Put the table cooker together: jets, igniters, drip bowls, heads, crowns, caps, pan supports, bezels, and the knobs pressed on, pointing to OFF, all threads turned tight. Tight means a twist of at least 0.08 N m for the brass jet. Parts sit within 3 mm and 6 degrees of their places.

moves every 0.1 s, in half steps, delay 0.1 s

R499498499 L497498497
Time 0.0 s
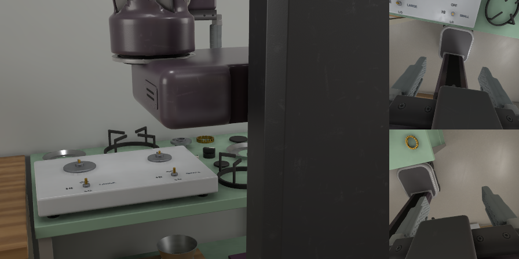C515 R627553547500600500595500530094e602439513 L498531506500600500595500531094e489419465

B500500502
L499500499 B499499507
B497498514
B495497521
B494496528
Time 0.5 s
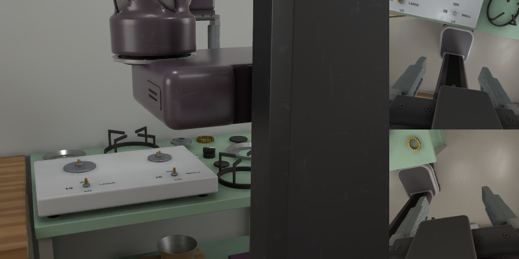C515 R625553549500600500594500533094e601439515 L497531505500600499594500534094e489419463

B493496534
B492495540
B491494547
B490493553
B489492558
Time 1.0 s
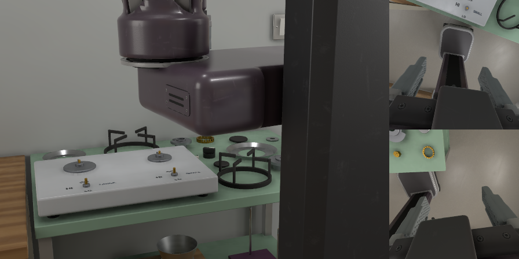C515 R612553558500600500588500547094e595439520 L493531496500600500588500548094e491419454

B488491563
B487490568
B486490572
B485490575
B485489578
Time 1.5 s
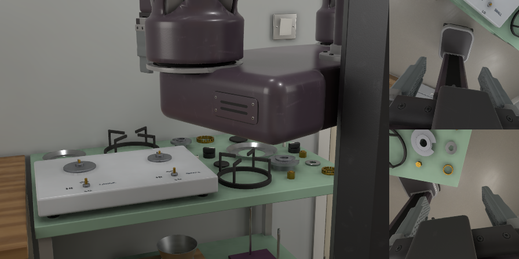C515 R589553570500600500574500567094e582439528 L489531479500600500573500568094e496419439

B485489580
R500498497 B484488583
B484488584
B484488585
B484488585
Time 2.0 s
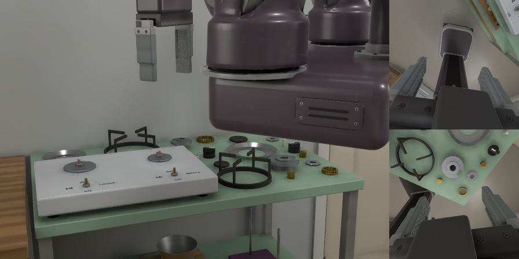C515 R557553575500600500550500587094e563439534 L489531458500600500549500587094e509419423

B484488585
B484488583
B484489582
B484489580
B485489577
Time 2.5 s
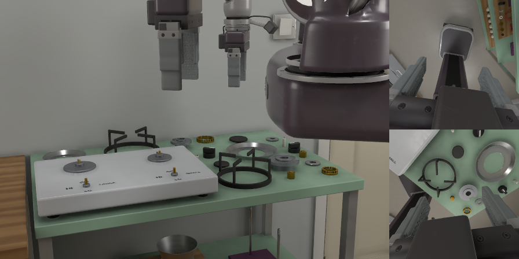C515 R525553570500600500520500598094e543439533 L497531438500600500519500598094e526419410

B486490574
B487491570
B487491565
B488491560
B489492555
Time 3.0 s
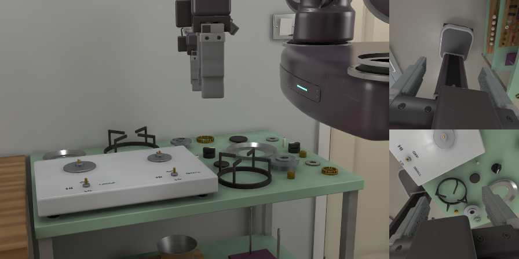C515 R500553558500600500494500600094e527439527 L507531424500600500493500600094e544419404

B491493550
B492494545
B493495538
B493496531
B495497524
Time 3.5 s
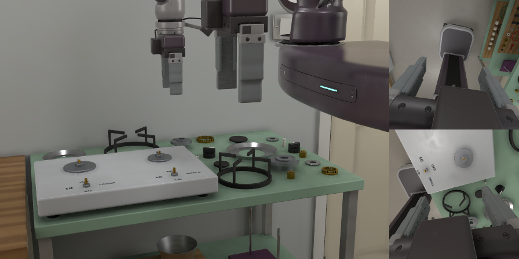C515 R485553548500600500477500597094e517439521 L516531416500600500476500597094e556419403

B497498518
B498499511
hold
hold
R506498500500502500500
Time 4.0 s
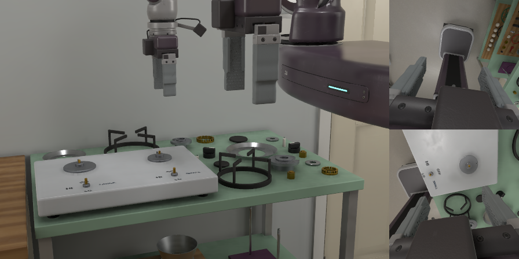C515 R482553544500600500473500596094e514439518 L519531414500600500472500596094e560419403

R522500509500508500500
R544506523500518500494
R572518537500530500500
R592528547500538500482
R604536555500544500500
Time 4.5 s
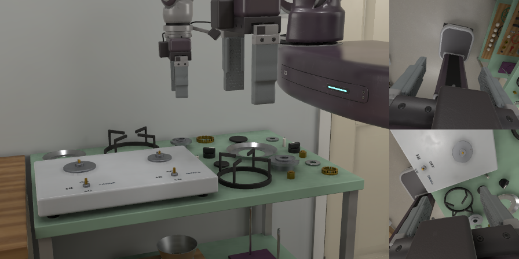C515 R493556551500600500489500599076e518439522 L518531414500600500472500596094e560419403

R607542557501546499489
R608544556501546499500
R608546556501546499489
R607548557501546499500
R607548557501546499489
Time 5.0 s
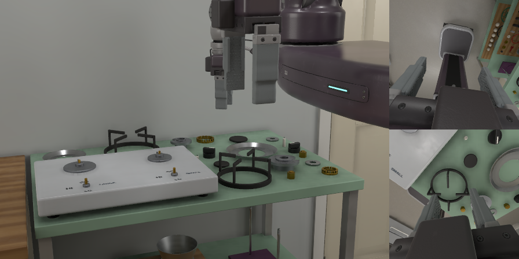C515 R522568566499600499531501595054e531446538 L519531414500600500472500596094e560419403

R607550557503546497500
R607552557503546497489
R605554556501544499500
R605554556501544499500
R603556556503544497500
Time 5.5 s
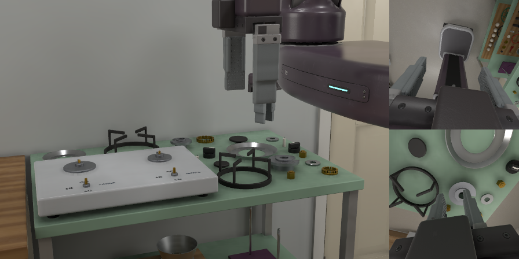C515 R550582582499600499568502574032e549459552 L519531415500600500472500596094e560419403

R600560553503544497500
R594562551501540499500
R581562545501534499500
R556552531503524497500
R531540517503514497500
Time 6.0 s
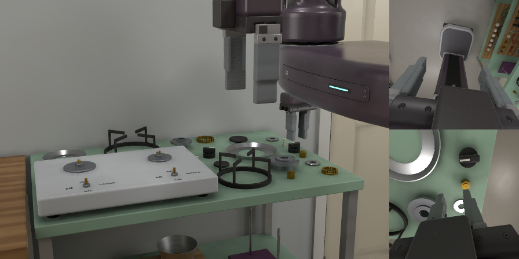C515 R574599595499600499589501545032e566479561 L519531415500600500472500596094e560419403

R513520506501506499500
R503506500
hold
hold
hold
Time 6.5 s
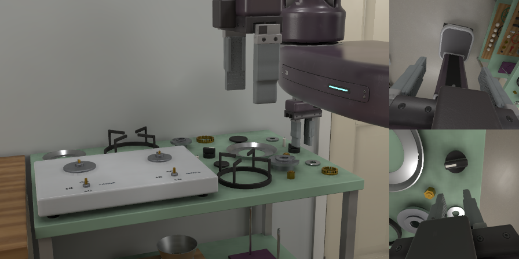C515 R577603597500600499591501541032e569485562 L519531414500600500472500596094e560419403

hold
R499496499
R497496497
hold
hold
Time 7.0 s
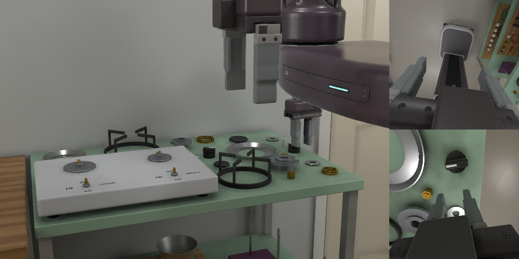C515 R577603597500600500591500541032e569485562 L519531415500600500472500596094e560419403

hold
R495480485
R488462465500496500500
R475464432500490500500
R464476402500486500500
R457490382500484500500
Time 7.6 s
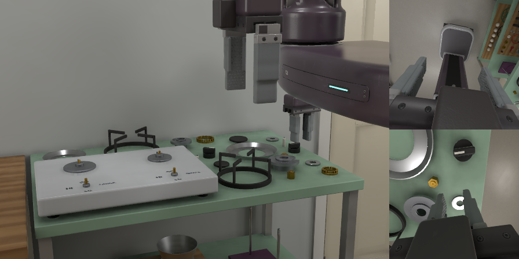C515 R574597589500600500590500544032e567477559 L519531415500600500472500596094e560419403

R456504378500484500500
R457516382500486500500
R464522393497486500500
R472522419497490500500
R481520452500494500500
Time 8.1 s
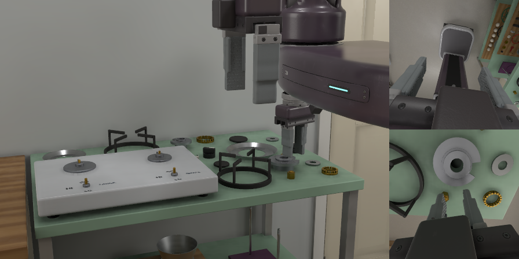C515 R563599559500600500583500556032e561472553 L519531414500600500472500596094e560419403

R491512476
hold
hold
R500498497
hold
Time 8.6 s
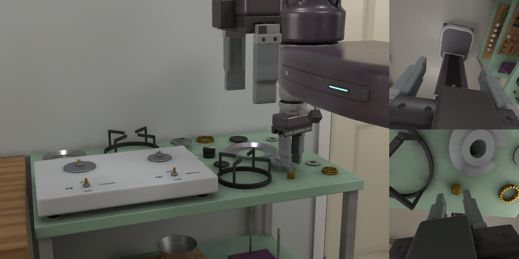C515 R561602553500600500581500559032e560475553 L519531415500600500472500596094e560419403

R500506500500498500500
R504516504
R504524504500498500500
R503528503
R501526499
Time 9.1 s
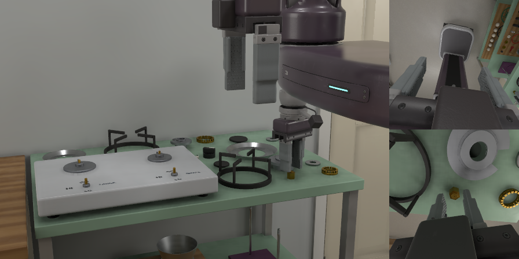C515 R561607554500600500580500560032e560478554 L519531415500600500472500596094e560419403

R500522497
R499516499
hold
R500500497500500500468
R500498497
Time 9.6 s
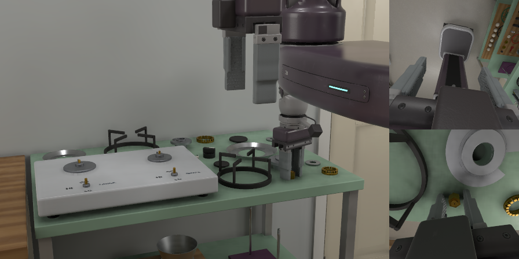C515 R561611554500600500580500560032e560484555 L519531415500600500472500596094e560419403

hold
hold
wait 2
R501484499
R501466499
R500452497
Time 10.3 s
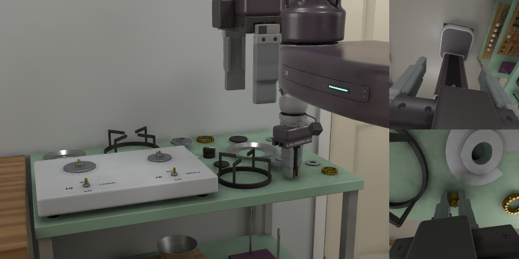C515 R561609554500600500580500560017e561483555 L519531415500600500472500596094e560419403

R500446497
R499454499
R499468499
R500482497
hold
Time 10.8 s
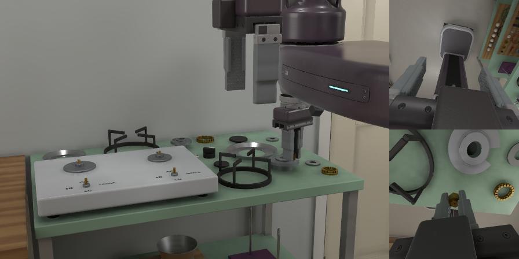C515 R561598554500600500580500560017e560471552 L519531414500600500472500596094e560419403

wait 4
R501498499
hold
hold
hold
B499496502
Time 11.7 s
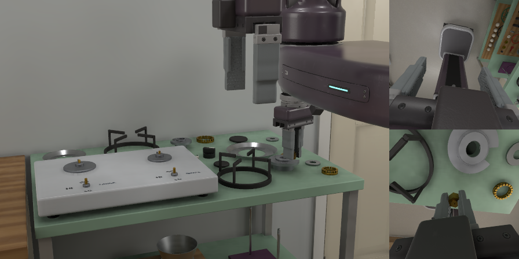C515 R561598554500600500580500560017e560470552 L519531415500600500472500596094e560419403

B495484506
B490470510
B487459513
B486455515
B488460514
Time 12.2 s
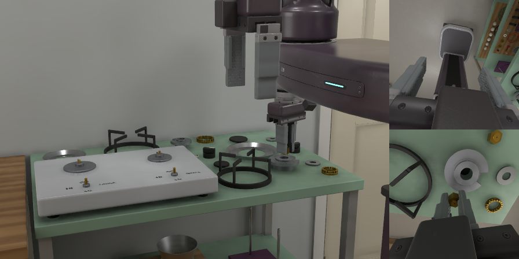C515 R558598567500600500578500562017e558471563 L520531426500600500468500595094e561419415

B491472509
B496488504
hold
hold
hold
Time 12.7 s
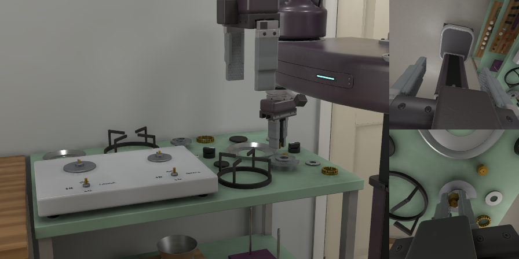C515 R556598576500600500577500564017e555470575 L521531435500600500466500594094e563419427

hold
hold
hold
hold
hold
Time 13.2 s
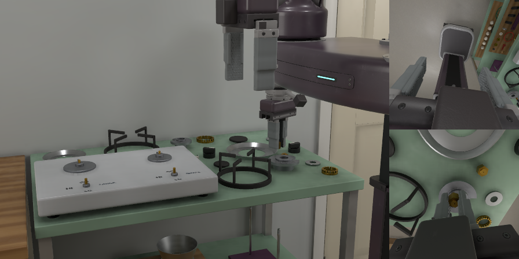C515 R556598578500600500577500564017e555471575 L521531436500600500466500594094e562419427

hold
R486482495500490500500
R465466491500476500500
R435462480500452500500
R409466470500432500500
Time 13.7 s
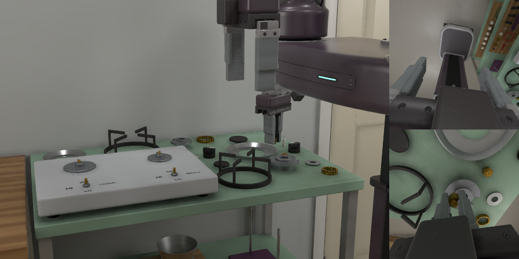C515 R551593576500600500568500574017e551467574 L521531436500600500466500594094e562419427

R392472465500422500500
R385478464499416501500
R385484464499414501500
R386490466499414501500
R386494466497414503500
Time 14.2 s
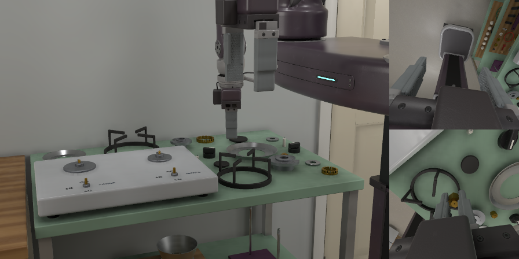C515 R520587567501600501499499600017e524460564 L521531435500600500466500594094e562419427

R382494467497414503500
R382494467499414501500
R387498467501416501500
R396506467501422501500
R409510470499432501500
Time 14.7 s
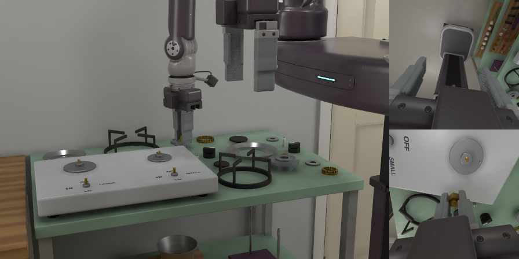C515 R489587558501600501429500570017e502461549 L521531435500600500466500594094e562419427

R438516480499454501500
R467520489499474501500
R490512496
hold
hold
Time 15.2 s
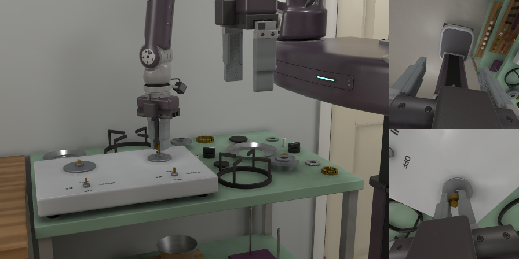C515 R477591555500600500411500546017e493466544 L520531436500600500466500594094e562419427

R501498499
hold
R499502504
R496504510501500501500
hold
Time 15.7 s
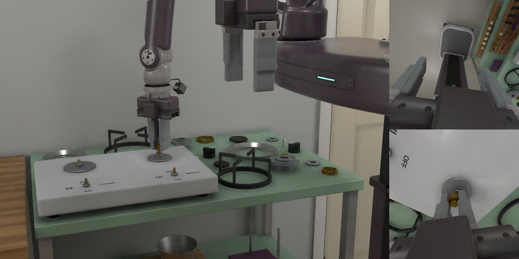C515 R477591555500600500411500546017e493466545 L520531435500600500466500594094e562419427

hold
hold
hold
hold
R503498500
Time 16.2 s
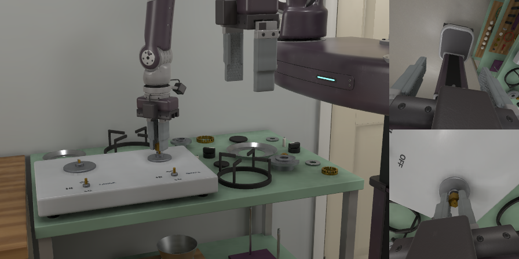C515 R476592556500600501411500546017e493467545 L521531435500600500466500594094e562419427

hold
hold
hold
R503502500
R503506500
R501508499
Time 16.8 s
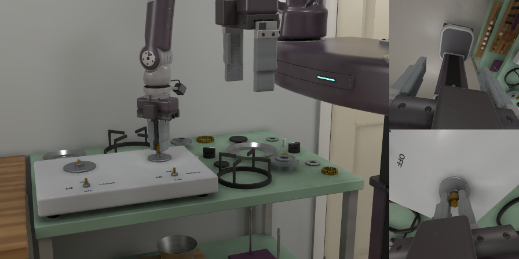C515 R477592556500600500411500546017e493467545 L521531435500600500466500594094e562419427

R501506499
hold
hold
hold
R501502499500548500500
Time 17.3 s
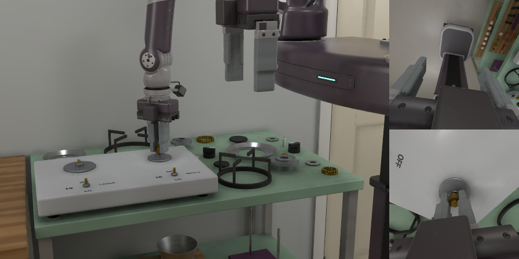C515 R477593556500600500411500546017e493468546 L521531435500600500466500594094e562419427

R501500499500596500500
R501500499500616500500
R501500499500618500500
R501500499500618500500
R501500499500618500500
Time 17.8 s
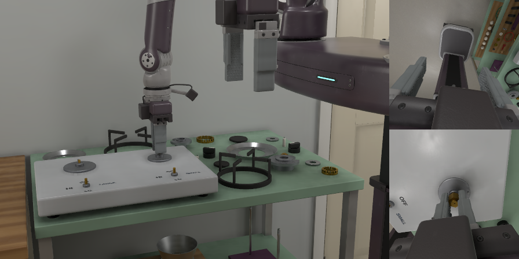C515 R477593556500600500479500598017e493468545 L521531435500600500466500594094e562419427

R501500499500618500500
R501500499500620500500
R501500499501620501500
R501500499501618501500
R501500499500618500500
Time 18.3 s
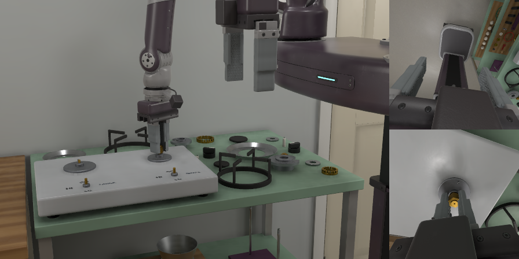C515 R477593556500600500578500563017e493469545 L521531435500600500466500594094e562419427

R501500499500618500500
R501500499501618501500
R501500499500618500500
R501500499500618500500
R501500499500618500500
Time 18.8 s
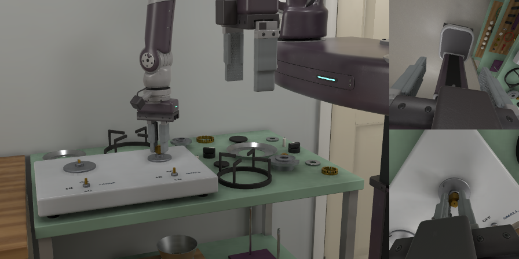C515 R477593556500600500591500459017e493469545 L521531436500600500466500594094e562419427

R501500499500618500500
R501500499501616499500
R501500499500616500500
R501500499500610500500e507504495 Le500498500
R501498499501568499500
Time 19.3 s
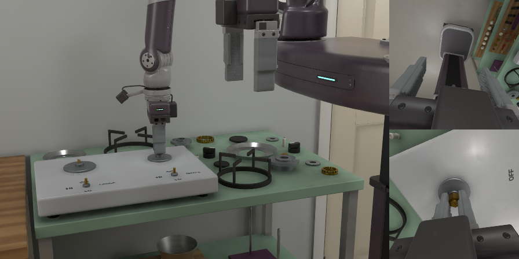C515 R477593556500600500506500400017e493469546 L521531436500600500466500594094e562419427

R501498499500524500500
R501498499500504500500
hold
hold
R501500499500500500511
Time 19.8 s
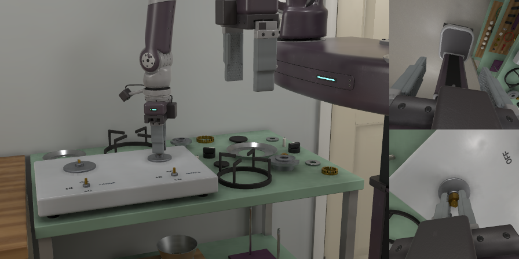C515 R477593556500600500486500401017e494469545 L521531436500600500466500594094e562419427

hold
hold
hold
R504496498500492500500
R504496498500452500500
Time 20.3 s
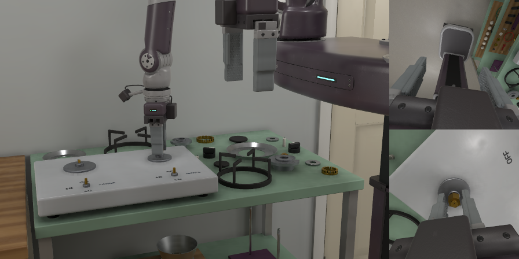C515 R476594556500600500486500401028e494469545 L520531436500600500466500594094e562419427

R503496500500408500500
R501498499500388500500
R501498499500384500500
R501498499500382500500
R503498500500382500500
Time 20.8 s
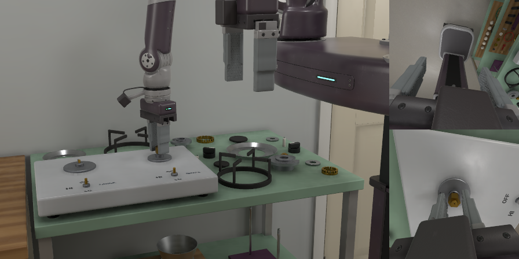C515 R477593556500600500568500427028e494469545 L520531435500600500466500594094e562419427

R503498500500384500500
R501498499500384500500
R503498497500384500500
R504498498500384500500
R503498500499384499500
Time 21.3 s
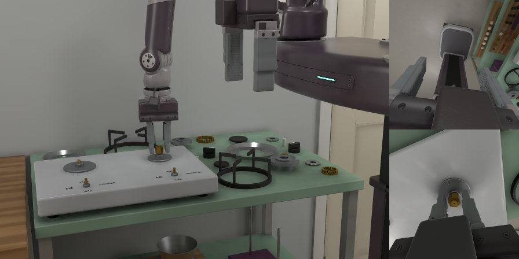C515 R477593556500600501596500527028e493469545 L521531435500600500466500594094e562419427

R501498499499384499500
R501498499500384500500
R504498498500382500500
R503498500500382500500
R501498499500384500500
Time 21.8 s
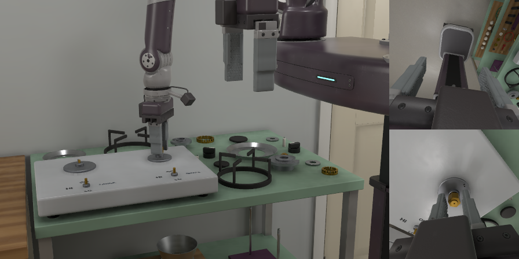C515 R477593556500600500520500598028e493469545 L520531435500600500466500594094e562419427

R501498499500384500500
R501498499500384500500
R501498499500384500500
R503498500500382500500
R503498500500382500500
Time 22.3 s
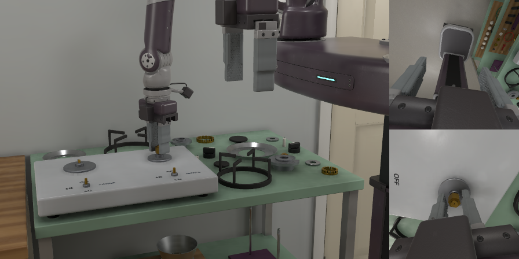C515 R477593556500600500423500563028e492468546 L520531435500600500466500594094e562419427

R501498499500384500500
R501498499500384500500
R501498499500392500500
R503498500500432500500
R503496500500476500486
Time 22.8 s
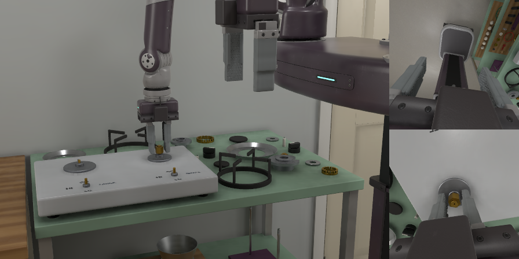C515 R477593556501600500406501467028e492468546 L520531435500600500466500594094e562419427

hold
R501498499
hold
R503498497499508501500
R503498497500548500500
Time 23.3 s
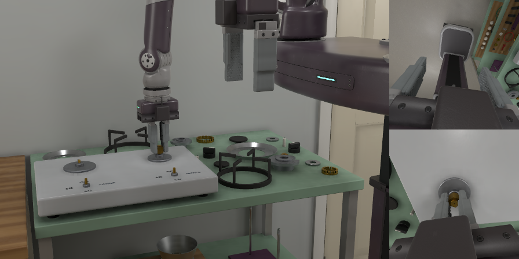C515 R477593556500600500407500463018e492468546 L521531435500600500466500594094e562419427

R504498498500592500500
R503498500501612501500e508502497 Le500498500
R503498500500616500500
R501498499500616500500
R501498499500618500500
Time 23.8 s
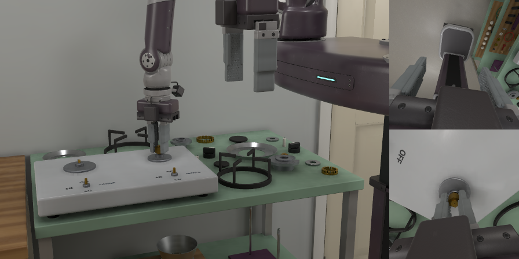C515 R477593556500600500413500549018e493469546 L521531435500600500466500594094e562419427

R501498499500618500500
R501498499500616500500
R501498499500616500500
R501498499500618500500
R501498499500618500500
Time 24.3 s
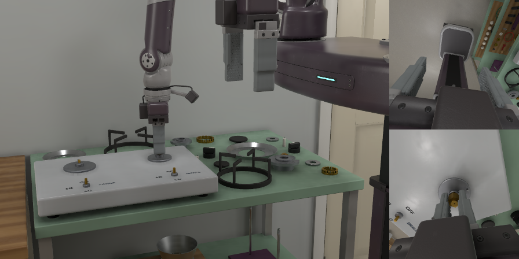C515 R477593556500600500503500600018e493469546 L521531435500600500466500594094e562419427

R501498499500616500500
R503498500500616500500
R503498500500616500500
R503498500500616500500
R503498500500616500500
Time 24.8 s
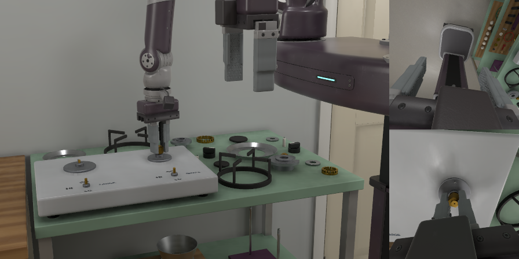C515 R477593556500600500590500543018e493469546 L520531435500600500466500594094e562419427

R503498500501616499500e505502494 Le499500501
R503498500501618499500
R503498500501618501500
R503498500501616501500
R503498500500616500500
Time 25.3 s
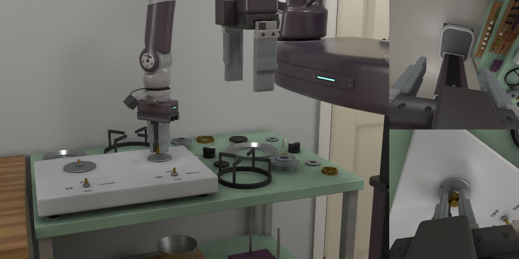C515 R477593556500600500580500440018e494469545 L520531435500600500466500594094e562419427

R503498500500616500500
R503498500503616500500
R503498500501608499500
R503498500500568500500
R503498500501526501500
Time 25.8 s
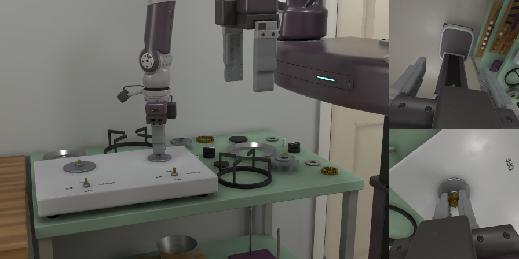C515 R477593556500600500491500400018e494469545 L520531435500600500466500594094e562419427

hold
hold
R503498500500498500510
hold
hold
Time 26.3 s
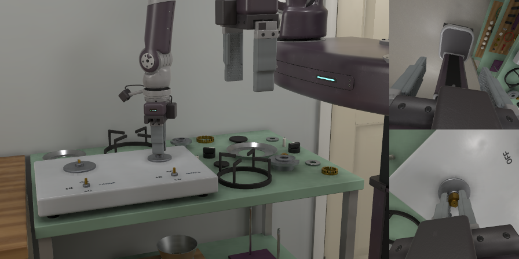C515 R477593556500600500486500401018e494469545 L520531435500600500466500594094e562419427

hold
hold
hold
R503498497500492500500
R503498497500452500500
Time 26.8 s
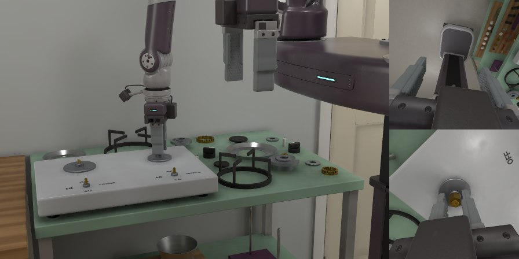C515 R477594556500600500487500401028e494469545 L520531436500600500466500594094e562419427

R501498499500408500500
R501498499500388500500
R501498499500384500500
R503498500500384500500
R504498498500384500500
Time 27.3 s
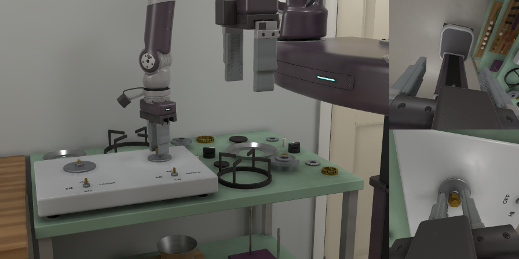C515 R476594556500600501568500427028e493469545 L520531435500600500466500594094e562419427

R503498497500384500500
R501498499500382500500
R503498500499382499500
R503498500499384499500
R501498499500384500500
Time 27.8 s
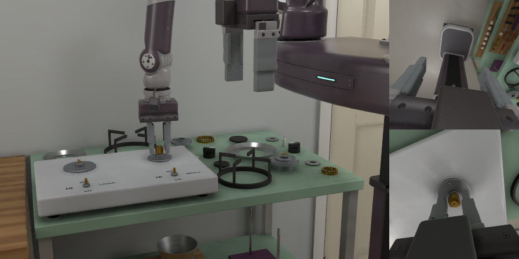C515 R477594556500600500596500527028e493469545 L521531435500600500466500594094e562419427

R501496499500384500500
R501496499500384500500
R501498499500384500500
R504500498500384500500
R503498500500382500500
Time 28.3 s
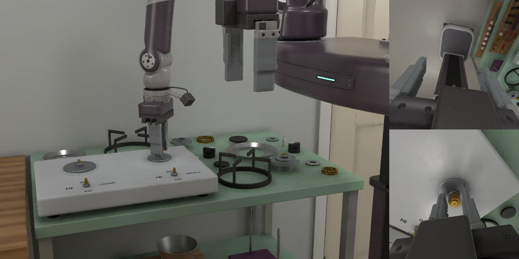C515 R477594556500600500510500600028e492469546 L521531435500600500466500594094e562419427

R501498499500384500500e504502498 Le499500501
R501498499500384500500
R501498499500384500500
R503496500500384500500
R503498500500384500500
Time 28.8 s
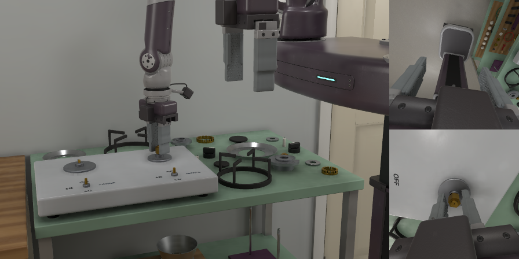C515 R477594556500600500423500564028e493469546 L521531435500600500466500594094e562419427

R501498499500384500500
R501498499500382500500
R504498498500390500500
R504498498500432500500
R501498499500476500487
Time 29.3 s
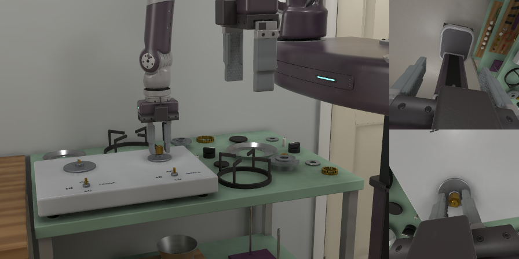C515 R477594556500600500406500467028e492469546 L520531435500600500466500594094e562419427

hold
hold
hold
R503498500500508500500
R503498500501548501500
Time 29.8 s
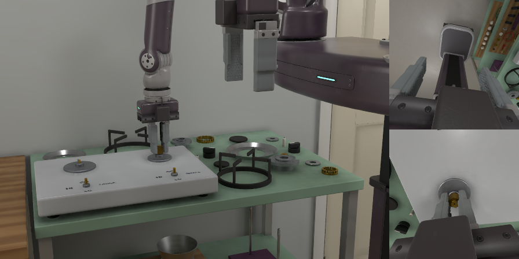C515 R477594556500600500407500463018e492469546 L521531435500600500466500594094e562419427

R503498500501592501500
R503498500500612500500
R503498500500616500500
R503498500500616500500
R503498500500618500500
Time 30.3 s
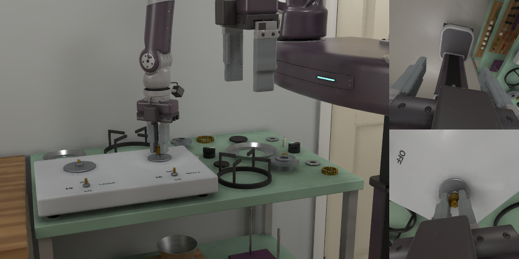C515 R477594556500600500413500549018e493469546 L520531435500600500466500594094e562419427

R503498500500618500500
R503498500500616500500
R503498500500616500500
R503498500500616500500
R503498500501616499500
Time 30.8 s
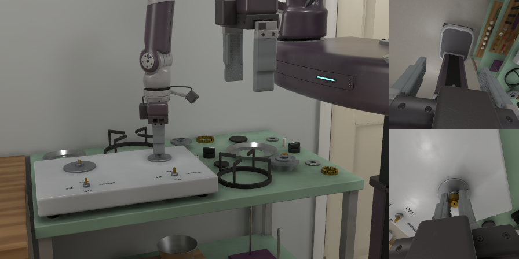C515 R476594556500600500504500600018e493469546 L520531435500600500466500594094e562419427

R503498500501616499500
R503498500501616501500
R503498500501616501500
R503498500500616500500
R503498500500618500500
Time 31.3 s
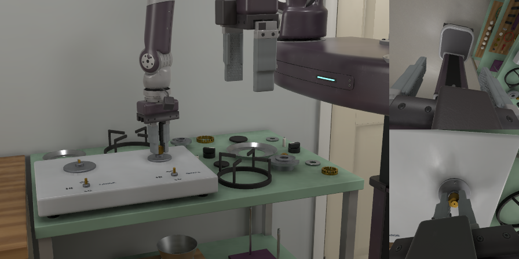C515 R477594556500600500590500544018e493469546 L520531435500600500466500594094e562419427

R503498500501618501500
R501498499501616501500
R501498499500616500500
R501498499500616500500
R503498500500616500500
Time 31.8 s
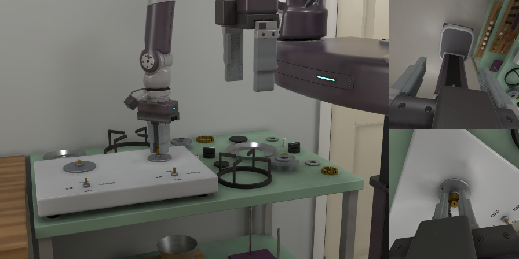C515 R477594556500600500580500440018e493469546 L521531436500600500466500594094e562419427

R503498500500618500500e507502495 Le499500501
R501498499501618499500
R501498499501608499500
R501498499501568501500
hold
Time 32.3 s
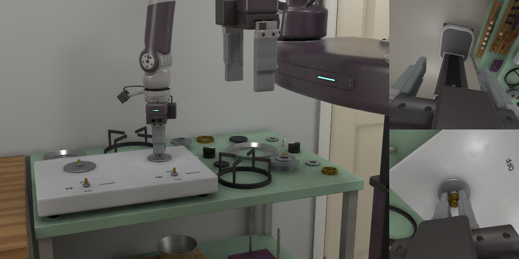C515 R477594556500600500490500400018e493469545 L521531436500600500466500594094e562419427

hold
R501498499500500500500
hold
hold
R503498500500500500510
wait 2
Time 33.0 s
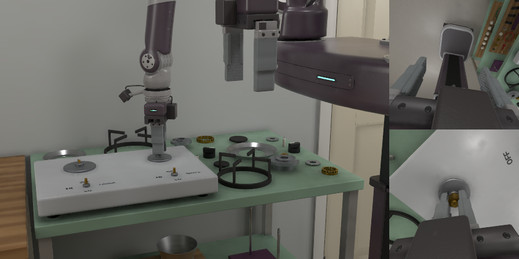C515 R477594556500600500486500401022e494469545 L521531435500600500466500594094e562419427

hold
R503498497500492500500
R503498497500450500500
R501498499500408500500
R501498499500388500500
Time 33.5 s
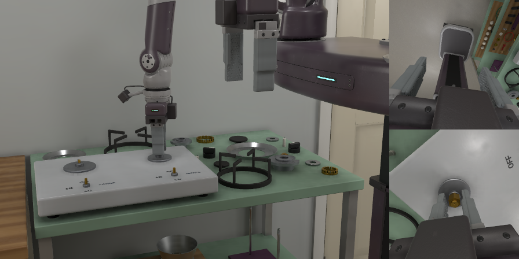C515 R477594556500600500501500400028e493469545 L521531435500600500466500594094e562419427

R501498499500384500500
R503498500500384500500
R503498500500384500500
R503498497500384500500
R501496499500384500500
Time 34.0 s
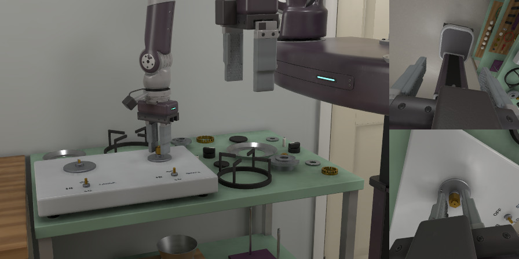C515 R477594556500600501588500453028e493469545 L520531435500600500466500594094e562419427

R501496499500382500500
R503498500500382500500
R503498500499384499500
R501498499499384499500
R501498499500384500500
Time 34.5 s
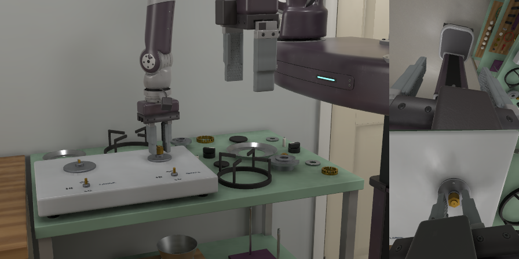C515 R477594556500600500582500557028e493469546 L521531435500600500466500594094e562419427

R501498499500384500500
R503498500500384500500
R504498498500384500500
R503498497500382500500
R501498499500382500500
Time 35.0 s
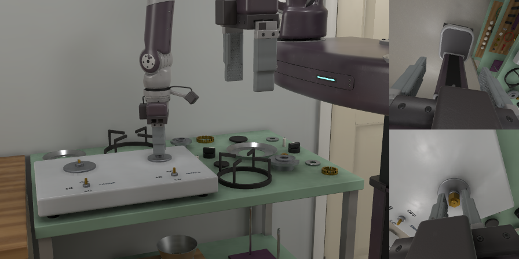C515 R477594556500600500488500599028e492469546 L520531435500600500466500594094e562419427

R501498499500384500500
R503498500500384500500e504502498 Le499500499
R503498500500384500500
R501496499500384500500
R501498499500384500500
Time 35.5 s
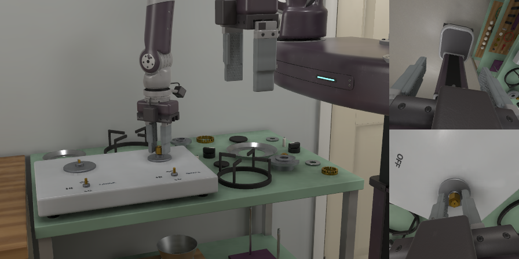C515 R477594556500600500406500535028e492469546 L520531435500600500466500594094e562419427

R503498500500392500500
R503498500500432500500
R501498499500474500487
hold
hold
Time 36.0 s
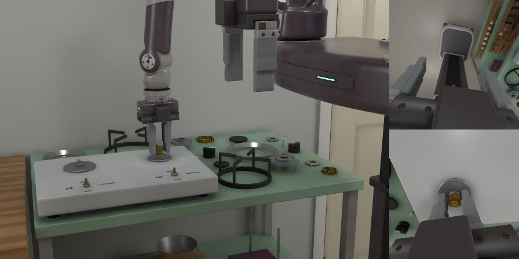C515 R477594556500600500407501462017e492469546 L520531435500600500466500594094e562419427

hold
R503498500500510500500
R503498500500550500500
R503498500501592501500
R503498500501612501500
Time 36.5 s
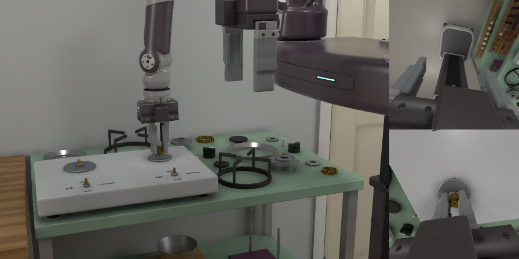C515 R477594556500600500403501477018e492469546 L520531435500600500466500594094e562419427

R501498499500616500500
R501498499500616500500
R503498500501616501500
R503498500500616500500
R503498500500616500500
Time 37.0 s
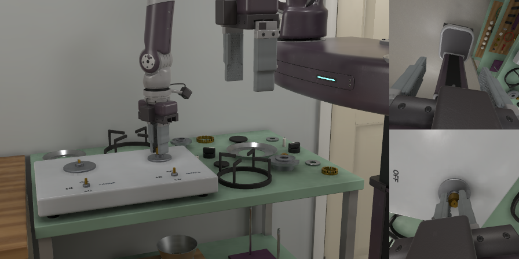C515 R477594556500600500433500574018e492469546 L521531436500600500466500594094e562419427

R503498500501616501500
R503498500500618500500
R501498499500618500500
R503498500501616501500
R503498500501616501500
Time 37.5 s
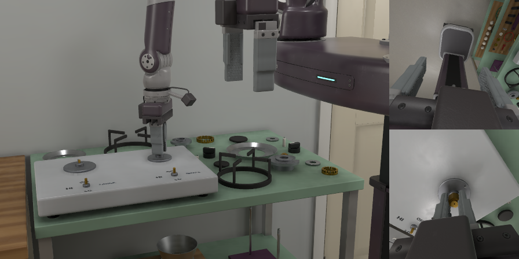C515 R477594556500600500535500594018e493469546 L520531435500600500466500594094e562419427

R503498500500616500500
R503498500500618500500
R503498500500618500500
R503498500500616500500
R503498500500616500500
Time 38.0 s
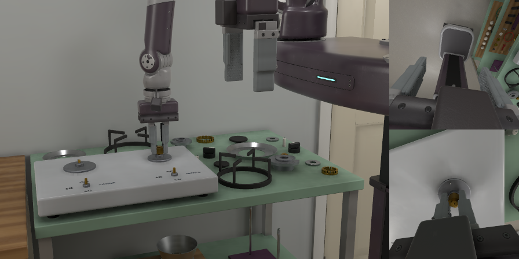C515 R477594556500600500599500512018e493469546 L520531435500600500466500594094e562419427

R503498500501616501500
R503498500501616499500
R503498500500618500500
R503498500501618501500
R503498500501616501500
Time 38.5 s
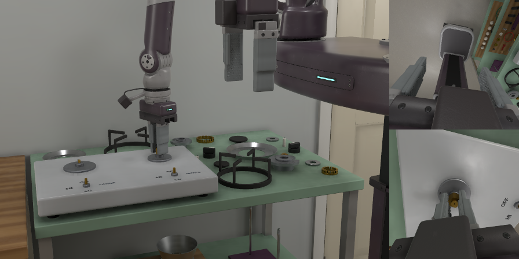C515 R477594556500600500556500417018e493469546 L520531435500600500466500594094e562419427

R503498500500608500500
R503498500500568500500
hold
hold
hold
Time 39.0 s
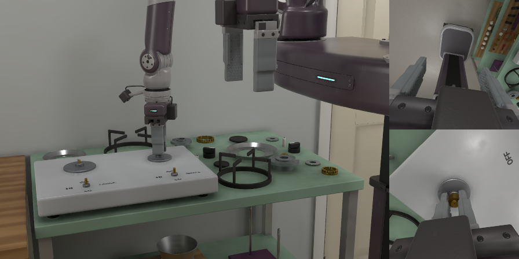C515 R477594556500600500486500401018e493469546 L520531435500600500466500594094e562419427

R503498500501500499510
hold
hold
hold
R503496497500474500500
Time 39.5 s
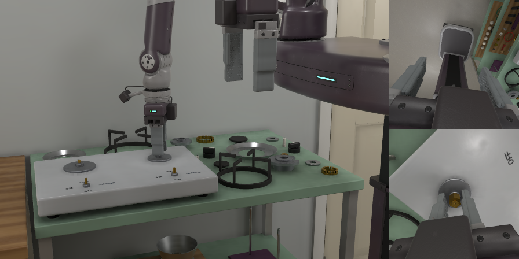C515 R477594556501600500486500401028e493469546 L520531436500600500466500594094e562419427

R503496497499428501500
R501498499499396501500
R501498499500384500500
R501498499500382500500
R503498500500384500500
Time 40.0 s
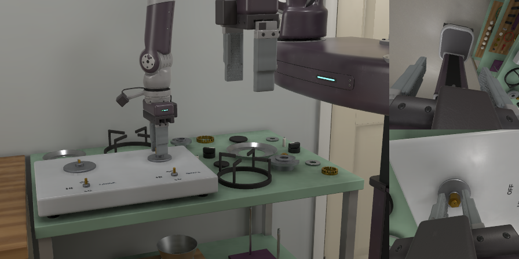C515 R477594556500600500551500414028e493469546 L521531435500600500466500594094e562419427

R503498500500384500500
R501498499500384500500
R501498499500384500500
R501498499500384500500e504502498 Le499500499
R503498500500384500500
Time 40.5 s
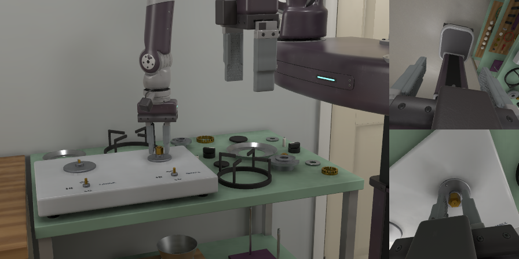C515 R477594556500600501600500505028e492469546 L521531435500600500466500594094e562419427

R503498500500384500500
R503498497499384499500
R501498499499384499500
R501498499500382500500
R504498498500382500500
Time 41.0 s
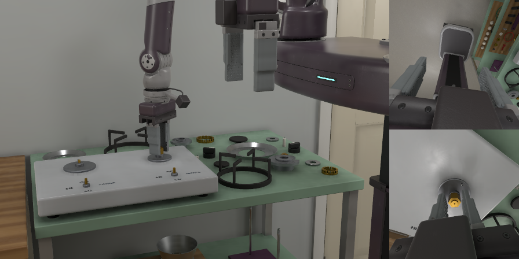C515 R476594556500600500542500591028e492469546 L521531435500600500466500594094e562419427

R504498498500382500500
R503498500500384500500
R501498499500384500500
R501498499500384500500
R501498499500384500500
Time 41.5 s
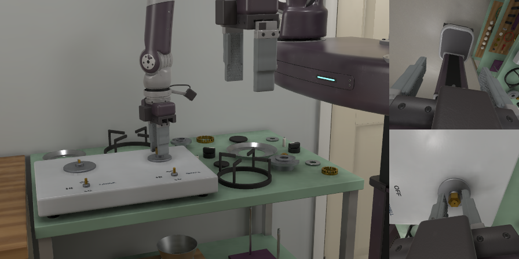C515 R477594556500600500438500579028e492469546 L521531435500600500466500594094e562419427

R501496499500384500500
R501496499500384500500
R503498500500384500500e506502500 Le499500499
R503500500500408500500 Le504502501
R501498499500454500500
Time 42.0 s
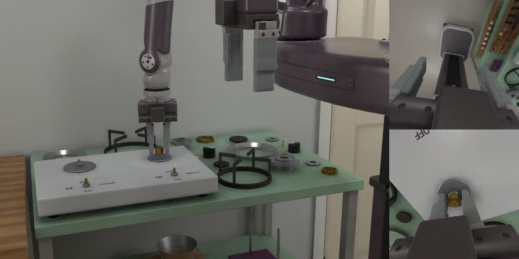C515 R477594556500600500402500482028e492469546 L520531435500600500466500594094e562419427

R503496497500488500487
hold
R503498500
hold
R503498500500526500500
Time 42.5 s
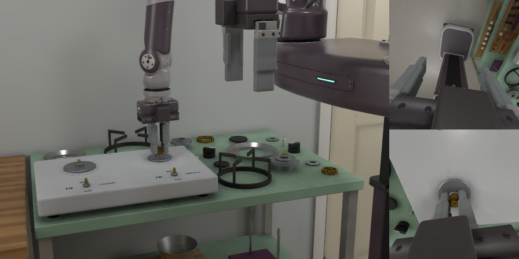C515 R477594556500600500407501462017e492469546 L520531435500600500466500594094e562419427

R503498500500572500500
R503498500501604501500
R503498500501614501500
R503498500500614500500
R503498500500614500500
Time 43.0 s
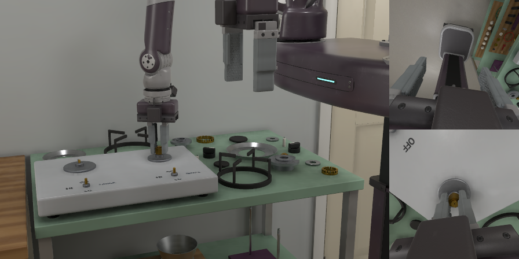C515 R477594556500600500404500528018e493469546 L520531435500600500466500594094e562419427

R503498500500614500500
R503498500500614500500
R503498500501616501500
R503498500501614501500
R503498500500614500500
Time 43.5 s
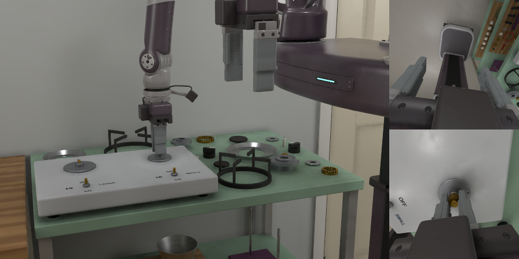C515 R476594556500600500479500598018e493469545 L520531435500600500466500594094e562419427

R504498498500614500500
R504498498500614500500
R504498498500614500500
R504498498500616500500
R504498498500614500500
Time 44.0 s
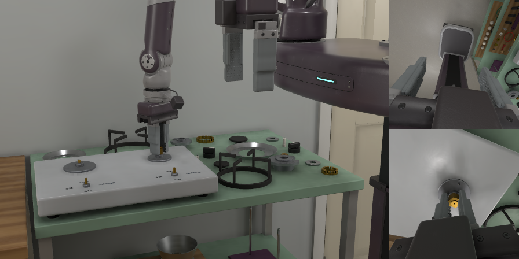C515 R476594556500600500575500566018e493469545 L520531436500600500466500594094e562419427

R504498498500614500500
R503498497500614500500
R503498497500614500500
R501498499500614500500
R501498499500614500500
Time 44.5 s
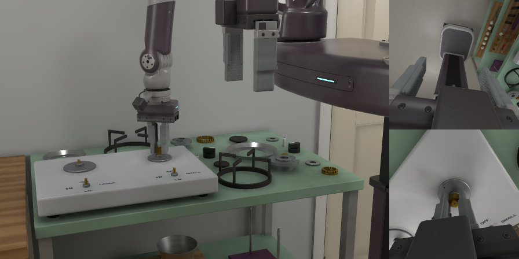C515 R477594556500600500594500465018e493469546 L521531436500600500466500594094e562419427

R501498499500616500500
R501498499500590500500
R501498499501544499500
hold
hold
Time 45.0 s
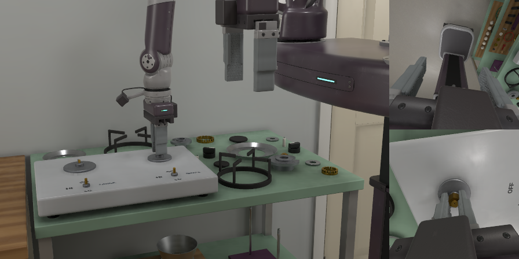C515 R477594556500600500537500407018e493469546 L521531435500600500466500594094e562419427

hold
R501498499501528501500
R501498499501558501500
R501498499500568500500
R501498499500564500500
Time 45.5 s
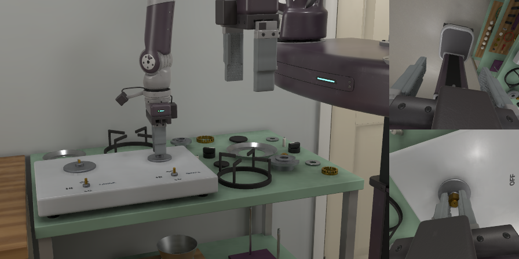C515 R477594556500600501517500401018e493469545 L521531435500600500466500594094e562419427

R501498499501542501500
hold
hold
R504498498500500500495
hold
hold
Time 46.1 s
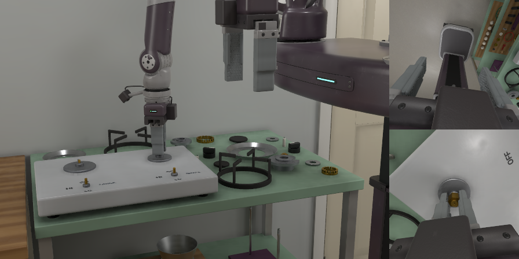C515 R476594556500600501486501401019e493469545 L520531435500600500466500594094e562419427

R504498498500500500510
R504498498500500500508
hold
hold
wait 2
R501476499
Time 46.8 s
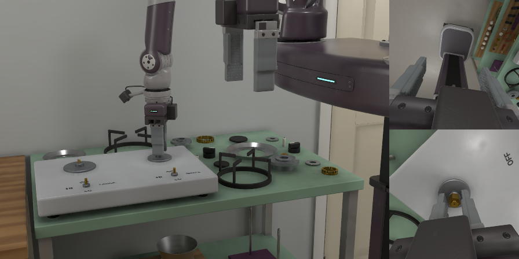C515 R477594556500600501486501401027e493469545 L521531435500600500466500594094e562419427

R506458500500498500500
R529462510500482500500
R558480522500462500500
R589492536500440500500
R609498546499424499503e563488559
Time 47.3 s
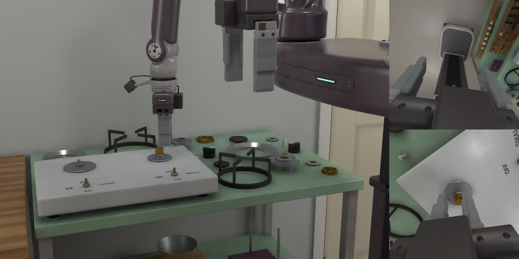C515 R483587558500600501500501400027e498463547 L520531435500600500466500594094e562419427

R622500549499416499500e573494565
R626504550500412500500
R623508551500412500500
R622508552500412500500
R625510552501412499500
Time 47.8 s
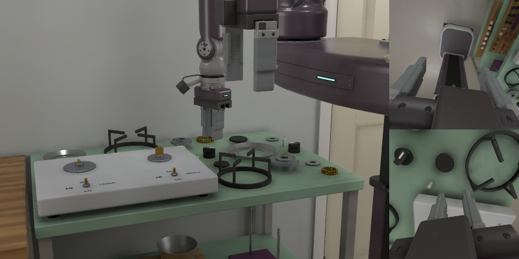C515 R514589572499600500570500428030e519462564 L521531436500600500466500594094e562419427

R625514552501412499503
R622518555501412499500
R621524554503414497500
R615530551503418497500
R603534546503428497500
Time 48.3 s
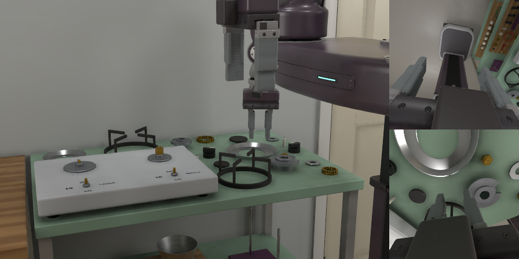C515 R548594585499600499600501502033e548467577 L521531436500600500466500594094e562419427

R576536532501448499500
R544532520501470499500
R519518512503488497500
R506504505503496497500
R500498500
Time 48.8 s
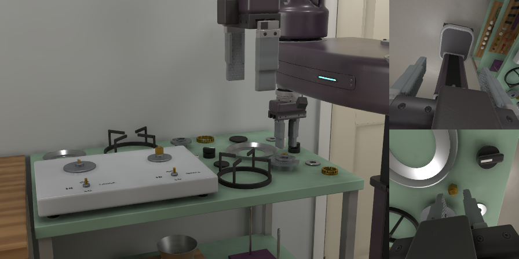C515 R565602592499600500591501542033e563475584 L521531436500600500466500594094e562419427

hold
hold
hold
R499500499
hold
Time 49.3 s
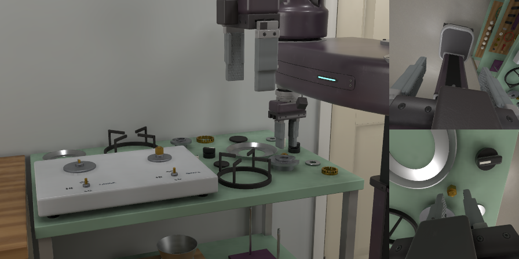C515 R565602593500600500590500543033e563476583 L521531436500600500466500594094e562419427

hold
hold
R496510496
R494520495
R496526496
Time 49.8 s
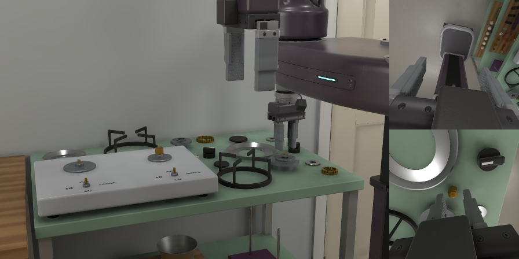C515 R564604592500600500591500542033e562477583 L521531436500600500466500594094e562419427

R497526497
R500524497
R500518497
R499510499
R500502497500500500467
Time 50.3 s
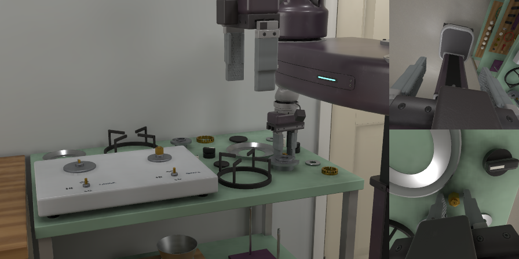C515 R564611592500600500590500543033e562484583 L521531436500600500466500594094e562419427

hold
hold
hold
R499498499
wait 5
R501498499
hold
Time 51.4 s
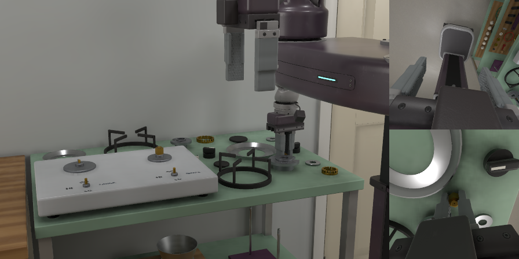C515 R564611592500600500590500543017e562484583 L521531436500600500466500594094e562419427

hold
hold
hold
R497476497
R490454494503494500500
R462440482500480500500
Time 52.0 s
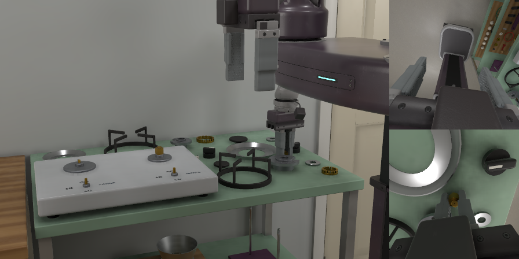C515 R564608593500600500590500543017e562482583 L521531436500600500466500594094e562419427

R432436469500464500500
R408440459500452500500
R394448451499444501500
R386458450499440501500
R386464450499438501500
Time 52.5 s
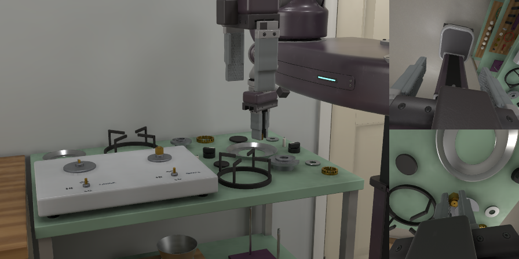C515 R542592584501600501567499575017e545467574 L521531435500600500466500594094e562419427

R384468450499436501500
R384472450499436501500
R384474450499438501500
R388478452499440501500
R407484460499450501500
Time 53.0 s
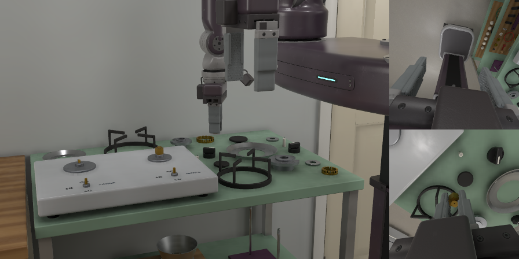C515 R510585572501600502515498599017e518458563 L521531436500600500466500594094e562419427

R430488470499462501500
R442490475499468501500
R445490478499468501500
R449492479499472501500
R453494480500474500500
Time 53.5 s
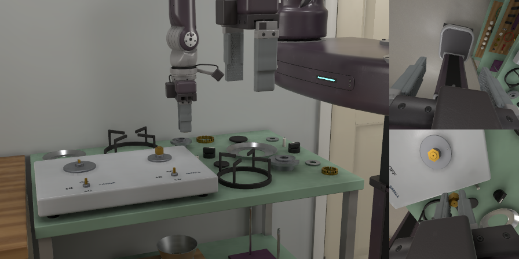C515 R492582564500600501480499598017e500455557 L521531436500600500466500594094e562419427

R455492481500476500500
R454492483499476501500e485502471 Le513512498
R454494483497476500500e492506466
R438492474499466499500e490508454 Le522518496
R408488462496448496500
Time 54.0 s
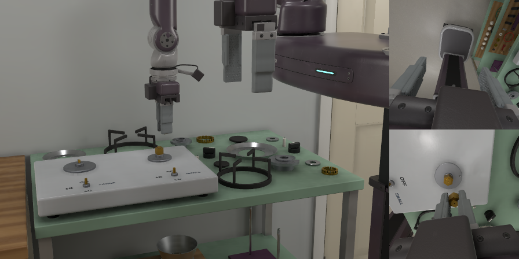C515 R479581560498600504459495591017e491455550 L520531436500600500466500594094e563420427

R368488441490430496500
R351492432493424499500
R372502443497432500500
R382508452499436501500
R394518457499442504500
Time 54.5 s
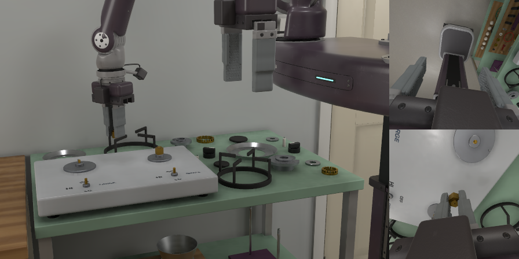C515 R447580547502600501415501553017e482462536 L520531435500600500466500594094e562419427

R406532462499448504500
R430540473500462503500
R464540487500480503500
R489530498500492503500
hold
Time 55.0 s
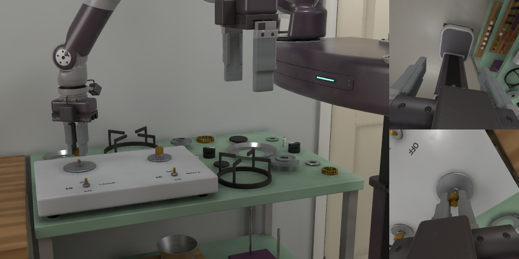C515 R429590540500600500402500521017e475479528 L520531435500600500466500594094e563419427

hold
hold
hold
hold
hold
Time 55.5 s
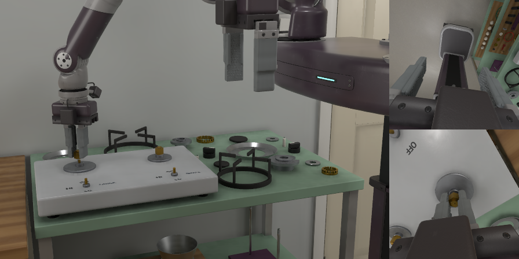C515 R429590540500600500402500521017e474481528 L521531435500600500466500594094e563419427

R504498498
hold
hold
hold
R503502503
R502508504
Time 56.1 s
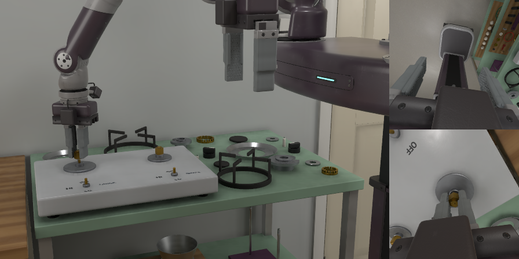C515 R429591540500600500402500521017e474481528 L521531435500600500466500594094e563419427

R503510503
R503508500500500500500
hold
hold
hold
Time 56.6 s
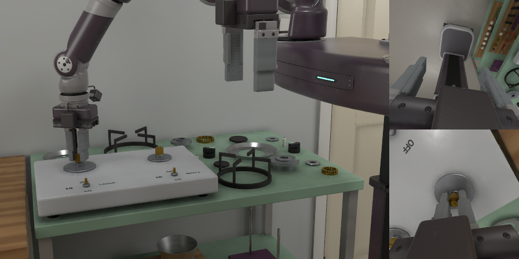C515 R429593540500600500402500521017e474483529 L521531435500600500466500594094e563419427

R501500499500550500500
R501498499500598500500
R501498499500616500500
R501498499500616500500
R501498499501616501500
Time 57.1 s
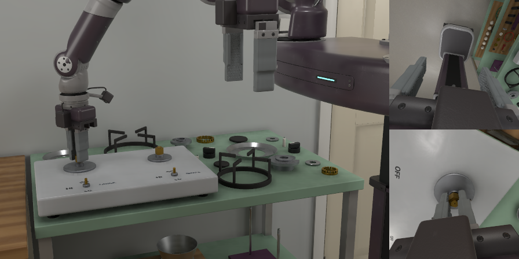C515 R429593540500600500429500571017e474483529 L520531435500600500466500594094e562419427

R501498499500618500500
R501498499500618500500
R501498499500616500500
R501498499500616500500
R501498499500616500500
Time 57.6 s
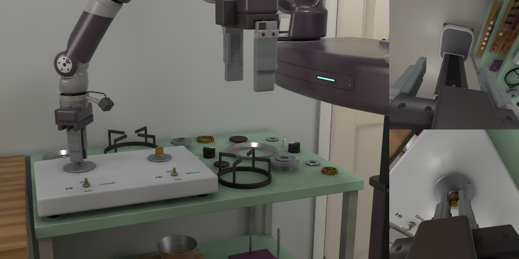C515 R429593541500600500530500595017e474483529 L521531435500600500466500594094e562419427

R501498499500618500500
R501498499500618500500
R501498499500616500500
R501498499500616500500
R501498499500618500500
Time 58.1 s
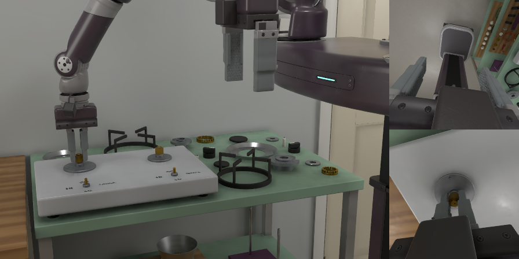C515 R429593541500600500599500517017e474483529 L521531435500600500466500594094e562419427

R501498499500618500500
R501498499500618500500
R501498499500616500500
R501498499500616500500
R501496499500610500500
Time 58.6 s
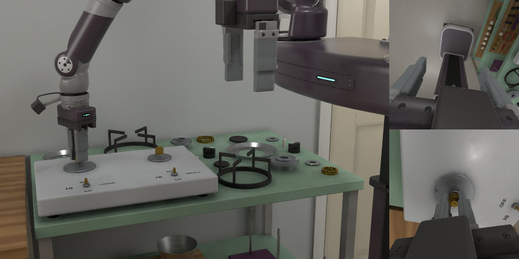C515 R429593541500600500560500420017e474483529 L521531435500600500466500594094e562419427

R501496499500570500500
hold
hold
R501496499500500500500
hold
hold
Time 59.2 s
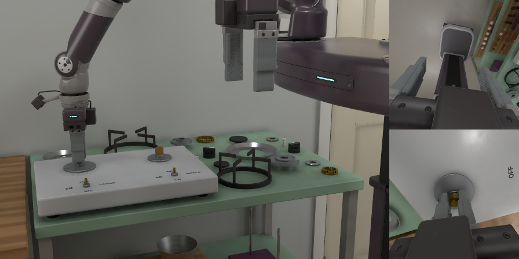C515 R429593541500600500511500401017e474483529 L520531435500600500466500594094e563419427

R501496499500500500511
hold
hold
hold
R504498498500492500500
R503498500500450500500
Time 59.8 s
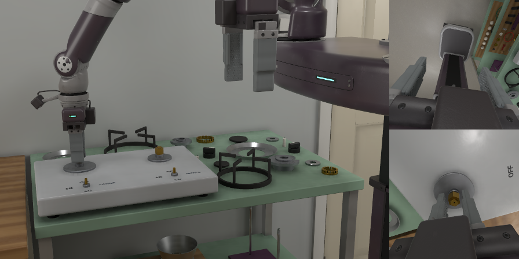C515 R429593540500600500511500401028e474483529 L520531435500600500466500594094e563419427

R503498500500408500500
R503498500500388500500
R503496500500384500500
R503498500500382500500
R504498498500382500500
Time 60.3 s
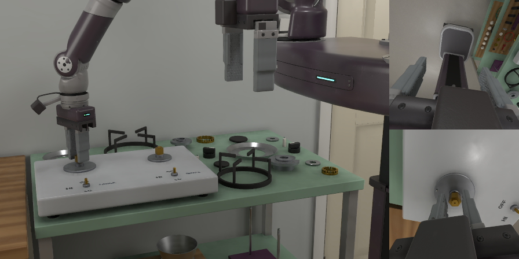C515 R429593541500600500578500438028e474483529 L520531435500600500466500594094e563419427

R503498497500384500500
R501496499500384500500
R501496499500384500500
R503496500500384500500
R503498500500382500500
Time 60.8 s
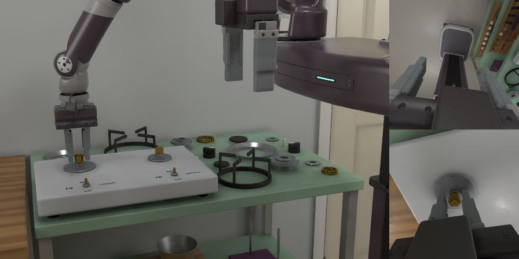C515 R429593541500600500591500541028e474483529 L520531435500600500466500594094e563419427

R503498500500382500500
R501498499500384500500
R501498499500384500500
R504498498500384500500
R504496498500384500500
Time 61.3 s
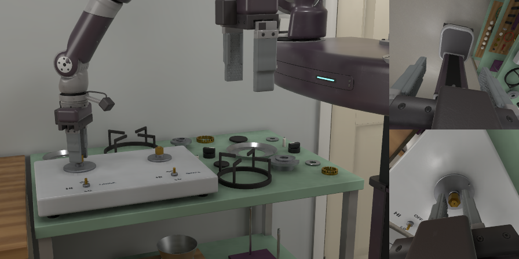C515 R429593541500600500505500600028e474483529 L520531435500600500466500594094e563419427

R503496500500384500500
R501498499500384500500
R501498499500384500500
R501496499501384501500
R503496500501382501500
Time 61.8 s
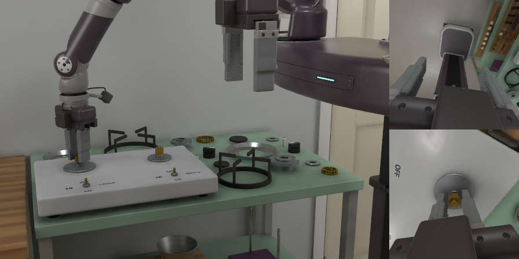C515 R429593541500600500414500551028e474483529 L520531435500600500466500594094e563419427

R504498498500382500500
R503498500500384500500
R501498499500392500500
R501498499500432500500
R504498498500476500486
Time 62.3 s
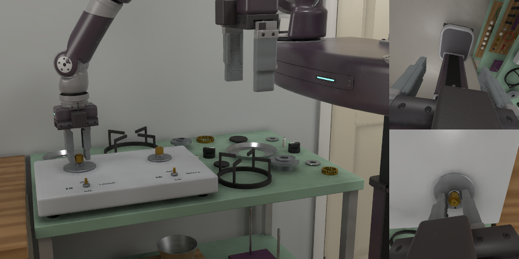C515 R429593541500600500414500449028e474483529 L520531435500600500466500594094e563419427

hold
hold
hold
R501496499500508500500
R501496499500548500500
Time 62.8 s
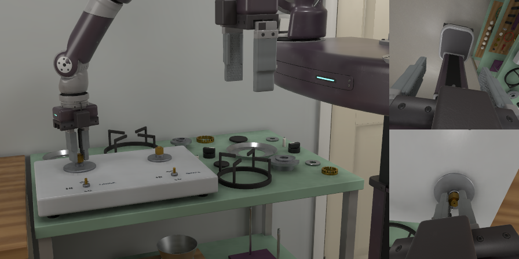C515 R429593541500600500420500440017e474483529 L520531435500600500466500594094e563419427

R501496499501592501500
R503496500501612501500
R501496499500616500500
R501496499500616500500
R501496499500616500500
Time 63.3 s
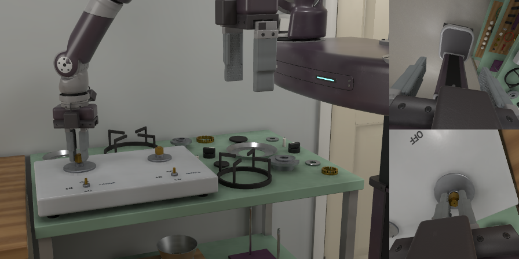C515 R429593541500600500401500515018e474483529 L520531435500600500466500594094e563419427

R501496499500616500500
R501496499501618501500
R501496499501618501500
R501496499500616500500
R501496499500616500500
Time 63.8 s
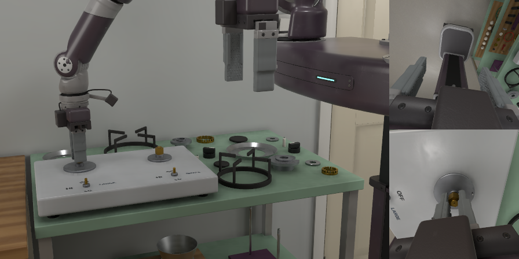C515 R429593541500600500468500595018e474483529 L520531435500600500466500594094e563419427

R501496499501616501500
R501496499501616501500
R501496499500616500500
R501496499499616501500
R503496500501618501500
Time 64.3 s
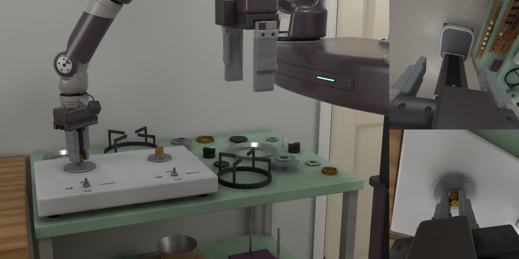C515 R429593541501600500568500573018e474484529 L520531435500600500466500594094e563419427

R503496500501618501500
R503496500501616501500
R503496500500616500500
R503496500500616500500
R503496500501616501500
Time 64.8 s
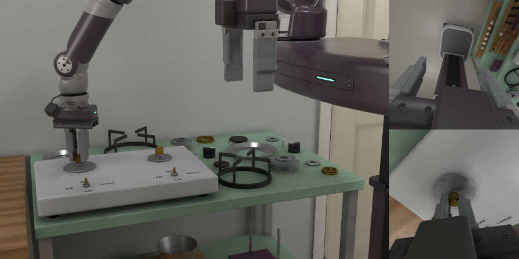C515 R429593540500600500596500473018e475484529 L520531435500600500466500594094e563419427

R503496500501616501500e494496500 Le497502500
R503496500500616500500
R503496500500610500500
R503496500501570501500
hold
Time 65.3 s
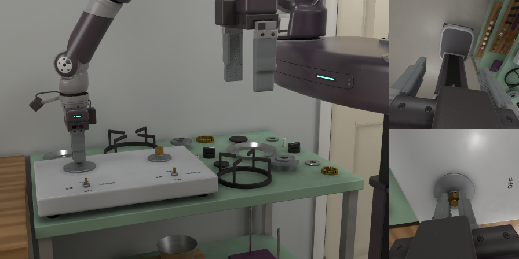C515 R429593541500600500522500403018e474483529 L520531435500600500466500594094e563419427

hold
hold
R503496500500500500510
hold
hold
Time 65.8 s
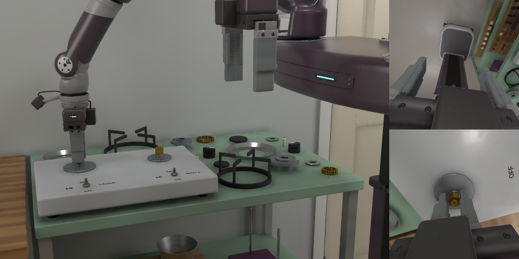C515 R429593541500600500512500401027e474483529 L520531435500600500466500594094e563419427

hold
R501498499500474500500
R501498499500428500500
R503498497500396500500
R504498498500384500500
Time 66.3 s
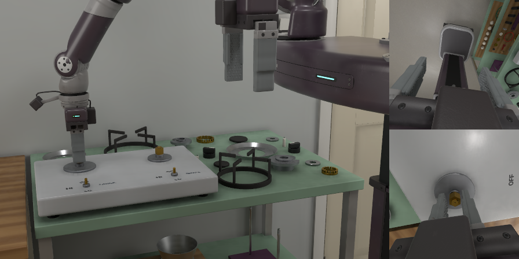C515 R429593541500600500535500407028e474483529 L520531435500600500466500594094e563419427

R503498500500382500500
R503496500500384500500
R501496499500384500500
R501498499500384500500
R503498500500384500500
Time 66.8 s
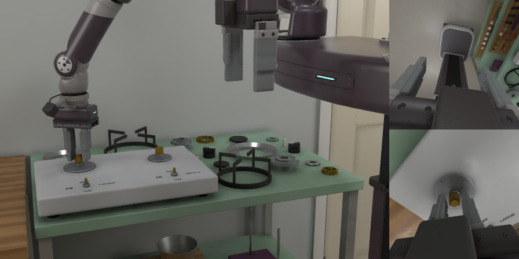C515 R429593541500600500599500488028e474483529 L520531435500600500466500594094e563419427

R503498500500384500500
R504498498500382500500
R503496497500384500500
R501496499500384500500
R501498499500384500500
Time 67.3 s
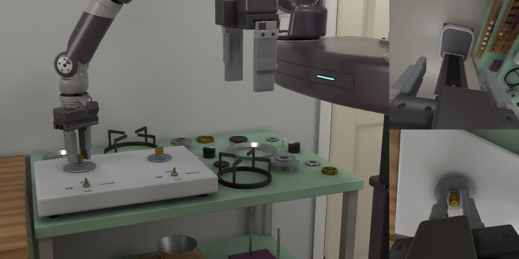C515 R429593541500600500557500582028e474483529 L520531435500600500466500594094e563419427

R503498500500384500500
R503498500500384500500
R503496500500384500500
R504496498500382500500
R501496499500382500500
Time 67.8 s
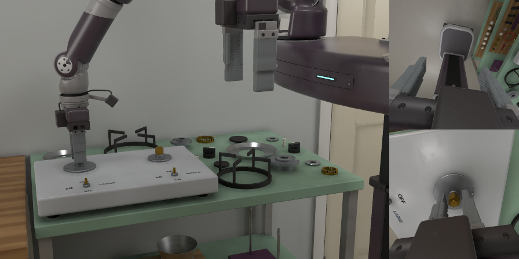C515 R429593541500600500453500588028e474483529 L520531435500600500466500594094e563419427

R501498499500384500500
R501498499500384500500
R503498500500384500500
R504498498500384500500
R504498498500384500500
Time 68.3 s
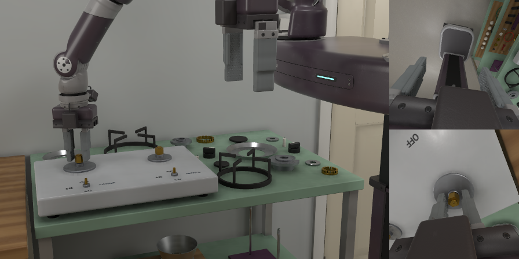C515 R429593541500600500400500499028e474484529 L520531435500600500466500594094e563419427

R501496499500410500500
R501496499500456500500
R503498500500488500487
hold
hold
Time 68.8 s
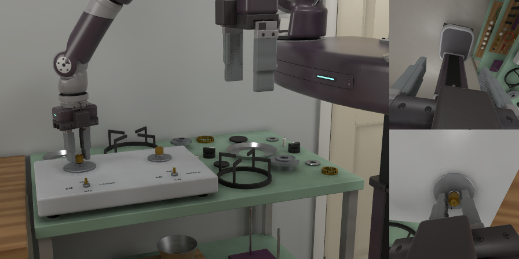C515 R429593541501600500420501440017e474484529 L520531435500600500466500594094e563419427

hold
R501498499501526501500
R501498499501572501500
R501498499499606501500
R501498499500616500500
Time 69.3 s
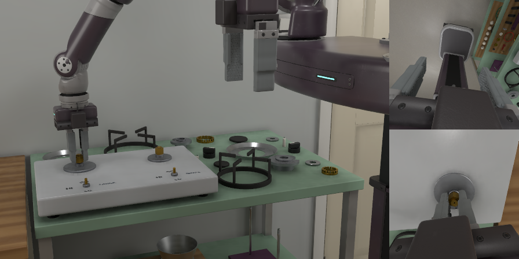C515 R429593541500600500404500471018e474484529 L521531435500600500466500594094e563419427

R501498499500616500500
R501498499501616501500
R501498499501616501500
R501498499500616500500
R501498499500618500500
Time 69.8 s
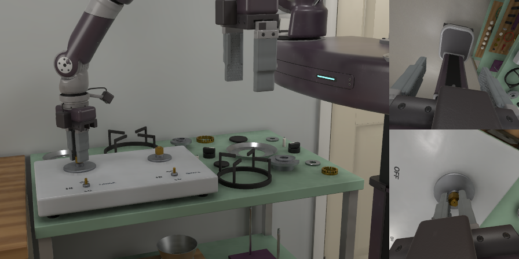C515 R429593541500600500430500572018e475484529 L520531435500600500466500594094e562419427

R501498499500618500500
R501498499500616500500
R501498499501616501500
R500498500501616501500
R500498500500616500500
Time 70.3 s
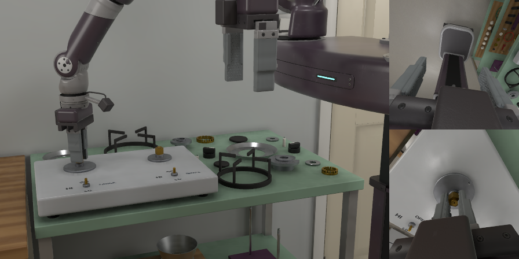C515 R429593541500600500531500595018e475484529 L521531435500600500466500594094e562419427

R500498500501616501500e495494503 Le500502500
R500498500501616501500
R500498500501618501500
R501498501501618501500
R501498501501616501500
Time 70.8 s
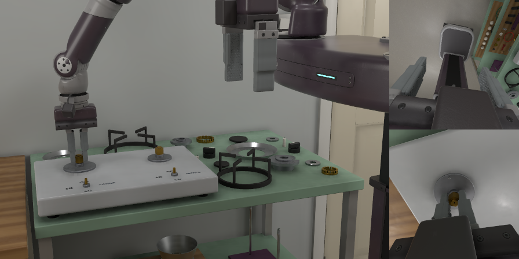C515 R429593540501600500599499516018e474483529 L521531435500600500466500594094e563419427

R501498501501616501500
R503498500501616501500
R503498500501616501500
R503498500500616500500
R503498500500618500500
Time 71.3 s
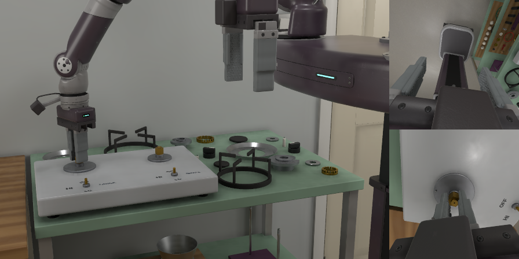C515 R429593540500600500560500420018e474483529 L520531435500600500466500594094e563419427

R503498500501590501500
R503498500501544501500
hold
hold
R503498500500500500510
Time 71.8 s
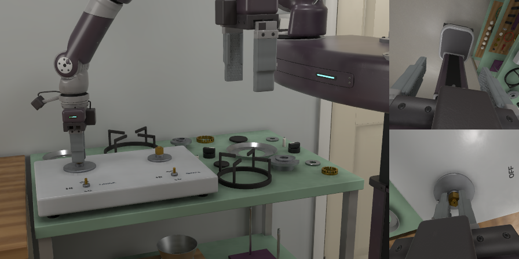C515 R429593541500600500511500401018e474483529 L520531435500600500466500594094e563419427

hold
hold
hold
R501496499500492500500
R501496499500450500500
R501498499500408500500
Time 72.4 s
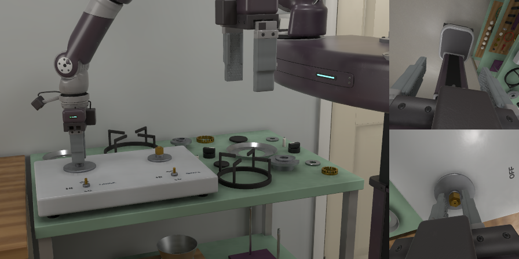C515 R429593541500600500514500401028e474483529 L520531435500600500466500594094e563419427

R503498500500388500500
R504498498500384500500
R504496498500384500500
R503496497500384500500
R501498499500384500500
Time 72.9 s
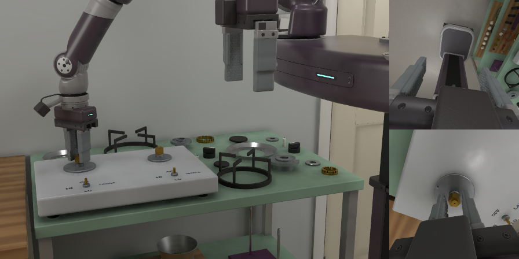C515 R429593541500600500590500457028e474483529 L520531435500600500466500594094e563419427

R503498500500384500500
R503498500500382500500
R503498500500382500500
R504498498500384500500
R503496500500384500500
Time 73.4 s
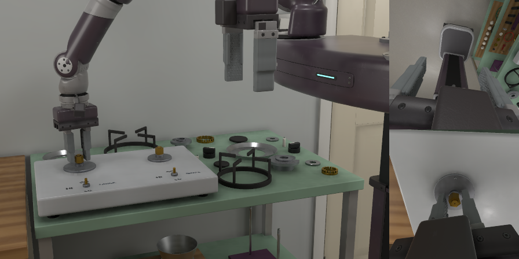C515 R429593541500600501580500560028e474483529 L520531435500600500466500594094e563419427

R501496499500384500500
R501496499500384500500
R501498499500382500500
R503498500500384500500
R504498498500384500500
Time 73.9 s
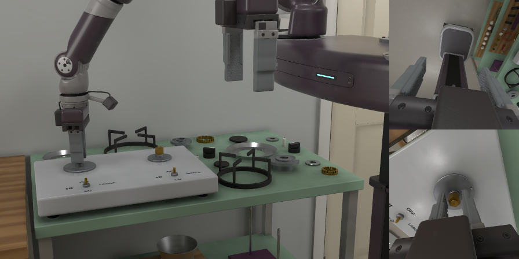C515 R429593541500600500484500599028e474483529 L520531435500600500466500594094e563419427

R501496499500384500500
R501496499500384500500
R504498498500384500500
R503498500500382500500
R503498500501382501500
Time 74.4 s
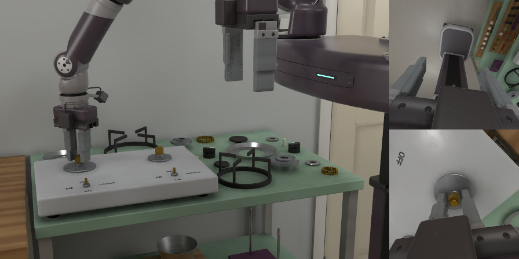C515 R429593541500600500405500531028e474484529 L520531435500600500466500594094e563419427

R503498500501384501500
R501496499500392500500
R503498497500432500500
R503498497500476500487
hold
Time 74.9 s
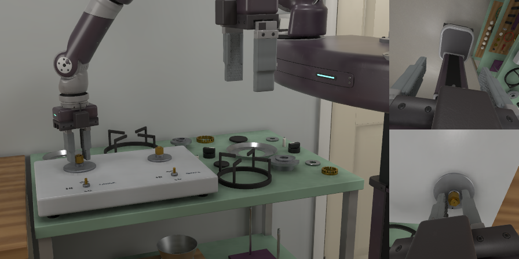C515 R429593541500600500419500441028e474484529 L520531435500600500466500594094e563419427

hold
hold
R503498500500508500500
R503498500500548500500
R503498500500592500500
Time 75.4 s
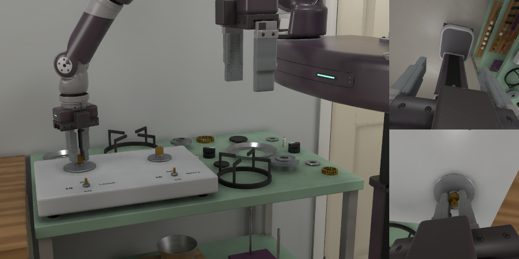C515 R429593541500600500419500442018e474484529 L520531435500600500466500594094e563419427

R503498500500614500500
R501498499500616500500
R501498499500616500500
R501498499501616501500
R503498500501616501500
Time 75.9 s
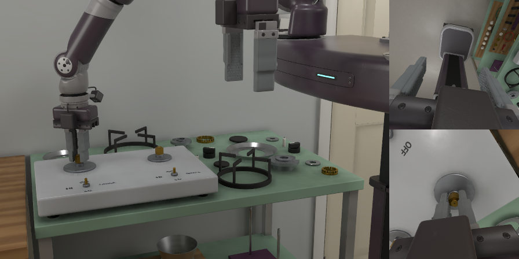C515 R429593541500600500406500535018e475484529 L521531435500600500466500594094e563419427

R503498500500616500500
R503498500500618500500
R503498500500618500500
R501498499500616500500
R501498499500616500500
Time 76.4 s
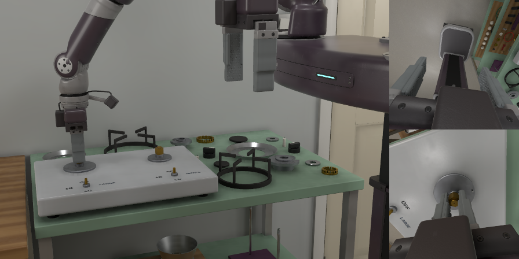C515 R429593541500600500488500599018e475484529 L520531435500600500466500594094e563419427

R501498499500616500500e494496500 Le500502500
R503498500500618500500
R503498500501618501500
R503498500501616501500
R503498500500616500500
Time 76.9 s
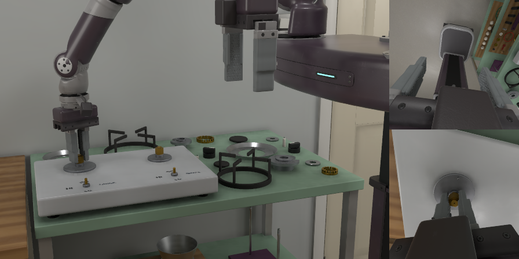C515 R429593541500600500583500556018e474483529 L520531435500600500466500594094e563419427

R501498499500616500500
R501498499501618501500
R501498499501616501500
R503498500500616500500
R503498500500616500500
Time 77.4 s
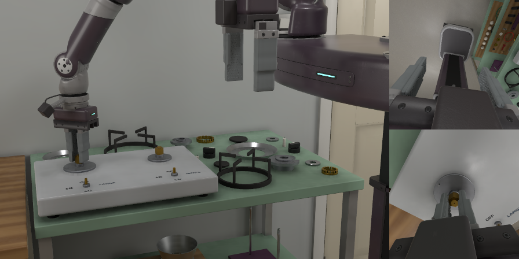C515 R429593541500600500588500453018e474484529 L521531436500600500466500594094e563419427

R503498500501616501500
R503498500501608501500
R501498499500570500500
hold
hold
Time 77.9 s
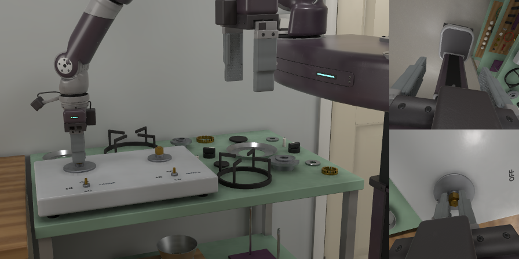C515 R429593541500600500513500401018e474484529 L520531435500600500466500594094e563419427

hold
R503498500500500500510
hold
hold
R501496499
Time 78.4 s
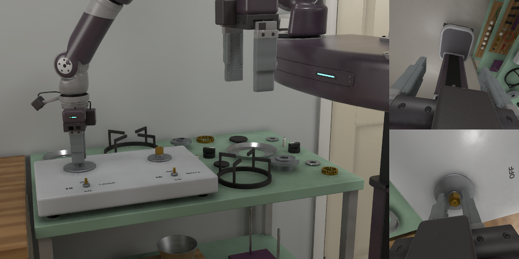C515 R429594541500600500512500401028e474484529 L520531435500600500466500594094e563419427

R501496499501474501500
R501496499501428501500
R504498498500396500500
R504498498500384500500
R503498500500382500500
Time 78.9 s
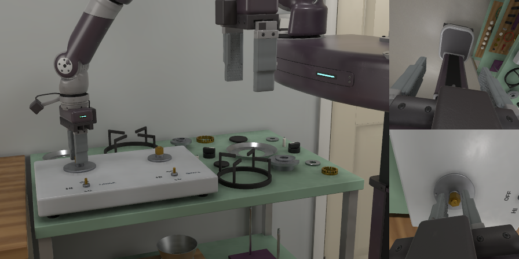C515 R429593541500600500563500422028e474484529 L520531435500600500466500594094e563419427

R501496499500384500500
R501496499500384500500
R503498500500384500500
R503498500500384500500
R503498500500384500500
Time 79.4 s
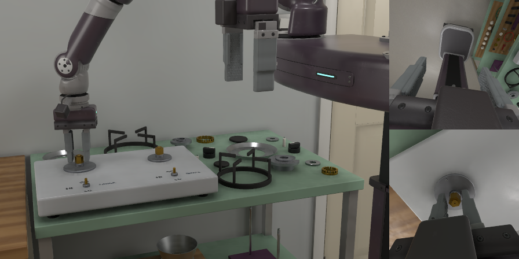C515 R429593541500600500598500520028e474484529 L520531435500600500466500594094e563419427

R503496497500384500500
R503496497500384500500
R503498500500382500500
R503498500500384500500
R503498500500384500500
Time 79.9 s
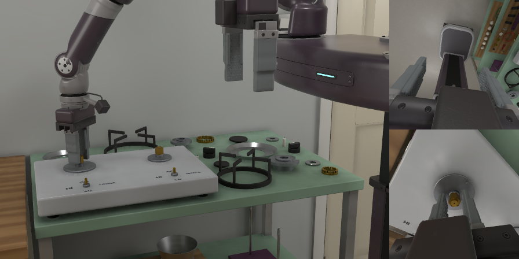C515 R429593541500600500527500596028e474484529 L520531435500600500466500594094e563419427

R501496499500384500500
R501498499500384500500
R504498498501382501500
R504498498501382501500
R501496499500384500500
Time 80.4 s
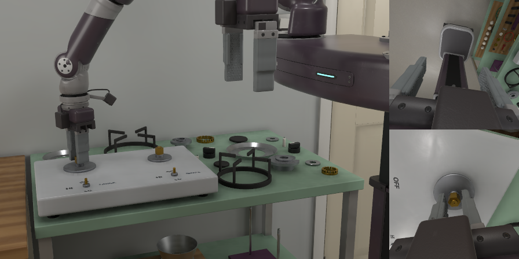C515 R429593541500600500427500568028e475484529 L520531435500600500466500594094e563419427

R501496499500384500500
R503498500500384500500
R503498500500384500500
R503498500500384500500
R504498498501408501500
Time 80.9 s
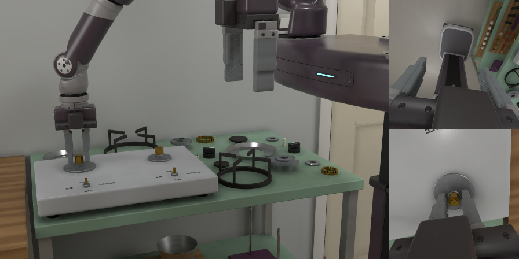C515 R429593541500600500406500467028e475484529 L520531435500600500466500594094e563419427

R503498497501456501500
R501496499500488500487
hold
hold
hold
R503496500500528500500
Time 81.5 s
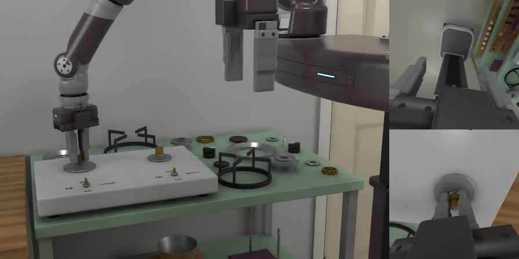C515 R429593541500600500420500440017e475484529 L520531435500600500466500594094e563419427

R503496500500572500500
R503496500501602501500
R501496499501614501500
R501496499500616500500
R503496500500614500500
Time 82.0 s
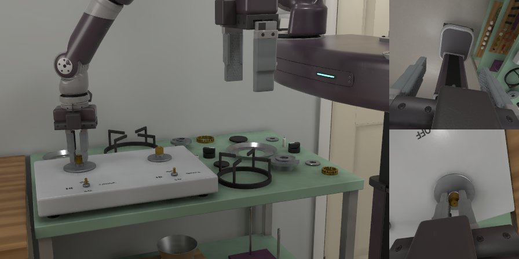C515 R429593541500600500400500502018e475484529 L520531435500600500466500594094e563419427

R503496500500614500500
R503496500500614500500
R503496500500614500500
R503496500500614500500
R503496500501614501500
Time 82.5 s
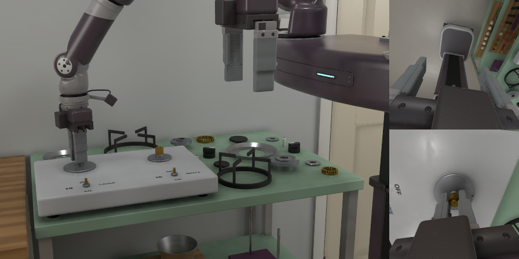C515 R429593541500600500454500589018e475484529 L520531435500600500466500594094e563419427

R503496500501614501500
R503496500500614500500
R503496500500616500500
R503496500500616500500
R501496499500614500500
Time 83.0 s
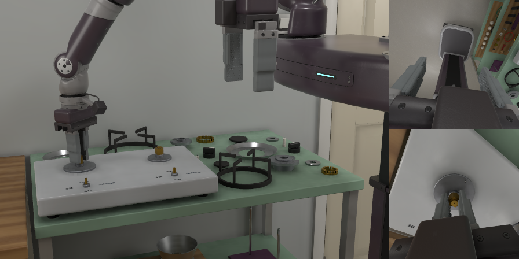C515 R429594541500600500556500583018e475484529 L520531435500600500466500594094e563419427

R501496499500614500500
R503496500500614500500
R503496500501614501500
R503496500501614501500
R501498499500614500500
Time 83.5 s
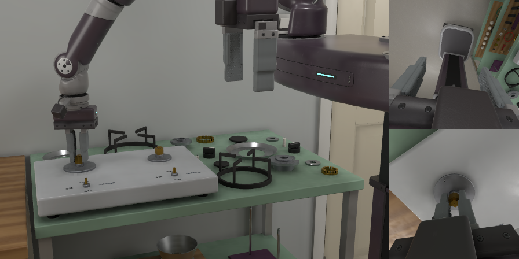C515 R429594541500600500600500491018e475484529 L520531435500600500466500594094e563419427

R501498499500616500500
R501498499501590501500
R501496499500544500500
hold
hold
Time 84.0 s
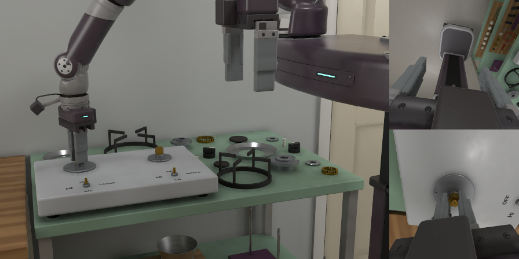C515 R429594541500600500560500420018e475485529 L521531435500600500466500594094e563419427

hold
R503496500501528501500
R503496500501558501500
R501498499500570500500
R501498499500566500500
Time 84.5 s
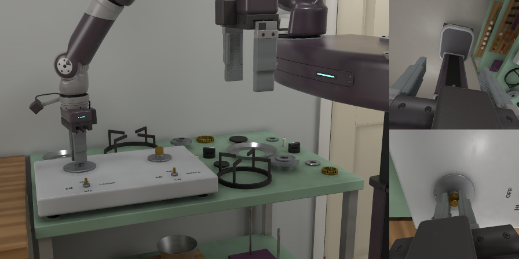C515 R429594541500600500542500409018e475485529 L520531435500600500466500594094e563419427

R501498499500540500500
R503498500500514500500
hold
R503498500501502501495
hold
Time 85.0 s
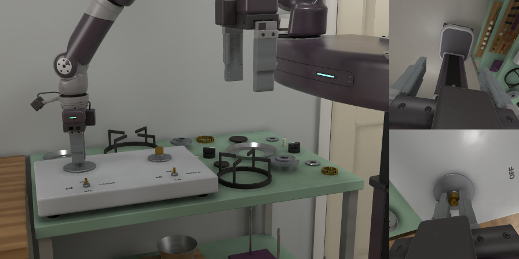C515 R429594541500600500513500401019e475485529 L520531435500600500466500594094e563419427

hold
R503498500500500500510
R503496500500500500508
hold
hold
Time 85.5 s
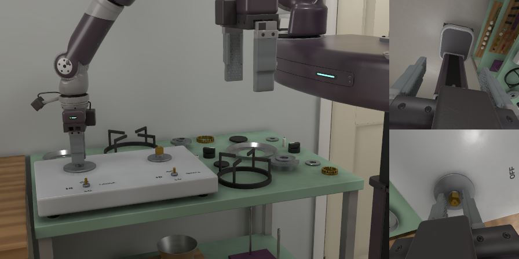C515 R429594541500600500512500401026e475485529 L520531435500600500466500594094e563419427

hold
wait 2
R504476498
R506456500500498500500
R517450507500480500500
R535458518500458500500
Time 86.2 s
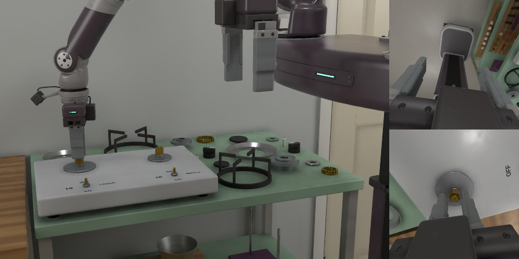C515 R429589541500600500513500401027e476480529 L520531435500600500466500594094e563419427

R550466525500438500500
R557476529500426500500
R562484533501420499500
R564488533501416499500
R564492533499416499500
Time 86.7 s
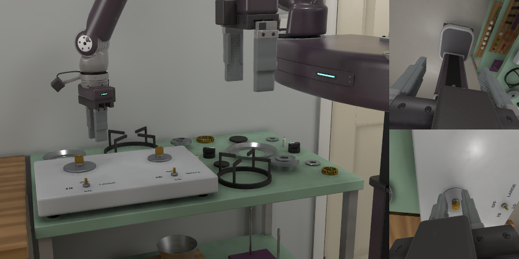C515 R442581548499600500565501424027e481468534 L521531436500600500466500594094e563419427

R563494534499416499497
R563496534501416499497
R563498534501416499500
R564502533501416499500
R564502533500416500500
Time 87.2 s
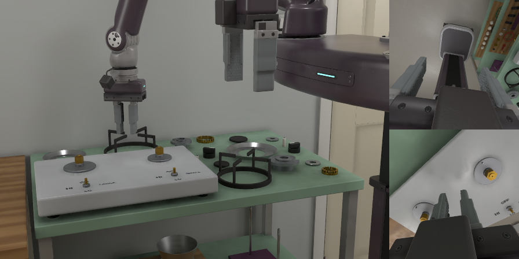C515 R458581557500600500600500492024e488462542 L520531435500600500466500594094e563420427

R563504534500418500500
R563506534501416499500
R564508533501416499500
R564510533500416500500
R563514534500416500500
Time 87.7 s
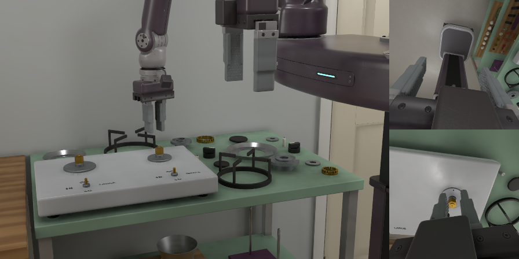C515 R477583568500600500571500570024e497460553 L520531435500600500466500594094e563420427

R564518533501416499500
R563522534501416499500
R562526533501416499500
R560536532500420500500
R554546529501428501500
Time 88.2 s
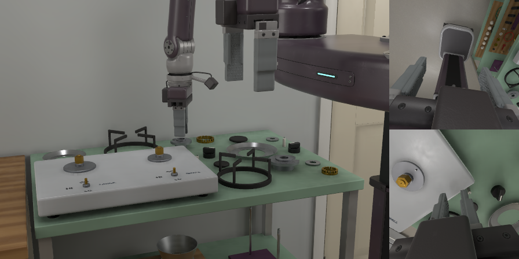C515 R492588576500600500509500600024e504464562 L521531436500600500466500594094e563420427

R537546519503450500500
R519540509501474499500
R507522504500490500500
R503506500
hold
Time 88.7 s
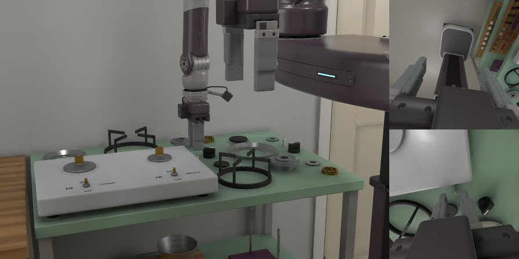C515 R500599581500600500470500595024e508473569 L521531436500600500466500594094e563419427

hold
hold
hold
R497510500
R495522503
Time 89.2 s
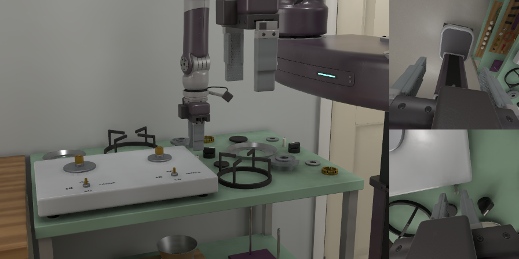C515 R500599581500600500470500595024e508473569 L521531436500600500466500594094e563420427

R497526503
R499526501
R500522500
R501518499
R501510499
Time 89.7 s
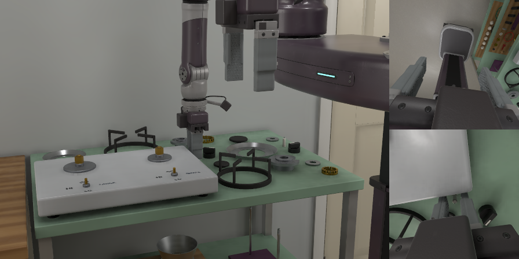C515 R499606582500600500470500595024e507480570 L521531436500600500466500594094e563419427

R503502497500500500476
hold
hold
hold
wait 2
R501472499
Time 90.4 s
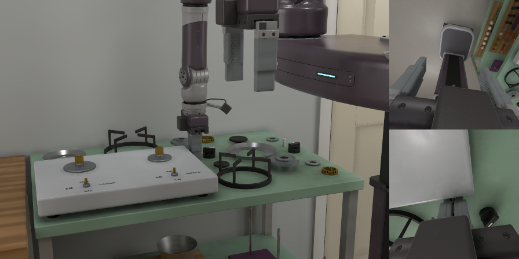C515 R500608582500600500470500595007e507481571 L521531436500600500466500594094e563420427

R500446497500502500500
R492428491500516500500
R481422483500534500500
R466434472500558500500
R452452463499578499500
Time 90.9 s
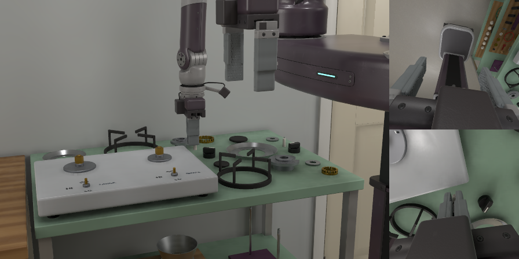C515 R497594580499600500482499598007e507468567 L521531436500600500466500594094e563420427

R444466461499588499500
R444474458500588500500
R445482459499590501500
R448488459499588501500
R451496462499580501500
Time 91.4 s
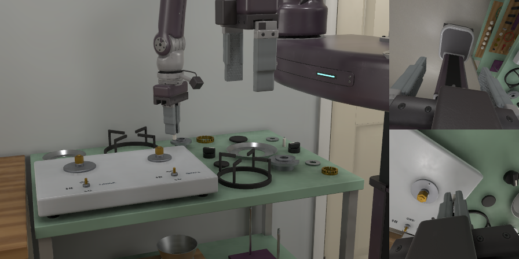C515 R483585570500600500556499583007e499461555 L520531436500600500466500594094e563420427

R458506469501568501500
R475518480501544501500
R490526491499520501500
R497518497
hold
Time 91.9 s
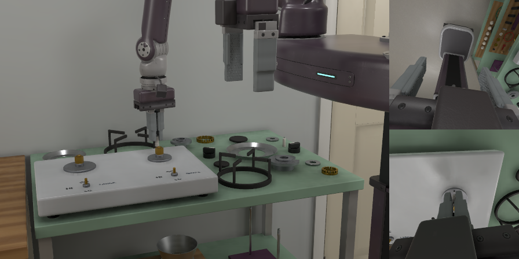C515 R474588564500600500590500545007e493465550 L520531435500600500466500594094e563420427

hold
hold
hold
hold
R503504500
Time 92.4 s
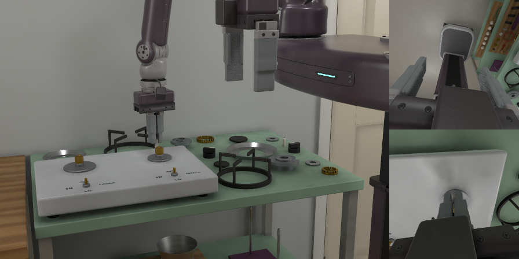C515 R474589563500600500590500544007e492465550 L521531435500600500466500594094e563420427

R503510500
R503512500
R504508498
R503504497
hold
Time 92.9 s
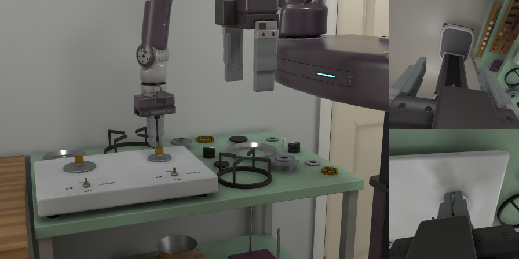C515 R474592564500600500590500544007e492468551 L520531436500600500466500594094e563420427

hold
hold
hold
R501506499
R501514499
R503516500
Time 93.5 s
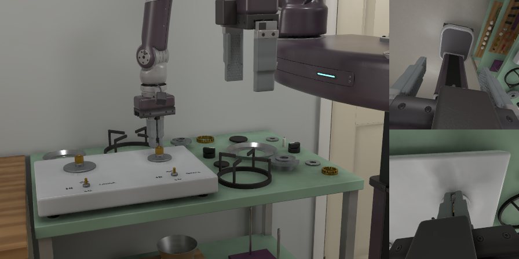C515 R474593564500600500590500544007e492468551 L521531435500600500466500594094e563419427

R501522499
R501524499
R501524499500500500500
hold
hold
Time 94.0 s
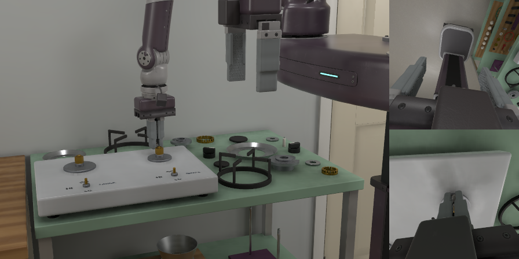C515 R474593564499600500590501544007e491469551 L521531435500600500466500594094e563419427

R501514499
R501508499
R501500499
R501494499
hold
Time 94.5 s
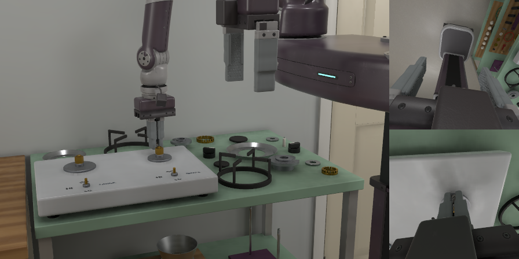C515 R474593564500600500590500544007e492469551 L521531435500600500466500594094e563420427

hold
hold
R501496499500500500510
R501498499
hold
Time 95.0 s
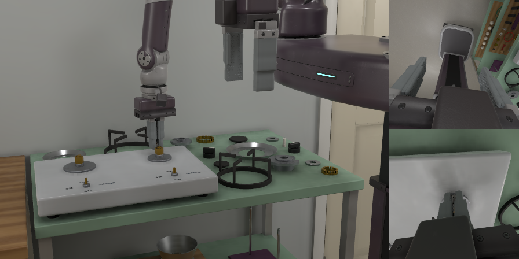C515 R474593564500600500590500544007e492469551 L520531436500600500466500594094e563419427

hold
hold
hold
R504480498
R506462500
R520466510500504500500
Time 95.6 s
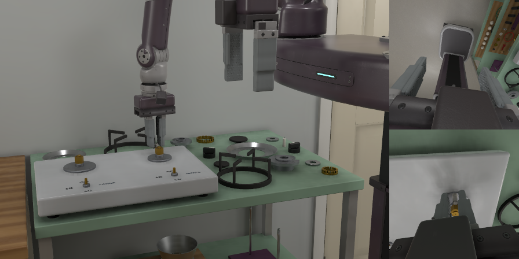C515 R474590564500600500590500544017e492467551 L520531436500600500466500594094e563420427

R543480524500510500500
R568492541500514500500
R586498557500516500500
R597502565500520500500
R605506566501522499503
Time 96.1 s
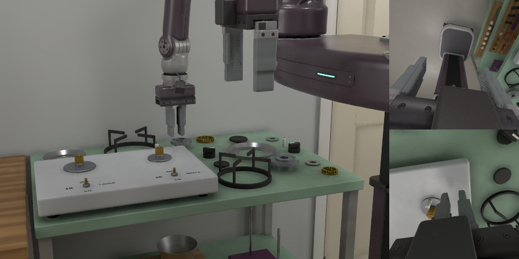C515 R489587574499600500594501534017e501462558 L520531436500600500466500594094e563420427

R606508564501522499500
R605508566501520499500
R605508569501520499500
R605510569501522499504
R603512567501522499500
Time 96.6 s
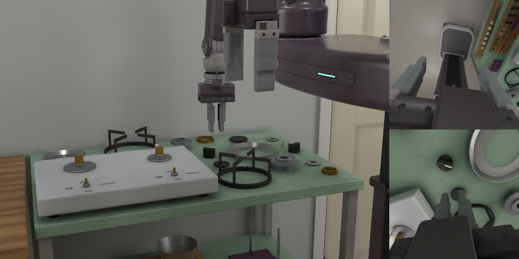C515 R517590592499600500599501515021e522464574 L521531435500600500466500594094e563420427

R603512567501520499500
R603512567501520499500
R603514570501520499500
R603516570501522499500
R602516566501522499500
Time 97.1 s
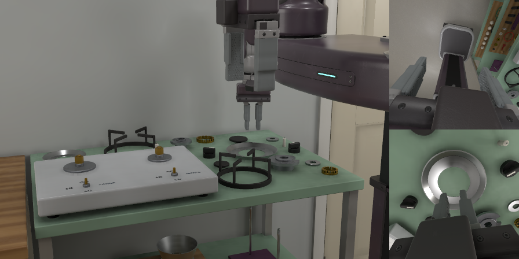C515 R545594611499600500600501495021e544470584 L521531436500600500466500594094e563419427

R594516562501520499500
R586518557501516499500
R564516543501512499500
R541514526501508499500
R519508512503504497500
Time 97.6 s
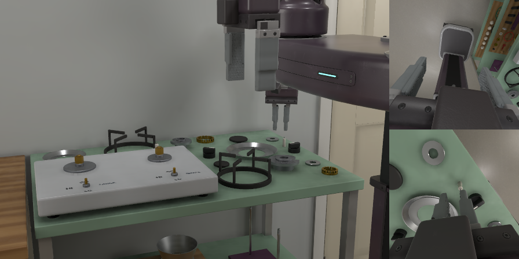C515 R567598625499600499598501480021e561481588 L521531436500600500466500594094e563419427

hold
hold
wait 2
R499498499
R497498497
hold
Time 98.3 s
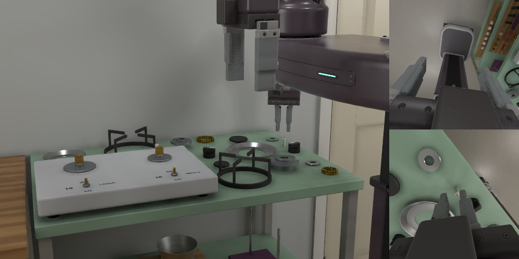C515 R569599626500600500598500479021e562483588 L521531436500600500466500594094e563419427

hold
hold
R503508497
R505520494
R505526494
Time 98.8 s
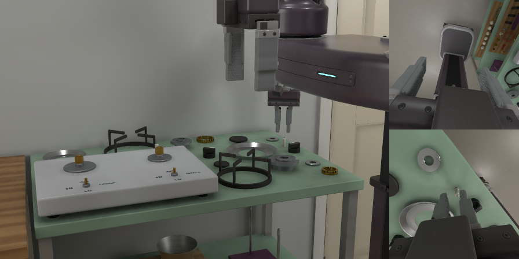C515 R569601626500600500598500479021e562484588 L521531436500600500466500594094e563419427

R504526496
R501524496
R500518497
R500510497
R499502499500500500479
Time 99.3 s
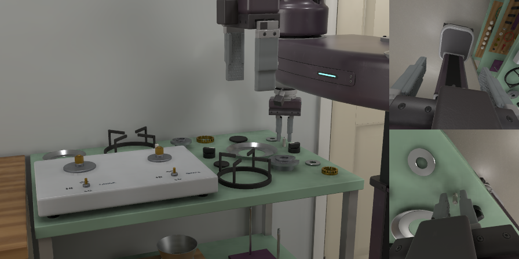C515 R569607625500600500598500479021e563490589 L521531436500600500466500594094e563419427

hold
hold
hold
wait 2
R497480497
R488460492500498500500
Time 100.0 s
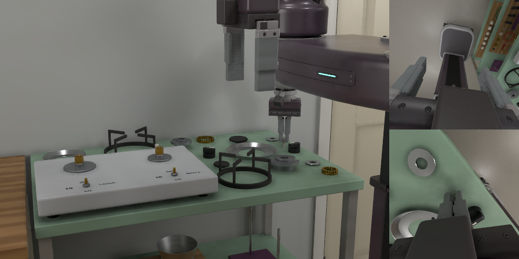C515 R569607625500600500598500479007e563491589 L521531436500600500466500594094e563419427

R462454477500492500500
R432456462500486500500
R408460448500480500500
R393464440499478501500
R386468436499476501500
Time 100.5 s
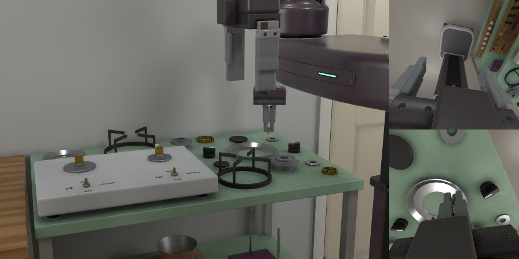C515 R553596617500600501600500491007e554477587 L521531436500600500466500594094e563419427

R384472435499476501500
R384474435499476501500
R383476436499474501500
R383478436499474501500e407474469 Le500502500
R384480435499476501500
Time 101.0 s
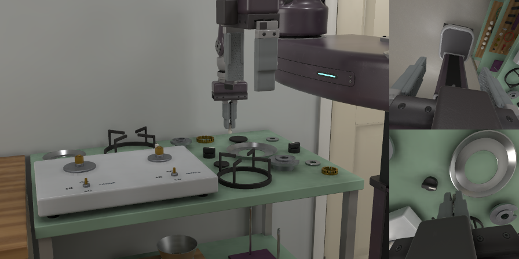C515 R522589600500600501599499514007e531466579 L521531436500600500466500594094e563419427

R384482435499476501500
R381482435499474501500
R381484435499474501500
R383484436499474501500
R383486436499474501500
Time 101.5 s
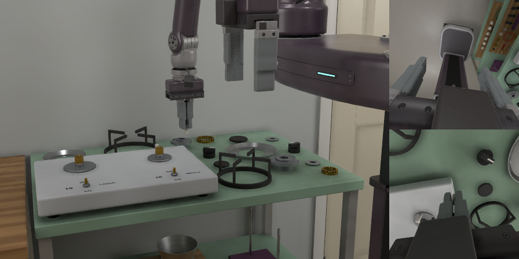C515 R490585584501600501593499536007e507462566 L521531435500600500466500594094e563420427

R381488435499476501500
R383490436499476501500
R383490436499474501500
R381492435499474501500
R381494435499476501500
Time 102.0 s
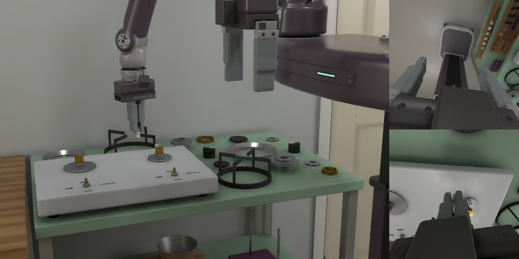C515 R458582567501600500582499557007e490464549 L520531435500600500466500594094e563420427

R383498436500476503500
R386502439500476503500
R400510447499478501500
R422518458499482501500
R456528474
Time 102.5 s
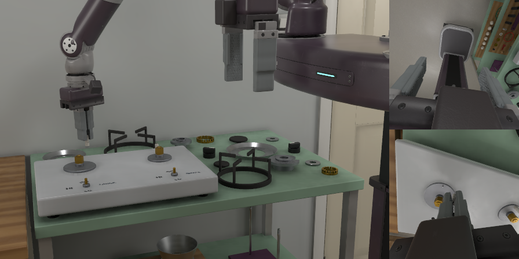C515 R429584551501600500569499573007e478477535 L520531435500600500466500594094e563420427

R482532490500496503500
R497520497
hold
hold
hold
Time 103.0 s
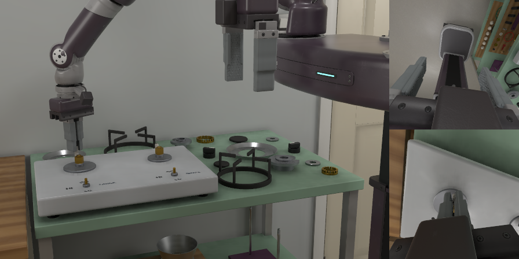C515 R425589549500600500566500575007e476486533 L521531435500600500466500594094e563420427

hold
R503498500
R506498500
hold
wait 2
R503502500499500501500
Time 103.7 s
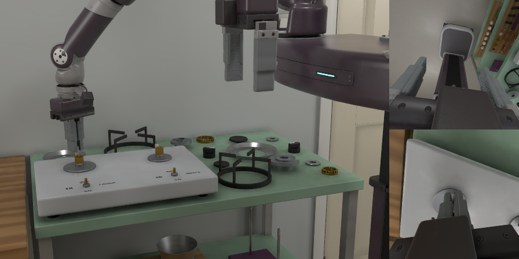C515 R425589549500600500567500575007e476486533 L520531435500600500466500594094e563420427

R504508501
R504510501
R503508500
hold
hold
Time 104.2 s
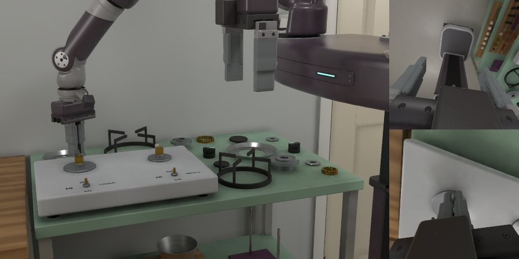C515 R426591550500600500567500575007e476488534 L521531435500600500466500594094e563420427

hold
R501506499
R503514500
R503516500
R503522500
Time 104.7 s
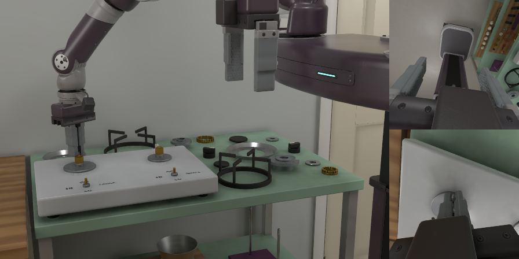C515 R426593549500600500566501575007e476489534 L521531435500600500466500594094e563420427

hold
hold
hold
R503516500
R503508500
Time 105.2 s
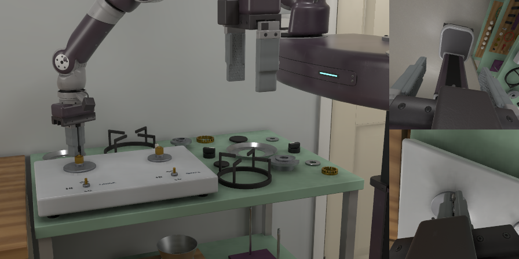C515 R426592549499600500567501575007e476490534 L521531435500600500466500594094e563420427

R503500500
R503494500
hold
hold
hold
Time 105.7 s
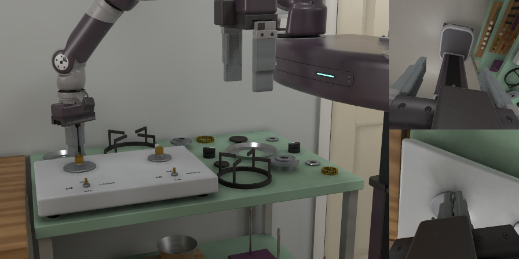C515 R426593549500600500566500575007e476489534 L520531435500600500466500594094e563420427

R503496500500500500510
hold
hold
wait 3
R501498499
hold
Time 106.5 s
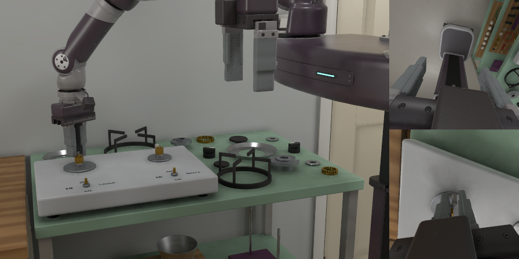C515 R426592550500600500567500575017e476488534 L520531435500600500466500594094e563420427

hold
R504478498
R503462500501498501500
R499464513505482507500
R496478529508464509500
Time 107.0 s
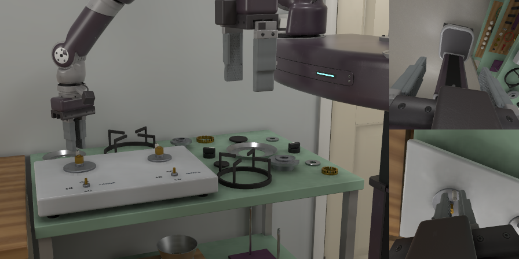C515 R425588550499600500565501576017e476485534 L520531435500600500466500594094e563420427

R493490542513448512500
R492500549518438513497
R489506554523432513500
R489508557526428513500
R489512557532426509500
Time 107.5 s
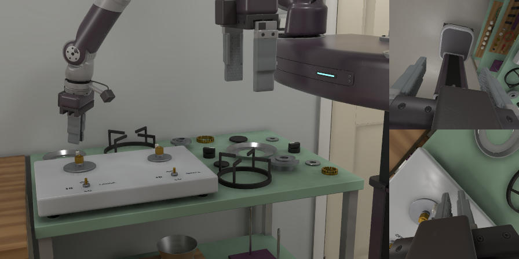C515 R423587563485598511516491598014e478482537 L520531436500600500466500594094e563420427

R489514560534428506500
R489518557537430503500
R489524557538432502497
R489532554540436500500
R490538550538444499500
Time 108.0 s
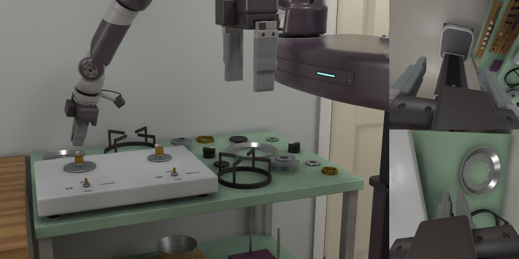C515 R419593579469591527455461580011e480488543 L520531435500600500466500594094e563420427

R494538534528462498500
R497534519517478499500
R501518508
R500504503503498500500
hold
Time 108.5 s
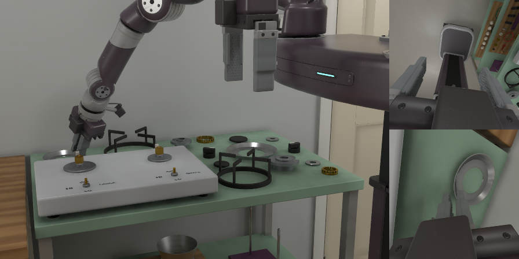C515 R418601586462586534436449558011e482500544 L520531435500600500466500594094e563420427

hold
R500508506
R498518511
R495524514
R494524516
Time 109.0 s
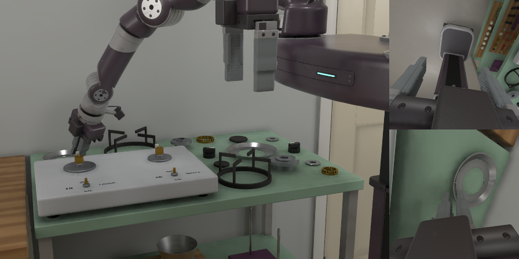C515 R417604587463586534436450558011e482503545 L520531435500600500466500594094e563420427

R494520513
R493514507
R497506503
R501500499501500501489
R501496499
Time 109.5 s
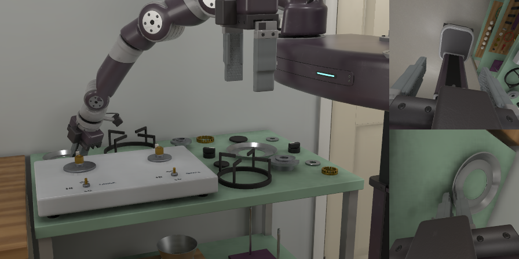C515 R415609590463586534436450558010e482511546 L520531435500600500466500594094e563420427

hold
hold
hold
hold
R505476497
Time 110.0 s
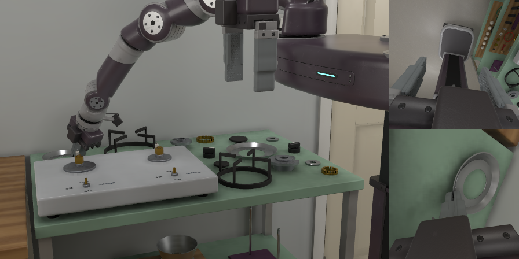C515 R415609590462586535436448557002e482512546 L521531435500600500466500594094e563420427

R508448494499502499500
R522424485500508500500
R536412471501516501500
R558416453503530503500e523406456 Le500502500
R577428440504540504500e536422441 Le500504500
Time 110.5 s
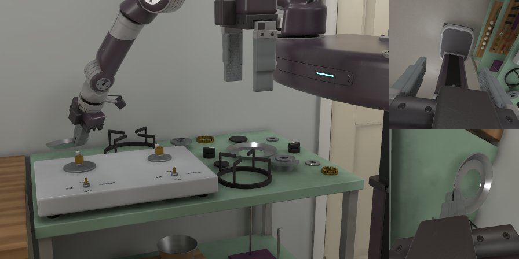C515 R420593586464585539442447562001e483495544 L520531436501600500466500594094e563420427

R591442431509546505500e544438429 Le500504500
R600454426510550504500
R605464424510554504500
R607472421511556502500
R608480420513556501500
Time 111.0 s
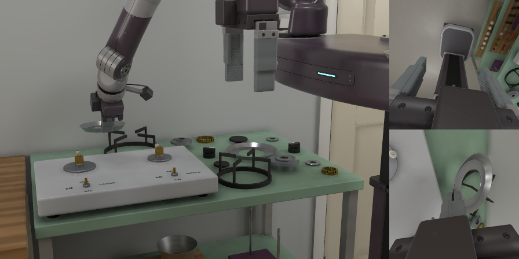C515 R444580567481580558477440576001e494479526 L521531435501600500466500594094e563420427

R610488418511556499500
R603500423511552499500
R594514431510548498500
R568530451507534498500
R538544472504518498500
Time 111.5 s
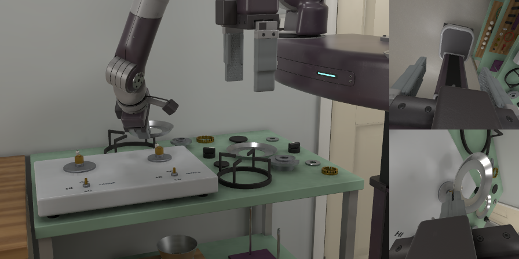C515 R470581547510573567512432572001e497477509 L521531435500600500466500594094e563420427

R516548488500508500500
R505544497
R503528500
hold
hold
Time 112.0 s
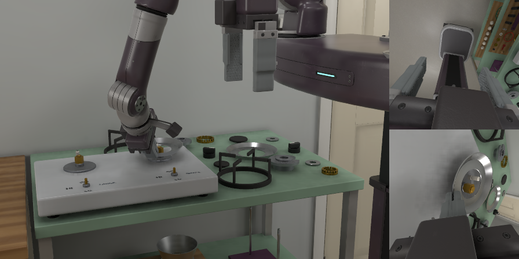C515 R473591545514573567516431571001e495487507 L520531435500600500466500594094e563420427

hold
R502504491496500499500
R502510483492500501500
R503512484492500501500
R504510490
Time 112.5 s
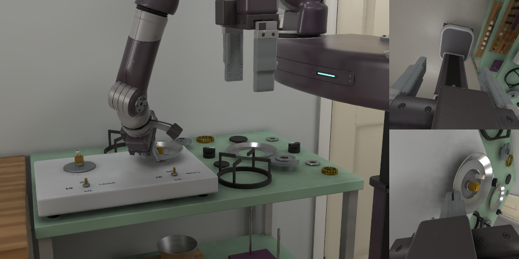C515 R473593542514575564516434574001e495487507 L520531435500600500466500594094e563420427

R504510496
R503508500
R503504500
hold
R501498499499500501500
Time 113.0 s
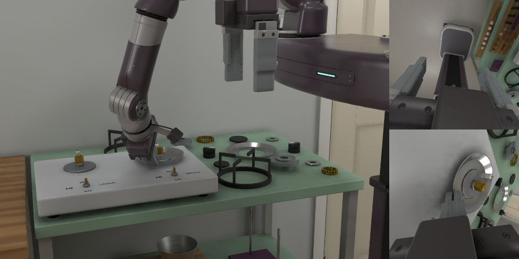C515 R473595542514576563516435575001e494489506 L520531435500600500466500594094e563420427

hold
hold
R503496500500500500510
R501496499500500500508
hold
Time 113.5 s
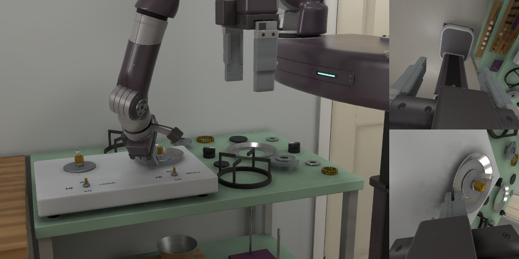C515 R473595542514576563516436575011e494488507 L520531435500600500466500594094e563420427

R503498500
hold
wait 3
R501482490
R502466483500498497500
R512458495498484485500
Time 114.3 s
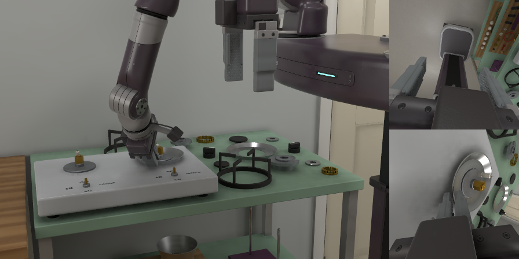C515 R473594541514577563516436575009e495487506 L520531435500600500466500594094e563420427

R529460515492470469500
R545468534487458457500
R552478546485450447500
R557484553484444443500
R559490557482442442500
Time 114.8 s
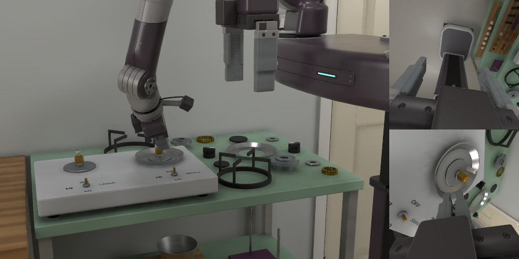C515 R481585546519577561473444578009e496477510 L521531435500600500466500594094e563420427

R559494557481442440500
R560496556478442440500
R562500557477442442500
R560504559475442443500
R560506559472442444500
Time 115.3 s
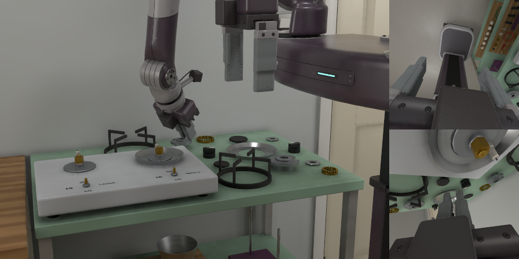C515 R497584562528576558416490553009e496473523 L520531435500600500466500594094e563420427

R562508557472442444500
R562512557471442445500
R559516557468442445500
R557522559467444447500
R557530559467444447500
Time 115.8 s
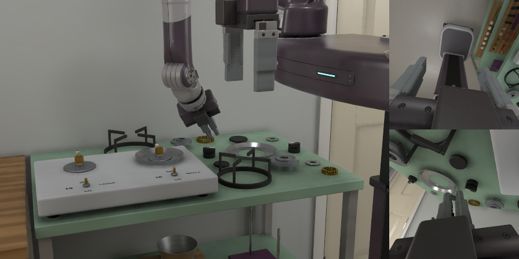C515 R513588578537575554411546498009e498475541 L521531435500600500466500594094e563420427

R554540556466446451500
R550550549468452455500
R535550533478468470500
R518542516489484485500
R506524505
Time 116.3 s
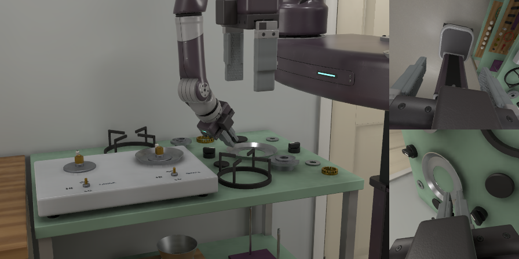C515 R526599592546573550448568448009e502488558 L521531436500600500466500594094e563420427

R503508500500498500500
hold
hold
R504514504
R509530508
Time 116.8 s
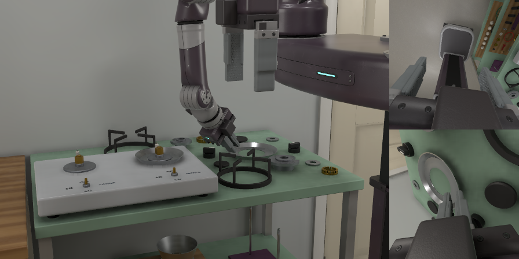C515 R527602592546573550451568446009e503491559 L521531435500600500466500594094e563420427

R512532511
R513524512
R509512505
R504502501501500501491
R503500500500500500500
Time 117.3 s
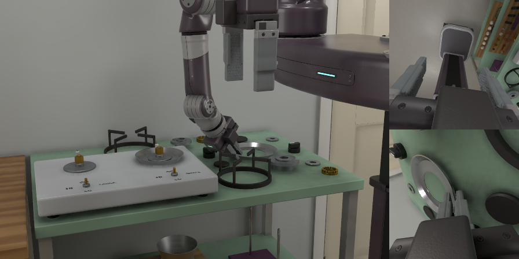C515 R530609595546573550451568446009e505498561 L521531436500600500466500594094e563420427

hold
hold
hold
hold
R500476497500498500500
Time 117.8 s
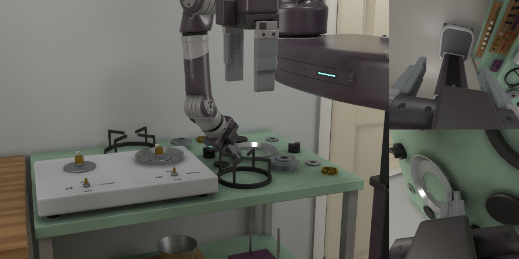C515 R530609595546573551451568446001e505498561 L521531436500600500466500594094e563420427

R493450493500494500500
R470430476500484500500
R445422457500470500500
R423426442501460499500
R408436435501454499500
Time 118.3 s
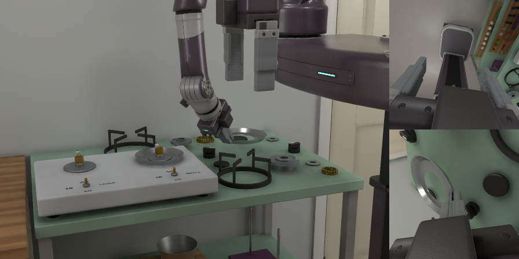C515 R521594589536573557460568438001e502484555 L521531436500600500466500594094e563420427

R401446431500448500500
R398454428499446499500
R398460425499446499500
R396464424500446500500
R393470421499444501500
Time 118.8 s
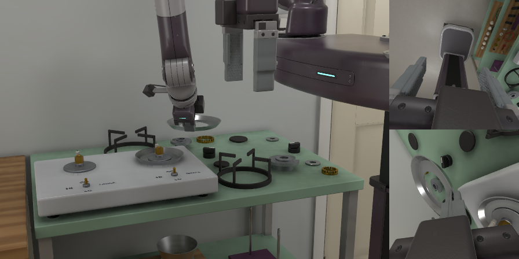C515 R493581570506573568494568427001e493471531 L520531436500600500466500594094e563420427

R393474419499444501500
R392478417500444500500
R390484416500442500500
R389492415499442501500
R391500414499444501500
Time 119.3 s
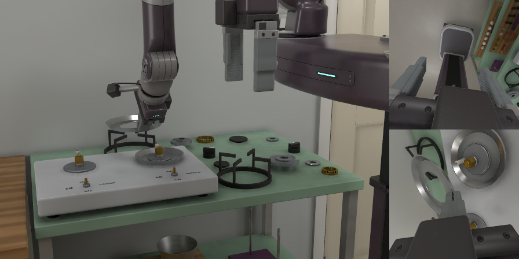C515 R464576548472573562531568434001e491465512 L520531435500600500466500594094e563420427

R400514420499446501500
R414530429499452501500
R443546452499468501500
R473554476499484501500
R492552491
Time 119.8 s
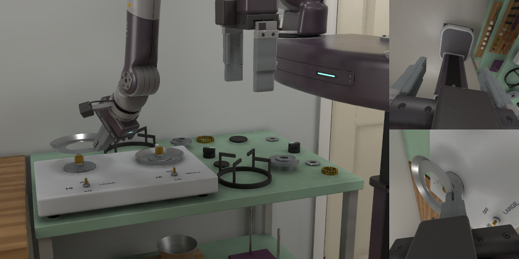C515 R442584531451573547554568450001e487472505 L520531435500600500466500594094e563420427

R500542497500498500500
R504524498
hold
R501498499
hold
R501498499
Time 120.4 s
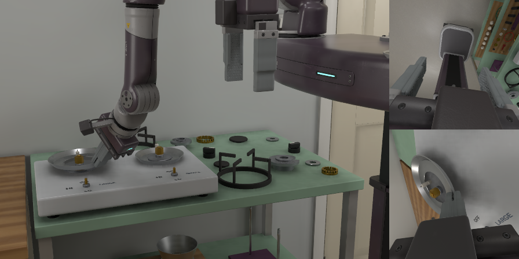C515 R442591531450574546555568451001e485481504 L521531435500600500466500594094e563420427

R502502491502500504500
R502506486
R502510489503500503500
R501510493
R501510496
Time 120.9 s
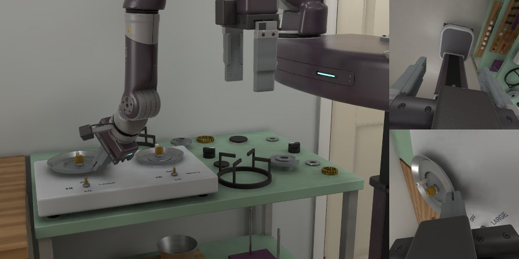C515 R442594529449572547553570452001e485483502 L520531435500600500466500594094e563420427

R501508499
R503502500
hold
hold
R503498500500500500510
R503496500500500500508
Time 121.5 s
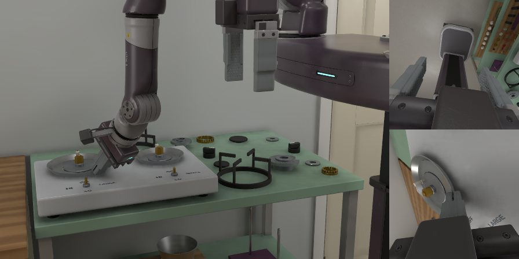C515 R442595528448572547553570452001e485485502 L521531435500600500466500594094e563420427

hold
hold
R500498500
hold
hold
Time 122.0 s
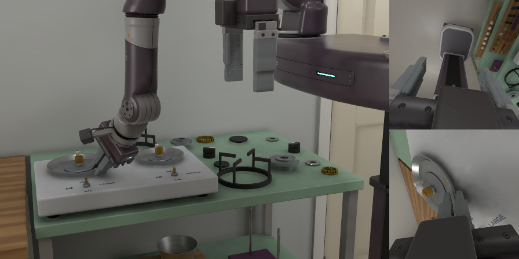C515 R441595528449572547554569452009e485485502 L520531435500600500466500594094e563420427

hold
R512482492
R521466489497504503500
R526462507489520506500
R530466532478538510503
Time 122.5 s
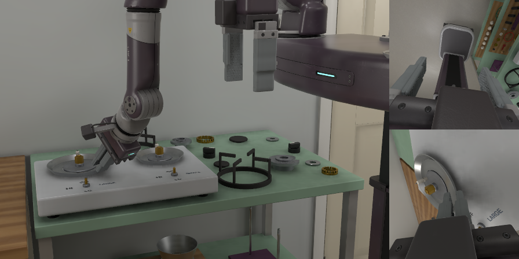C515 R443591527448572547552570451009e486482501 L520531435500600500466500594094e563420427

R536472553470556513500
R538478566464568516508
R537484573463576521500
R537488573464578522509
R537490573466580520500
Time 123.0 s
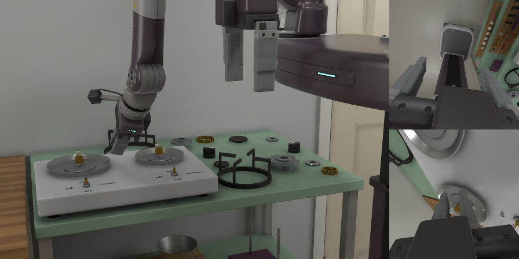C515 R452585541463579548508554416020e489471512 L520531435500600500466500594094e563420427

R537492573469580520509
R536494572471580520500
R537494570473580521508
R534496570476580521500
R534498570477582520508
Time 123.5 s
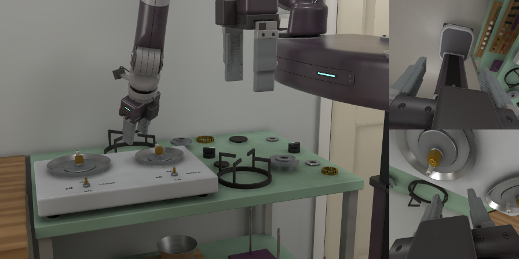C515 R462584561481588543437523426046e494467528 L520531435500600500466500594094e563420427

R534498570478582518500
R534498570478582518509
R533500569481582518500
R531502568483582517508
R531502568483584517500
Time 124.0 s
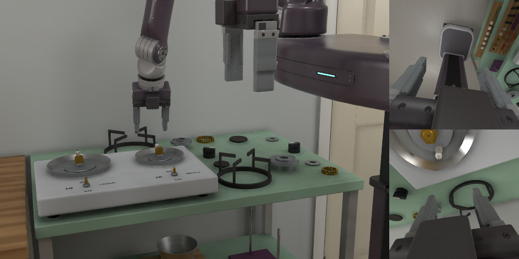C515 R471584581494594533400497491063e496465546 L520531436500600500466500594094e563420427

R531504568484584515509
R530506569485584514500
R530506572485584514500
R528508571487584512500
R527510569488586511500
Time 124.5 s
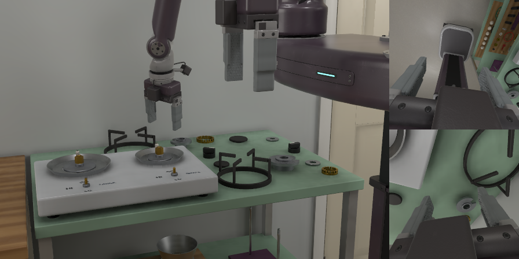C515 R479586600501598519425488565080e499467565 L520531436500600500466500594094e563420427

R525514568488586511500
R525520568488586511500
R527530566488582508500
R524538561489576506500
R518540543493554505500
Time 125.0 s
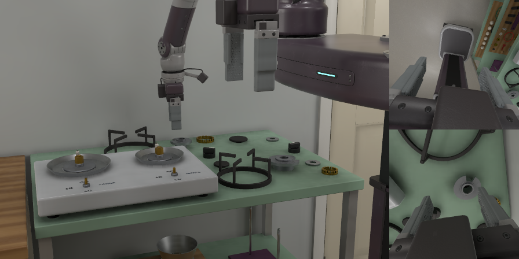C515 R486592618502600504495496600080e508480578 L521531435500600500466500594094e563420427

R510538522497530503500
R503522508499512501500
R501506501500504500500
hold
hold
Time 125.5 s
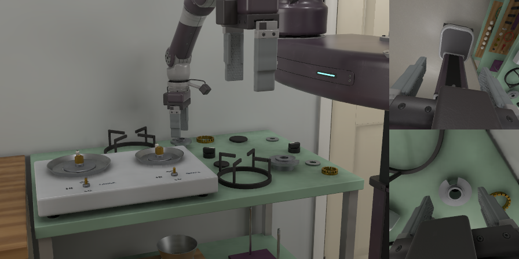C515 R489600625500600499524501597080e512493581 L521531436500600500466500594094e564420427

hold
hold
R500498497
hold
R500496497
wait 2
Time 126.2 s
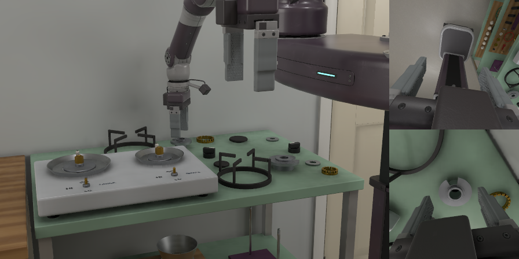C515 R488600625500600500524500597080e512493581 L521531436500600500466500594094e563420427

hold
R504510498
R506522500
R506526500
R503526500
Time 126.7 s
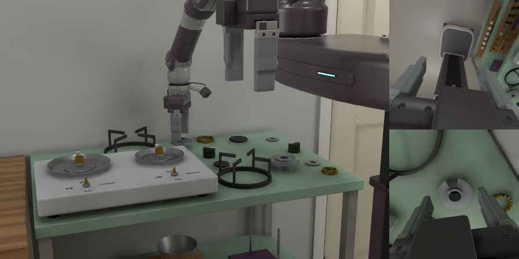C515 R489603625500600500524500597080e512495581 L521531436500600500466500594094e563420427

R503524497
R501518499501500501500
R501510499
R501502499500500500460
R501498499500500500460
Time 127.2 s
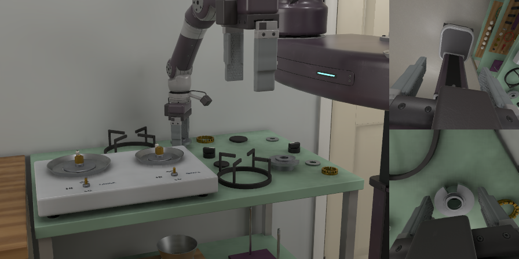C515 R489608625500600500524500597080e512501581 L521531436500600500466500594094e563420427

R501496499500500500460
R501498499500500500490
R501498499501500501490
R501498499501500501490
hold
hold
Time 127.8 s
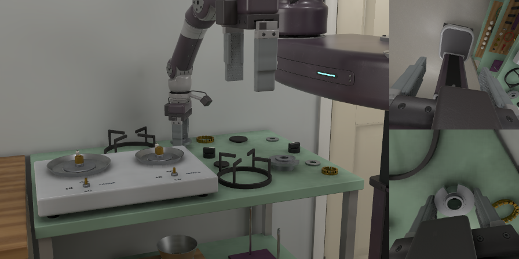C515 R489608625499600500524500597064e512501581 L521531435500600500466500594094e563420427

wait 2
R501478496
R501456487500504500500
R496438462500516500500
R490434433499528499500
R486434407499536499500
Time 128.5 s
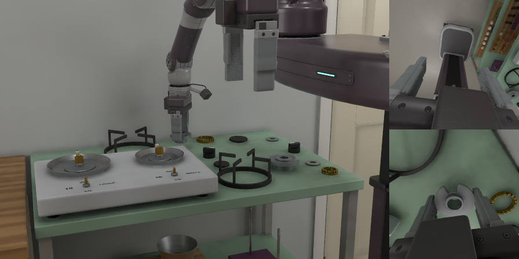C515 R489601622499600501529500596064e511491581 L521531436500600500466500594094e563420427

R482440393499542499500
R482448385497548500500
R482454382497550500500
R482460382497550500500
R480464381497550500500
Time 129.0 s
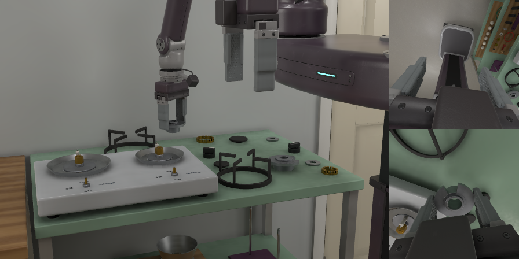C515 R483586594499600501564499577064e503467569 L521531435500600500466500594094e563420427

R480472378499550499500
R481480379499550499500
R485494393499546501500
R488506414499536501500
R492520445499522501500
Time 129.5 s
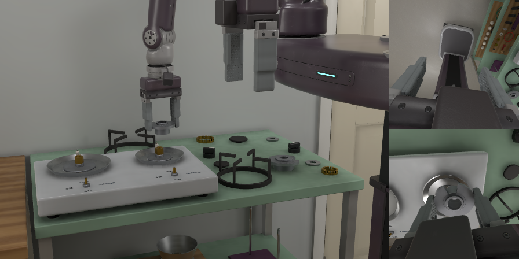C515 R478581564500600501591500541064e495456550 L521531435500600500466500594094e563420427

R496526475499510501500
R499518492
R503504497500502500500
hold
hold
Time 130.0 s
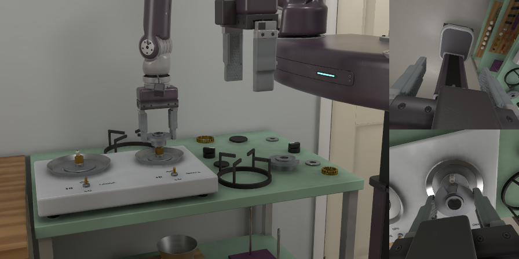C515 R476586556500600500595500531064e491460547 L520531436500600500466500594094e563420427

R501506499500498500500
R501514499
R501514499
R501508499
hold
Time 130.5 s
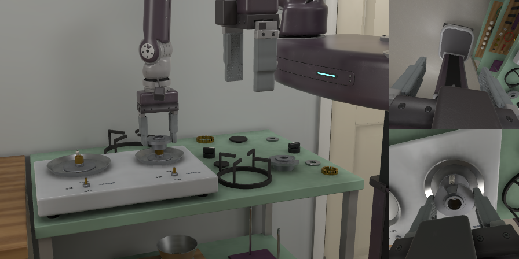C515 R476588556500600500595500531064e490462547 L520531436500600500466500594094e563420427

hold
R503498500
R503498500
hold
hold
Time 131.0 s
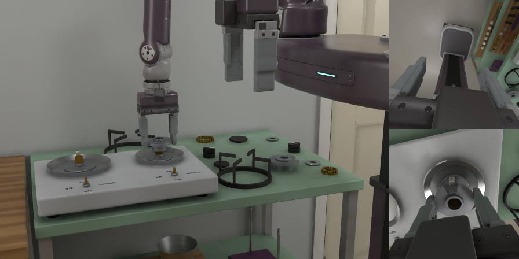C515 R476589556500600500595500531064e490463547 L521531435500600500466500594094e563420427

hold
R504496498
hold
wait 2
R501510499
R501522499
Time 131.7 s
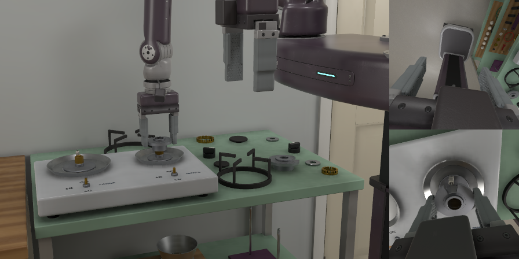C515 R477589556500600500595500531064e490463547 L521531435500600500466500594094e563420427

R501522499
R501516499
R503508500
hold
R503500500501500501500
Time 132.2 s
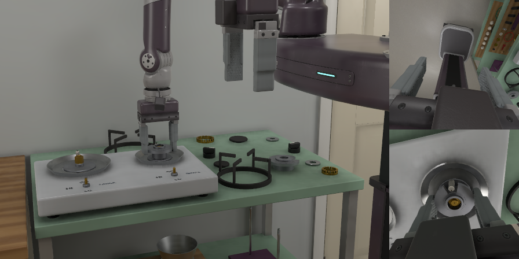C515 R477594556500600500595500531064e488467548 L520531435500600500466500594094e563420427

hold
hold
R501498499500500500512
hold
hold
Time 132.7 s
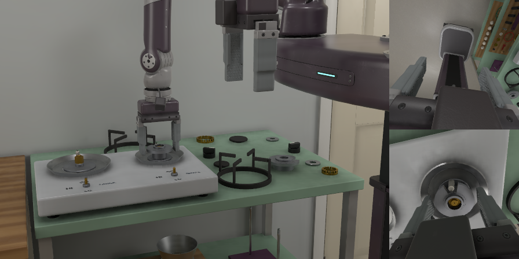C515 R476594556499600501595500531076e488467548 L520531436500600500466500594094e563420427

hold
hold
hold
R503476500
R506456500
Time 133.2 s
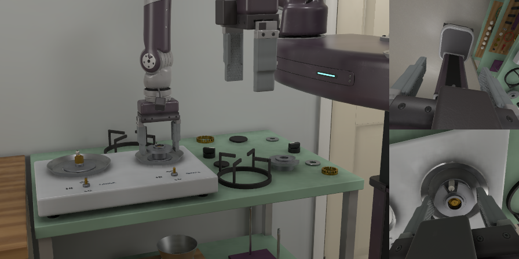C515 R477593556499600501595500532076e488467548 L520531435500600500466500594094e563420427

R523452501500506500500
R546460509500514500503
R579472516500524500500
R606484522500532500504
R619494525499538499500
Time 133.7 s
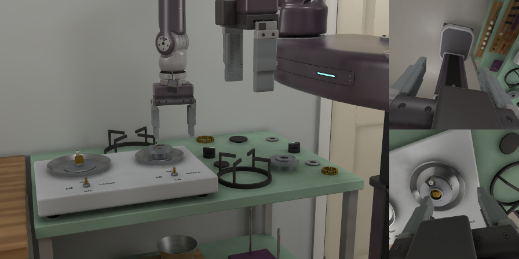C515 R489583559499600501598501519083e496457551 L520531435501600500466500594094e563420427

R623500527499538499505
R625508525500538500500
R625512525501540499504
R623518524500540497500e598524573 Le500502500
R623522524500540497500
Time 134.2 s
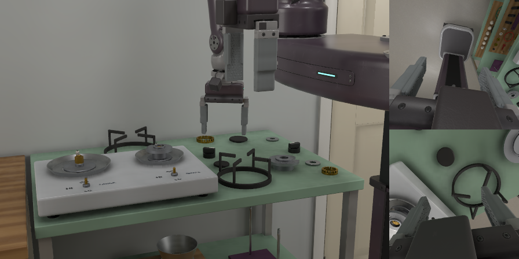C515 R522585566499600500598501483092e517457568 L521531436500600500466500594094e563420427

R622526525501538499500
R619532525501538499500
R609538522500536497500
R596542518501530496500
R566540513503520497500
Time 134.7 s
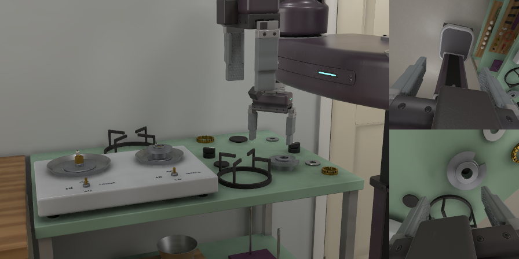C515 R553594573499600499587501451092e550466582 L521531436500600500466500594094e564420427

R536534508501512499500
R513520503
R503506500
hold
hold
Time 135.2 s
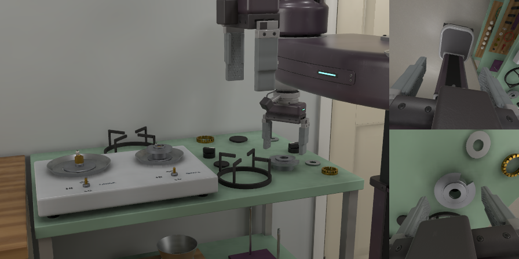C515 R560600574499600500583501444092e561473584 L521531436500600500466500594094e564420427

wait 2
R499500499
hold
R499498499
R499498499
hold
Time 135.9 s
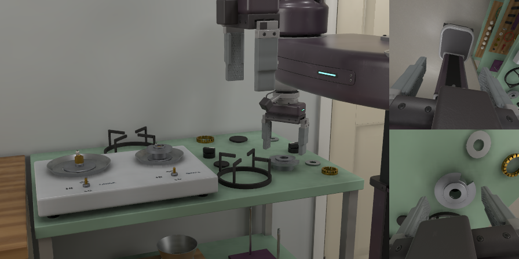C515 R560600574500600500583500444092e561473584 L521531436500600500466500594094e564420427

hold
R498510496500502500500
R500522494
R500526494
R500526497
R500524497
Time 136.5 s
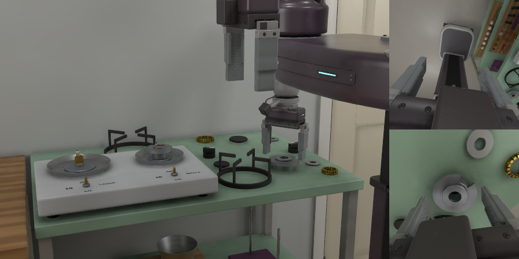C515 R560604574500600500583500444092e561478585 L521531436500600500466500594094e564420427

R500520497
R500510497
R500502497501502499460
R500498497500502500460
R500498497500500500460
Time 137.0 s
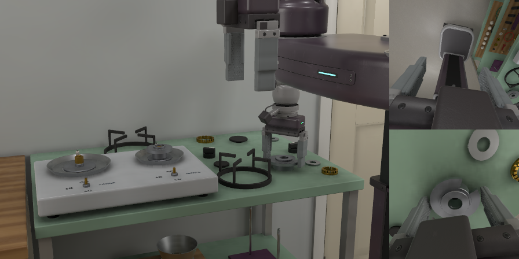C515 R560609574500600500582500443080e561482585 L521531436500600500466500594094e564420427

R500498497500500500490
R500498497500500500490
R500498497500500500490
hold
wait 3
R499472499
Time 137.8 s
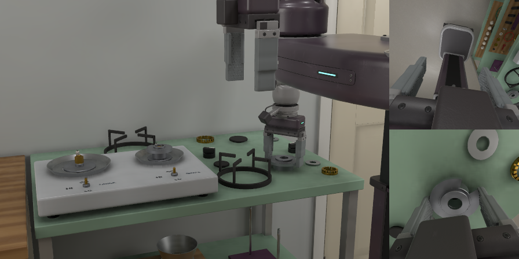C515 R560609574500600500582500443080e561482585 L521531436500600500466500594094e564420427

R499446499
R500428500
R497422497500498500500
R478432491500490500500
R452448484500482500500
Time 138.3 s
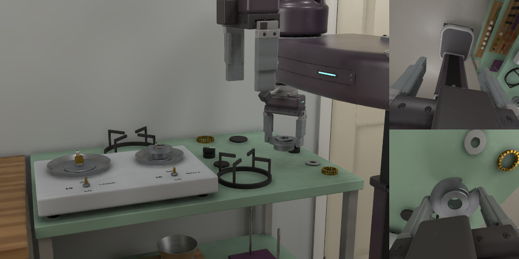C515 R559593574500600500583500444080e560468582 L521531436500600500466500594094e564420427

R416460477500470500500
R389466471500460500500
R376470465499452501500
R372474464499450501500
R372478464500450503500
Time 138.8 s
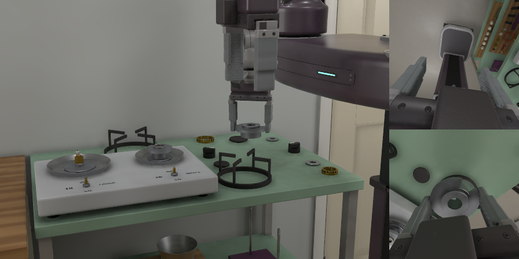C515 R533583567501600500597499475080e533457575 L521531436500600500466500594094e564420427

R372482464500450503500
R372484467499452501500
R372486467499452501500
R371488468500450503500
R371490468500450503500
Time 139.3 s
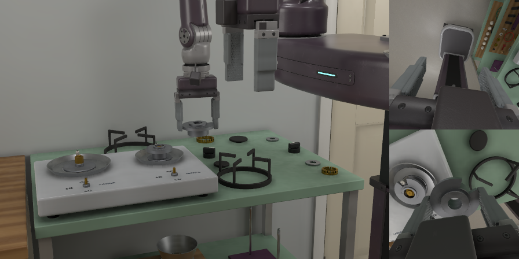C515 R498579558501600500598499520080e503452555 L521531435500600500466500594094e564420427

R368490468499450501500
R366492467500450500500
R366496464500450503500
R368498466500450503500
R368500466499450501500
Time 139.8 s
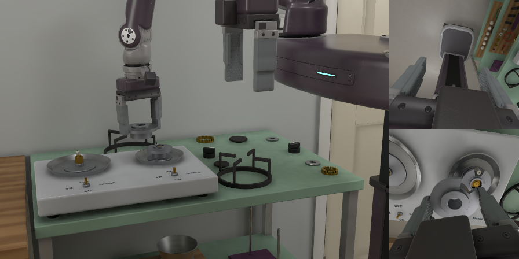C515 R462578549501600500579499562080e489455539 L520531435500600500466500594094e564420427

R370504465499450501500
R382512467499454504500
R399520472499462504500
R434526481500476503500
R468528491500488503500
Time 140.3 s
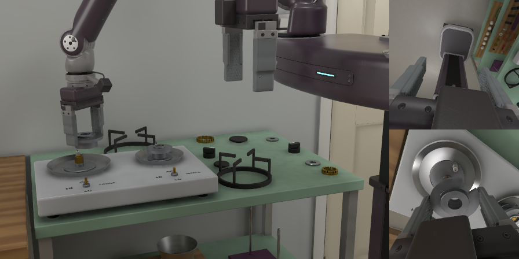C515 R432582541501600500549500587080e477471530 L520531435500600500466500594094e564420427

R490516496500494503500
R497504500
hold
hold
hold
hold
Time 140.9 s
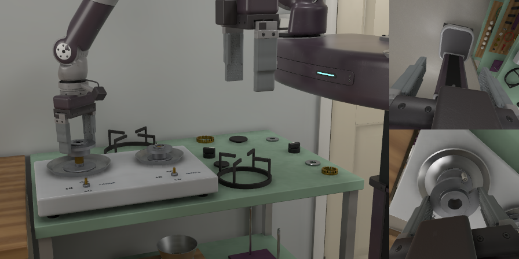C515 R429585541500600500545500589080e476477529 L521531435500600500466500594094e564420427

R504494498
R506494500
hold
hold
hold
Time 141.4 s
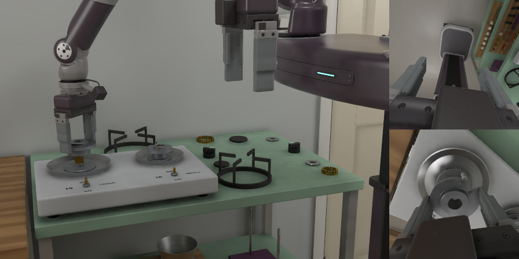C515 R429585541500600500545500589080e476477529 L520531435500600500466500594094e564420427

R501504499
R500510497
R500512497
R501508499
hold
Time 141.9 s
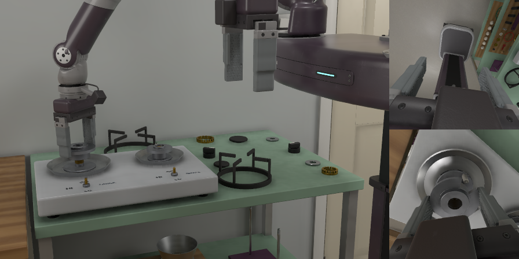C515 R429588540500600500545500589080e475479529 L520531435500600500466500594094e564420427

hold
hold
hold
R501508499
R501520499
R504522498
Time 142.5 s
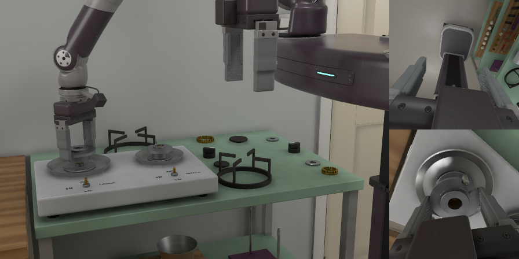C515 R429590540500600500545500589080e475480529 L520531435500600500466500594094e564420427

R503516500
R501506499
hold
hold
hold
R504498498500500503512
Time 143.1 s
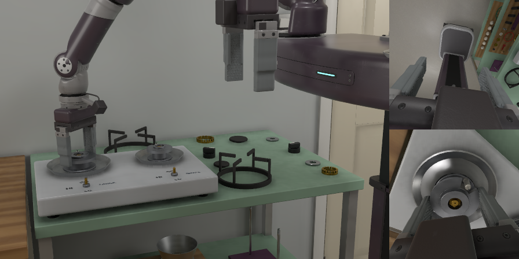C515 R429593540500600500545500589080e474484529 L521531435500600500466500594094e564420427

hold
R503498500500500500500
hold
hold
hold
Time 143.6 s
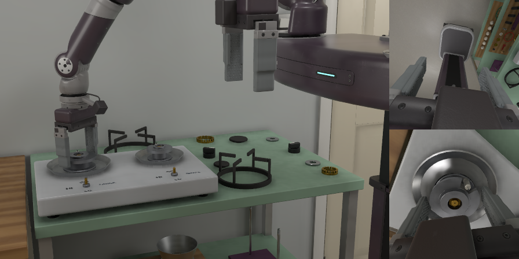C515 R429593541499600500545500589092e475484529 L520531435500600500466500594094e564420427

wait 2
R503476497
R504456501
R515452516500504500500
R530462535500508500500
R549474562501514501500
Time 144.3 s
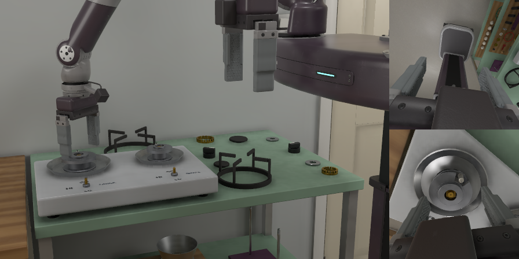C515 R431586543499600500547501588092e476477530 L520531435500600500466500594094e564420427

R566484585501520501496
R578492596501522501500
R580496600501522501494
R581502601501522501500
R580504600501522501497
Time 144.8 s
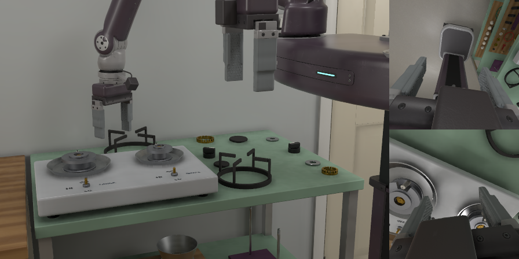C515 R449583567497600501562501578084e484468545 L521531436500600500466500594094e564420427

R580506600503522500500
R580508603504522501497
R580512603504524501500
R580514603503524500497
R580516603503522500500
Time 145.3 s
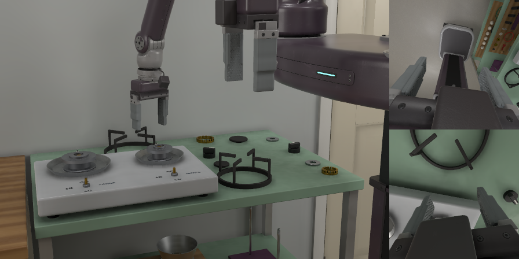C515 R470586595496600503577501563075e497469563 L521531435500600500466500594094e564420427

R578518602504522501500
R578518602504522501500
R578520602503522500500
R578524602503522500500
R577528600506522500497
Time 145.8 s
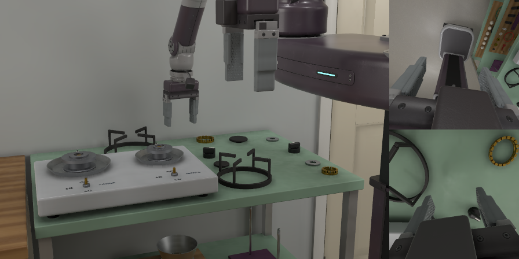C515 R491592622496600505589501546075e512478579 L521531436500600500466500594094e564420427

R571534595506522500500
R563536583506518500500
R545536558503512500500
R526530534503508500500
R512518513
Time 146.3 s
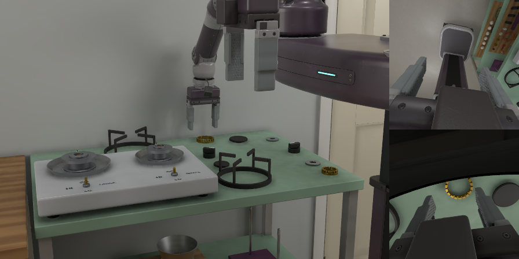C515 R507601643497600507595501532072e525498587 L521531436500600500466500594094e564420427

R503504503
hold
hold
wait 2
R499498499
hold
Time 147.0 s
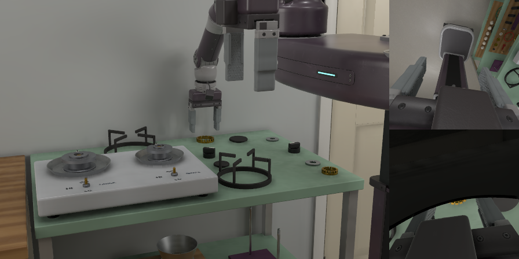C515 R508603644497600508595500531072e526501587 L521531436500600500466500594094e564420427

hold
R500498497
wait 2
R504516498
R507532498
R505538497
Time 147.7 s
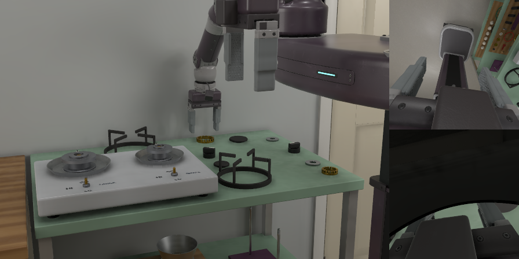C515 R508605644497600508595500531072e526506586 L521531435500600500466500594094e564420427

R503530497
R501516496
R500504497500500500460
R501498499500500500460
R503498497500500500460
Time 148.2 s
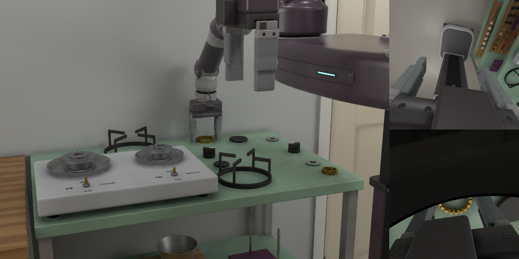C515 R508611644497600508595500531067e527512585 L521531436500600500466500594094e564420427

R501496499500500500490
R500496497501500501490
R500496497501500501490
hold
hold
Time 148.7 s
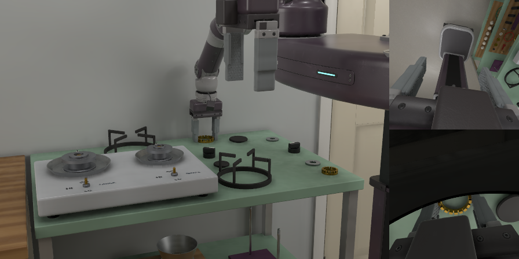C515 R509611644497600508595500531057e527511586 L521531436500600500466500594094e564420427

hold
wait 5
R500474494
R495452488
R477434466500494500500
R458432439499490499500
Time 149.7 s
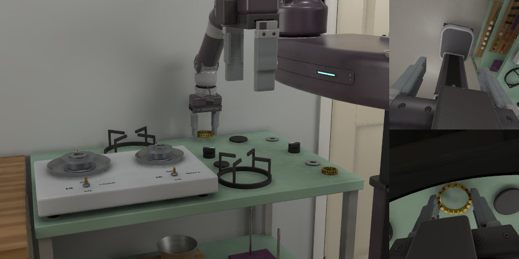C515 R508605642497600509595500531057e526504587 L521531436500600500466500594094e564420427

R441436419499488499500
R431446406499486499500
R427456401499484499500
R426462400499482501500
R424466398499482501500
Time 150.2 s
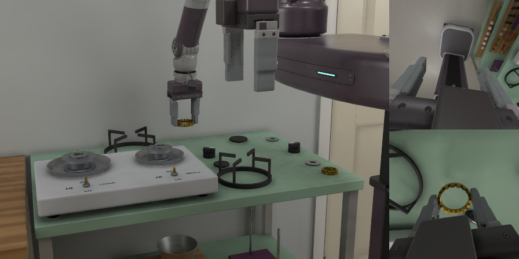C515 R490591620497600509590499543057e514479579 L521531435500600500466500594094e564420427

R424470398497484500500
R424474398497484500500
R423476397499482501500
R423480397499482501500
R424482395499484501500
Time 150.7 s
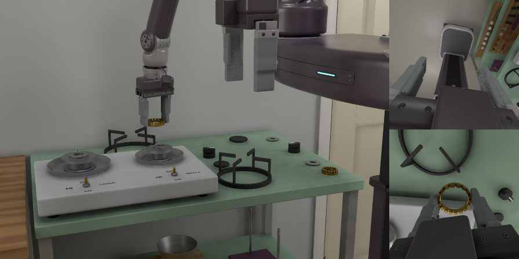C515 R469584593495600508582500557057e500468564 L521531436500600500466500594094e564420427

R423484394499484501500
R423486394499482501500
R423488397499482501500
R423492397499482501500
R421496396499482501500
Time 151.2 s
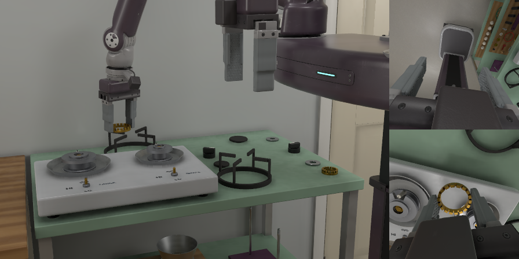C515 R448581566494600507572500569057e487465545 L520531435500600500466500594094e564420427

R423500397499482501500
R431508406499484501500
R444516421499488501500
R464522450499492501500
R484526475
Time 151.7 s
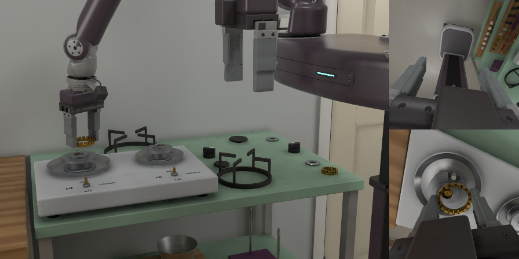C515 R430584542493600506562500578057e478472529 L520531435500600500466500594094e564420427

R494516492
hold
hold
hold
R503498497
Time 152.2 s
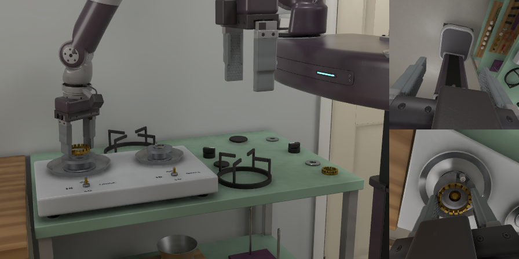C515 R429587541493600505562501579057e477476527 L521531436500600500466500594094e564420427

hold
R504498498
hold
hold
R503498500
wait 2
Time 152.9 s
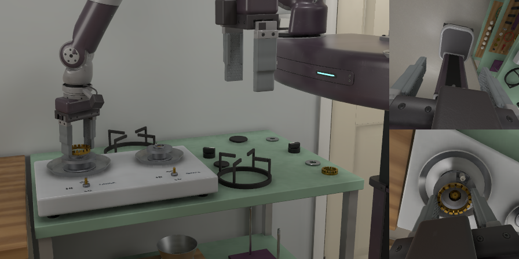C515 R429587540493600505562501579057e477476527 L520531435500600500466500594094e564420427

R503504500500500497500
R503510500
R503510500
R503508500
hold
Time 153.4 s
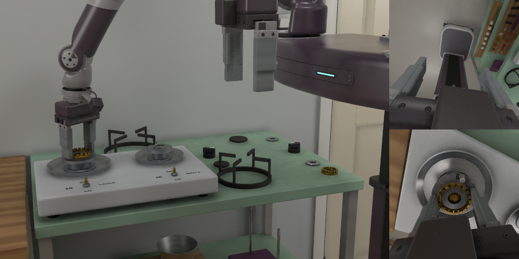C515 R429590541494600505562500579057e476478527 L520531435500600500466500594094e564420427

hold
hold
hold
R501498499500500500511
hold
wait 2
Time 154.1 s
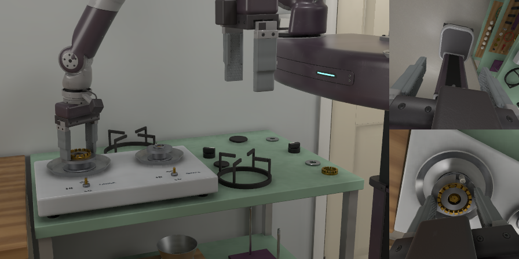C515 R429590541494600505562500579068e476479527 L520531435500600500466500594094e564420427

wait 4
R503496500
hold
hold
hold
R503478500
R503460500
R503456497
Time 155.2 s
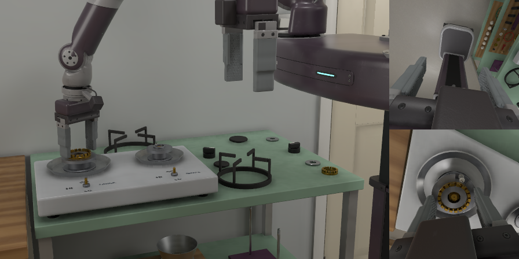C515 R429587541494600505562500579068e476477527 L520531435500600500466500594094e564420427

R503462497
R501476499
R503490500
hold
hold
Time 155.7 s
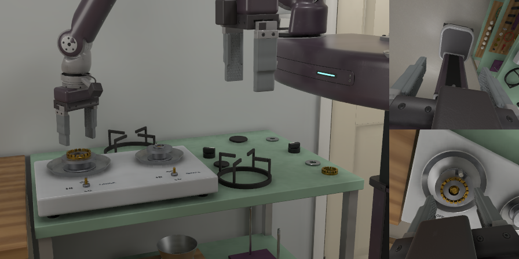C515 R429581541494600505562500579068e478471527 L520531435500600500466500594094e564420427

hold
B494507500
B485520500
B477532499
B473538499
B472537499
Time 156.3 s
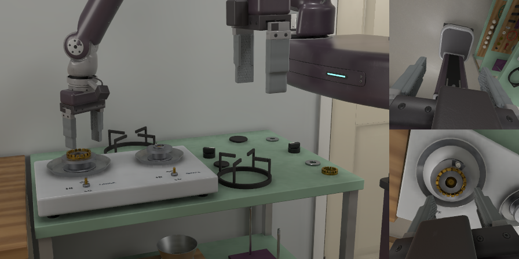C515 R436582537495600504562500579068e486470522 L527531431501600500466501594094e572420421

B478530500
B487517500
hold
hold
hold
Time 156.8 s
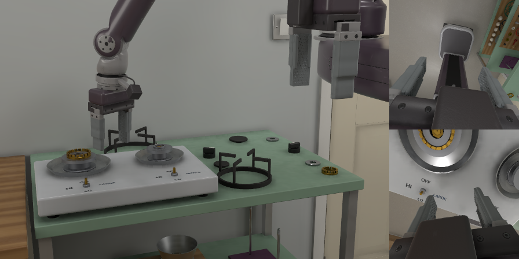C515 R451580526494600505562500579068e499472513 L543531420500600500466500594094e584420413

hold
hold
hold
hold
hold
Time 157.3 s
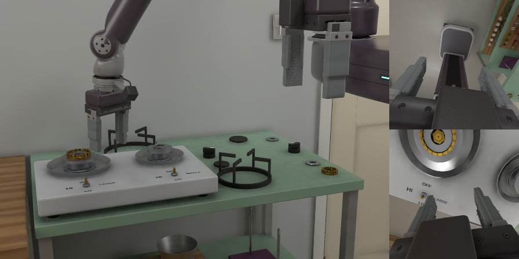C515 R450580527494600505562500579068e499471513 L542531421500600500466500594094e584420413

hold
hold
R526492504500506500500
R554486511500512500500
R586488520500518500500
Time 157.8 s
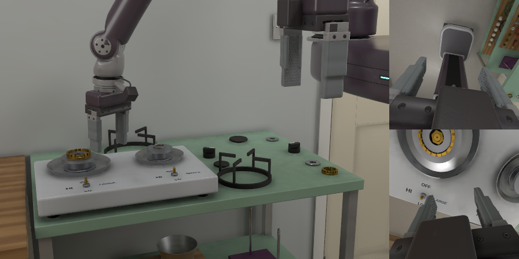C515 R451581528494600505563500578068e499470514 L541531422501600500467500594094e584420413

R608494529500524497497
R621498532498528496500
R627502532498528496500
R629504532500528497500
R629504532500530497500
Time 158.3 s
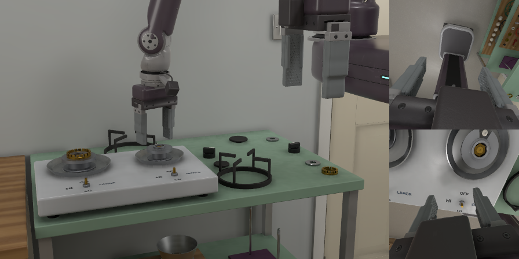C515 R479580535496600505578500562065e508459521 L541531422501600500467500594094e584420413

R629504532498530496500
R629506532497530497496
R629508532499530499500
R628510531500530497494
R628512531500528497500
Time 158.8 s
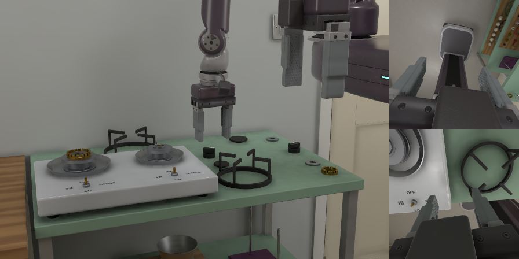C515 R513582544498600503592500538061e525456533 L541531422501600500467500594094e584420413

R627514532499528499500
R625516533499530499500
R624518535500530497500
R624520535500530497500
R622522534500528497497
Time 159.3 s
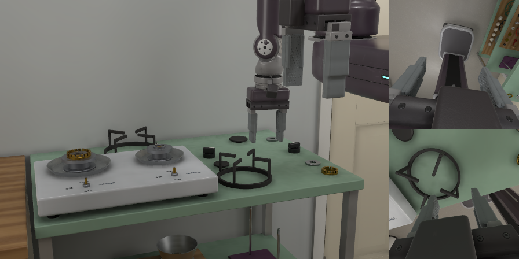C515 R547586553499600502599501512059e552460542 L541531422500600500467500594094e584420413

R622526534500528497500
R621532535500528497500
R613540533500526497500
R597546527500522497500
R566546519500516497500
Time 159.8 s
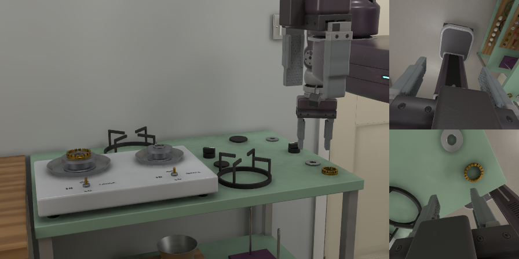C515 R579595561499600500599501487056e578468553 L541531422500600500467500594094e584420413

R535538512500508497500
R515520508
R504506501
hold
hold
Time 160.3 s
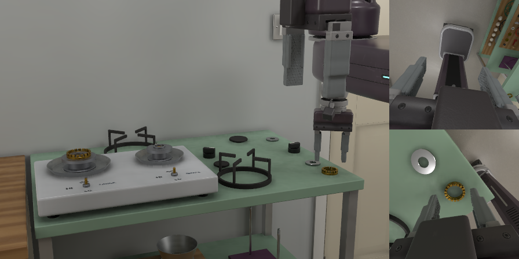C515 R589604564500600499598500479056e586477556 L541531422500600500467500594094e584420413

hold
hold
hold
R499500499
hold
hold
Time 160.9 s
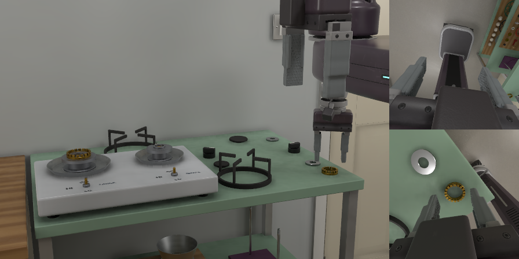C515 R589604564500600500598500479056e586477555 L541531422500600500467500594094e584420413

hold
R500514494
R499530492
R499532492
R500528494
R500516497
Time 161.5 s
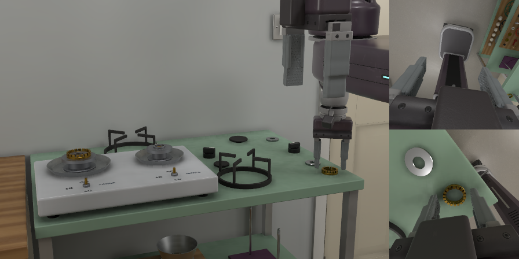C515 R588609563500600500598500479056e586482555 L541531422500600500467500594094e584420413

R500504500501502499460
R501498499501502499460
R500496497501500501460
R500498497501500501490
R499498499500500500490
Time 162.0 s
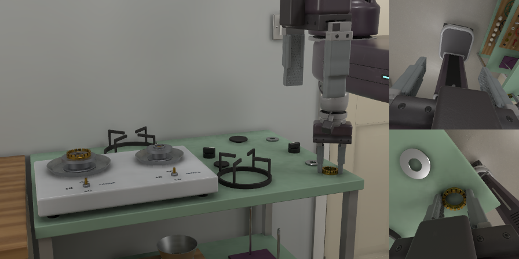C515 R589611563500600500598500479040e586484554 L541531422500600500467500594094e584420413

R500498500500500500490
hold
hold
hold
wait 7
R497476497
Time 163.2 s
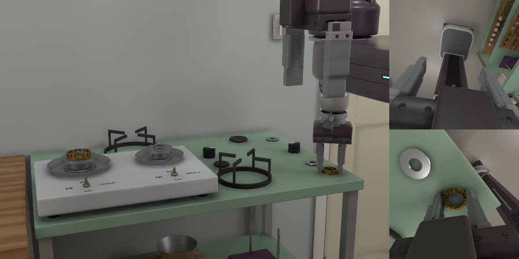C515 R589611563500600500598500479040e586485554 L541531422500600500467500594094e584420413

R491452498501496499500
R464438495500488500500
R433434491500480500500
R406438489499472499500
R390446488499466501500
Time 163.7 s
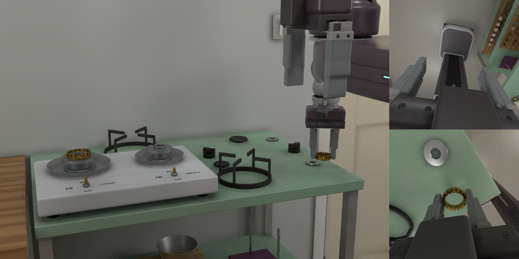C515 R581599563501600501599499487040e579473552 L542531422500600500466500594094e584420413

R383456487497464503500
R383464487497464503500
R380468487499462501500
R380472487500462503500
R382476486500462503500
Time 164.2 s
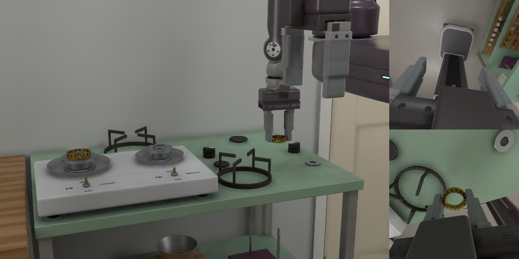C515 R550588561501600501598499519040e552461550 L541531422500600500467500594094e584420413

R383480487499462501500
R389484490499466501500
R395488489499468501500e418496487
R393490488499466501500e437504466
R380488487497462503500
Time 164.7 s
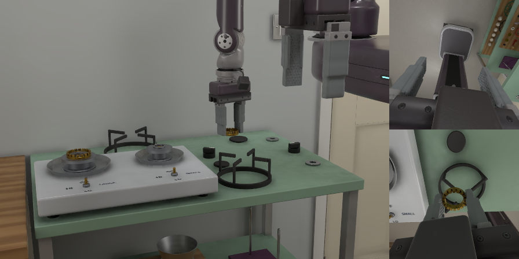C515 R520583559502600501587498549040e527456549 L541531422500600500467500594094e584420413

R376492486499460501500
R375498491500460503500
R382506492500464503500
R398514492499468501500
R427520494499476501500
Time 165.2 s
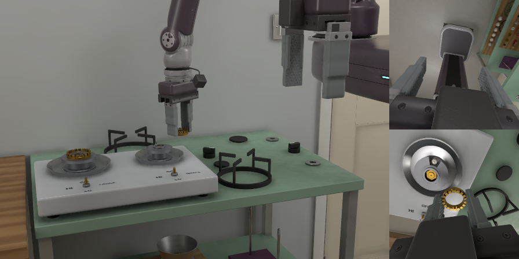C515 R487582557501600500565499576040e512462538 L541531422500600500467500594094e584420413

R463526497500488503500
R486522498
R499510499501498501500
hold
R504498498
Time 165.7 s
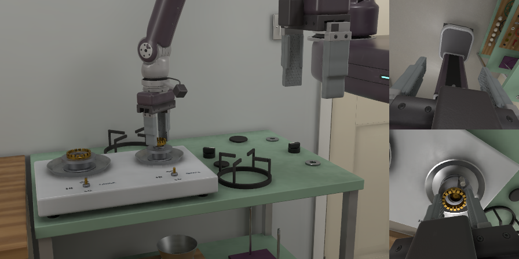C515 R476587556500600500555500583040e507470536 L541531422500600500467500594094e584420413

hold
hold
hold
R506496500
hold
hold
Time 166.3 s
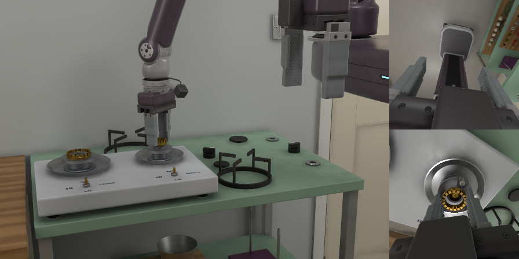C515 R477587556500600500555500583040e507470537 L541531422500600500467500594094e584420413

hold
R503504500
R503510500499500499500
R503512500
R503508500
R503502500
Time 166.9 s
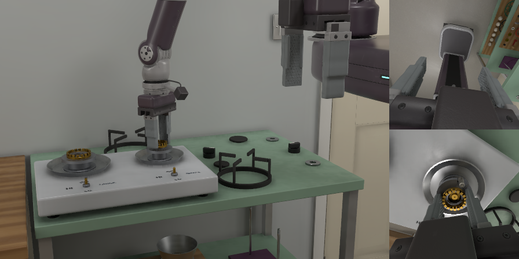C515 R477589556501600499555500583040e507472537 L541531422500600500467500594094e584420413

hold
hold
R503498500500500500511
hold
R501496499
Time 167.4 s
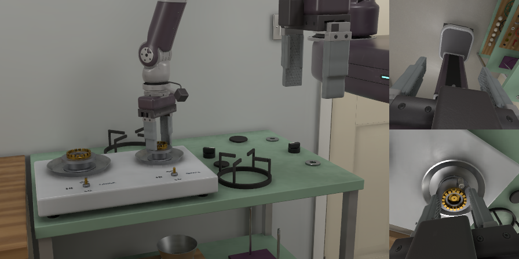C515 R477590557501600499555500583051e507472537 L541531422500600500467500594094e584420413

hold
hold
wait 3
R504478498
R506458500500502500500
R517448507500506500500
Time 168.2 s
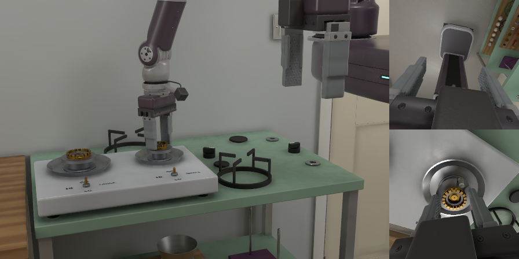C515 R477588556501600499555500583051e507471537 L541531422500600500467500594094e584420413

R535454515500508500503
R557476529500514500500
R578502542500522500500
R588526549500526500500
R592542550500526500505
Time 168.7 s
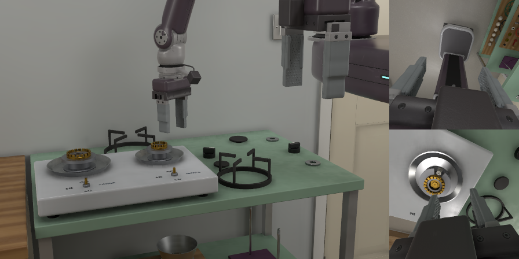C515 R488581563500600499565500576054e514462542 L541531422500600500467500594094e584420413

R592552547503524500500
R588558546503524500500
R579560541501522499500
R567556536501520499500
R548546524503514500500
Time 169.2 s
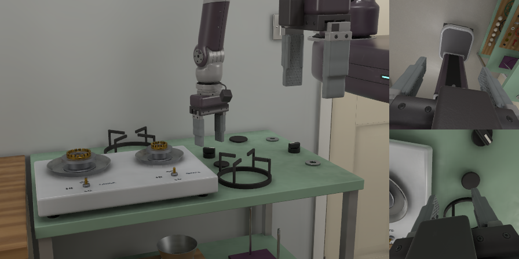C515 R511595576500600499580500560059e525472557 L541531422500600500467500594094e584420413

R529534512
R513516503500502500500
hold
R500498500
hold
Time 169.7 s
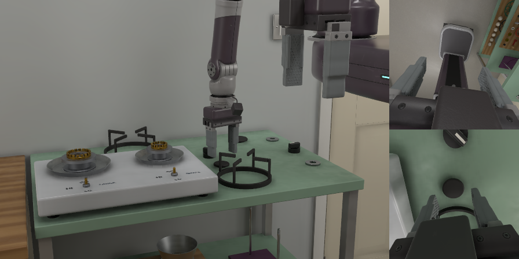C515 R518603579500600499584500554059e529478562 L541531422500600500467500594094e584420413

hold
hold
hold
R500498497
hold
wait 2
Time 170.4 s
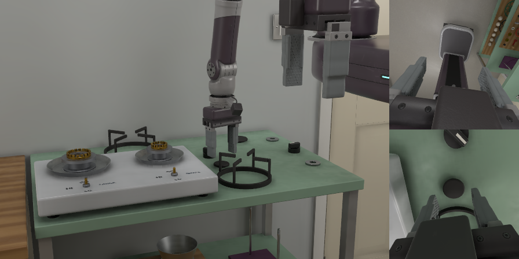C515 R518603579500600500584500554059e529479561 L541531422500600500467500594094e584420413

R500516500
R497534503
R499538501
R500530500
R501516499
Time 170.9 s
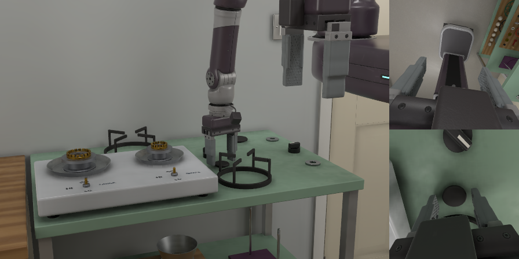C515 R518610580500600499584500554059e528485562 L541531422500600500467500594094e584420413

R501502499501500501460
R501498499501500501460
R501498499500500500460
R501498499500500500490
R501498499500500500490
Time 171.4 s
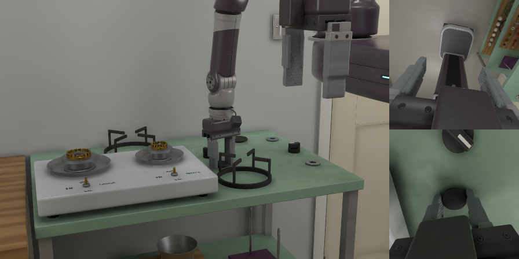C515 R518611580500600500584500554042e528487562 L541531422500600500467500594094e584420413

R501498499500500500490
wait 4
R501478499
R497454497
R484430488500498500500
R466414478500494500500
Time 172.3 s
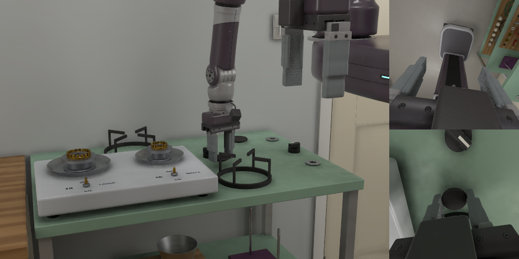C515 R517605580500600500584500554042e528482562 L541531422500600500467500594094e584420413

R445412465500488500500
R428422455499486499500
R416434450499484499500
R410444447500482500500
R406458443499482501500
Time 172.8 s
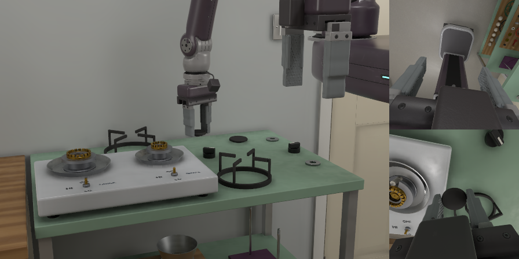C515 R499585569501600501577499564042e521464550 L541531422500600500467500594094e584420413

R404472442497482500500
R418492451499484501500
R435510461499488501500
R463524475499492501500
R485528487
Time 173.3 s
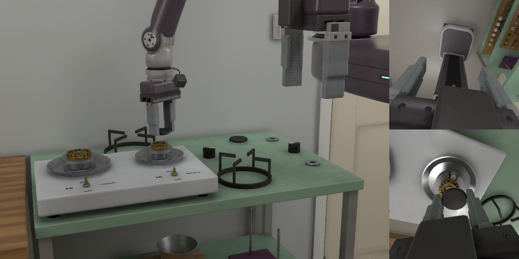C515 R478582557501600500567500574042e510465537 L541531422500600500467500594094e584420413

R497518495
R501504499
hold
hold
hold
hold
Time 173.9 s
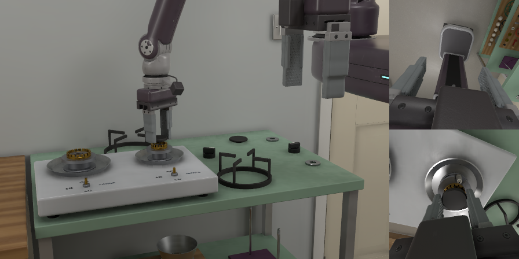C515 R477586556500600500567500574042e508469536 L541531422500600500467500594094e584420413

R503504500
R503510500501500501500
R503510500
R503506500
R503504500
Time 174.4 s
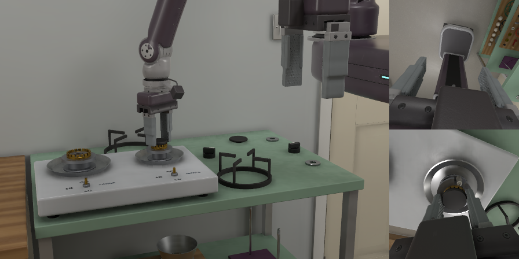C515 R477588557500600500567500574042e507470537 L541531422500600500467500594094e584420413

hold
hold
hold
R503500497500500500511
hold
R501498499
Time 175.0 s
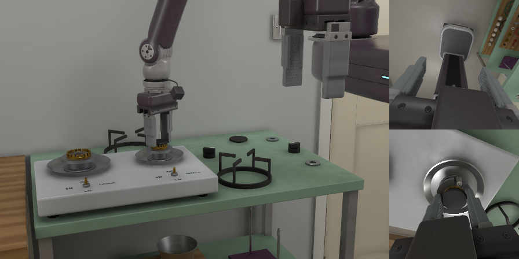C515 R477588557500600500567500575050e507471537 L541531422500600500467500594094e584420413

hold
hold
hold
hold
R504480498
R504462498
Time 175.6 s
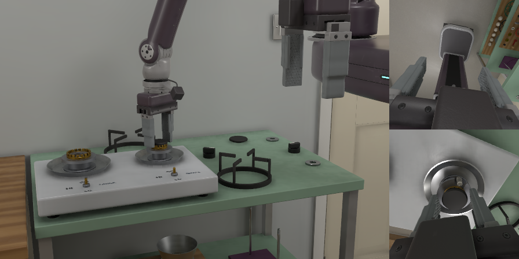C515 R476588557500600500567500575053e507471537 L541531422500600500467500594094e584420413

R503456500
R501464499
R503478497
hold
hold
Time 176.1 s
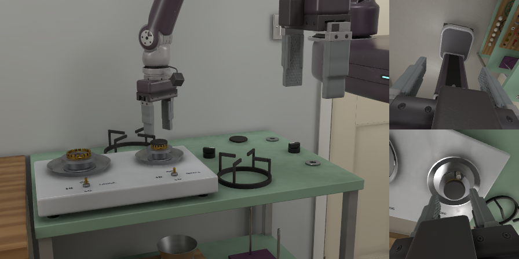C515 R477580556500600500567500575053e509464535 L541531422500600500467500594094e584420413

hold
R503498500 B500499500
B499491500
B499478501
B499465501
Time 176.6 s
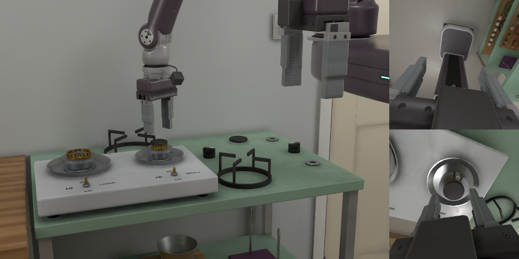C515 R476579558500600501567500575053e509464537 L541531423500600501467500594094e584420414

B498458501
B498460501
B499470501
B500485501
hold
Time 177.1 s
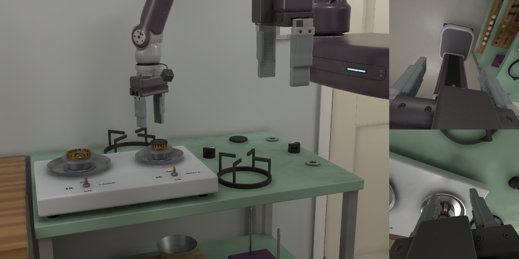C515 R470581578500600499566501575053e503464555 L534531444501600499466501594094e578420432

hold
hold
hold
hold
hold
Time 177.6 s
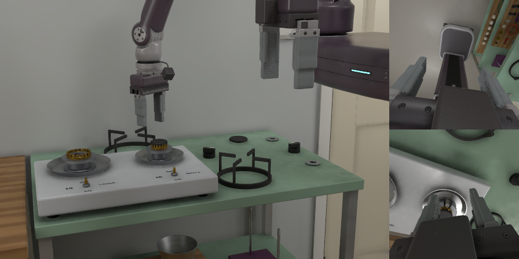C515 R470580576500600500566500575053e503464555 L535531441500600500466500594094e578420433

hold
hold
hold
R519496517500504500500
R538498539501508501504
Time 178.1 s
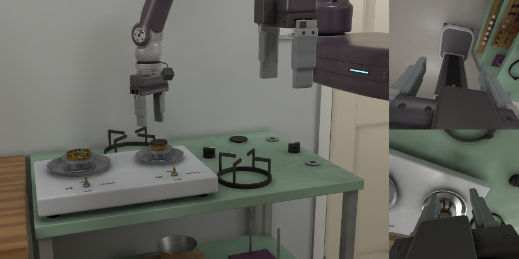C515 R470580576500600500566500575053e503464555 L535531441500600500466500594094e578420433

R560506562500514503500
R580514579500518503505
R589520590503522503500
R592524589504522501505
R593526591504522501500
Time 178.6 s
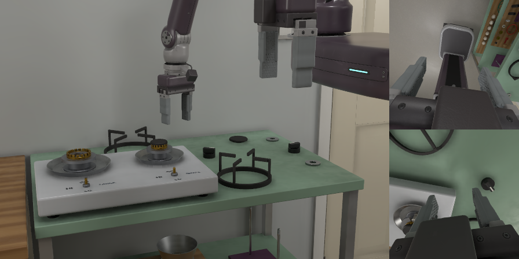C515 R489584596498600501577501563067e512464568 L535531442500600500466500594094e578420433

R592528592504522501504
R592530592504522501500
R591530594504522501503
R592532595506522500500
R592534592506522500500
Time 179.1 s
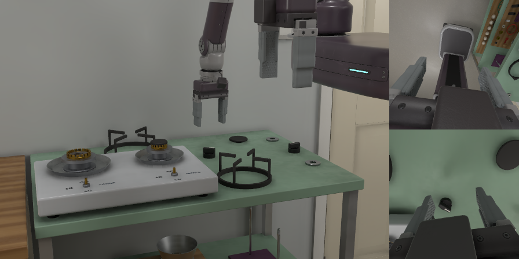C515 R514592621496600504589501546074e529473585 L535531442500600500466500594094e578420433

R586534587506520500500
R577534579506518500500
R559530557504514501500
R538524536503508500500
R518512519504504498500
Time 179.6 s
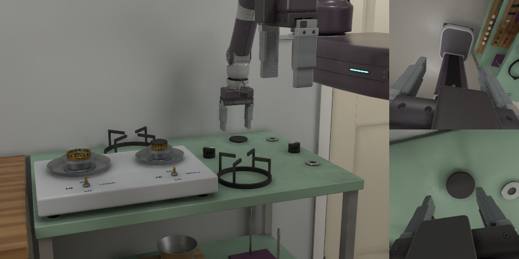C515 R534601641496600507595501532074e545488594 L535531442500600500466500594094e578420433

hold
hold
R500498497500500500500
hold
hold
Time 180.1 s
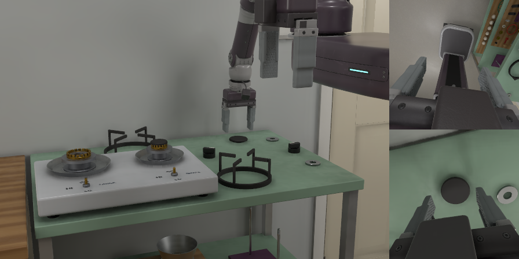C515 R535602643497600508595500531074e546491595 L535531442500600500466500594094e578420433

R501516499
R503534497
R503538497
R501530499
R501516499
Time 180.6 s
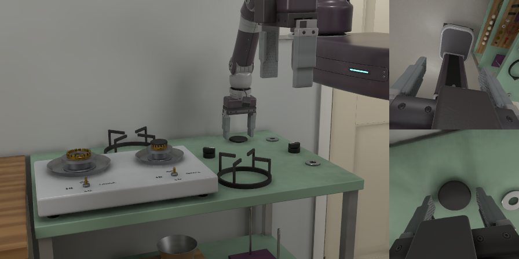C515 R535609642497600508595500531074e546497595 L535531442500600500466500594094e578420433

R500504497500500500460
R500498497500500500460
R500498497501500501460
R501496499501500501490
R501498499500500500490
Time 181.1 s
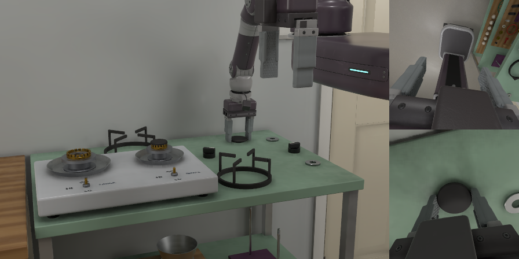C515 R535611642497600508595500531058e546499595 L535531442500600500466500594094e578420433

R500498500500500500490
hold
hold
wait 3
R497482495
R489466488500498500500
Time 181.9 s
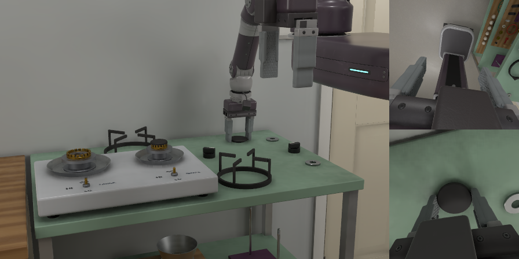C515 R535610642497600508595500531058e546498595 L535531442500600500466500594094e578420433

R468462467500494500500
R446464444500492500500
R427464425500490500500
R415464414500488500500
R411466410499486499500
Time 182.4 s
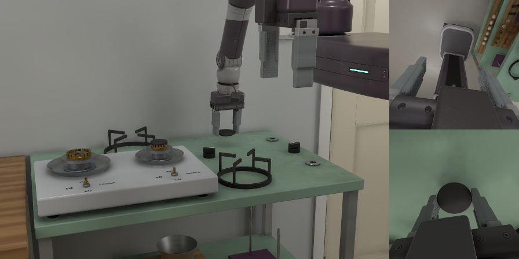C515 R522601630497600509593500537058e538486591 L535531442500600500466500594094e578420433

R409466409497486500500
R409468409499488501500
R409470409499488501500
R409470409499486501500
R408472408497486500500
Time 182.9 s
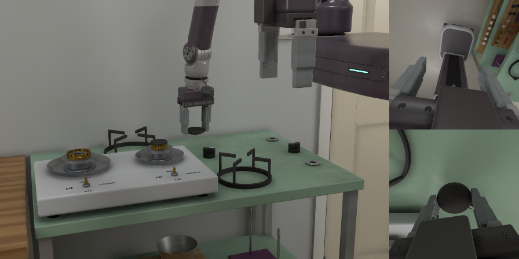C515 R497593606496600508588500548058e520474578 L535531442500600500466500594094e578420433

R408472408497486500500
R408474408499486501500
R409474409499486501500
R409474409500486500500
R409476409500486500500
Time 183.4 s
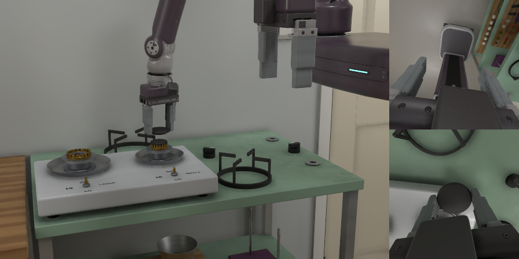C515 R472587582495600507581500559058e505469560 L535531442500600500466500594094e578420433

R408478408499486501500
R407478409499486501500
R407480409499486501500
R408484408499486501500
R408488408499488501500
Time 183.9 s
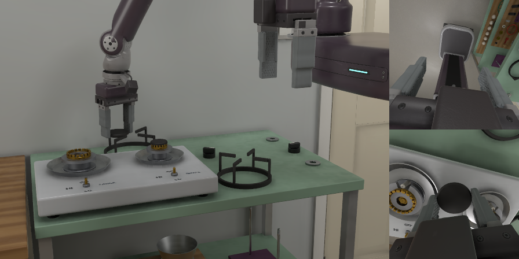C515 R447582558495600506573499569058e494471541 L535531442500600500466500594094e578420433

R417496419499488501500
R431504431500490503500
R456514456500494503500
R479520479
R494514492499498501500
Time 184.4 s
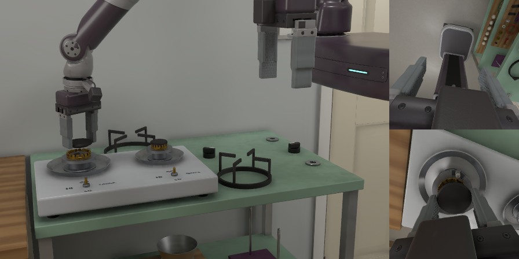C515 R430584541494600506567500574058e488482529 L535531441500600500466500594094e578420433

R500504497
hold
hold
R503502500
R503506500
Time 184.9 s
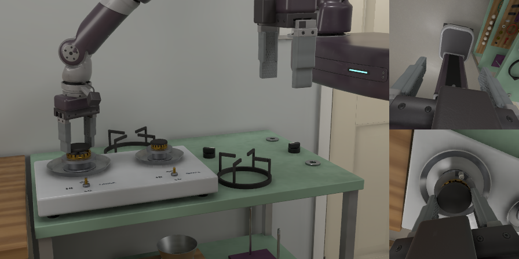C515 R429586540493600505566500575058e487486528 L535531442500600500466500594094e578420433

R504508501
R503506500
hold
hold
hold
R503498500501500501511
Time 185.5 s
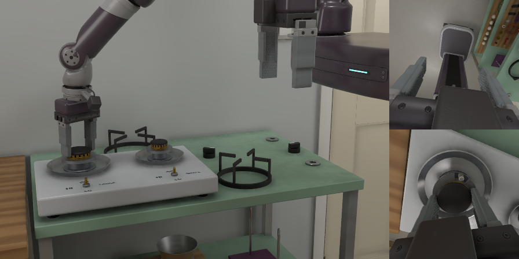C515 R429588541493600505566500575058e487488529 L535531442500600500466500594094e578420433

R503496500
R504496498500500500500
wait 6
R503496500
hold
hold
hold
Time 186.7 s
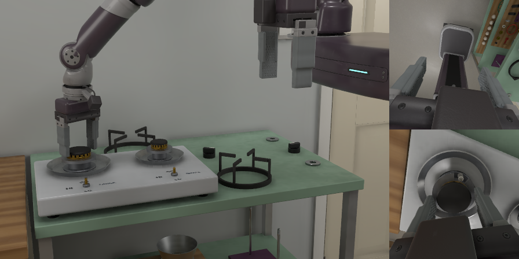C515 R429588541493600506566500575069e487487529 L535531442500600500466500594094e578420433

R504482501
R508468509
R517468532500496500500
R532478558500492500487
R543484584500490500500
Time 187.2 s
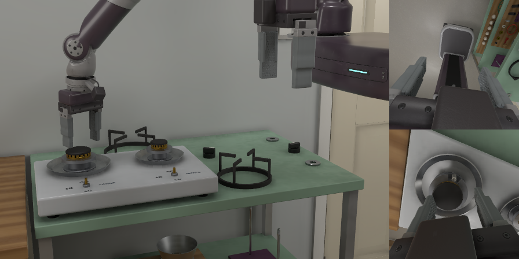C515 R431582546493600506565500576069e488482531 L535531441500600500466500594094e578420433

R550488600500490497474
R553492609500490497500
R555494610500488500461
R555498610500488500500
R555502610501488499492
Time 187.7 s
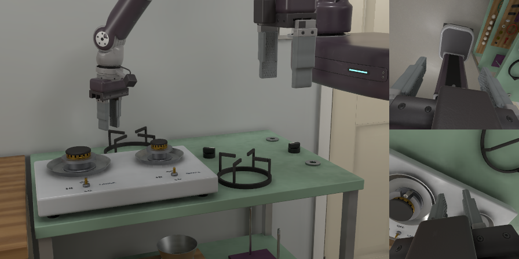C515 R445581574493600504556501583030e494476547 L535531442500600500466500594094e578420433

R555506610503488500500
R553512609501488501500
R550520600501490501500
R542526588503492500500
R529528561503494500500
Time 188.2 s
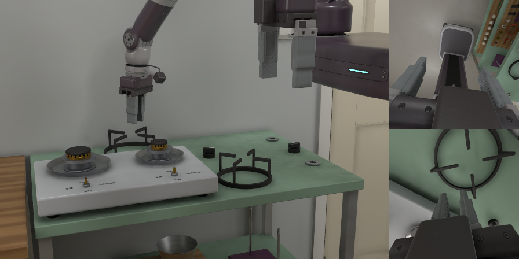C515 R458585602492600503547501588022e503481565 L535531442500600500466500594094e578420433

R516528530
R506516511
hold
R501498499
R503498497500498500500
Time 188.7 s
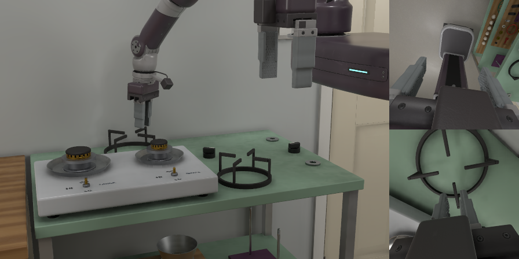C515 R461590609492600504545500589022e506488570 L535531442500600500466500594094e578420433

hold
hold
R501508501
R500520503500502500500
R500526503
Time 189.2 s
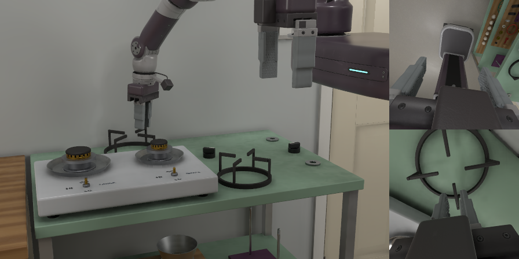C515 R461591609492600504545500589022e506489570 L535531442500600500466500594094e578420433

R500526503
R501522501
R501518499
hold
R501500499501500501478
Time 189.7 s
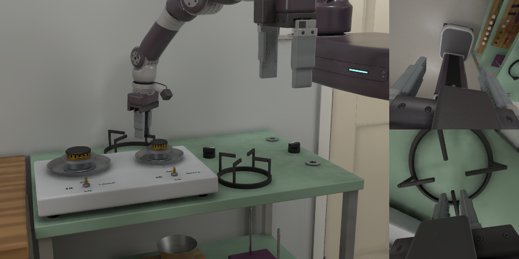C515 R461598610493600504545500589022e506498570 L535531442500600500466500594094e578420433

R503498500
hold
hold
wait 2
R503476497
R501452490
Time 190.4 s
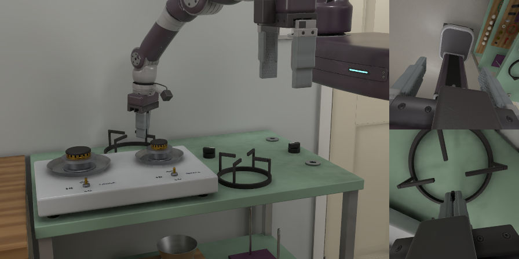C515 R461598610492600504545500589005e506498570 L535531442500600500466500594094e578420433

R490424472
R485408447
R478408422
R473418407
R470430398
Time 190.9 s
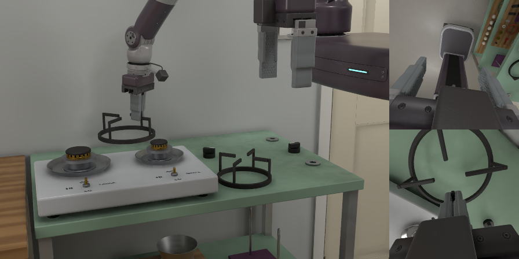C515 R458581600492600504546500589005e504477564 L535531442500600500466500594094e578420433

R468438394e479436439 Le499502501
R469448390e482448436
R466452387e483458434
R467460383499498499500e482470433 Le497500500
R465466383
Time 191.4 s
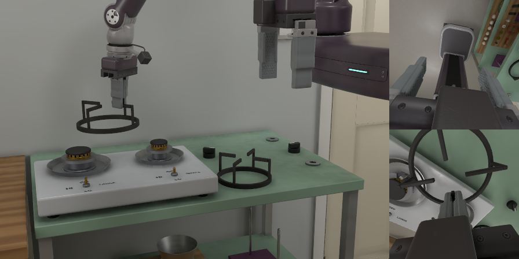C515 R449567571493600504546499589005e499461547 L535531442501600500466500594094e578420433

R465480383
R465492386
R470512401
R478532425
R489546455
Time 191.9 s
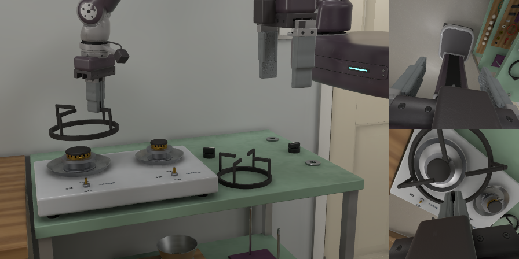C515 R439564542494600504545499589005e494461530 L535531441500600500466500594094e578420433

R497552482
R501548496
R501536499
R501518499
hold
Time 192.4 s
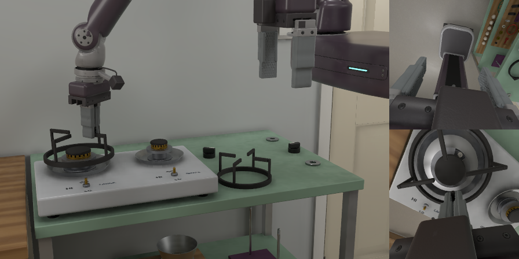C515 R438578536494600503545500589005e490471527 L535531442500600500466500594094e578420433

hold
hold
R500500500
R500508500
R500508500
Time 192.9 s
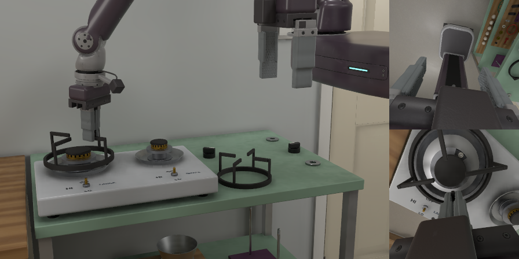C515 R438579536494600503545500589005e490472527 L535531442500600500466500594094e578420433

R500504500
R503500500
hold
hold
hold
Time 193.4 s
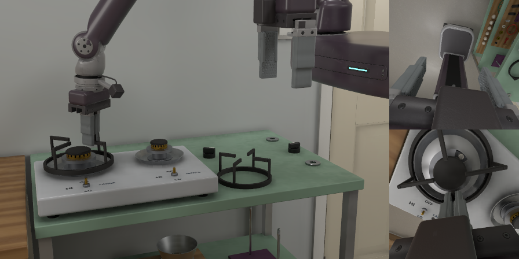C515 R437582536494600503545500589005e490474527 L535531442500600500466500594094e578420433

R503502497
R503506497
R503506497
R501502499
hold
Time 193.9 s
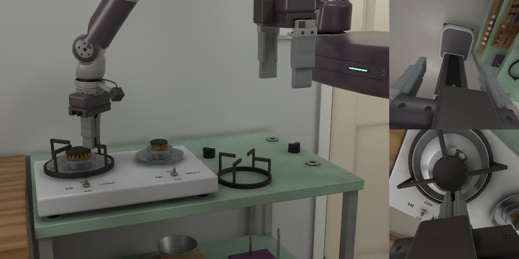C515 R437584536494600503545500589005e489476527 L535531442500600500466500594094e578420433

hold
R503498500500500500511
R503496500
hold
hold
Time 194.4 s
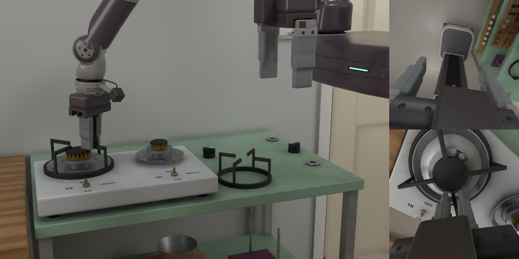C515 R437584536493600504545500589016e489476527 L535531442500600500466500594094e578420433

hold
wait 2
R504478498
R508460499
R529458504
R556468512499500499500
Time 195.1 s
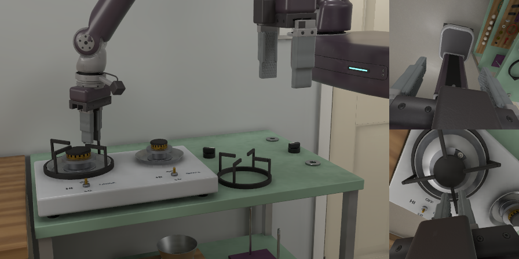C515 R438579536493600504545500589016e490472527 L535531442500600500466500594094e578420433

R586482520498500496500
R609492527500500494503
R621502530
R624508529500500497500
R624514529498500496500
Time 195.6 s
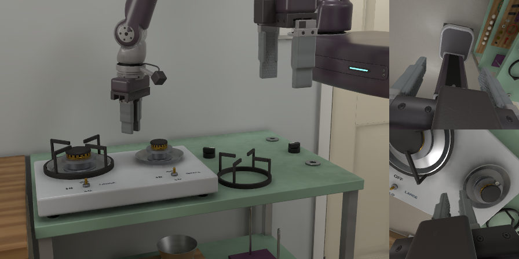C515 R464576543495600503545500589019e498458532 L535531442501600500466500594094e578420433

R624516529500500494500
R622518528500500494500
R618520527
R618524527498500496503
R618526527
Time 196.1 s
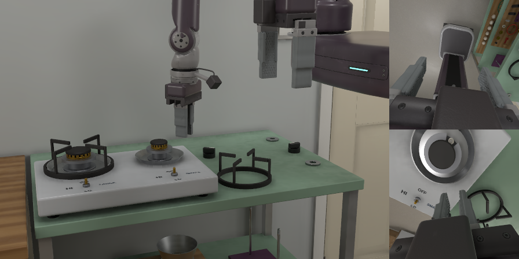C515 R496582551498600502544499590021e507455543 L535531442501600500466500594094e578420433

R613528526499500499500
R603528522499500499500
R576524517
R548520513500500497500
R524512506
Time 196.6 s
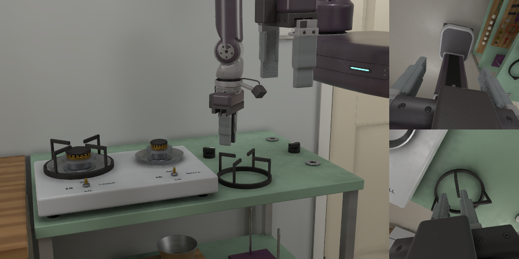C515 R521589557499600500544501590022e527462551 L535531442500600500466500594094e578420433

hold
hold
hold
hold
hold
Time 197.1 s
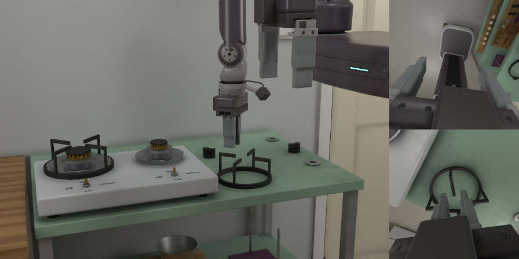C515 R523590557500600500544500590022e529464551 L535531442500600500466500594094e578420433

R500500500
hold
hold
hold
R497514497500502500500
R494530498
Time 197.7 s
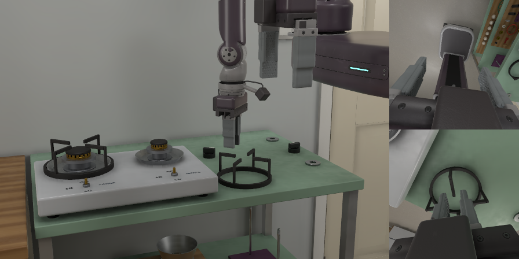C515 R522591558500600500545500590022e529464551 L535531442500600500466500594094e578420433

R496534499
R497530500
R501516499
R501502499501500501477
R501498499
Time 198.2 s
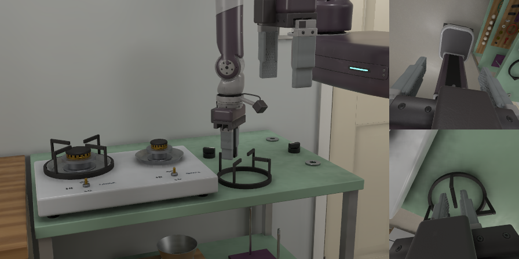C515 R521598558500600500545500589020e527471552 L535531442500600500466500594094e578420433

hold
hold
hold
hold
R501474499
R497446500
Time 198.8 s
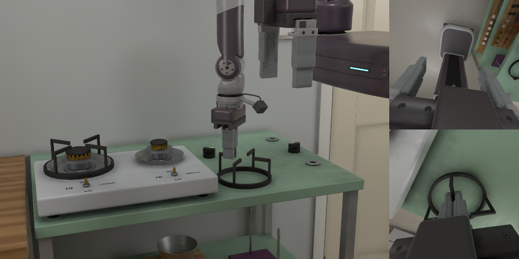C515 R522598557500600500545500589005e528472551 L535531442500600500466500594094e578420433

R482418500
R467402501
R462422501
R463454499
R465468501
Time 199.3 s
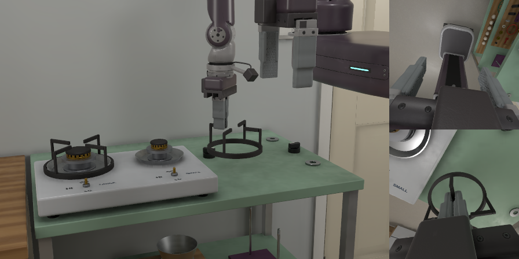C515 R514578558500600500545500589005e523452551 L535531442500600500466500594094e578420433

R467468501
R467466501
R466470502
R467478501501500499500
R469484502500500500500
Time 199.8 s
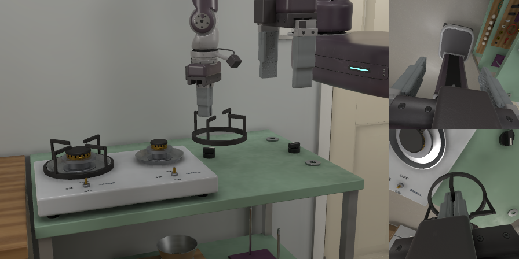C515 R505571559500600500545500589005e514444552 L535531442500600500466500594094e578420433

R469486502
R470484500
R469484499
R467484501
R460484502
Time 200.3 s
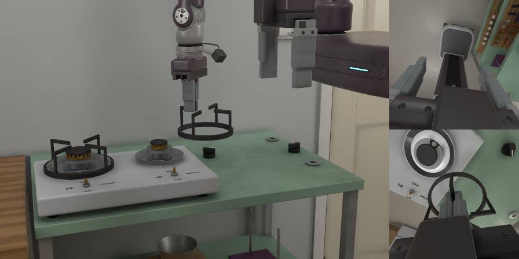C515 R496568559500600500545500589005e511442550 L535531442500600500466500594094e578420433

R425482503
R394488505
R391504505
R408524504
R445540502
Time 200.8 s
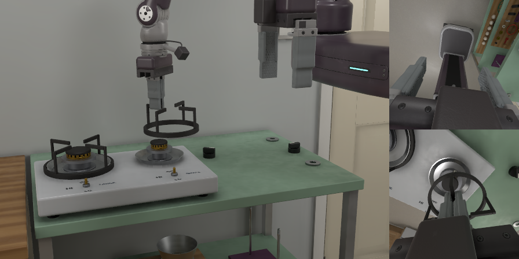C515 R473567560501600500545500589005e505447546 L535531442500600500466500594094e578420433

R480548501
R500546500
R504538498
R504520498
hold
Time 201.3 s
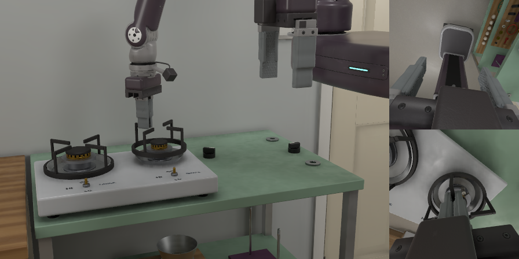C515 R468579561500600500545500589005e498459547 L535531442500600500466500594094e578420433

hold
R504494498499498499500
hold
hold
hold
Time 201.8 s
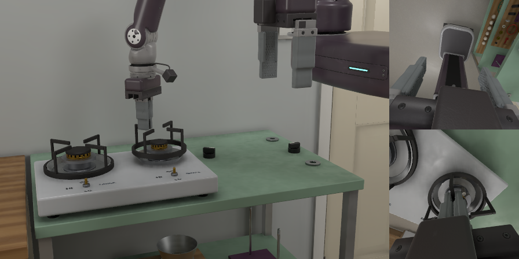C515 R468579561500600500544500590005e498460547 L535531442500600500466500594094e578420433

hold
R504496498
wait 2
R504496498
R504502498
R501508499500502500500
R501510499
R501508499
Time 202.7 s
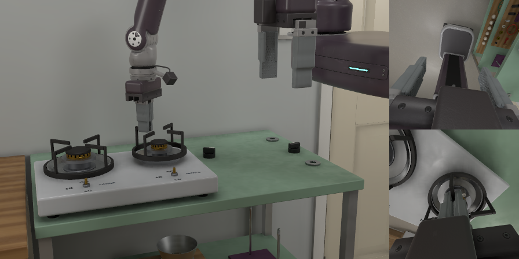C515 R468581561500600500545500589005e497461547 L535531442500600500466500594094e578420433

hold
hold
R504494498
hold
R504496498
R504502498
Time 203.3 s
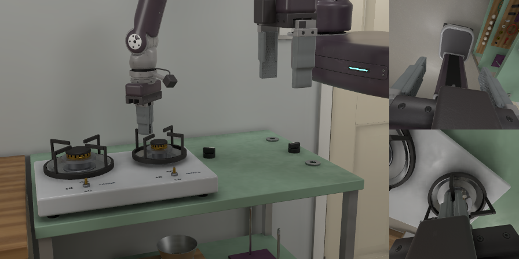C515 R468582561500600500545500589005e497462547 L535531442500600500466500594094e578420433

R504506498
R501506499
R501504499
hold
R504498498
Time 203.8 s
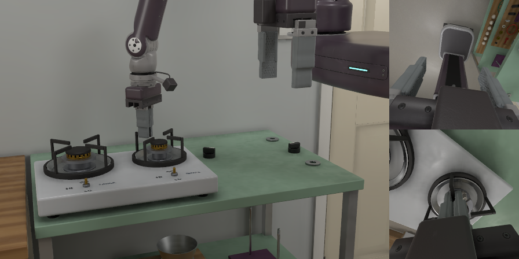C515 R468585561500600500545500589005e496464547 L535531442500600500466500594094e578420433

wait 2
R503498500500500500511
hold
R501496499
R503496497
hold
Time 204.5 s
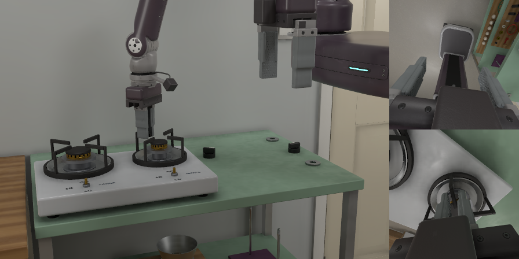C515 R468585561500600500545500589016e496464547 L535531442500600500466500594094e578420433

hold
hold
hold
R503478500
R510460501500502500500
R534458504500510500500
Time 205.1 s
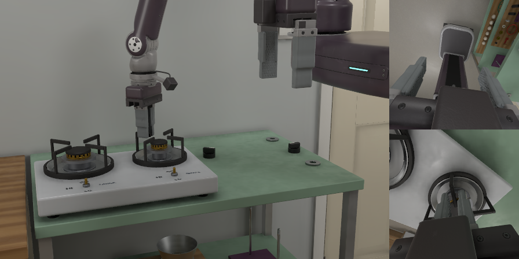C515 R468583561500600500545500589016e497463547 L535531442500600500466500594094e578420433

R563468510500520500505
R593478518500530500500
R616488523500538500508
R627498522501542499500
R630504522500542497507
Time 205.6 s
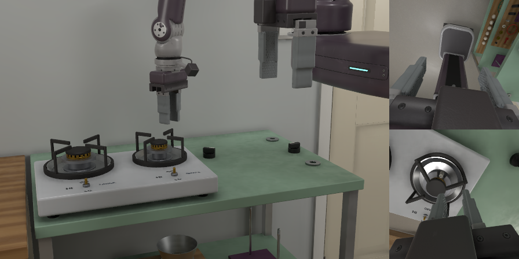C515 R487576564499600500563501578029e506452553 L535531442500600500466500594094e578420433

R629508523499542499500
R627510522500544500507
R629514521500544500500
R627518522500542500507
R626522524501542499500
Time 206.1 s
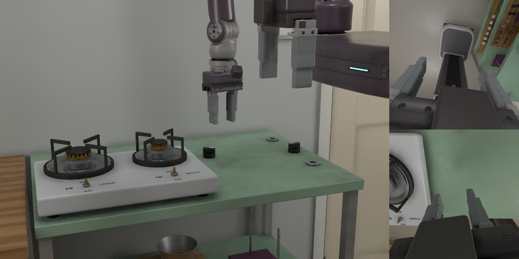C515 R521579571499600500588501547043e521451570 L535531442500600500466500594094e578420433

R625524525501542499506
R625528522500542497500
R623534521500542497500
R622540522503540497500
R619544523503538497500
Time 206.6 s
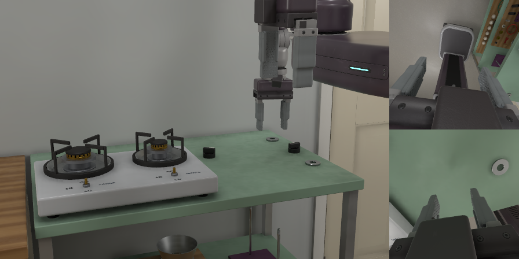C515 R554586577499600499600501510056e552460589 L535531442500600500466500594094e578420433

R607552520500536497500
R590560516500532497500
R557556511501520499500
R530544505501510499500
R510524501
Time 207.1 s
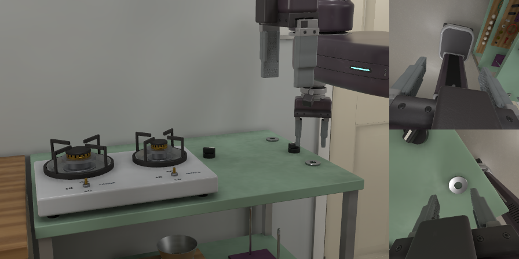C515 R580600582499600500598501481056e582474593 L536531442500600500466500594094e578420433

hold
hold
hold
hold
hold
R499500499
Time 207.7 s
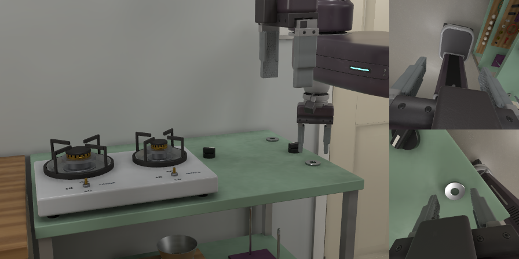C515 R581603582499600500598500479056e584477593 L535531442500600500466500594094e578420433

R496500499
hold
hold
hold
R501516496
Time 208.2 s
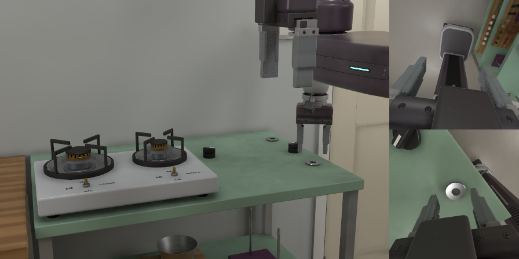C515 R581604582500600500598500479056e583477593 L535531442500600500466500594094e578420433

R502532491
R501536493
R501530496
R500516497
R500504497501500499460
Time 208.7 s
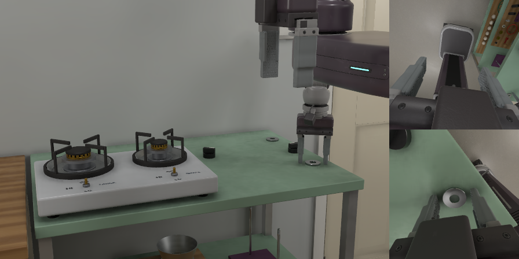C515 R581612581499600500598500479056e584485594 L535531442500600500466500594094e578420433

R499498499501500499460
R500498497500500500460
hold
hold
hold
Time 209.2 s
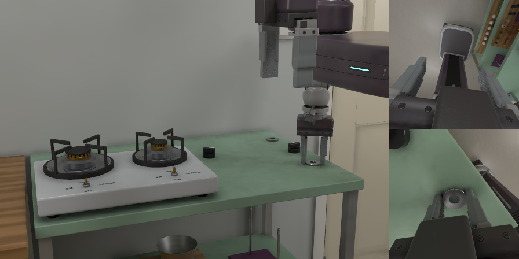C515 R581612581500600500598500479040e584486594 L535531442500600500466500594094e578420433

R496474499
R486448498500496500500
R456432493500482500500
R423426488500468500500
R398430482500458500500e378434499 Le500502500
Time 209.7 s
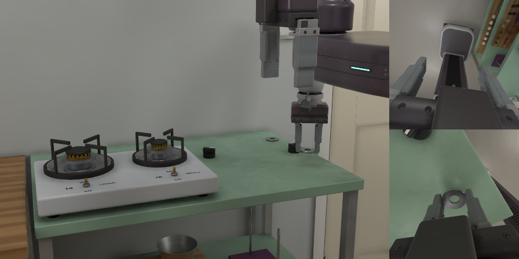C515 R575601581500600500599500488040e578476594 L536531442500600500466500594094e578420433

R384438477499452501500
R379446470499448501500
R379450462499446501500
R380454455499442501500
R382460449499440501500
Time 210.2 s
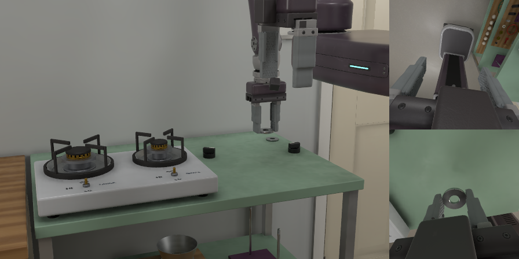C515 R544585574501600501594499534040e542460586 L535531442500600500466500594094e578420433

R383466442497440503500
R386470436497440503500
R389474429499438501500
R395478420499438501500
R398484413499438501500
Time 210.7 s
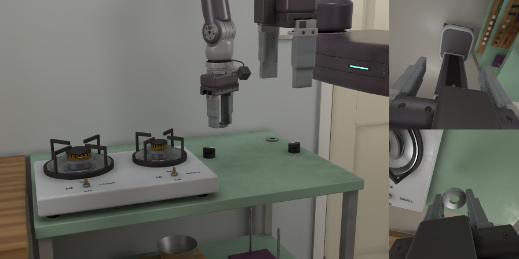C515 R512577558501600501562499579040e513450560 L535531442500600500466500594094e578420433

R405492408499436501500
R412506403499438501500
R419518401499440501500
R431538409500448500500
R447554427500460500500
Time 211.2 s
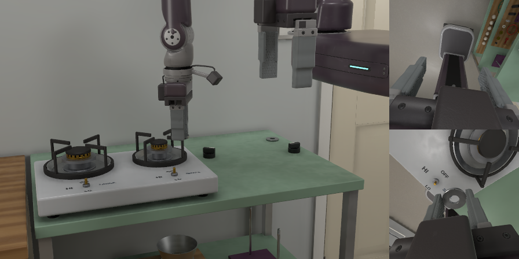C515 R488579532500600500510500599040e499451532 L535531442500600500466500594094e578420433

R470558455499476501500
R490548481500490503500
R500526494
hold
R504500498
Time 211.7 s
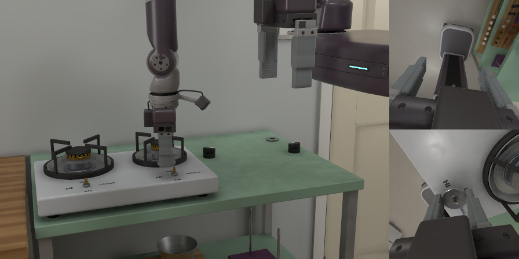C515 R482591524500600500496500600040e492464523 L535531442500600500466500594094e578420433

hold
hold
hold
hold
R504496501
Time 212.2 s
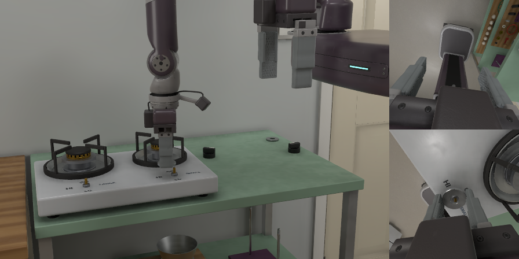C515 R482591524500600500495500600040e491464523 L535531441500600500466500594094e578420433

hold
hold
hold
R513504498
R523510499
R523514499
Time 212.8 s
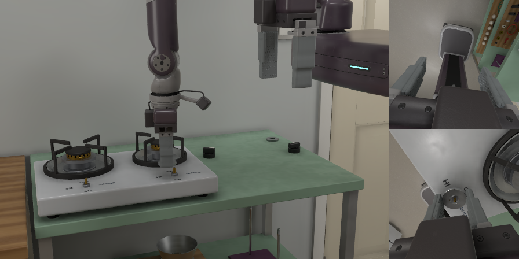C515 R484592524500600500495500600040e491465523 L535531442500600500466500594094e578420433

R515516498
R507518498
R503518500
R503516500
R503512500
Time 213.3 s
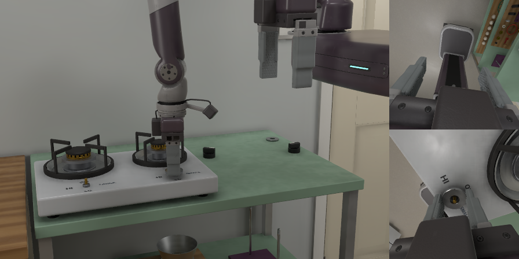C515 R486596524500600500495500600040e490469523 L535531442500600500466500594094e578420433

hold
hold
hold
hold
R503500500499500499511
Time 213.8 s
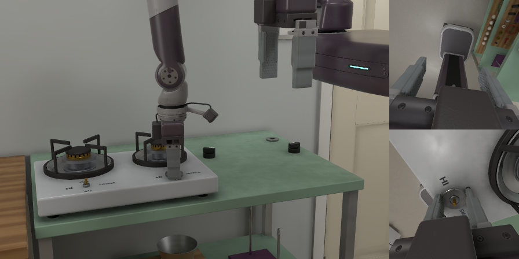C515 R486598524500600500495500600040e490471523 L535531442500600500466500594094e578420433

hold
R501498499
hold
hold
hold
R503476500
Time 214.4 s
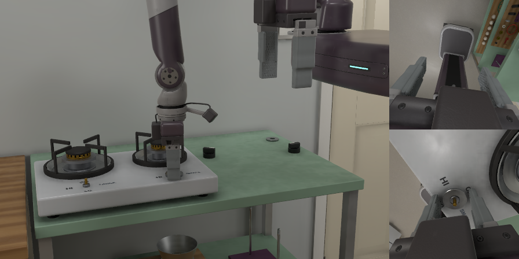C515 R486598524500600499495501600051e490471523 L535531442500600500466500594094e578420433

R503452500
R506434502
R510426509500504500500
R523432534500514500500
R542444561500524500500
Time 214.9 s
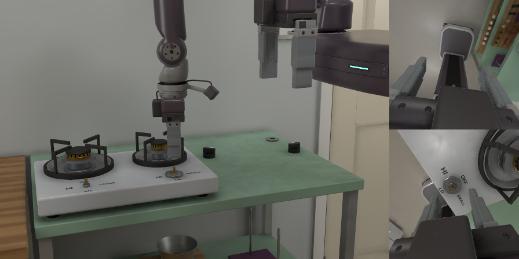C515 R487583526500600500498500600051e494458524 L535531441500600500466500594094e578420433

R556460584500532500500
R564472600501536499500
R567484605501540499500
R567492605501540499503
R570498605501540499500
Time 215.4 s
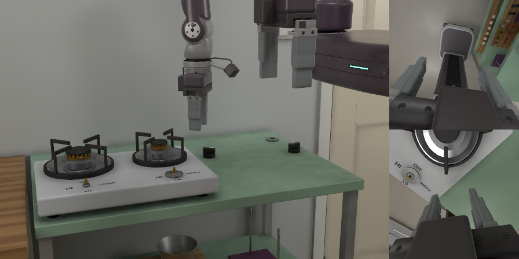C515 R503575551499600500529501596052e505448545 L535531442500600500466500594094e578420433

R569502604501540499500
R569506604501542499500
R569508604500542500500
R569512604500540500500
R566516604501540501500
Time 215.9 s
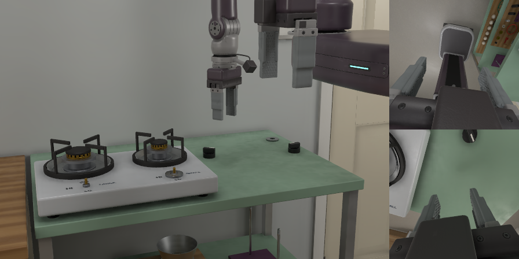C515 R521577579500600499562500578054e524449570 L535531442500600500466500594094e578420433

R566518604501542501500
R567520605500540500503
R569522604501540499500
R567526605501540499500
R567530605503540500500
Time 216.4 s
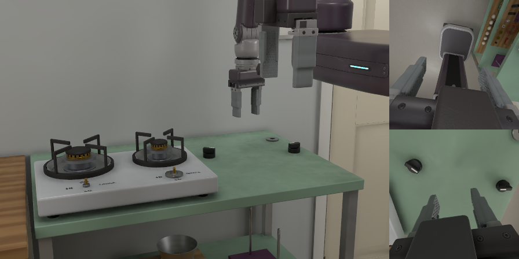C515 R539582607500600499586501550057e543457586 L535531442500600500466500594094e578420433

R567532602503540500500
R566538601501538499500
R563544598501536499500
R556552590503534497500
R548554575504530498500
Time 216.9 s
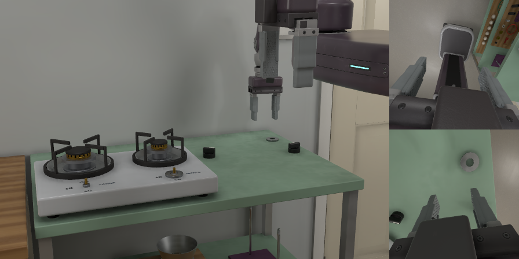C515 R556593635499600499598501518057e558474596 L535531442500600500466500594094e578420433

R531550549503520500500
R516540525503510500500
R505524507
hold
hold
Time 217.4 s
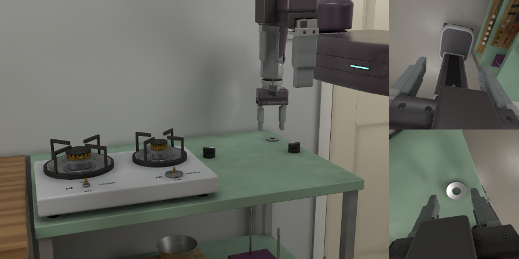C515 R562603644500600500600500505057e563492598 L535531442500600500466500594094e578420433

R501498499
R501502499
R504516496
R505530494
R504536496
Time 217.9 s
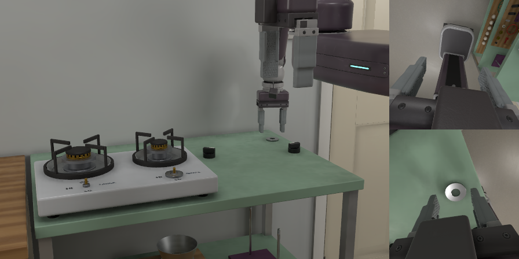C515 R563606644500600500600500505057e563494598 L535531442500600500466500594094e578420433

R503532497
R503516497
R500502497500500500460
R500498497500500500460
R500498497500500500460
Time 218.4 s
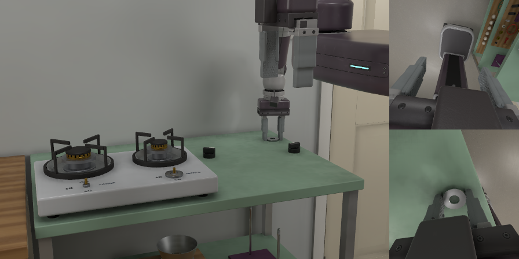C515 R563611643500600500600500505039e563501598 L535531442500600500466500594094e578420433

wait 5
R498498496
hold
hold
hold
R498476496
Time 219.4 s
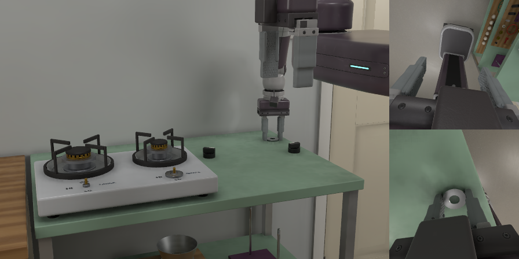C515 R563611643500600500600500505039e563501598 L535531442500600500466500594094e578420433

R492450491
R476428473500496500500
R454420449500492500500
R436424430500488500500
R426436418497486500500
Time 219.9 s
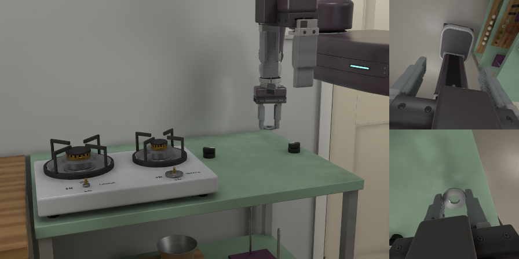C515 R558598638500600501600500508039e560483597 L536531442500600500466500594094e578420433

R418446411497486500500
R415454412497486500500
R415460409497484500500
R415464406499484501500
R415468406499484501500
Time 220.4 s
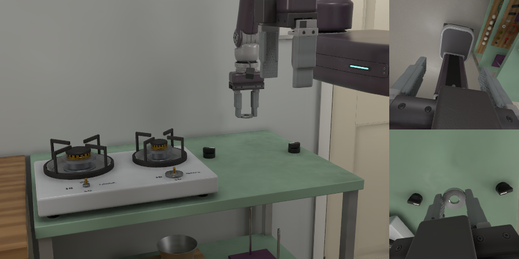C515 R536585616500600500598500521039e543463589 L535531442500600500466500594094e578420433

R414470407499484501500
R415474406497484500500
R414476407497484500500
R414478407499484501500
R413480405499484501500
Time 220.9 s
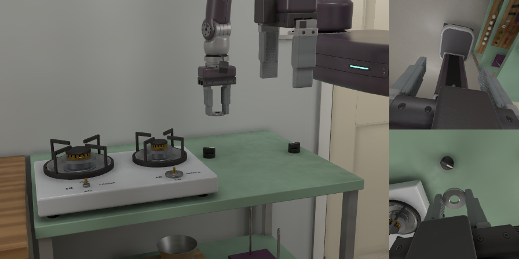C515 R513577591500600500594499535039e525453573 L535531442500600500466500594094e578420433

R413482405499484501500
R412484406499484501500
R412484406499484501500
R411486405499484501500
R412490406499484501500
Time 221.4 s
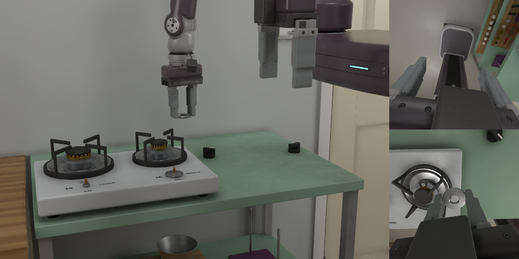C515 R489573567500600501587499549039e509450553 L535531442500600500466500594094e578420433

R412492406499484501500
R411494405499484501500
R411498405499484501500
R413500405499484501500
R413504405499484501500
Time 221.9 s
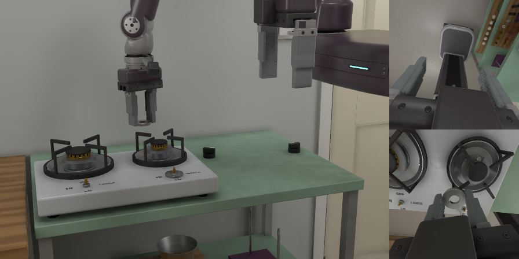C515 R465572542501600501579499561039e498453533 L535531442500600500466500594094e578420433

R412510406499484501500
R414516407497484503500
R421528414497486503500
R432540426499488501500
R457552452499492501500
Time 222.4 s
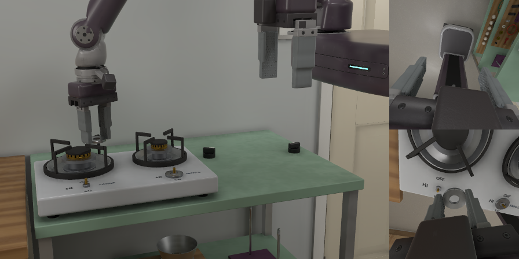C515 R442576518501600500570499572039e490468517 L535531442500600500466500594094e578420433

R480558477
R494552492
R500540497
R501522499
hold
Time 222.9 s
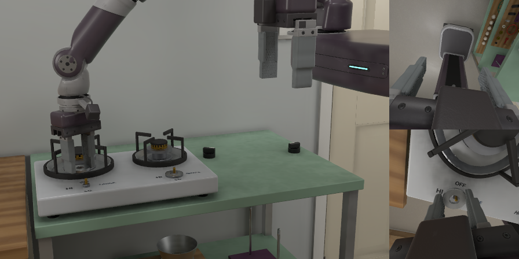C515 R436590512501600500567500574039e486484513 L535531442500600500466500594094e579420433

hold
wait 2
R503498500
R504498501
hold
hold
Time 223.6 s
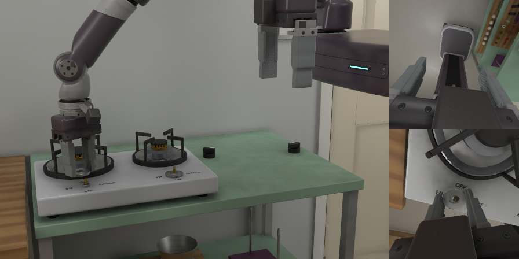C515 R436591512500600500567500574039e486485513 L535531442500600500466500594094e578420433

hold
R511500491
R519504485501500501500
R519512485
R515516489
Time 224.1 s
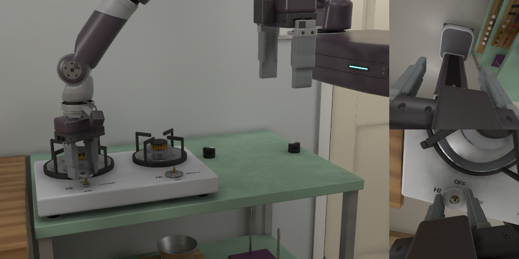C515 R438592510500600500567500574039e487484512 L535531442500600500466500594094e578420433

R508518494
R504518498
R503516500
R501512501
hold
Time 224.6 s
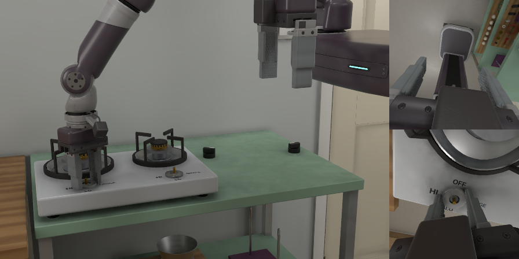C515 R439597509500600500567500574039e487488511 L535531442500600500466500594094e578420433

hold
hold
hold
R501498499500500500513
hold
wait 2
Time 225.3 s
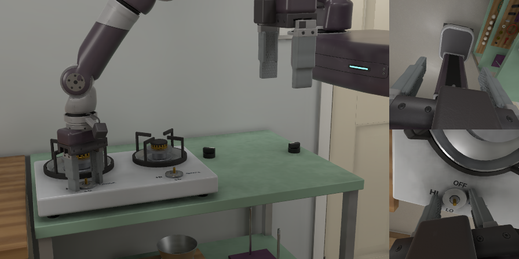C515 R439598509500600500567500574051e486489511 L535531442500600500466500594094e578420433

R503496500
hold
hold
hold
R503474500
R507448501
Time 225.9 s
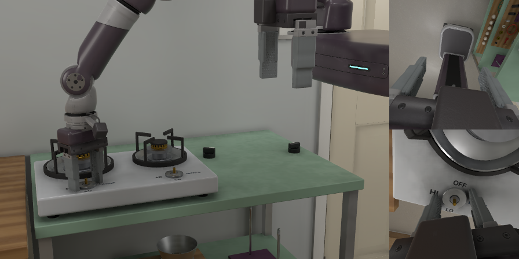C515 R439597509500600500567500574051e486489511 L535531442500600500466500594094e578420433

R524430516500508500500
R547426534500520500500
R573432554500530500500
R592444568500538500497
R601458573501542499500
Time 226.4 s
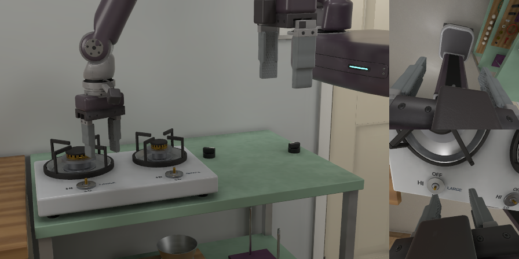C515 R451580517499600500578501562050e490468516 L535531441501600500466500594094e578420433

R604468576500542497497
R605478577500544497500
R607484579501544499497
R607488579501544499500
R607490579501544499497
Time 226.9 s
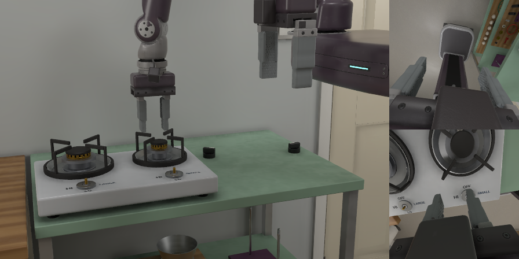C515 R478573538499600500596501527042e500451530 L535531442501600500466500594094e578420433

R608494580501546499500
R607498579501546499496
R608500577500544497500
R605502577499544499500
R604504579500544500500e581506574 Le500498500
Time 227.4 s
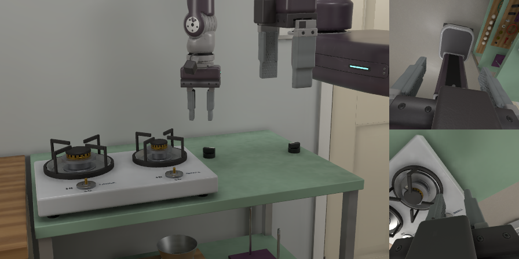C515 R506573559500600500599500486035e513446551 L535531442500600500466500594094e578420433

R604506579500544500494
R604508579500544500500
R601510579500544500500
R600516580501544499500
R600518583501544499500
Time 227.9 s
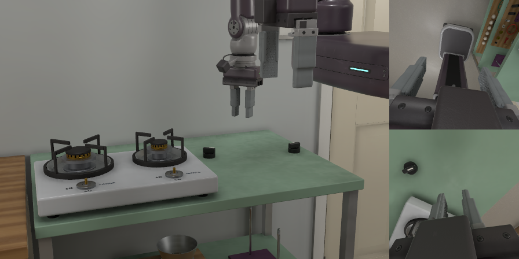C515 R534577580499600500585501448029e534449572 L535531442500600500466500594094e578420433

R598522582501544499500e592526562 Le500502500
R598528582500544500497e588530567 Le500502500
R600536580500542500500
R595546576501542501500
R585556567503536500500
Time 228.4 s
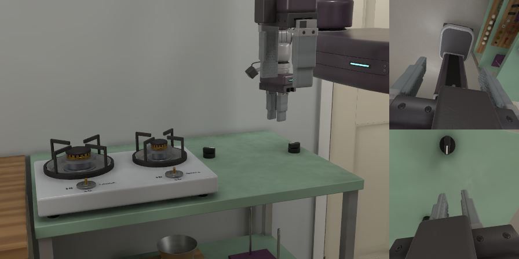C515 R561585601500600499558499419026e558457588 L535531442500600500466500594094e578420433

R571562552501530499500
R547558531501520499500
R524546516
R507526504503504500500
hold
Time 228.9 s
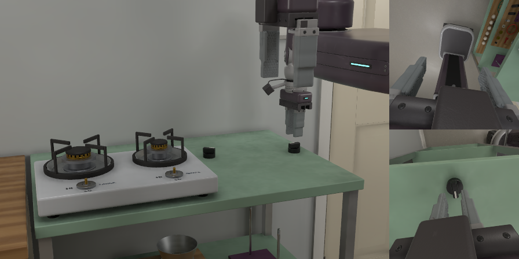C515 R574600611500600499542499409026e572473594 L536531442500600500466500594094e578420433

R500498497501500499500
hold
hold
R501510499500502500500
R501522499500504500500
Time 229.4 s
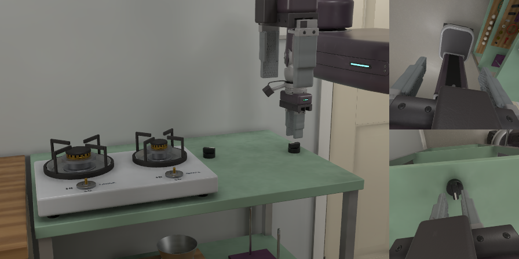C515 R574600611500600500541500409026e572474595 L535531442500600500466500594094e578420433

R501526496500504500500
R500526497
R500524497
R501518499
R500510497
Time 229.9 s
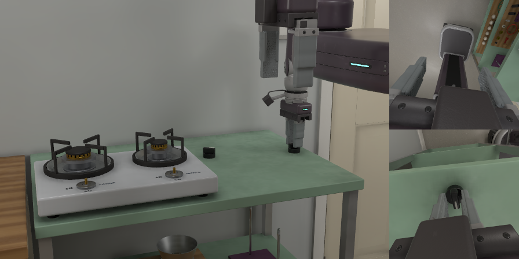C515 R574608611500600499539500408026e572481596 L535531442500600500466500594094e578420433

R499502499503500500474
hold
R500498497500500500500
hold
hold
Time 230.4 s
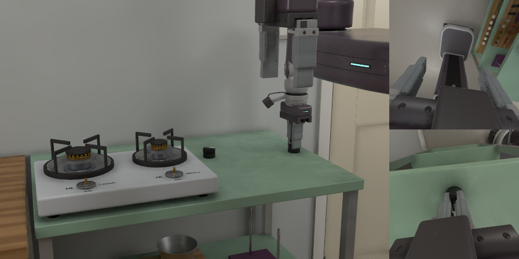C515 R574608611500600500539500408011e572482596 L535531442500600500466500594094e578420433

R500498500
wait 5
R497500497
hold
hold
hold
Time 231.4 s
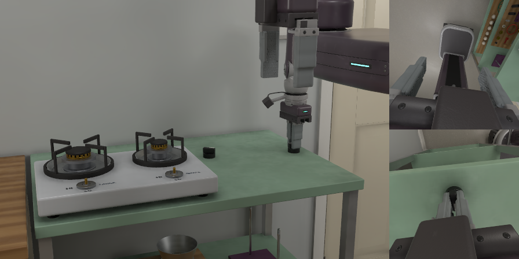C515 R574608611500600500539500408011e572483596 L535531442500600500466500594094e578420433

R495484493500494500500
R488470487500486500500
R476468473500464500500
R464474460500442500500
R452478449500426500500
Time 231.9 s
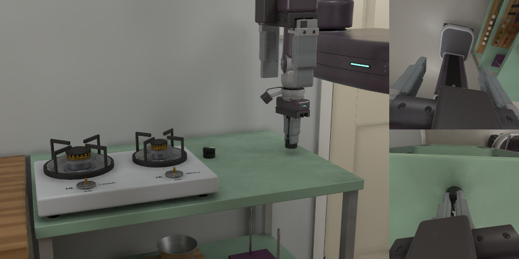C515 R570603607500600500556500417011e570478595 L535531442500600500466500594094e578420433

R444480442500418500500
R442482438499414499500e446482489 Le500502500
R444484437499412499500
R444484440499412501500
R444484442499412501500
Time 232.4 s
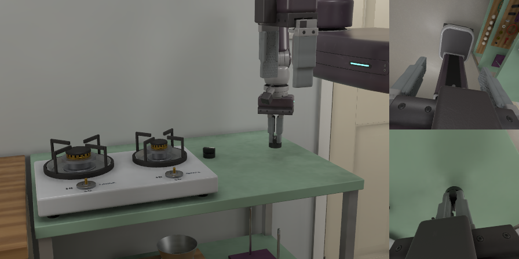C515 R555599592500600500598500482011e556472592 L535531442500600500466500594094e578420433

R444484440500412500500
R443484441500412500500
R444486442499412501500
R444486442499412501500
R444486442499412501500
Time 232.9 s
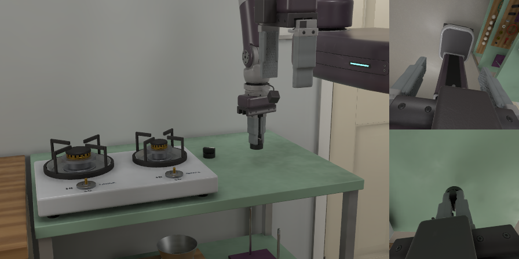C515 R540595577500600500580499560011e537468584 L535531442500600500466500594094e578420433

R444486440499412501500
R443486441499412501500
R444486442499412501500
R444488442499414501500
R444488442499412501500
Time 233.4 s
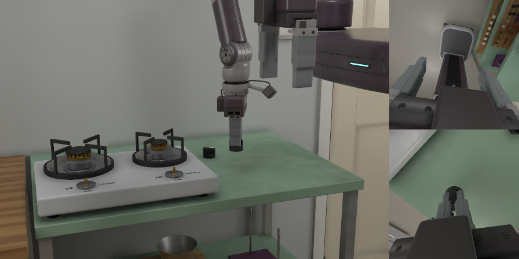C515 R524591561500600500510500600011e518465569 L535531442500600500466500594094e578420433

R444488442499412501500
R443488444499412501500
R441488443499412501500
R444488442500412500500
R444490442500412500500
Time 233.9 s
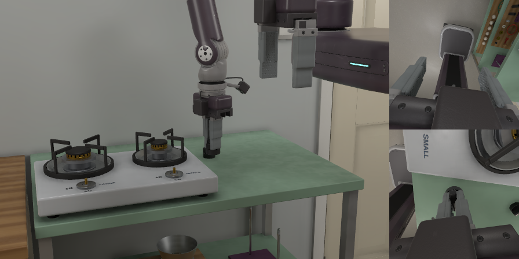C515 R508589546500600500433500574011e504462549 L535531442500600500466500594094e578420433

R441490443499412501500
R441490443499412501500
R444492445497414500500
R449494449497420500500
R453496456499430501500
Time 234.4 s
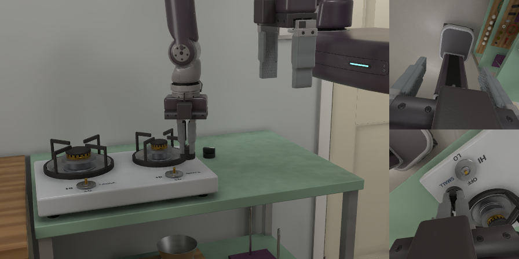C515 R493586530501600500400501502011e498459530 L535531442500600500466500594094e578420433

R468506467501450501500
R483514480500470500500
R494510492499486501500
R500502497499496501500
hold
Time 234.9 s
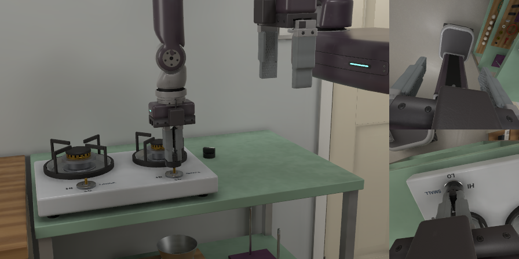C515 R486588524500600500405500468011e495462522 L535531441500600500466500594094e578420433

hold
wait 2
R503498500
R504498501
hold
hold
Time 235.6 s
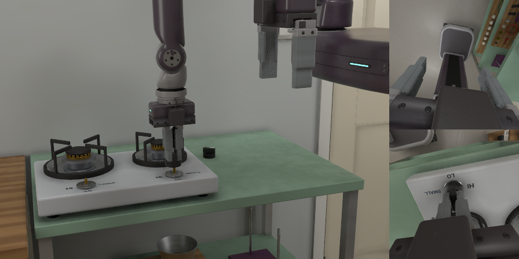C515 R486588524500600500405500469011e495462523 L535531442500600500466500594094e578420433

hold
R503504500
R504508498e513512498 Le500498500
R504510498501498501500e515514498 Le500498500
R503506500
R503502500500500500500
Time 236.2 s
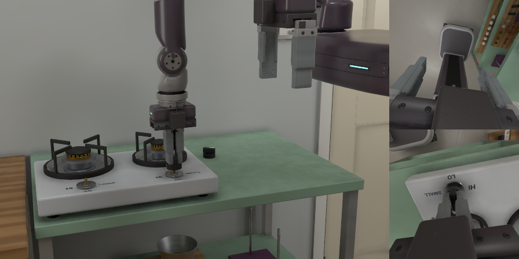C515 R487590524500600500405500468011e496464522 L535531442500600500466500594094e578420433

hold
hold
hold
R503506500
R503514500
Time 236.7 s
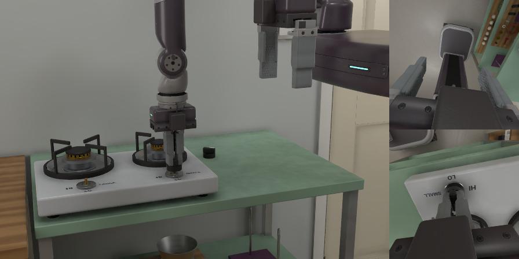C515 R487591524500600500405500468011e496464522 L535531442500600500466500594094e578420433

R503518500
R503516500
R503520500
R503526500
R503528500
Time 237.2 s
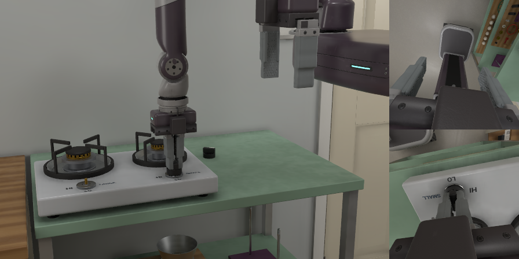C515 R487593524499600500405499468011e496467523 L536531441500600500466500594094e578420433

hold
hold
R503520500
R503510500
R503502500
R503496500
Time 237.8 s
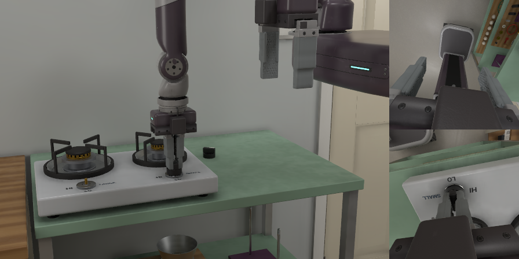C515 R487593524499600500405500468011e496467522 L535531441500600500466500594094e578420433

R503494500
hold
hold
hold
R503496500500500500511
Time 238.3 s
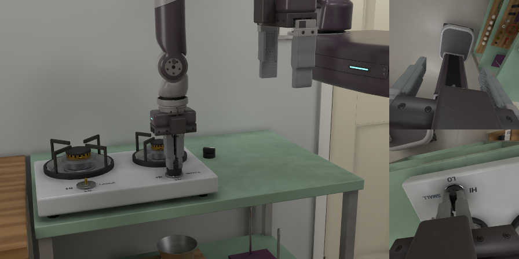C515 R487593524500600500405500468011e496466522 L535531442500600500466500594094e579420433

R503498500
hold
hold
hold
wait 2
R503476500
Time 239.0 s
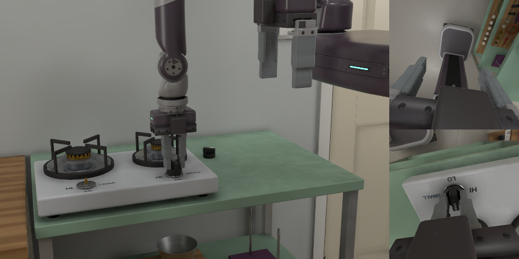C515 R487593524500600500405500468022e496466523 L535531442500600500466500594094e578420433

R503452503500504500500
R510436522500518500500
R517432544500538500500
R524442569500558500500
R531458589499574499503
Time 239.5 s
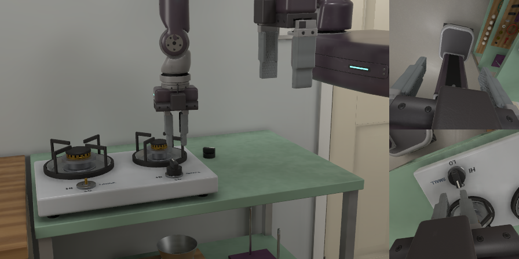C515 R489579531499600500401499487022e499454527 L535531441500600500466500594094e578420433

R530472599499582499500
R530482599500584500500
R533492599501584499500
R533500599501584499500
R532506600500584500500
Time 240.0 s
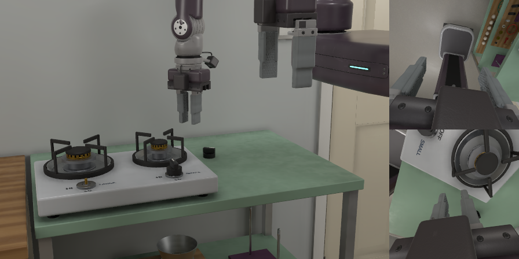C515 R497574557500600500419500559025e508448547 L535531442500600500466500594094e578420433

R532512600500584500503
R532520600503584500500
R534530600503584500500
R533542599501582499500
R531556594501580499500
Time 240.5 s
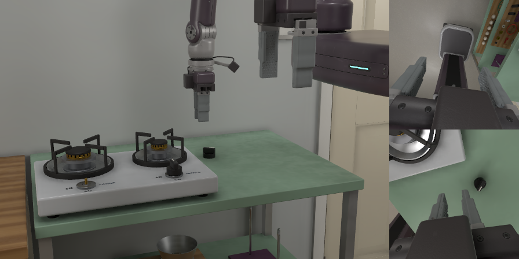C515 R505580584500600499484501599028e518454567 L535531442500600500466500594094e578420433

R526570579503568500500
R521578561503552500500
R514568536503530500500
R507548514503514500500
R503524503
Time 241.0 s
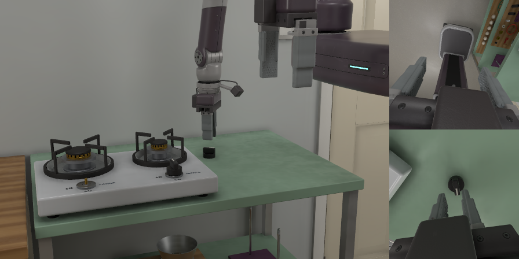C515 R510598600500600499530501595028e522473580 L535531442500600500466500594094e578420433

hold
hold
hold
R500508503
R499520504
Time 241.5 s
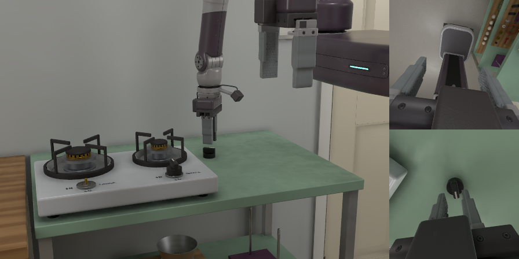C515 R510600601500600500531500595028e522476581 L535531442500600500466500594094e578420433

R497526503
R500524500
R501522499
R501518499
hold
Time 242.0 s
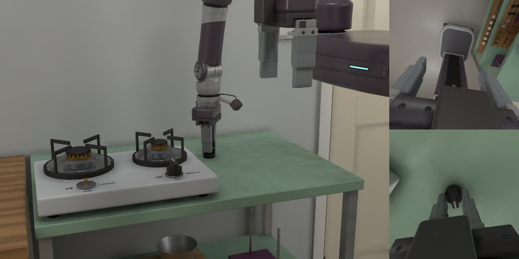C515 R510607601500600500531500595028e522483582 L535531442500600500466500594094e578420433

R501500499500500500472
hold
hold
hold
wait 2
R501474499
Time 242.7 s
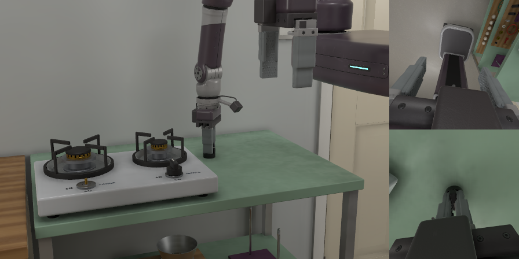C515 R510608601500600500531500595011e522484582 L535531442500600500466500594094e578420433

R501446499
R501422499
R498410493500496500500
R483408474500484500500
R466412451499468499500
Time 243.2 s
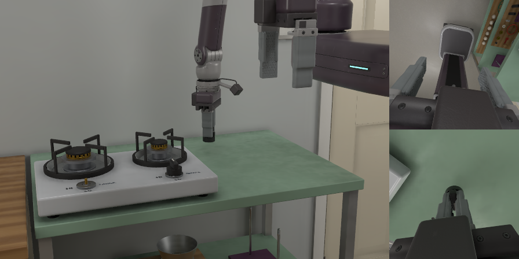C515 R510593601500600501530499595011e523470580 L535531442500600500466500594094e578420433

R447424427499450499500
R435438408499438499500
R426450397497432500500
R423460394497430500500
R423468391497428500500
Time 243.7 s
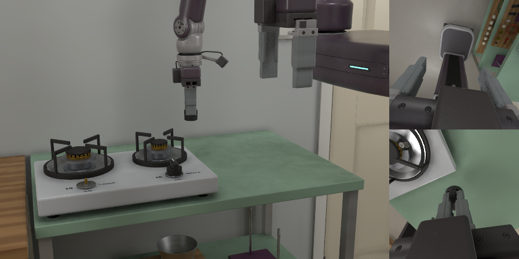C515 R495575582500600501484499599011e515453562 L535531442500600500466500594094e578420433

R423474391497426500500
R421480390499426501500
R418484390499426501500
R418490390499426501500
R420498389497426500500
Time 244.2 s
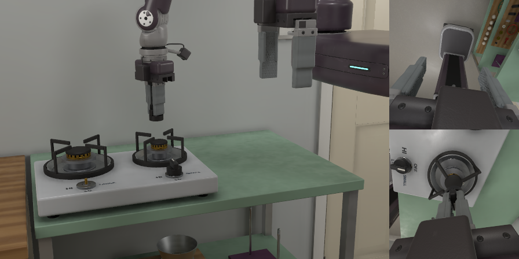C515 R473568553500600501426500567011e504449540 L535531442500600500466500594094e578420433

R420504389497426500500
R421512390499426501500
R423524391499426501500
R424536395499430501500
R434554409499440501500
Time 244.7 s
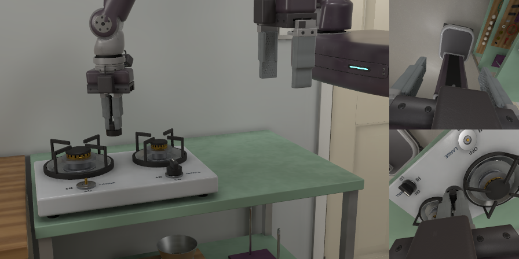C515 R451571524501600501400501505011e494459521 L535531442500600500466500594094e578420433

R449570428499452501500
R472568456497470503500
R489552479499486504500
R500528494
hold
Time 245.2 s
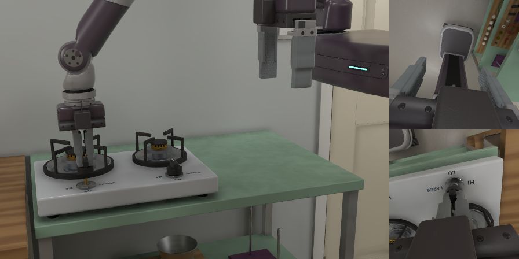C515 R439587509500600501405500470011e488479511 L535531441500600500466500594094e579420433

R503500500
hold
hold
hold
R501504499499500499500
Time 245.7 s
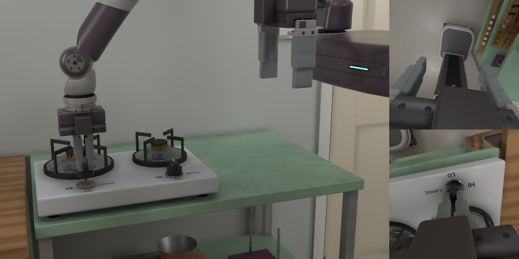C515 R439588509500600501405500469011e488480511 L535531441500600500466500594094e578420433

R503508497
R504510498
R503508500
hold
hold
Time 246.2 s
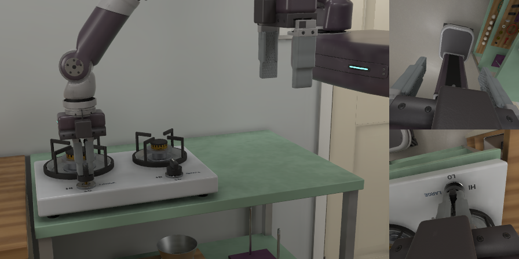C515 R439590509500600500405500469011e487482511 L535531442500600500466500594094e578420433

R501498499500498500500
hold
hold
R503504500
R503512500
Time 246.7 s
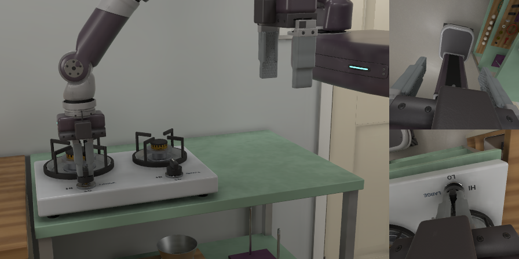C515 R439591509501600500405501468011e487483511 L535531442500600500466500594094e578420433

R501518499
R501516499
R501522499
R503528500
R503530500
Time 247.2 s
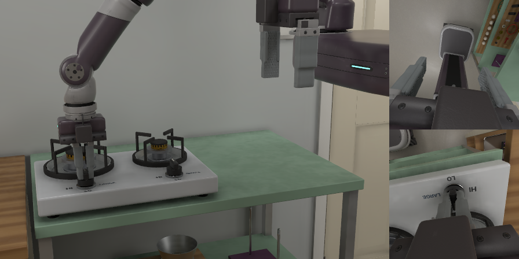C515 R439593509500600500405500468011e487486511 L536531441500600500466500594094e578420433

hold
hold
R501520499
R501510499
R501502499
R501496499
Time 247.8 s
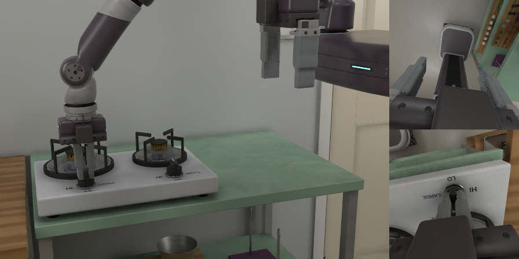C515 R439593509500600500405500468011e487485511 L536531441500600500466500594094e578420433

R501494499
hold
hold
R501496499499500499511
hold
R501498499
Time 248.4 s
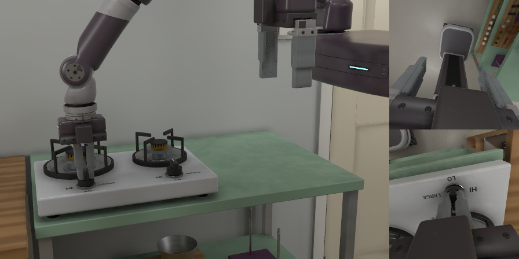C515 R439593509500600500405500468012e487484511 L535531442500600500466500594094e579420433

hold
hold
hold
hold
hold
R503480500501500501504
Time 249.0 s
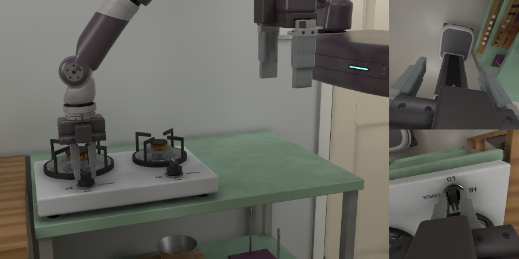C515 R439593509501600500405501468022e487485511 L535531442500600500466500594094e579420433

R503458500501500501513
R504436496
R506424490500500500515
R511416475
R515416462499500499514
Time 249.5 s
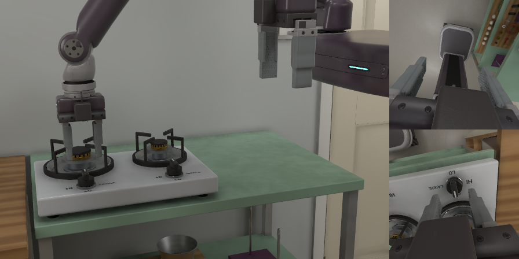C515 R440576506500600500405500468050e490470510 L535531442500600500466500594094e578420433

R518422452
R521432446501500499506
R517450456
R512468471
R508484485
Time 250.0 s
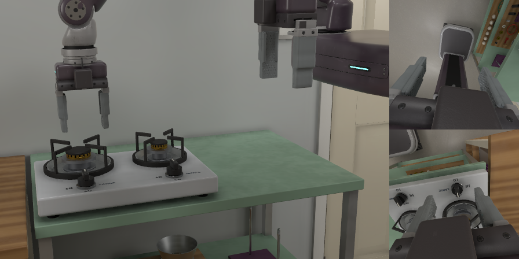C515 R444562495500600501405500468069e495458504 L535531441500600500466500594094e578420433

hold
hold
hold
hold
hold
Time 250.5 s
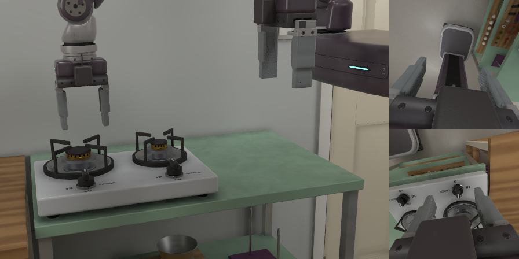C515 R444560494500600500405501468069e496457503 L535531442500600500466500594094e578420433

hold
hold
hold
hold
hold
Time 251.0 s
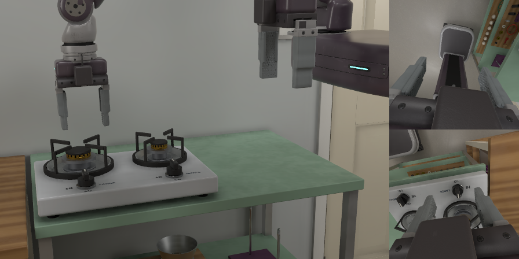C515 R444560494500600500405501468069e496457503 L535531441500600500466500594094e578420433

done
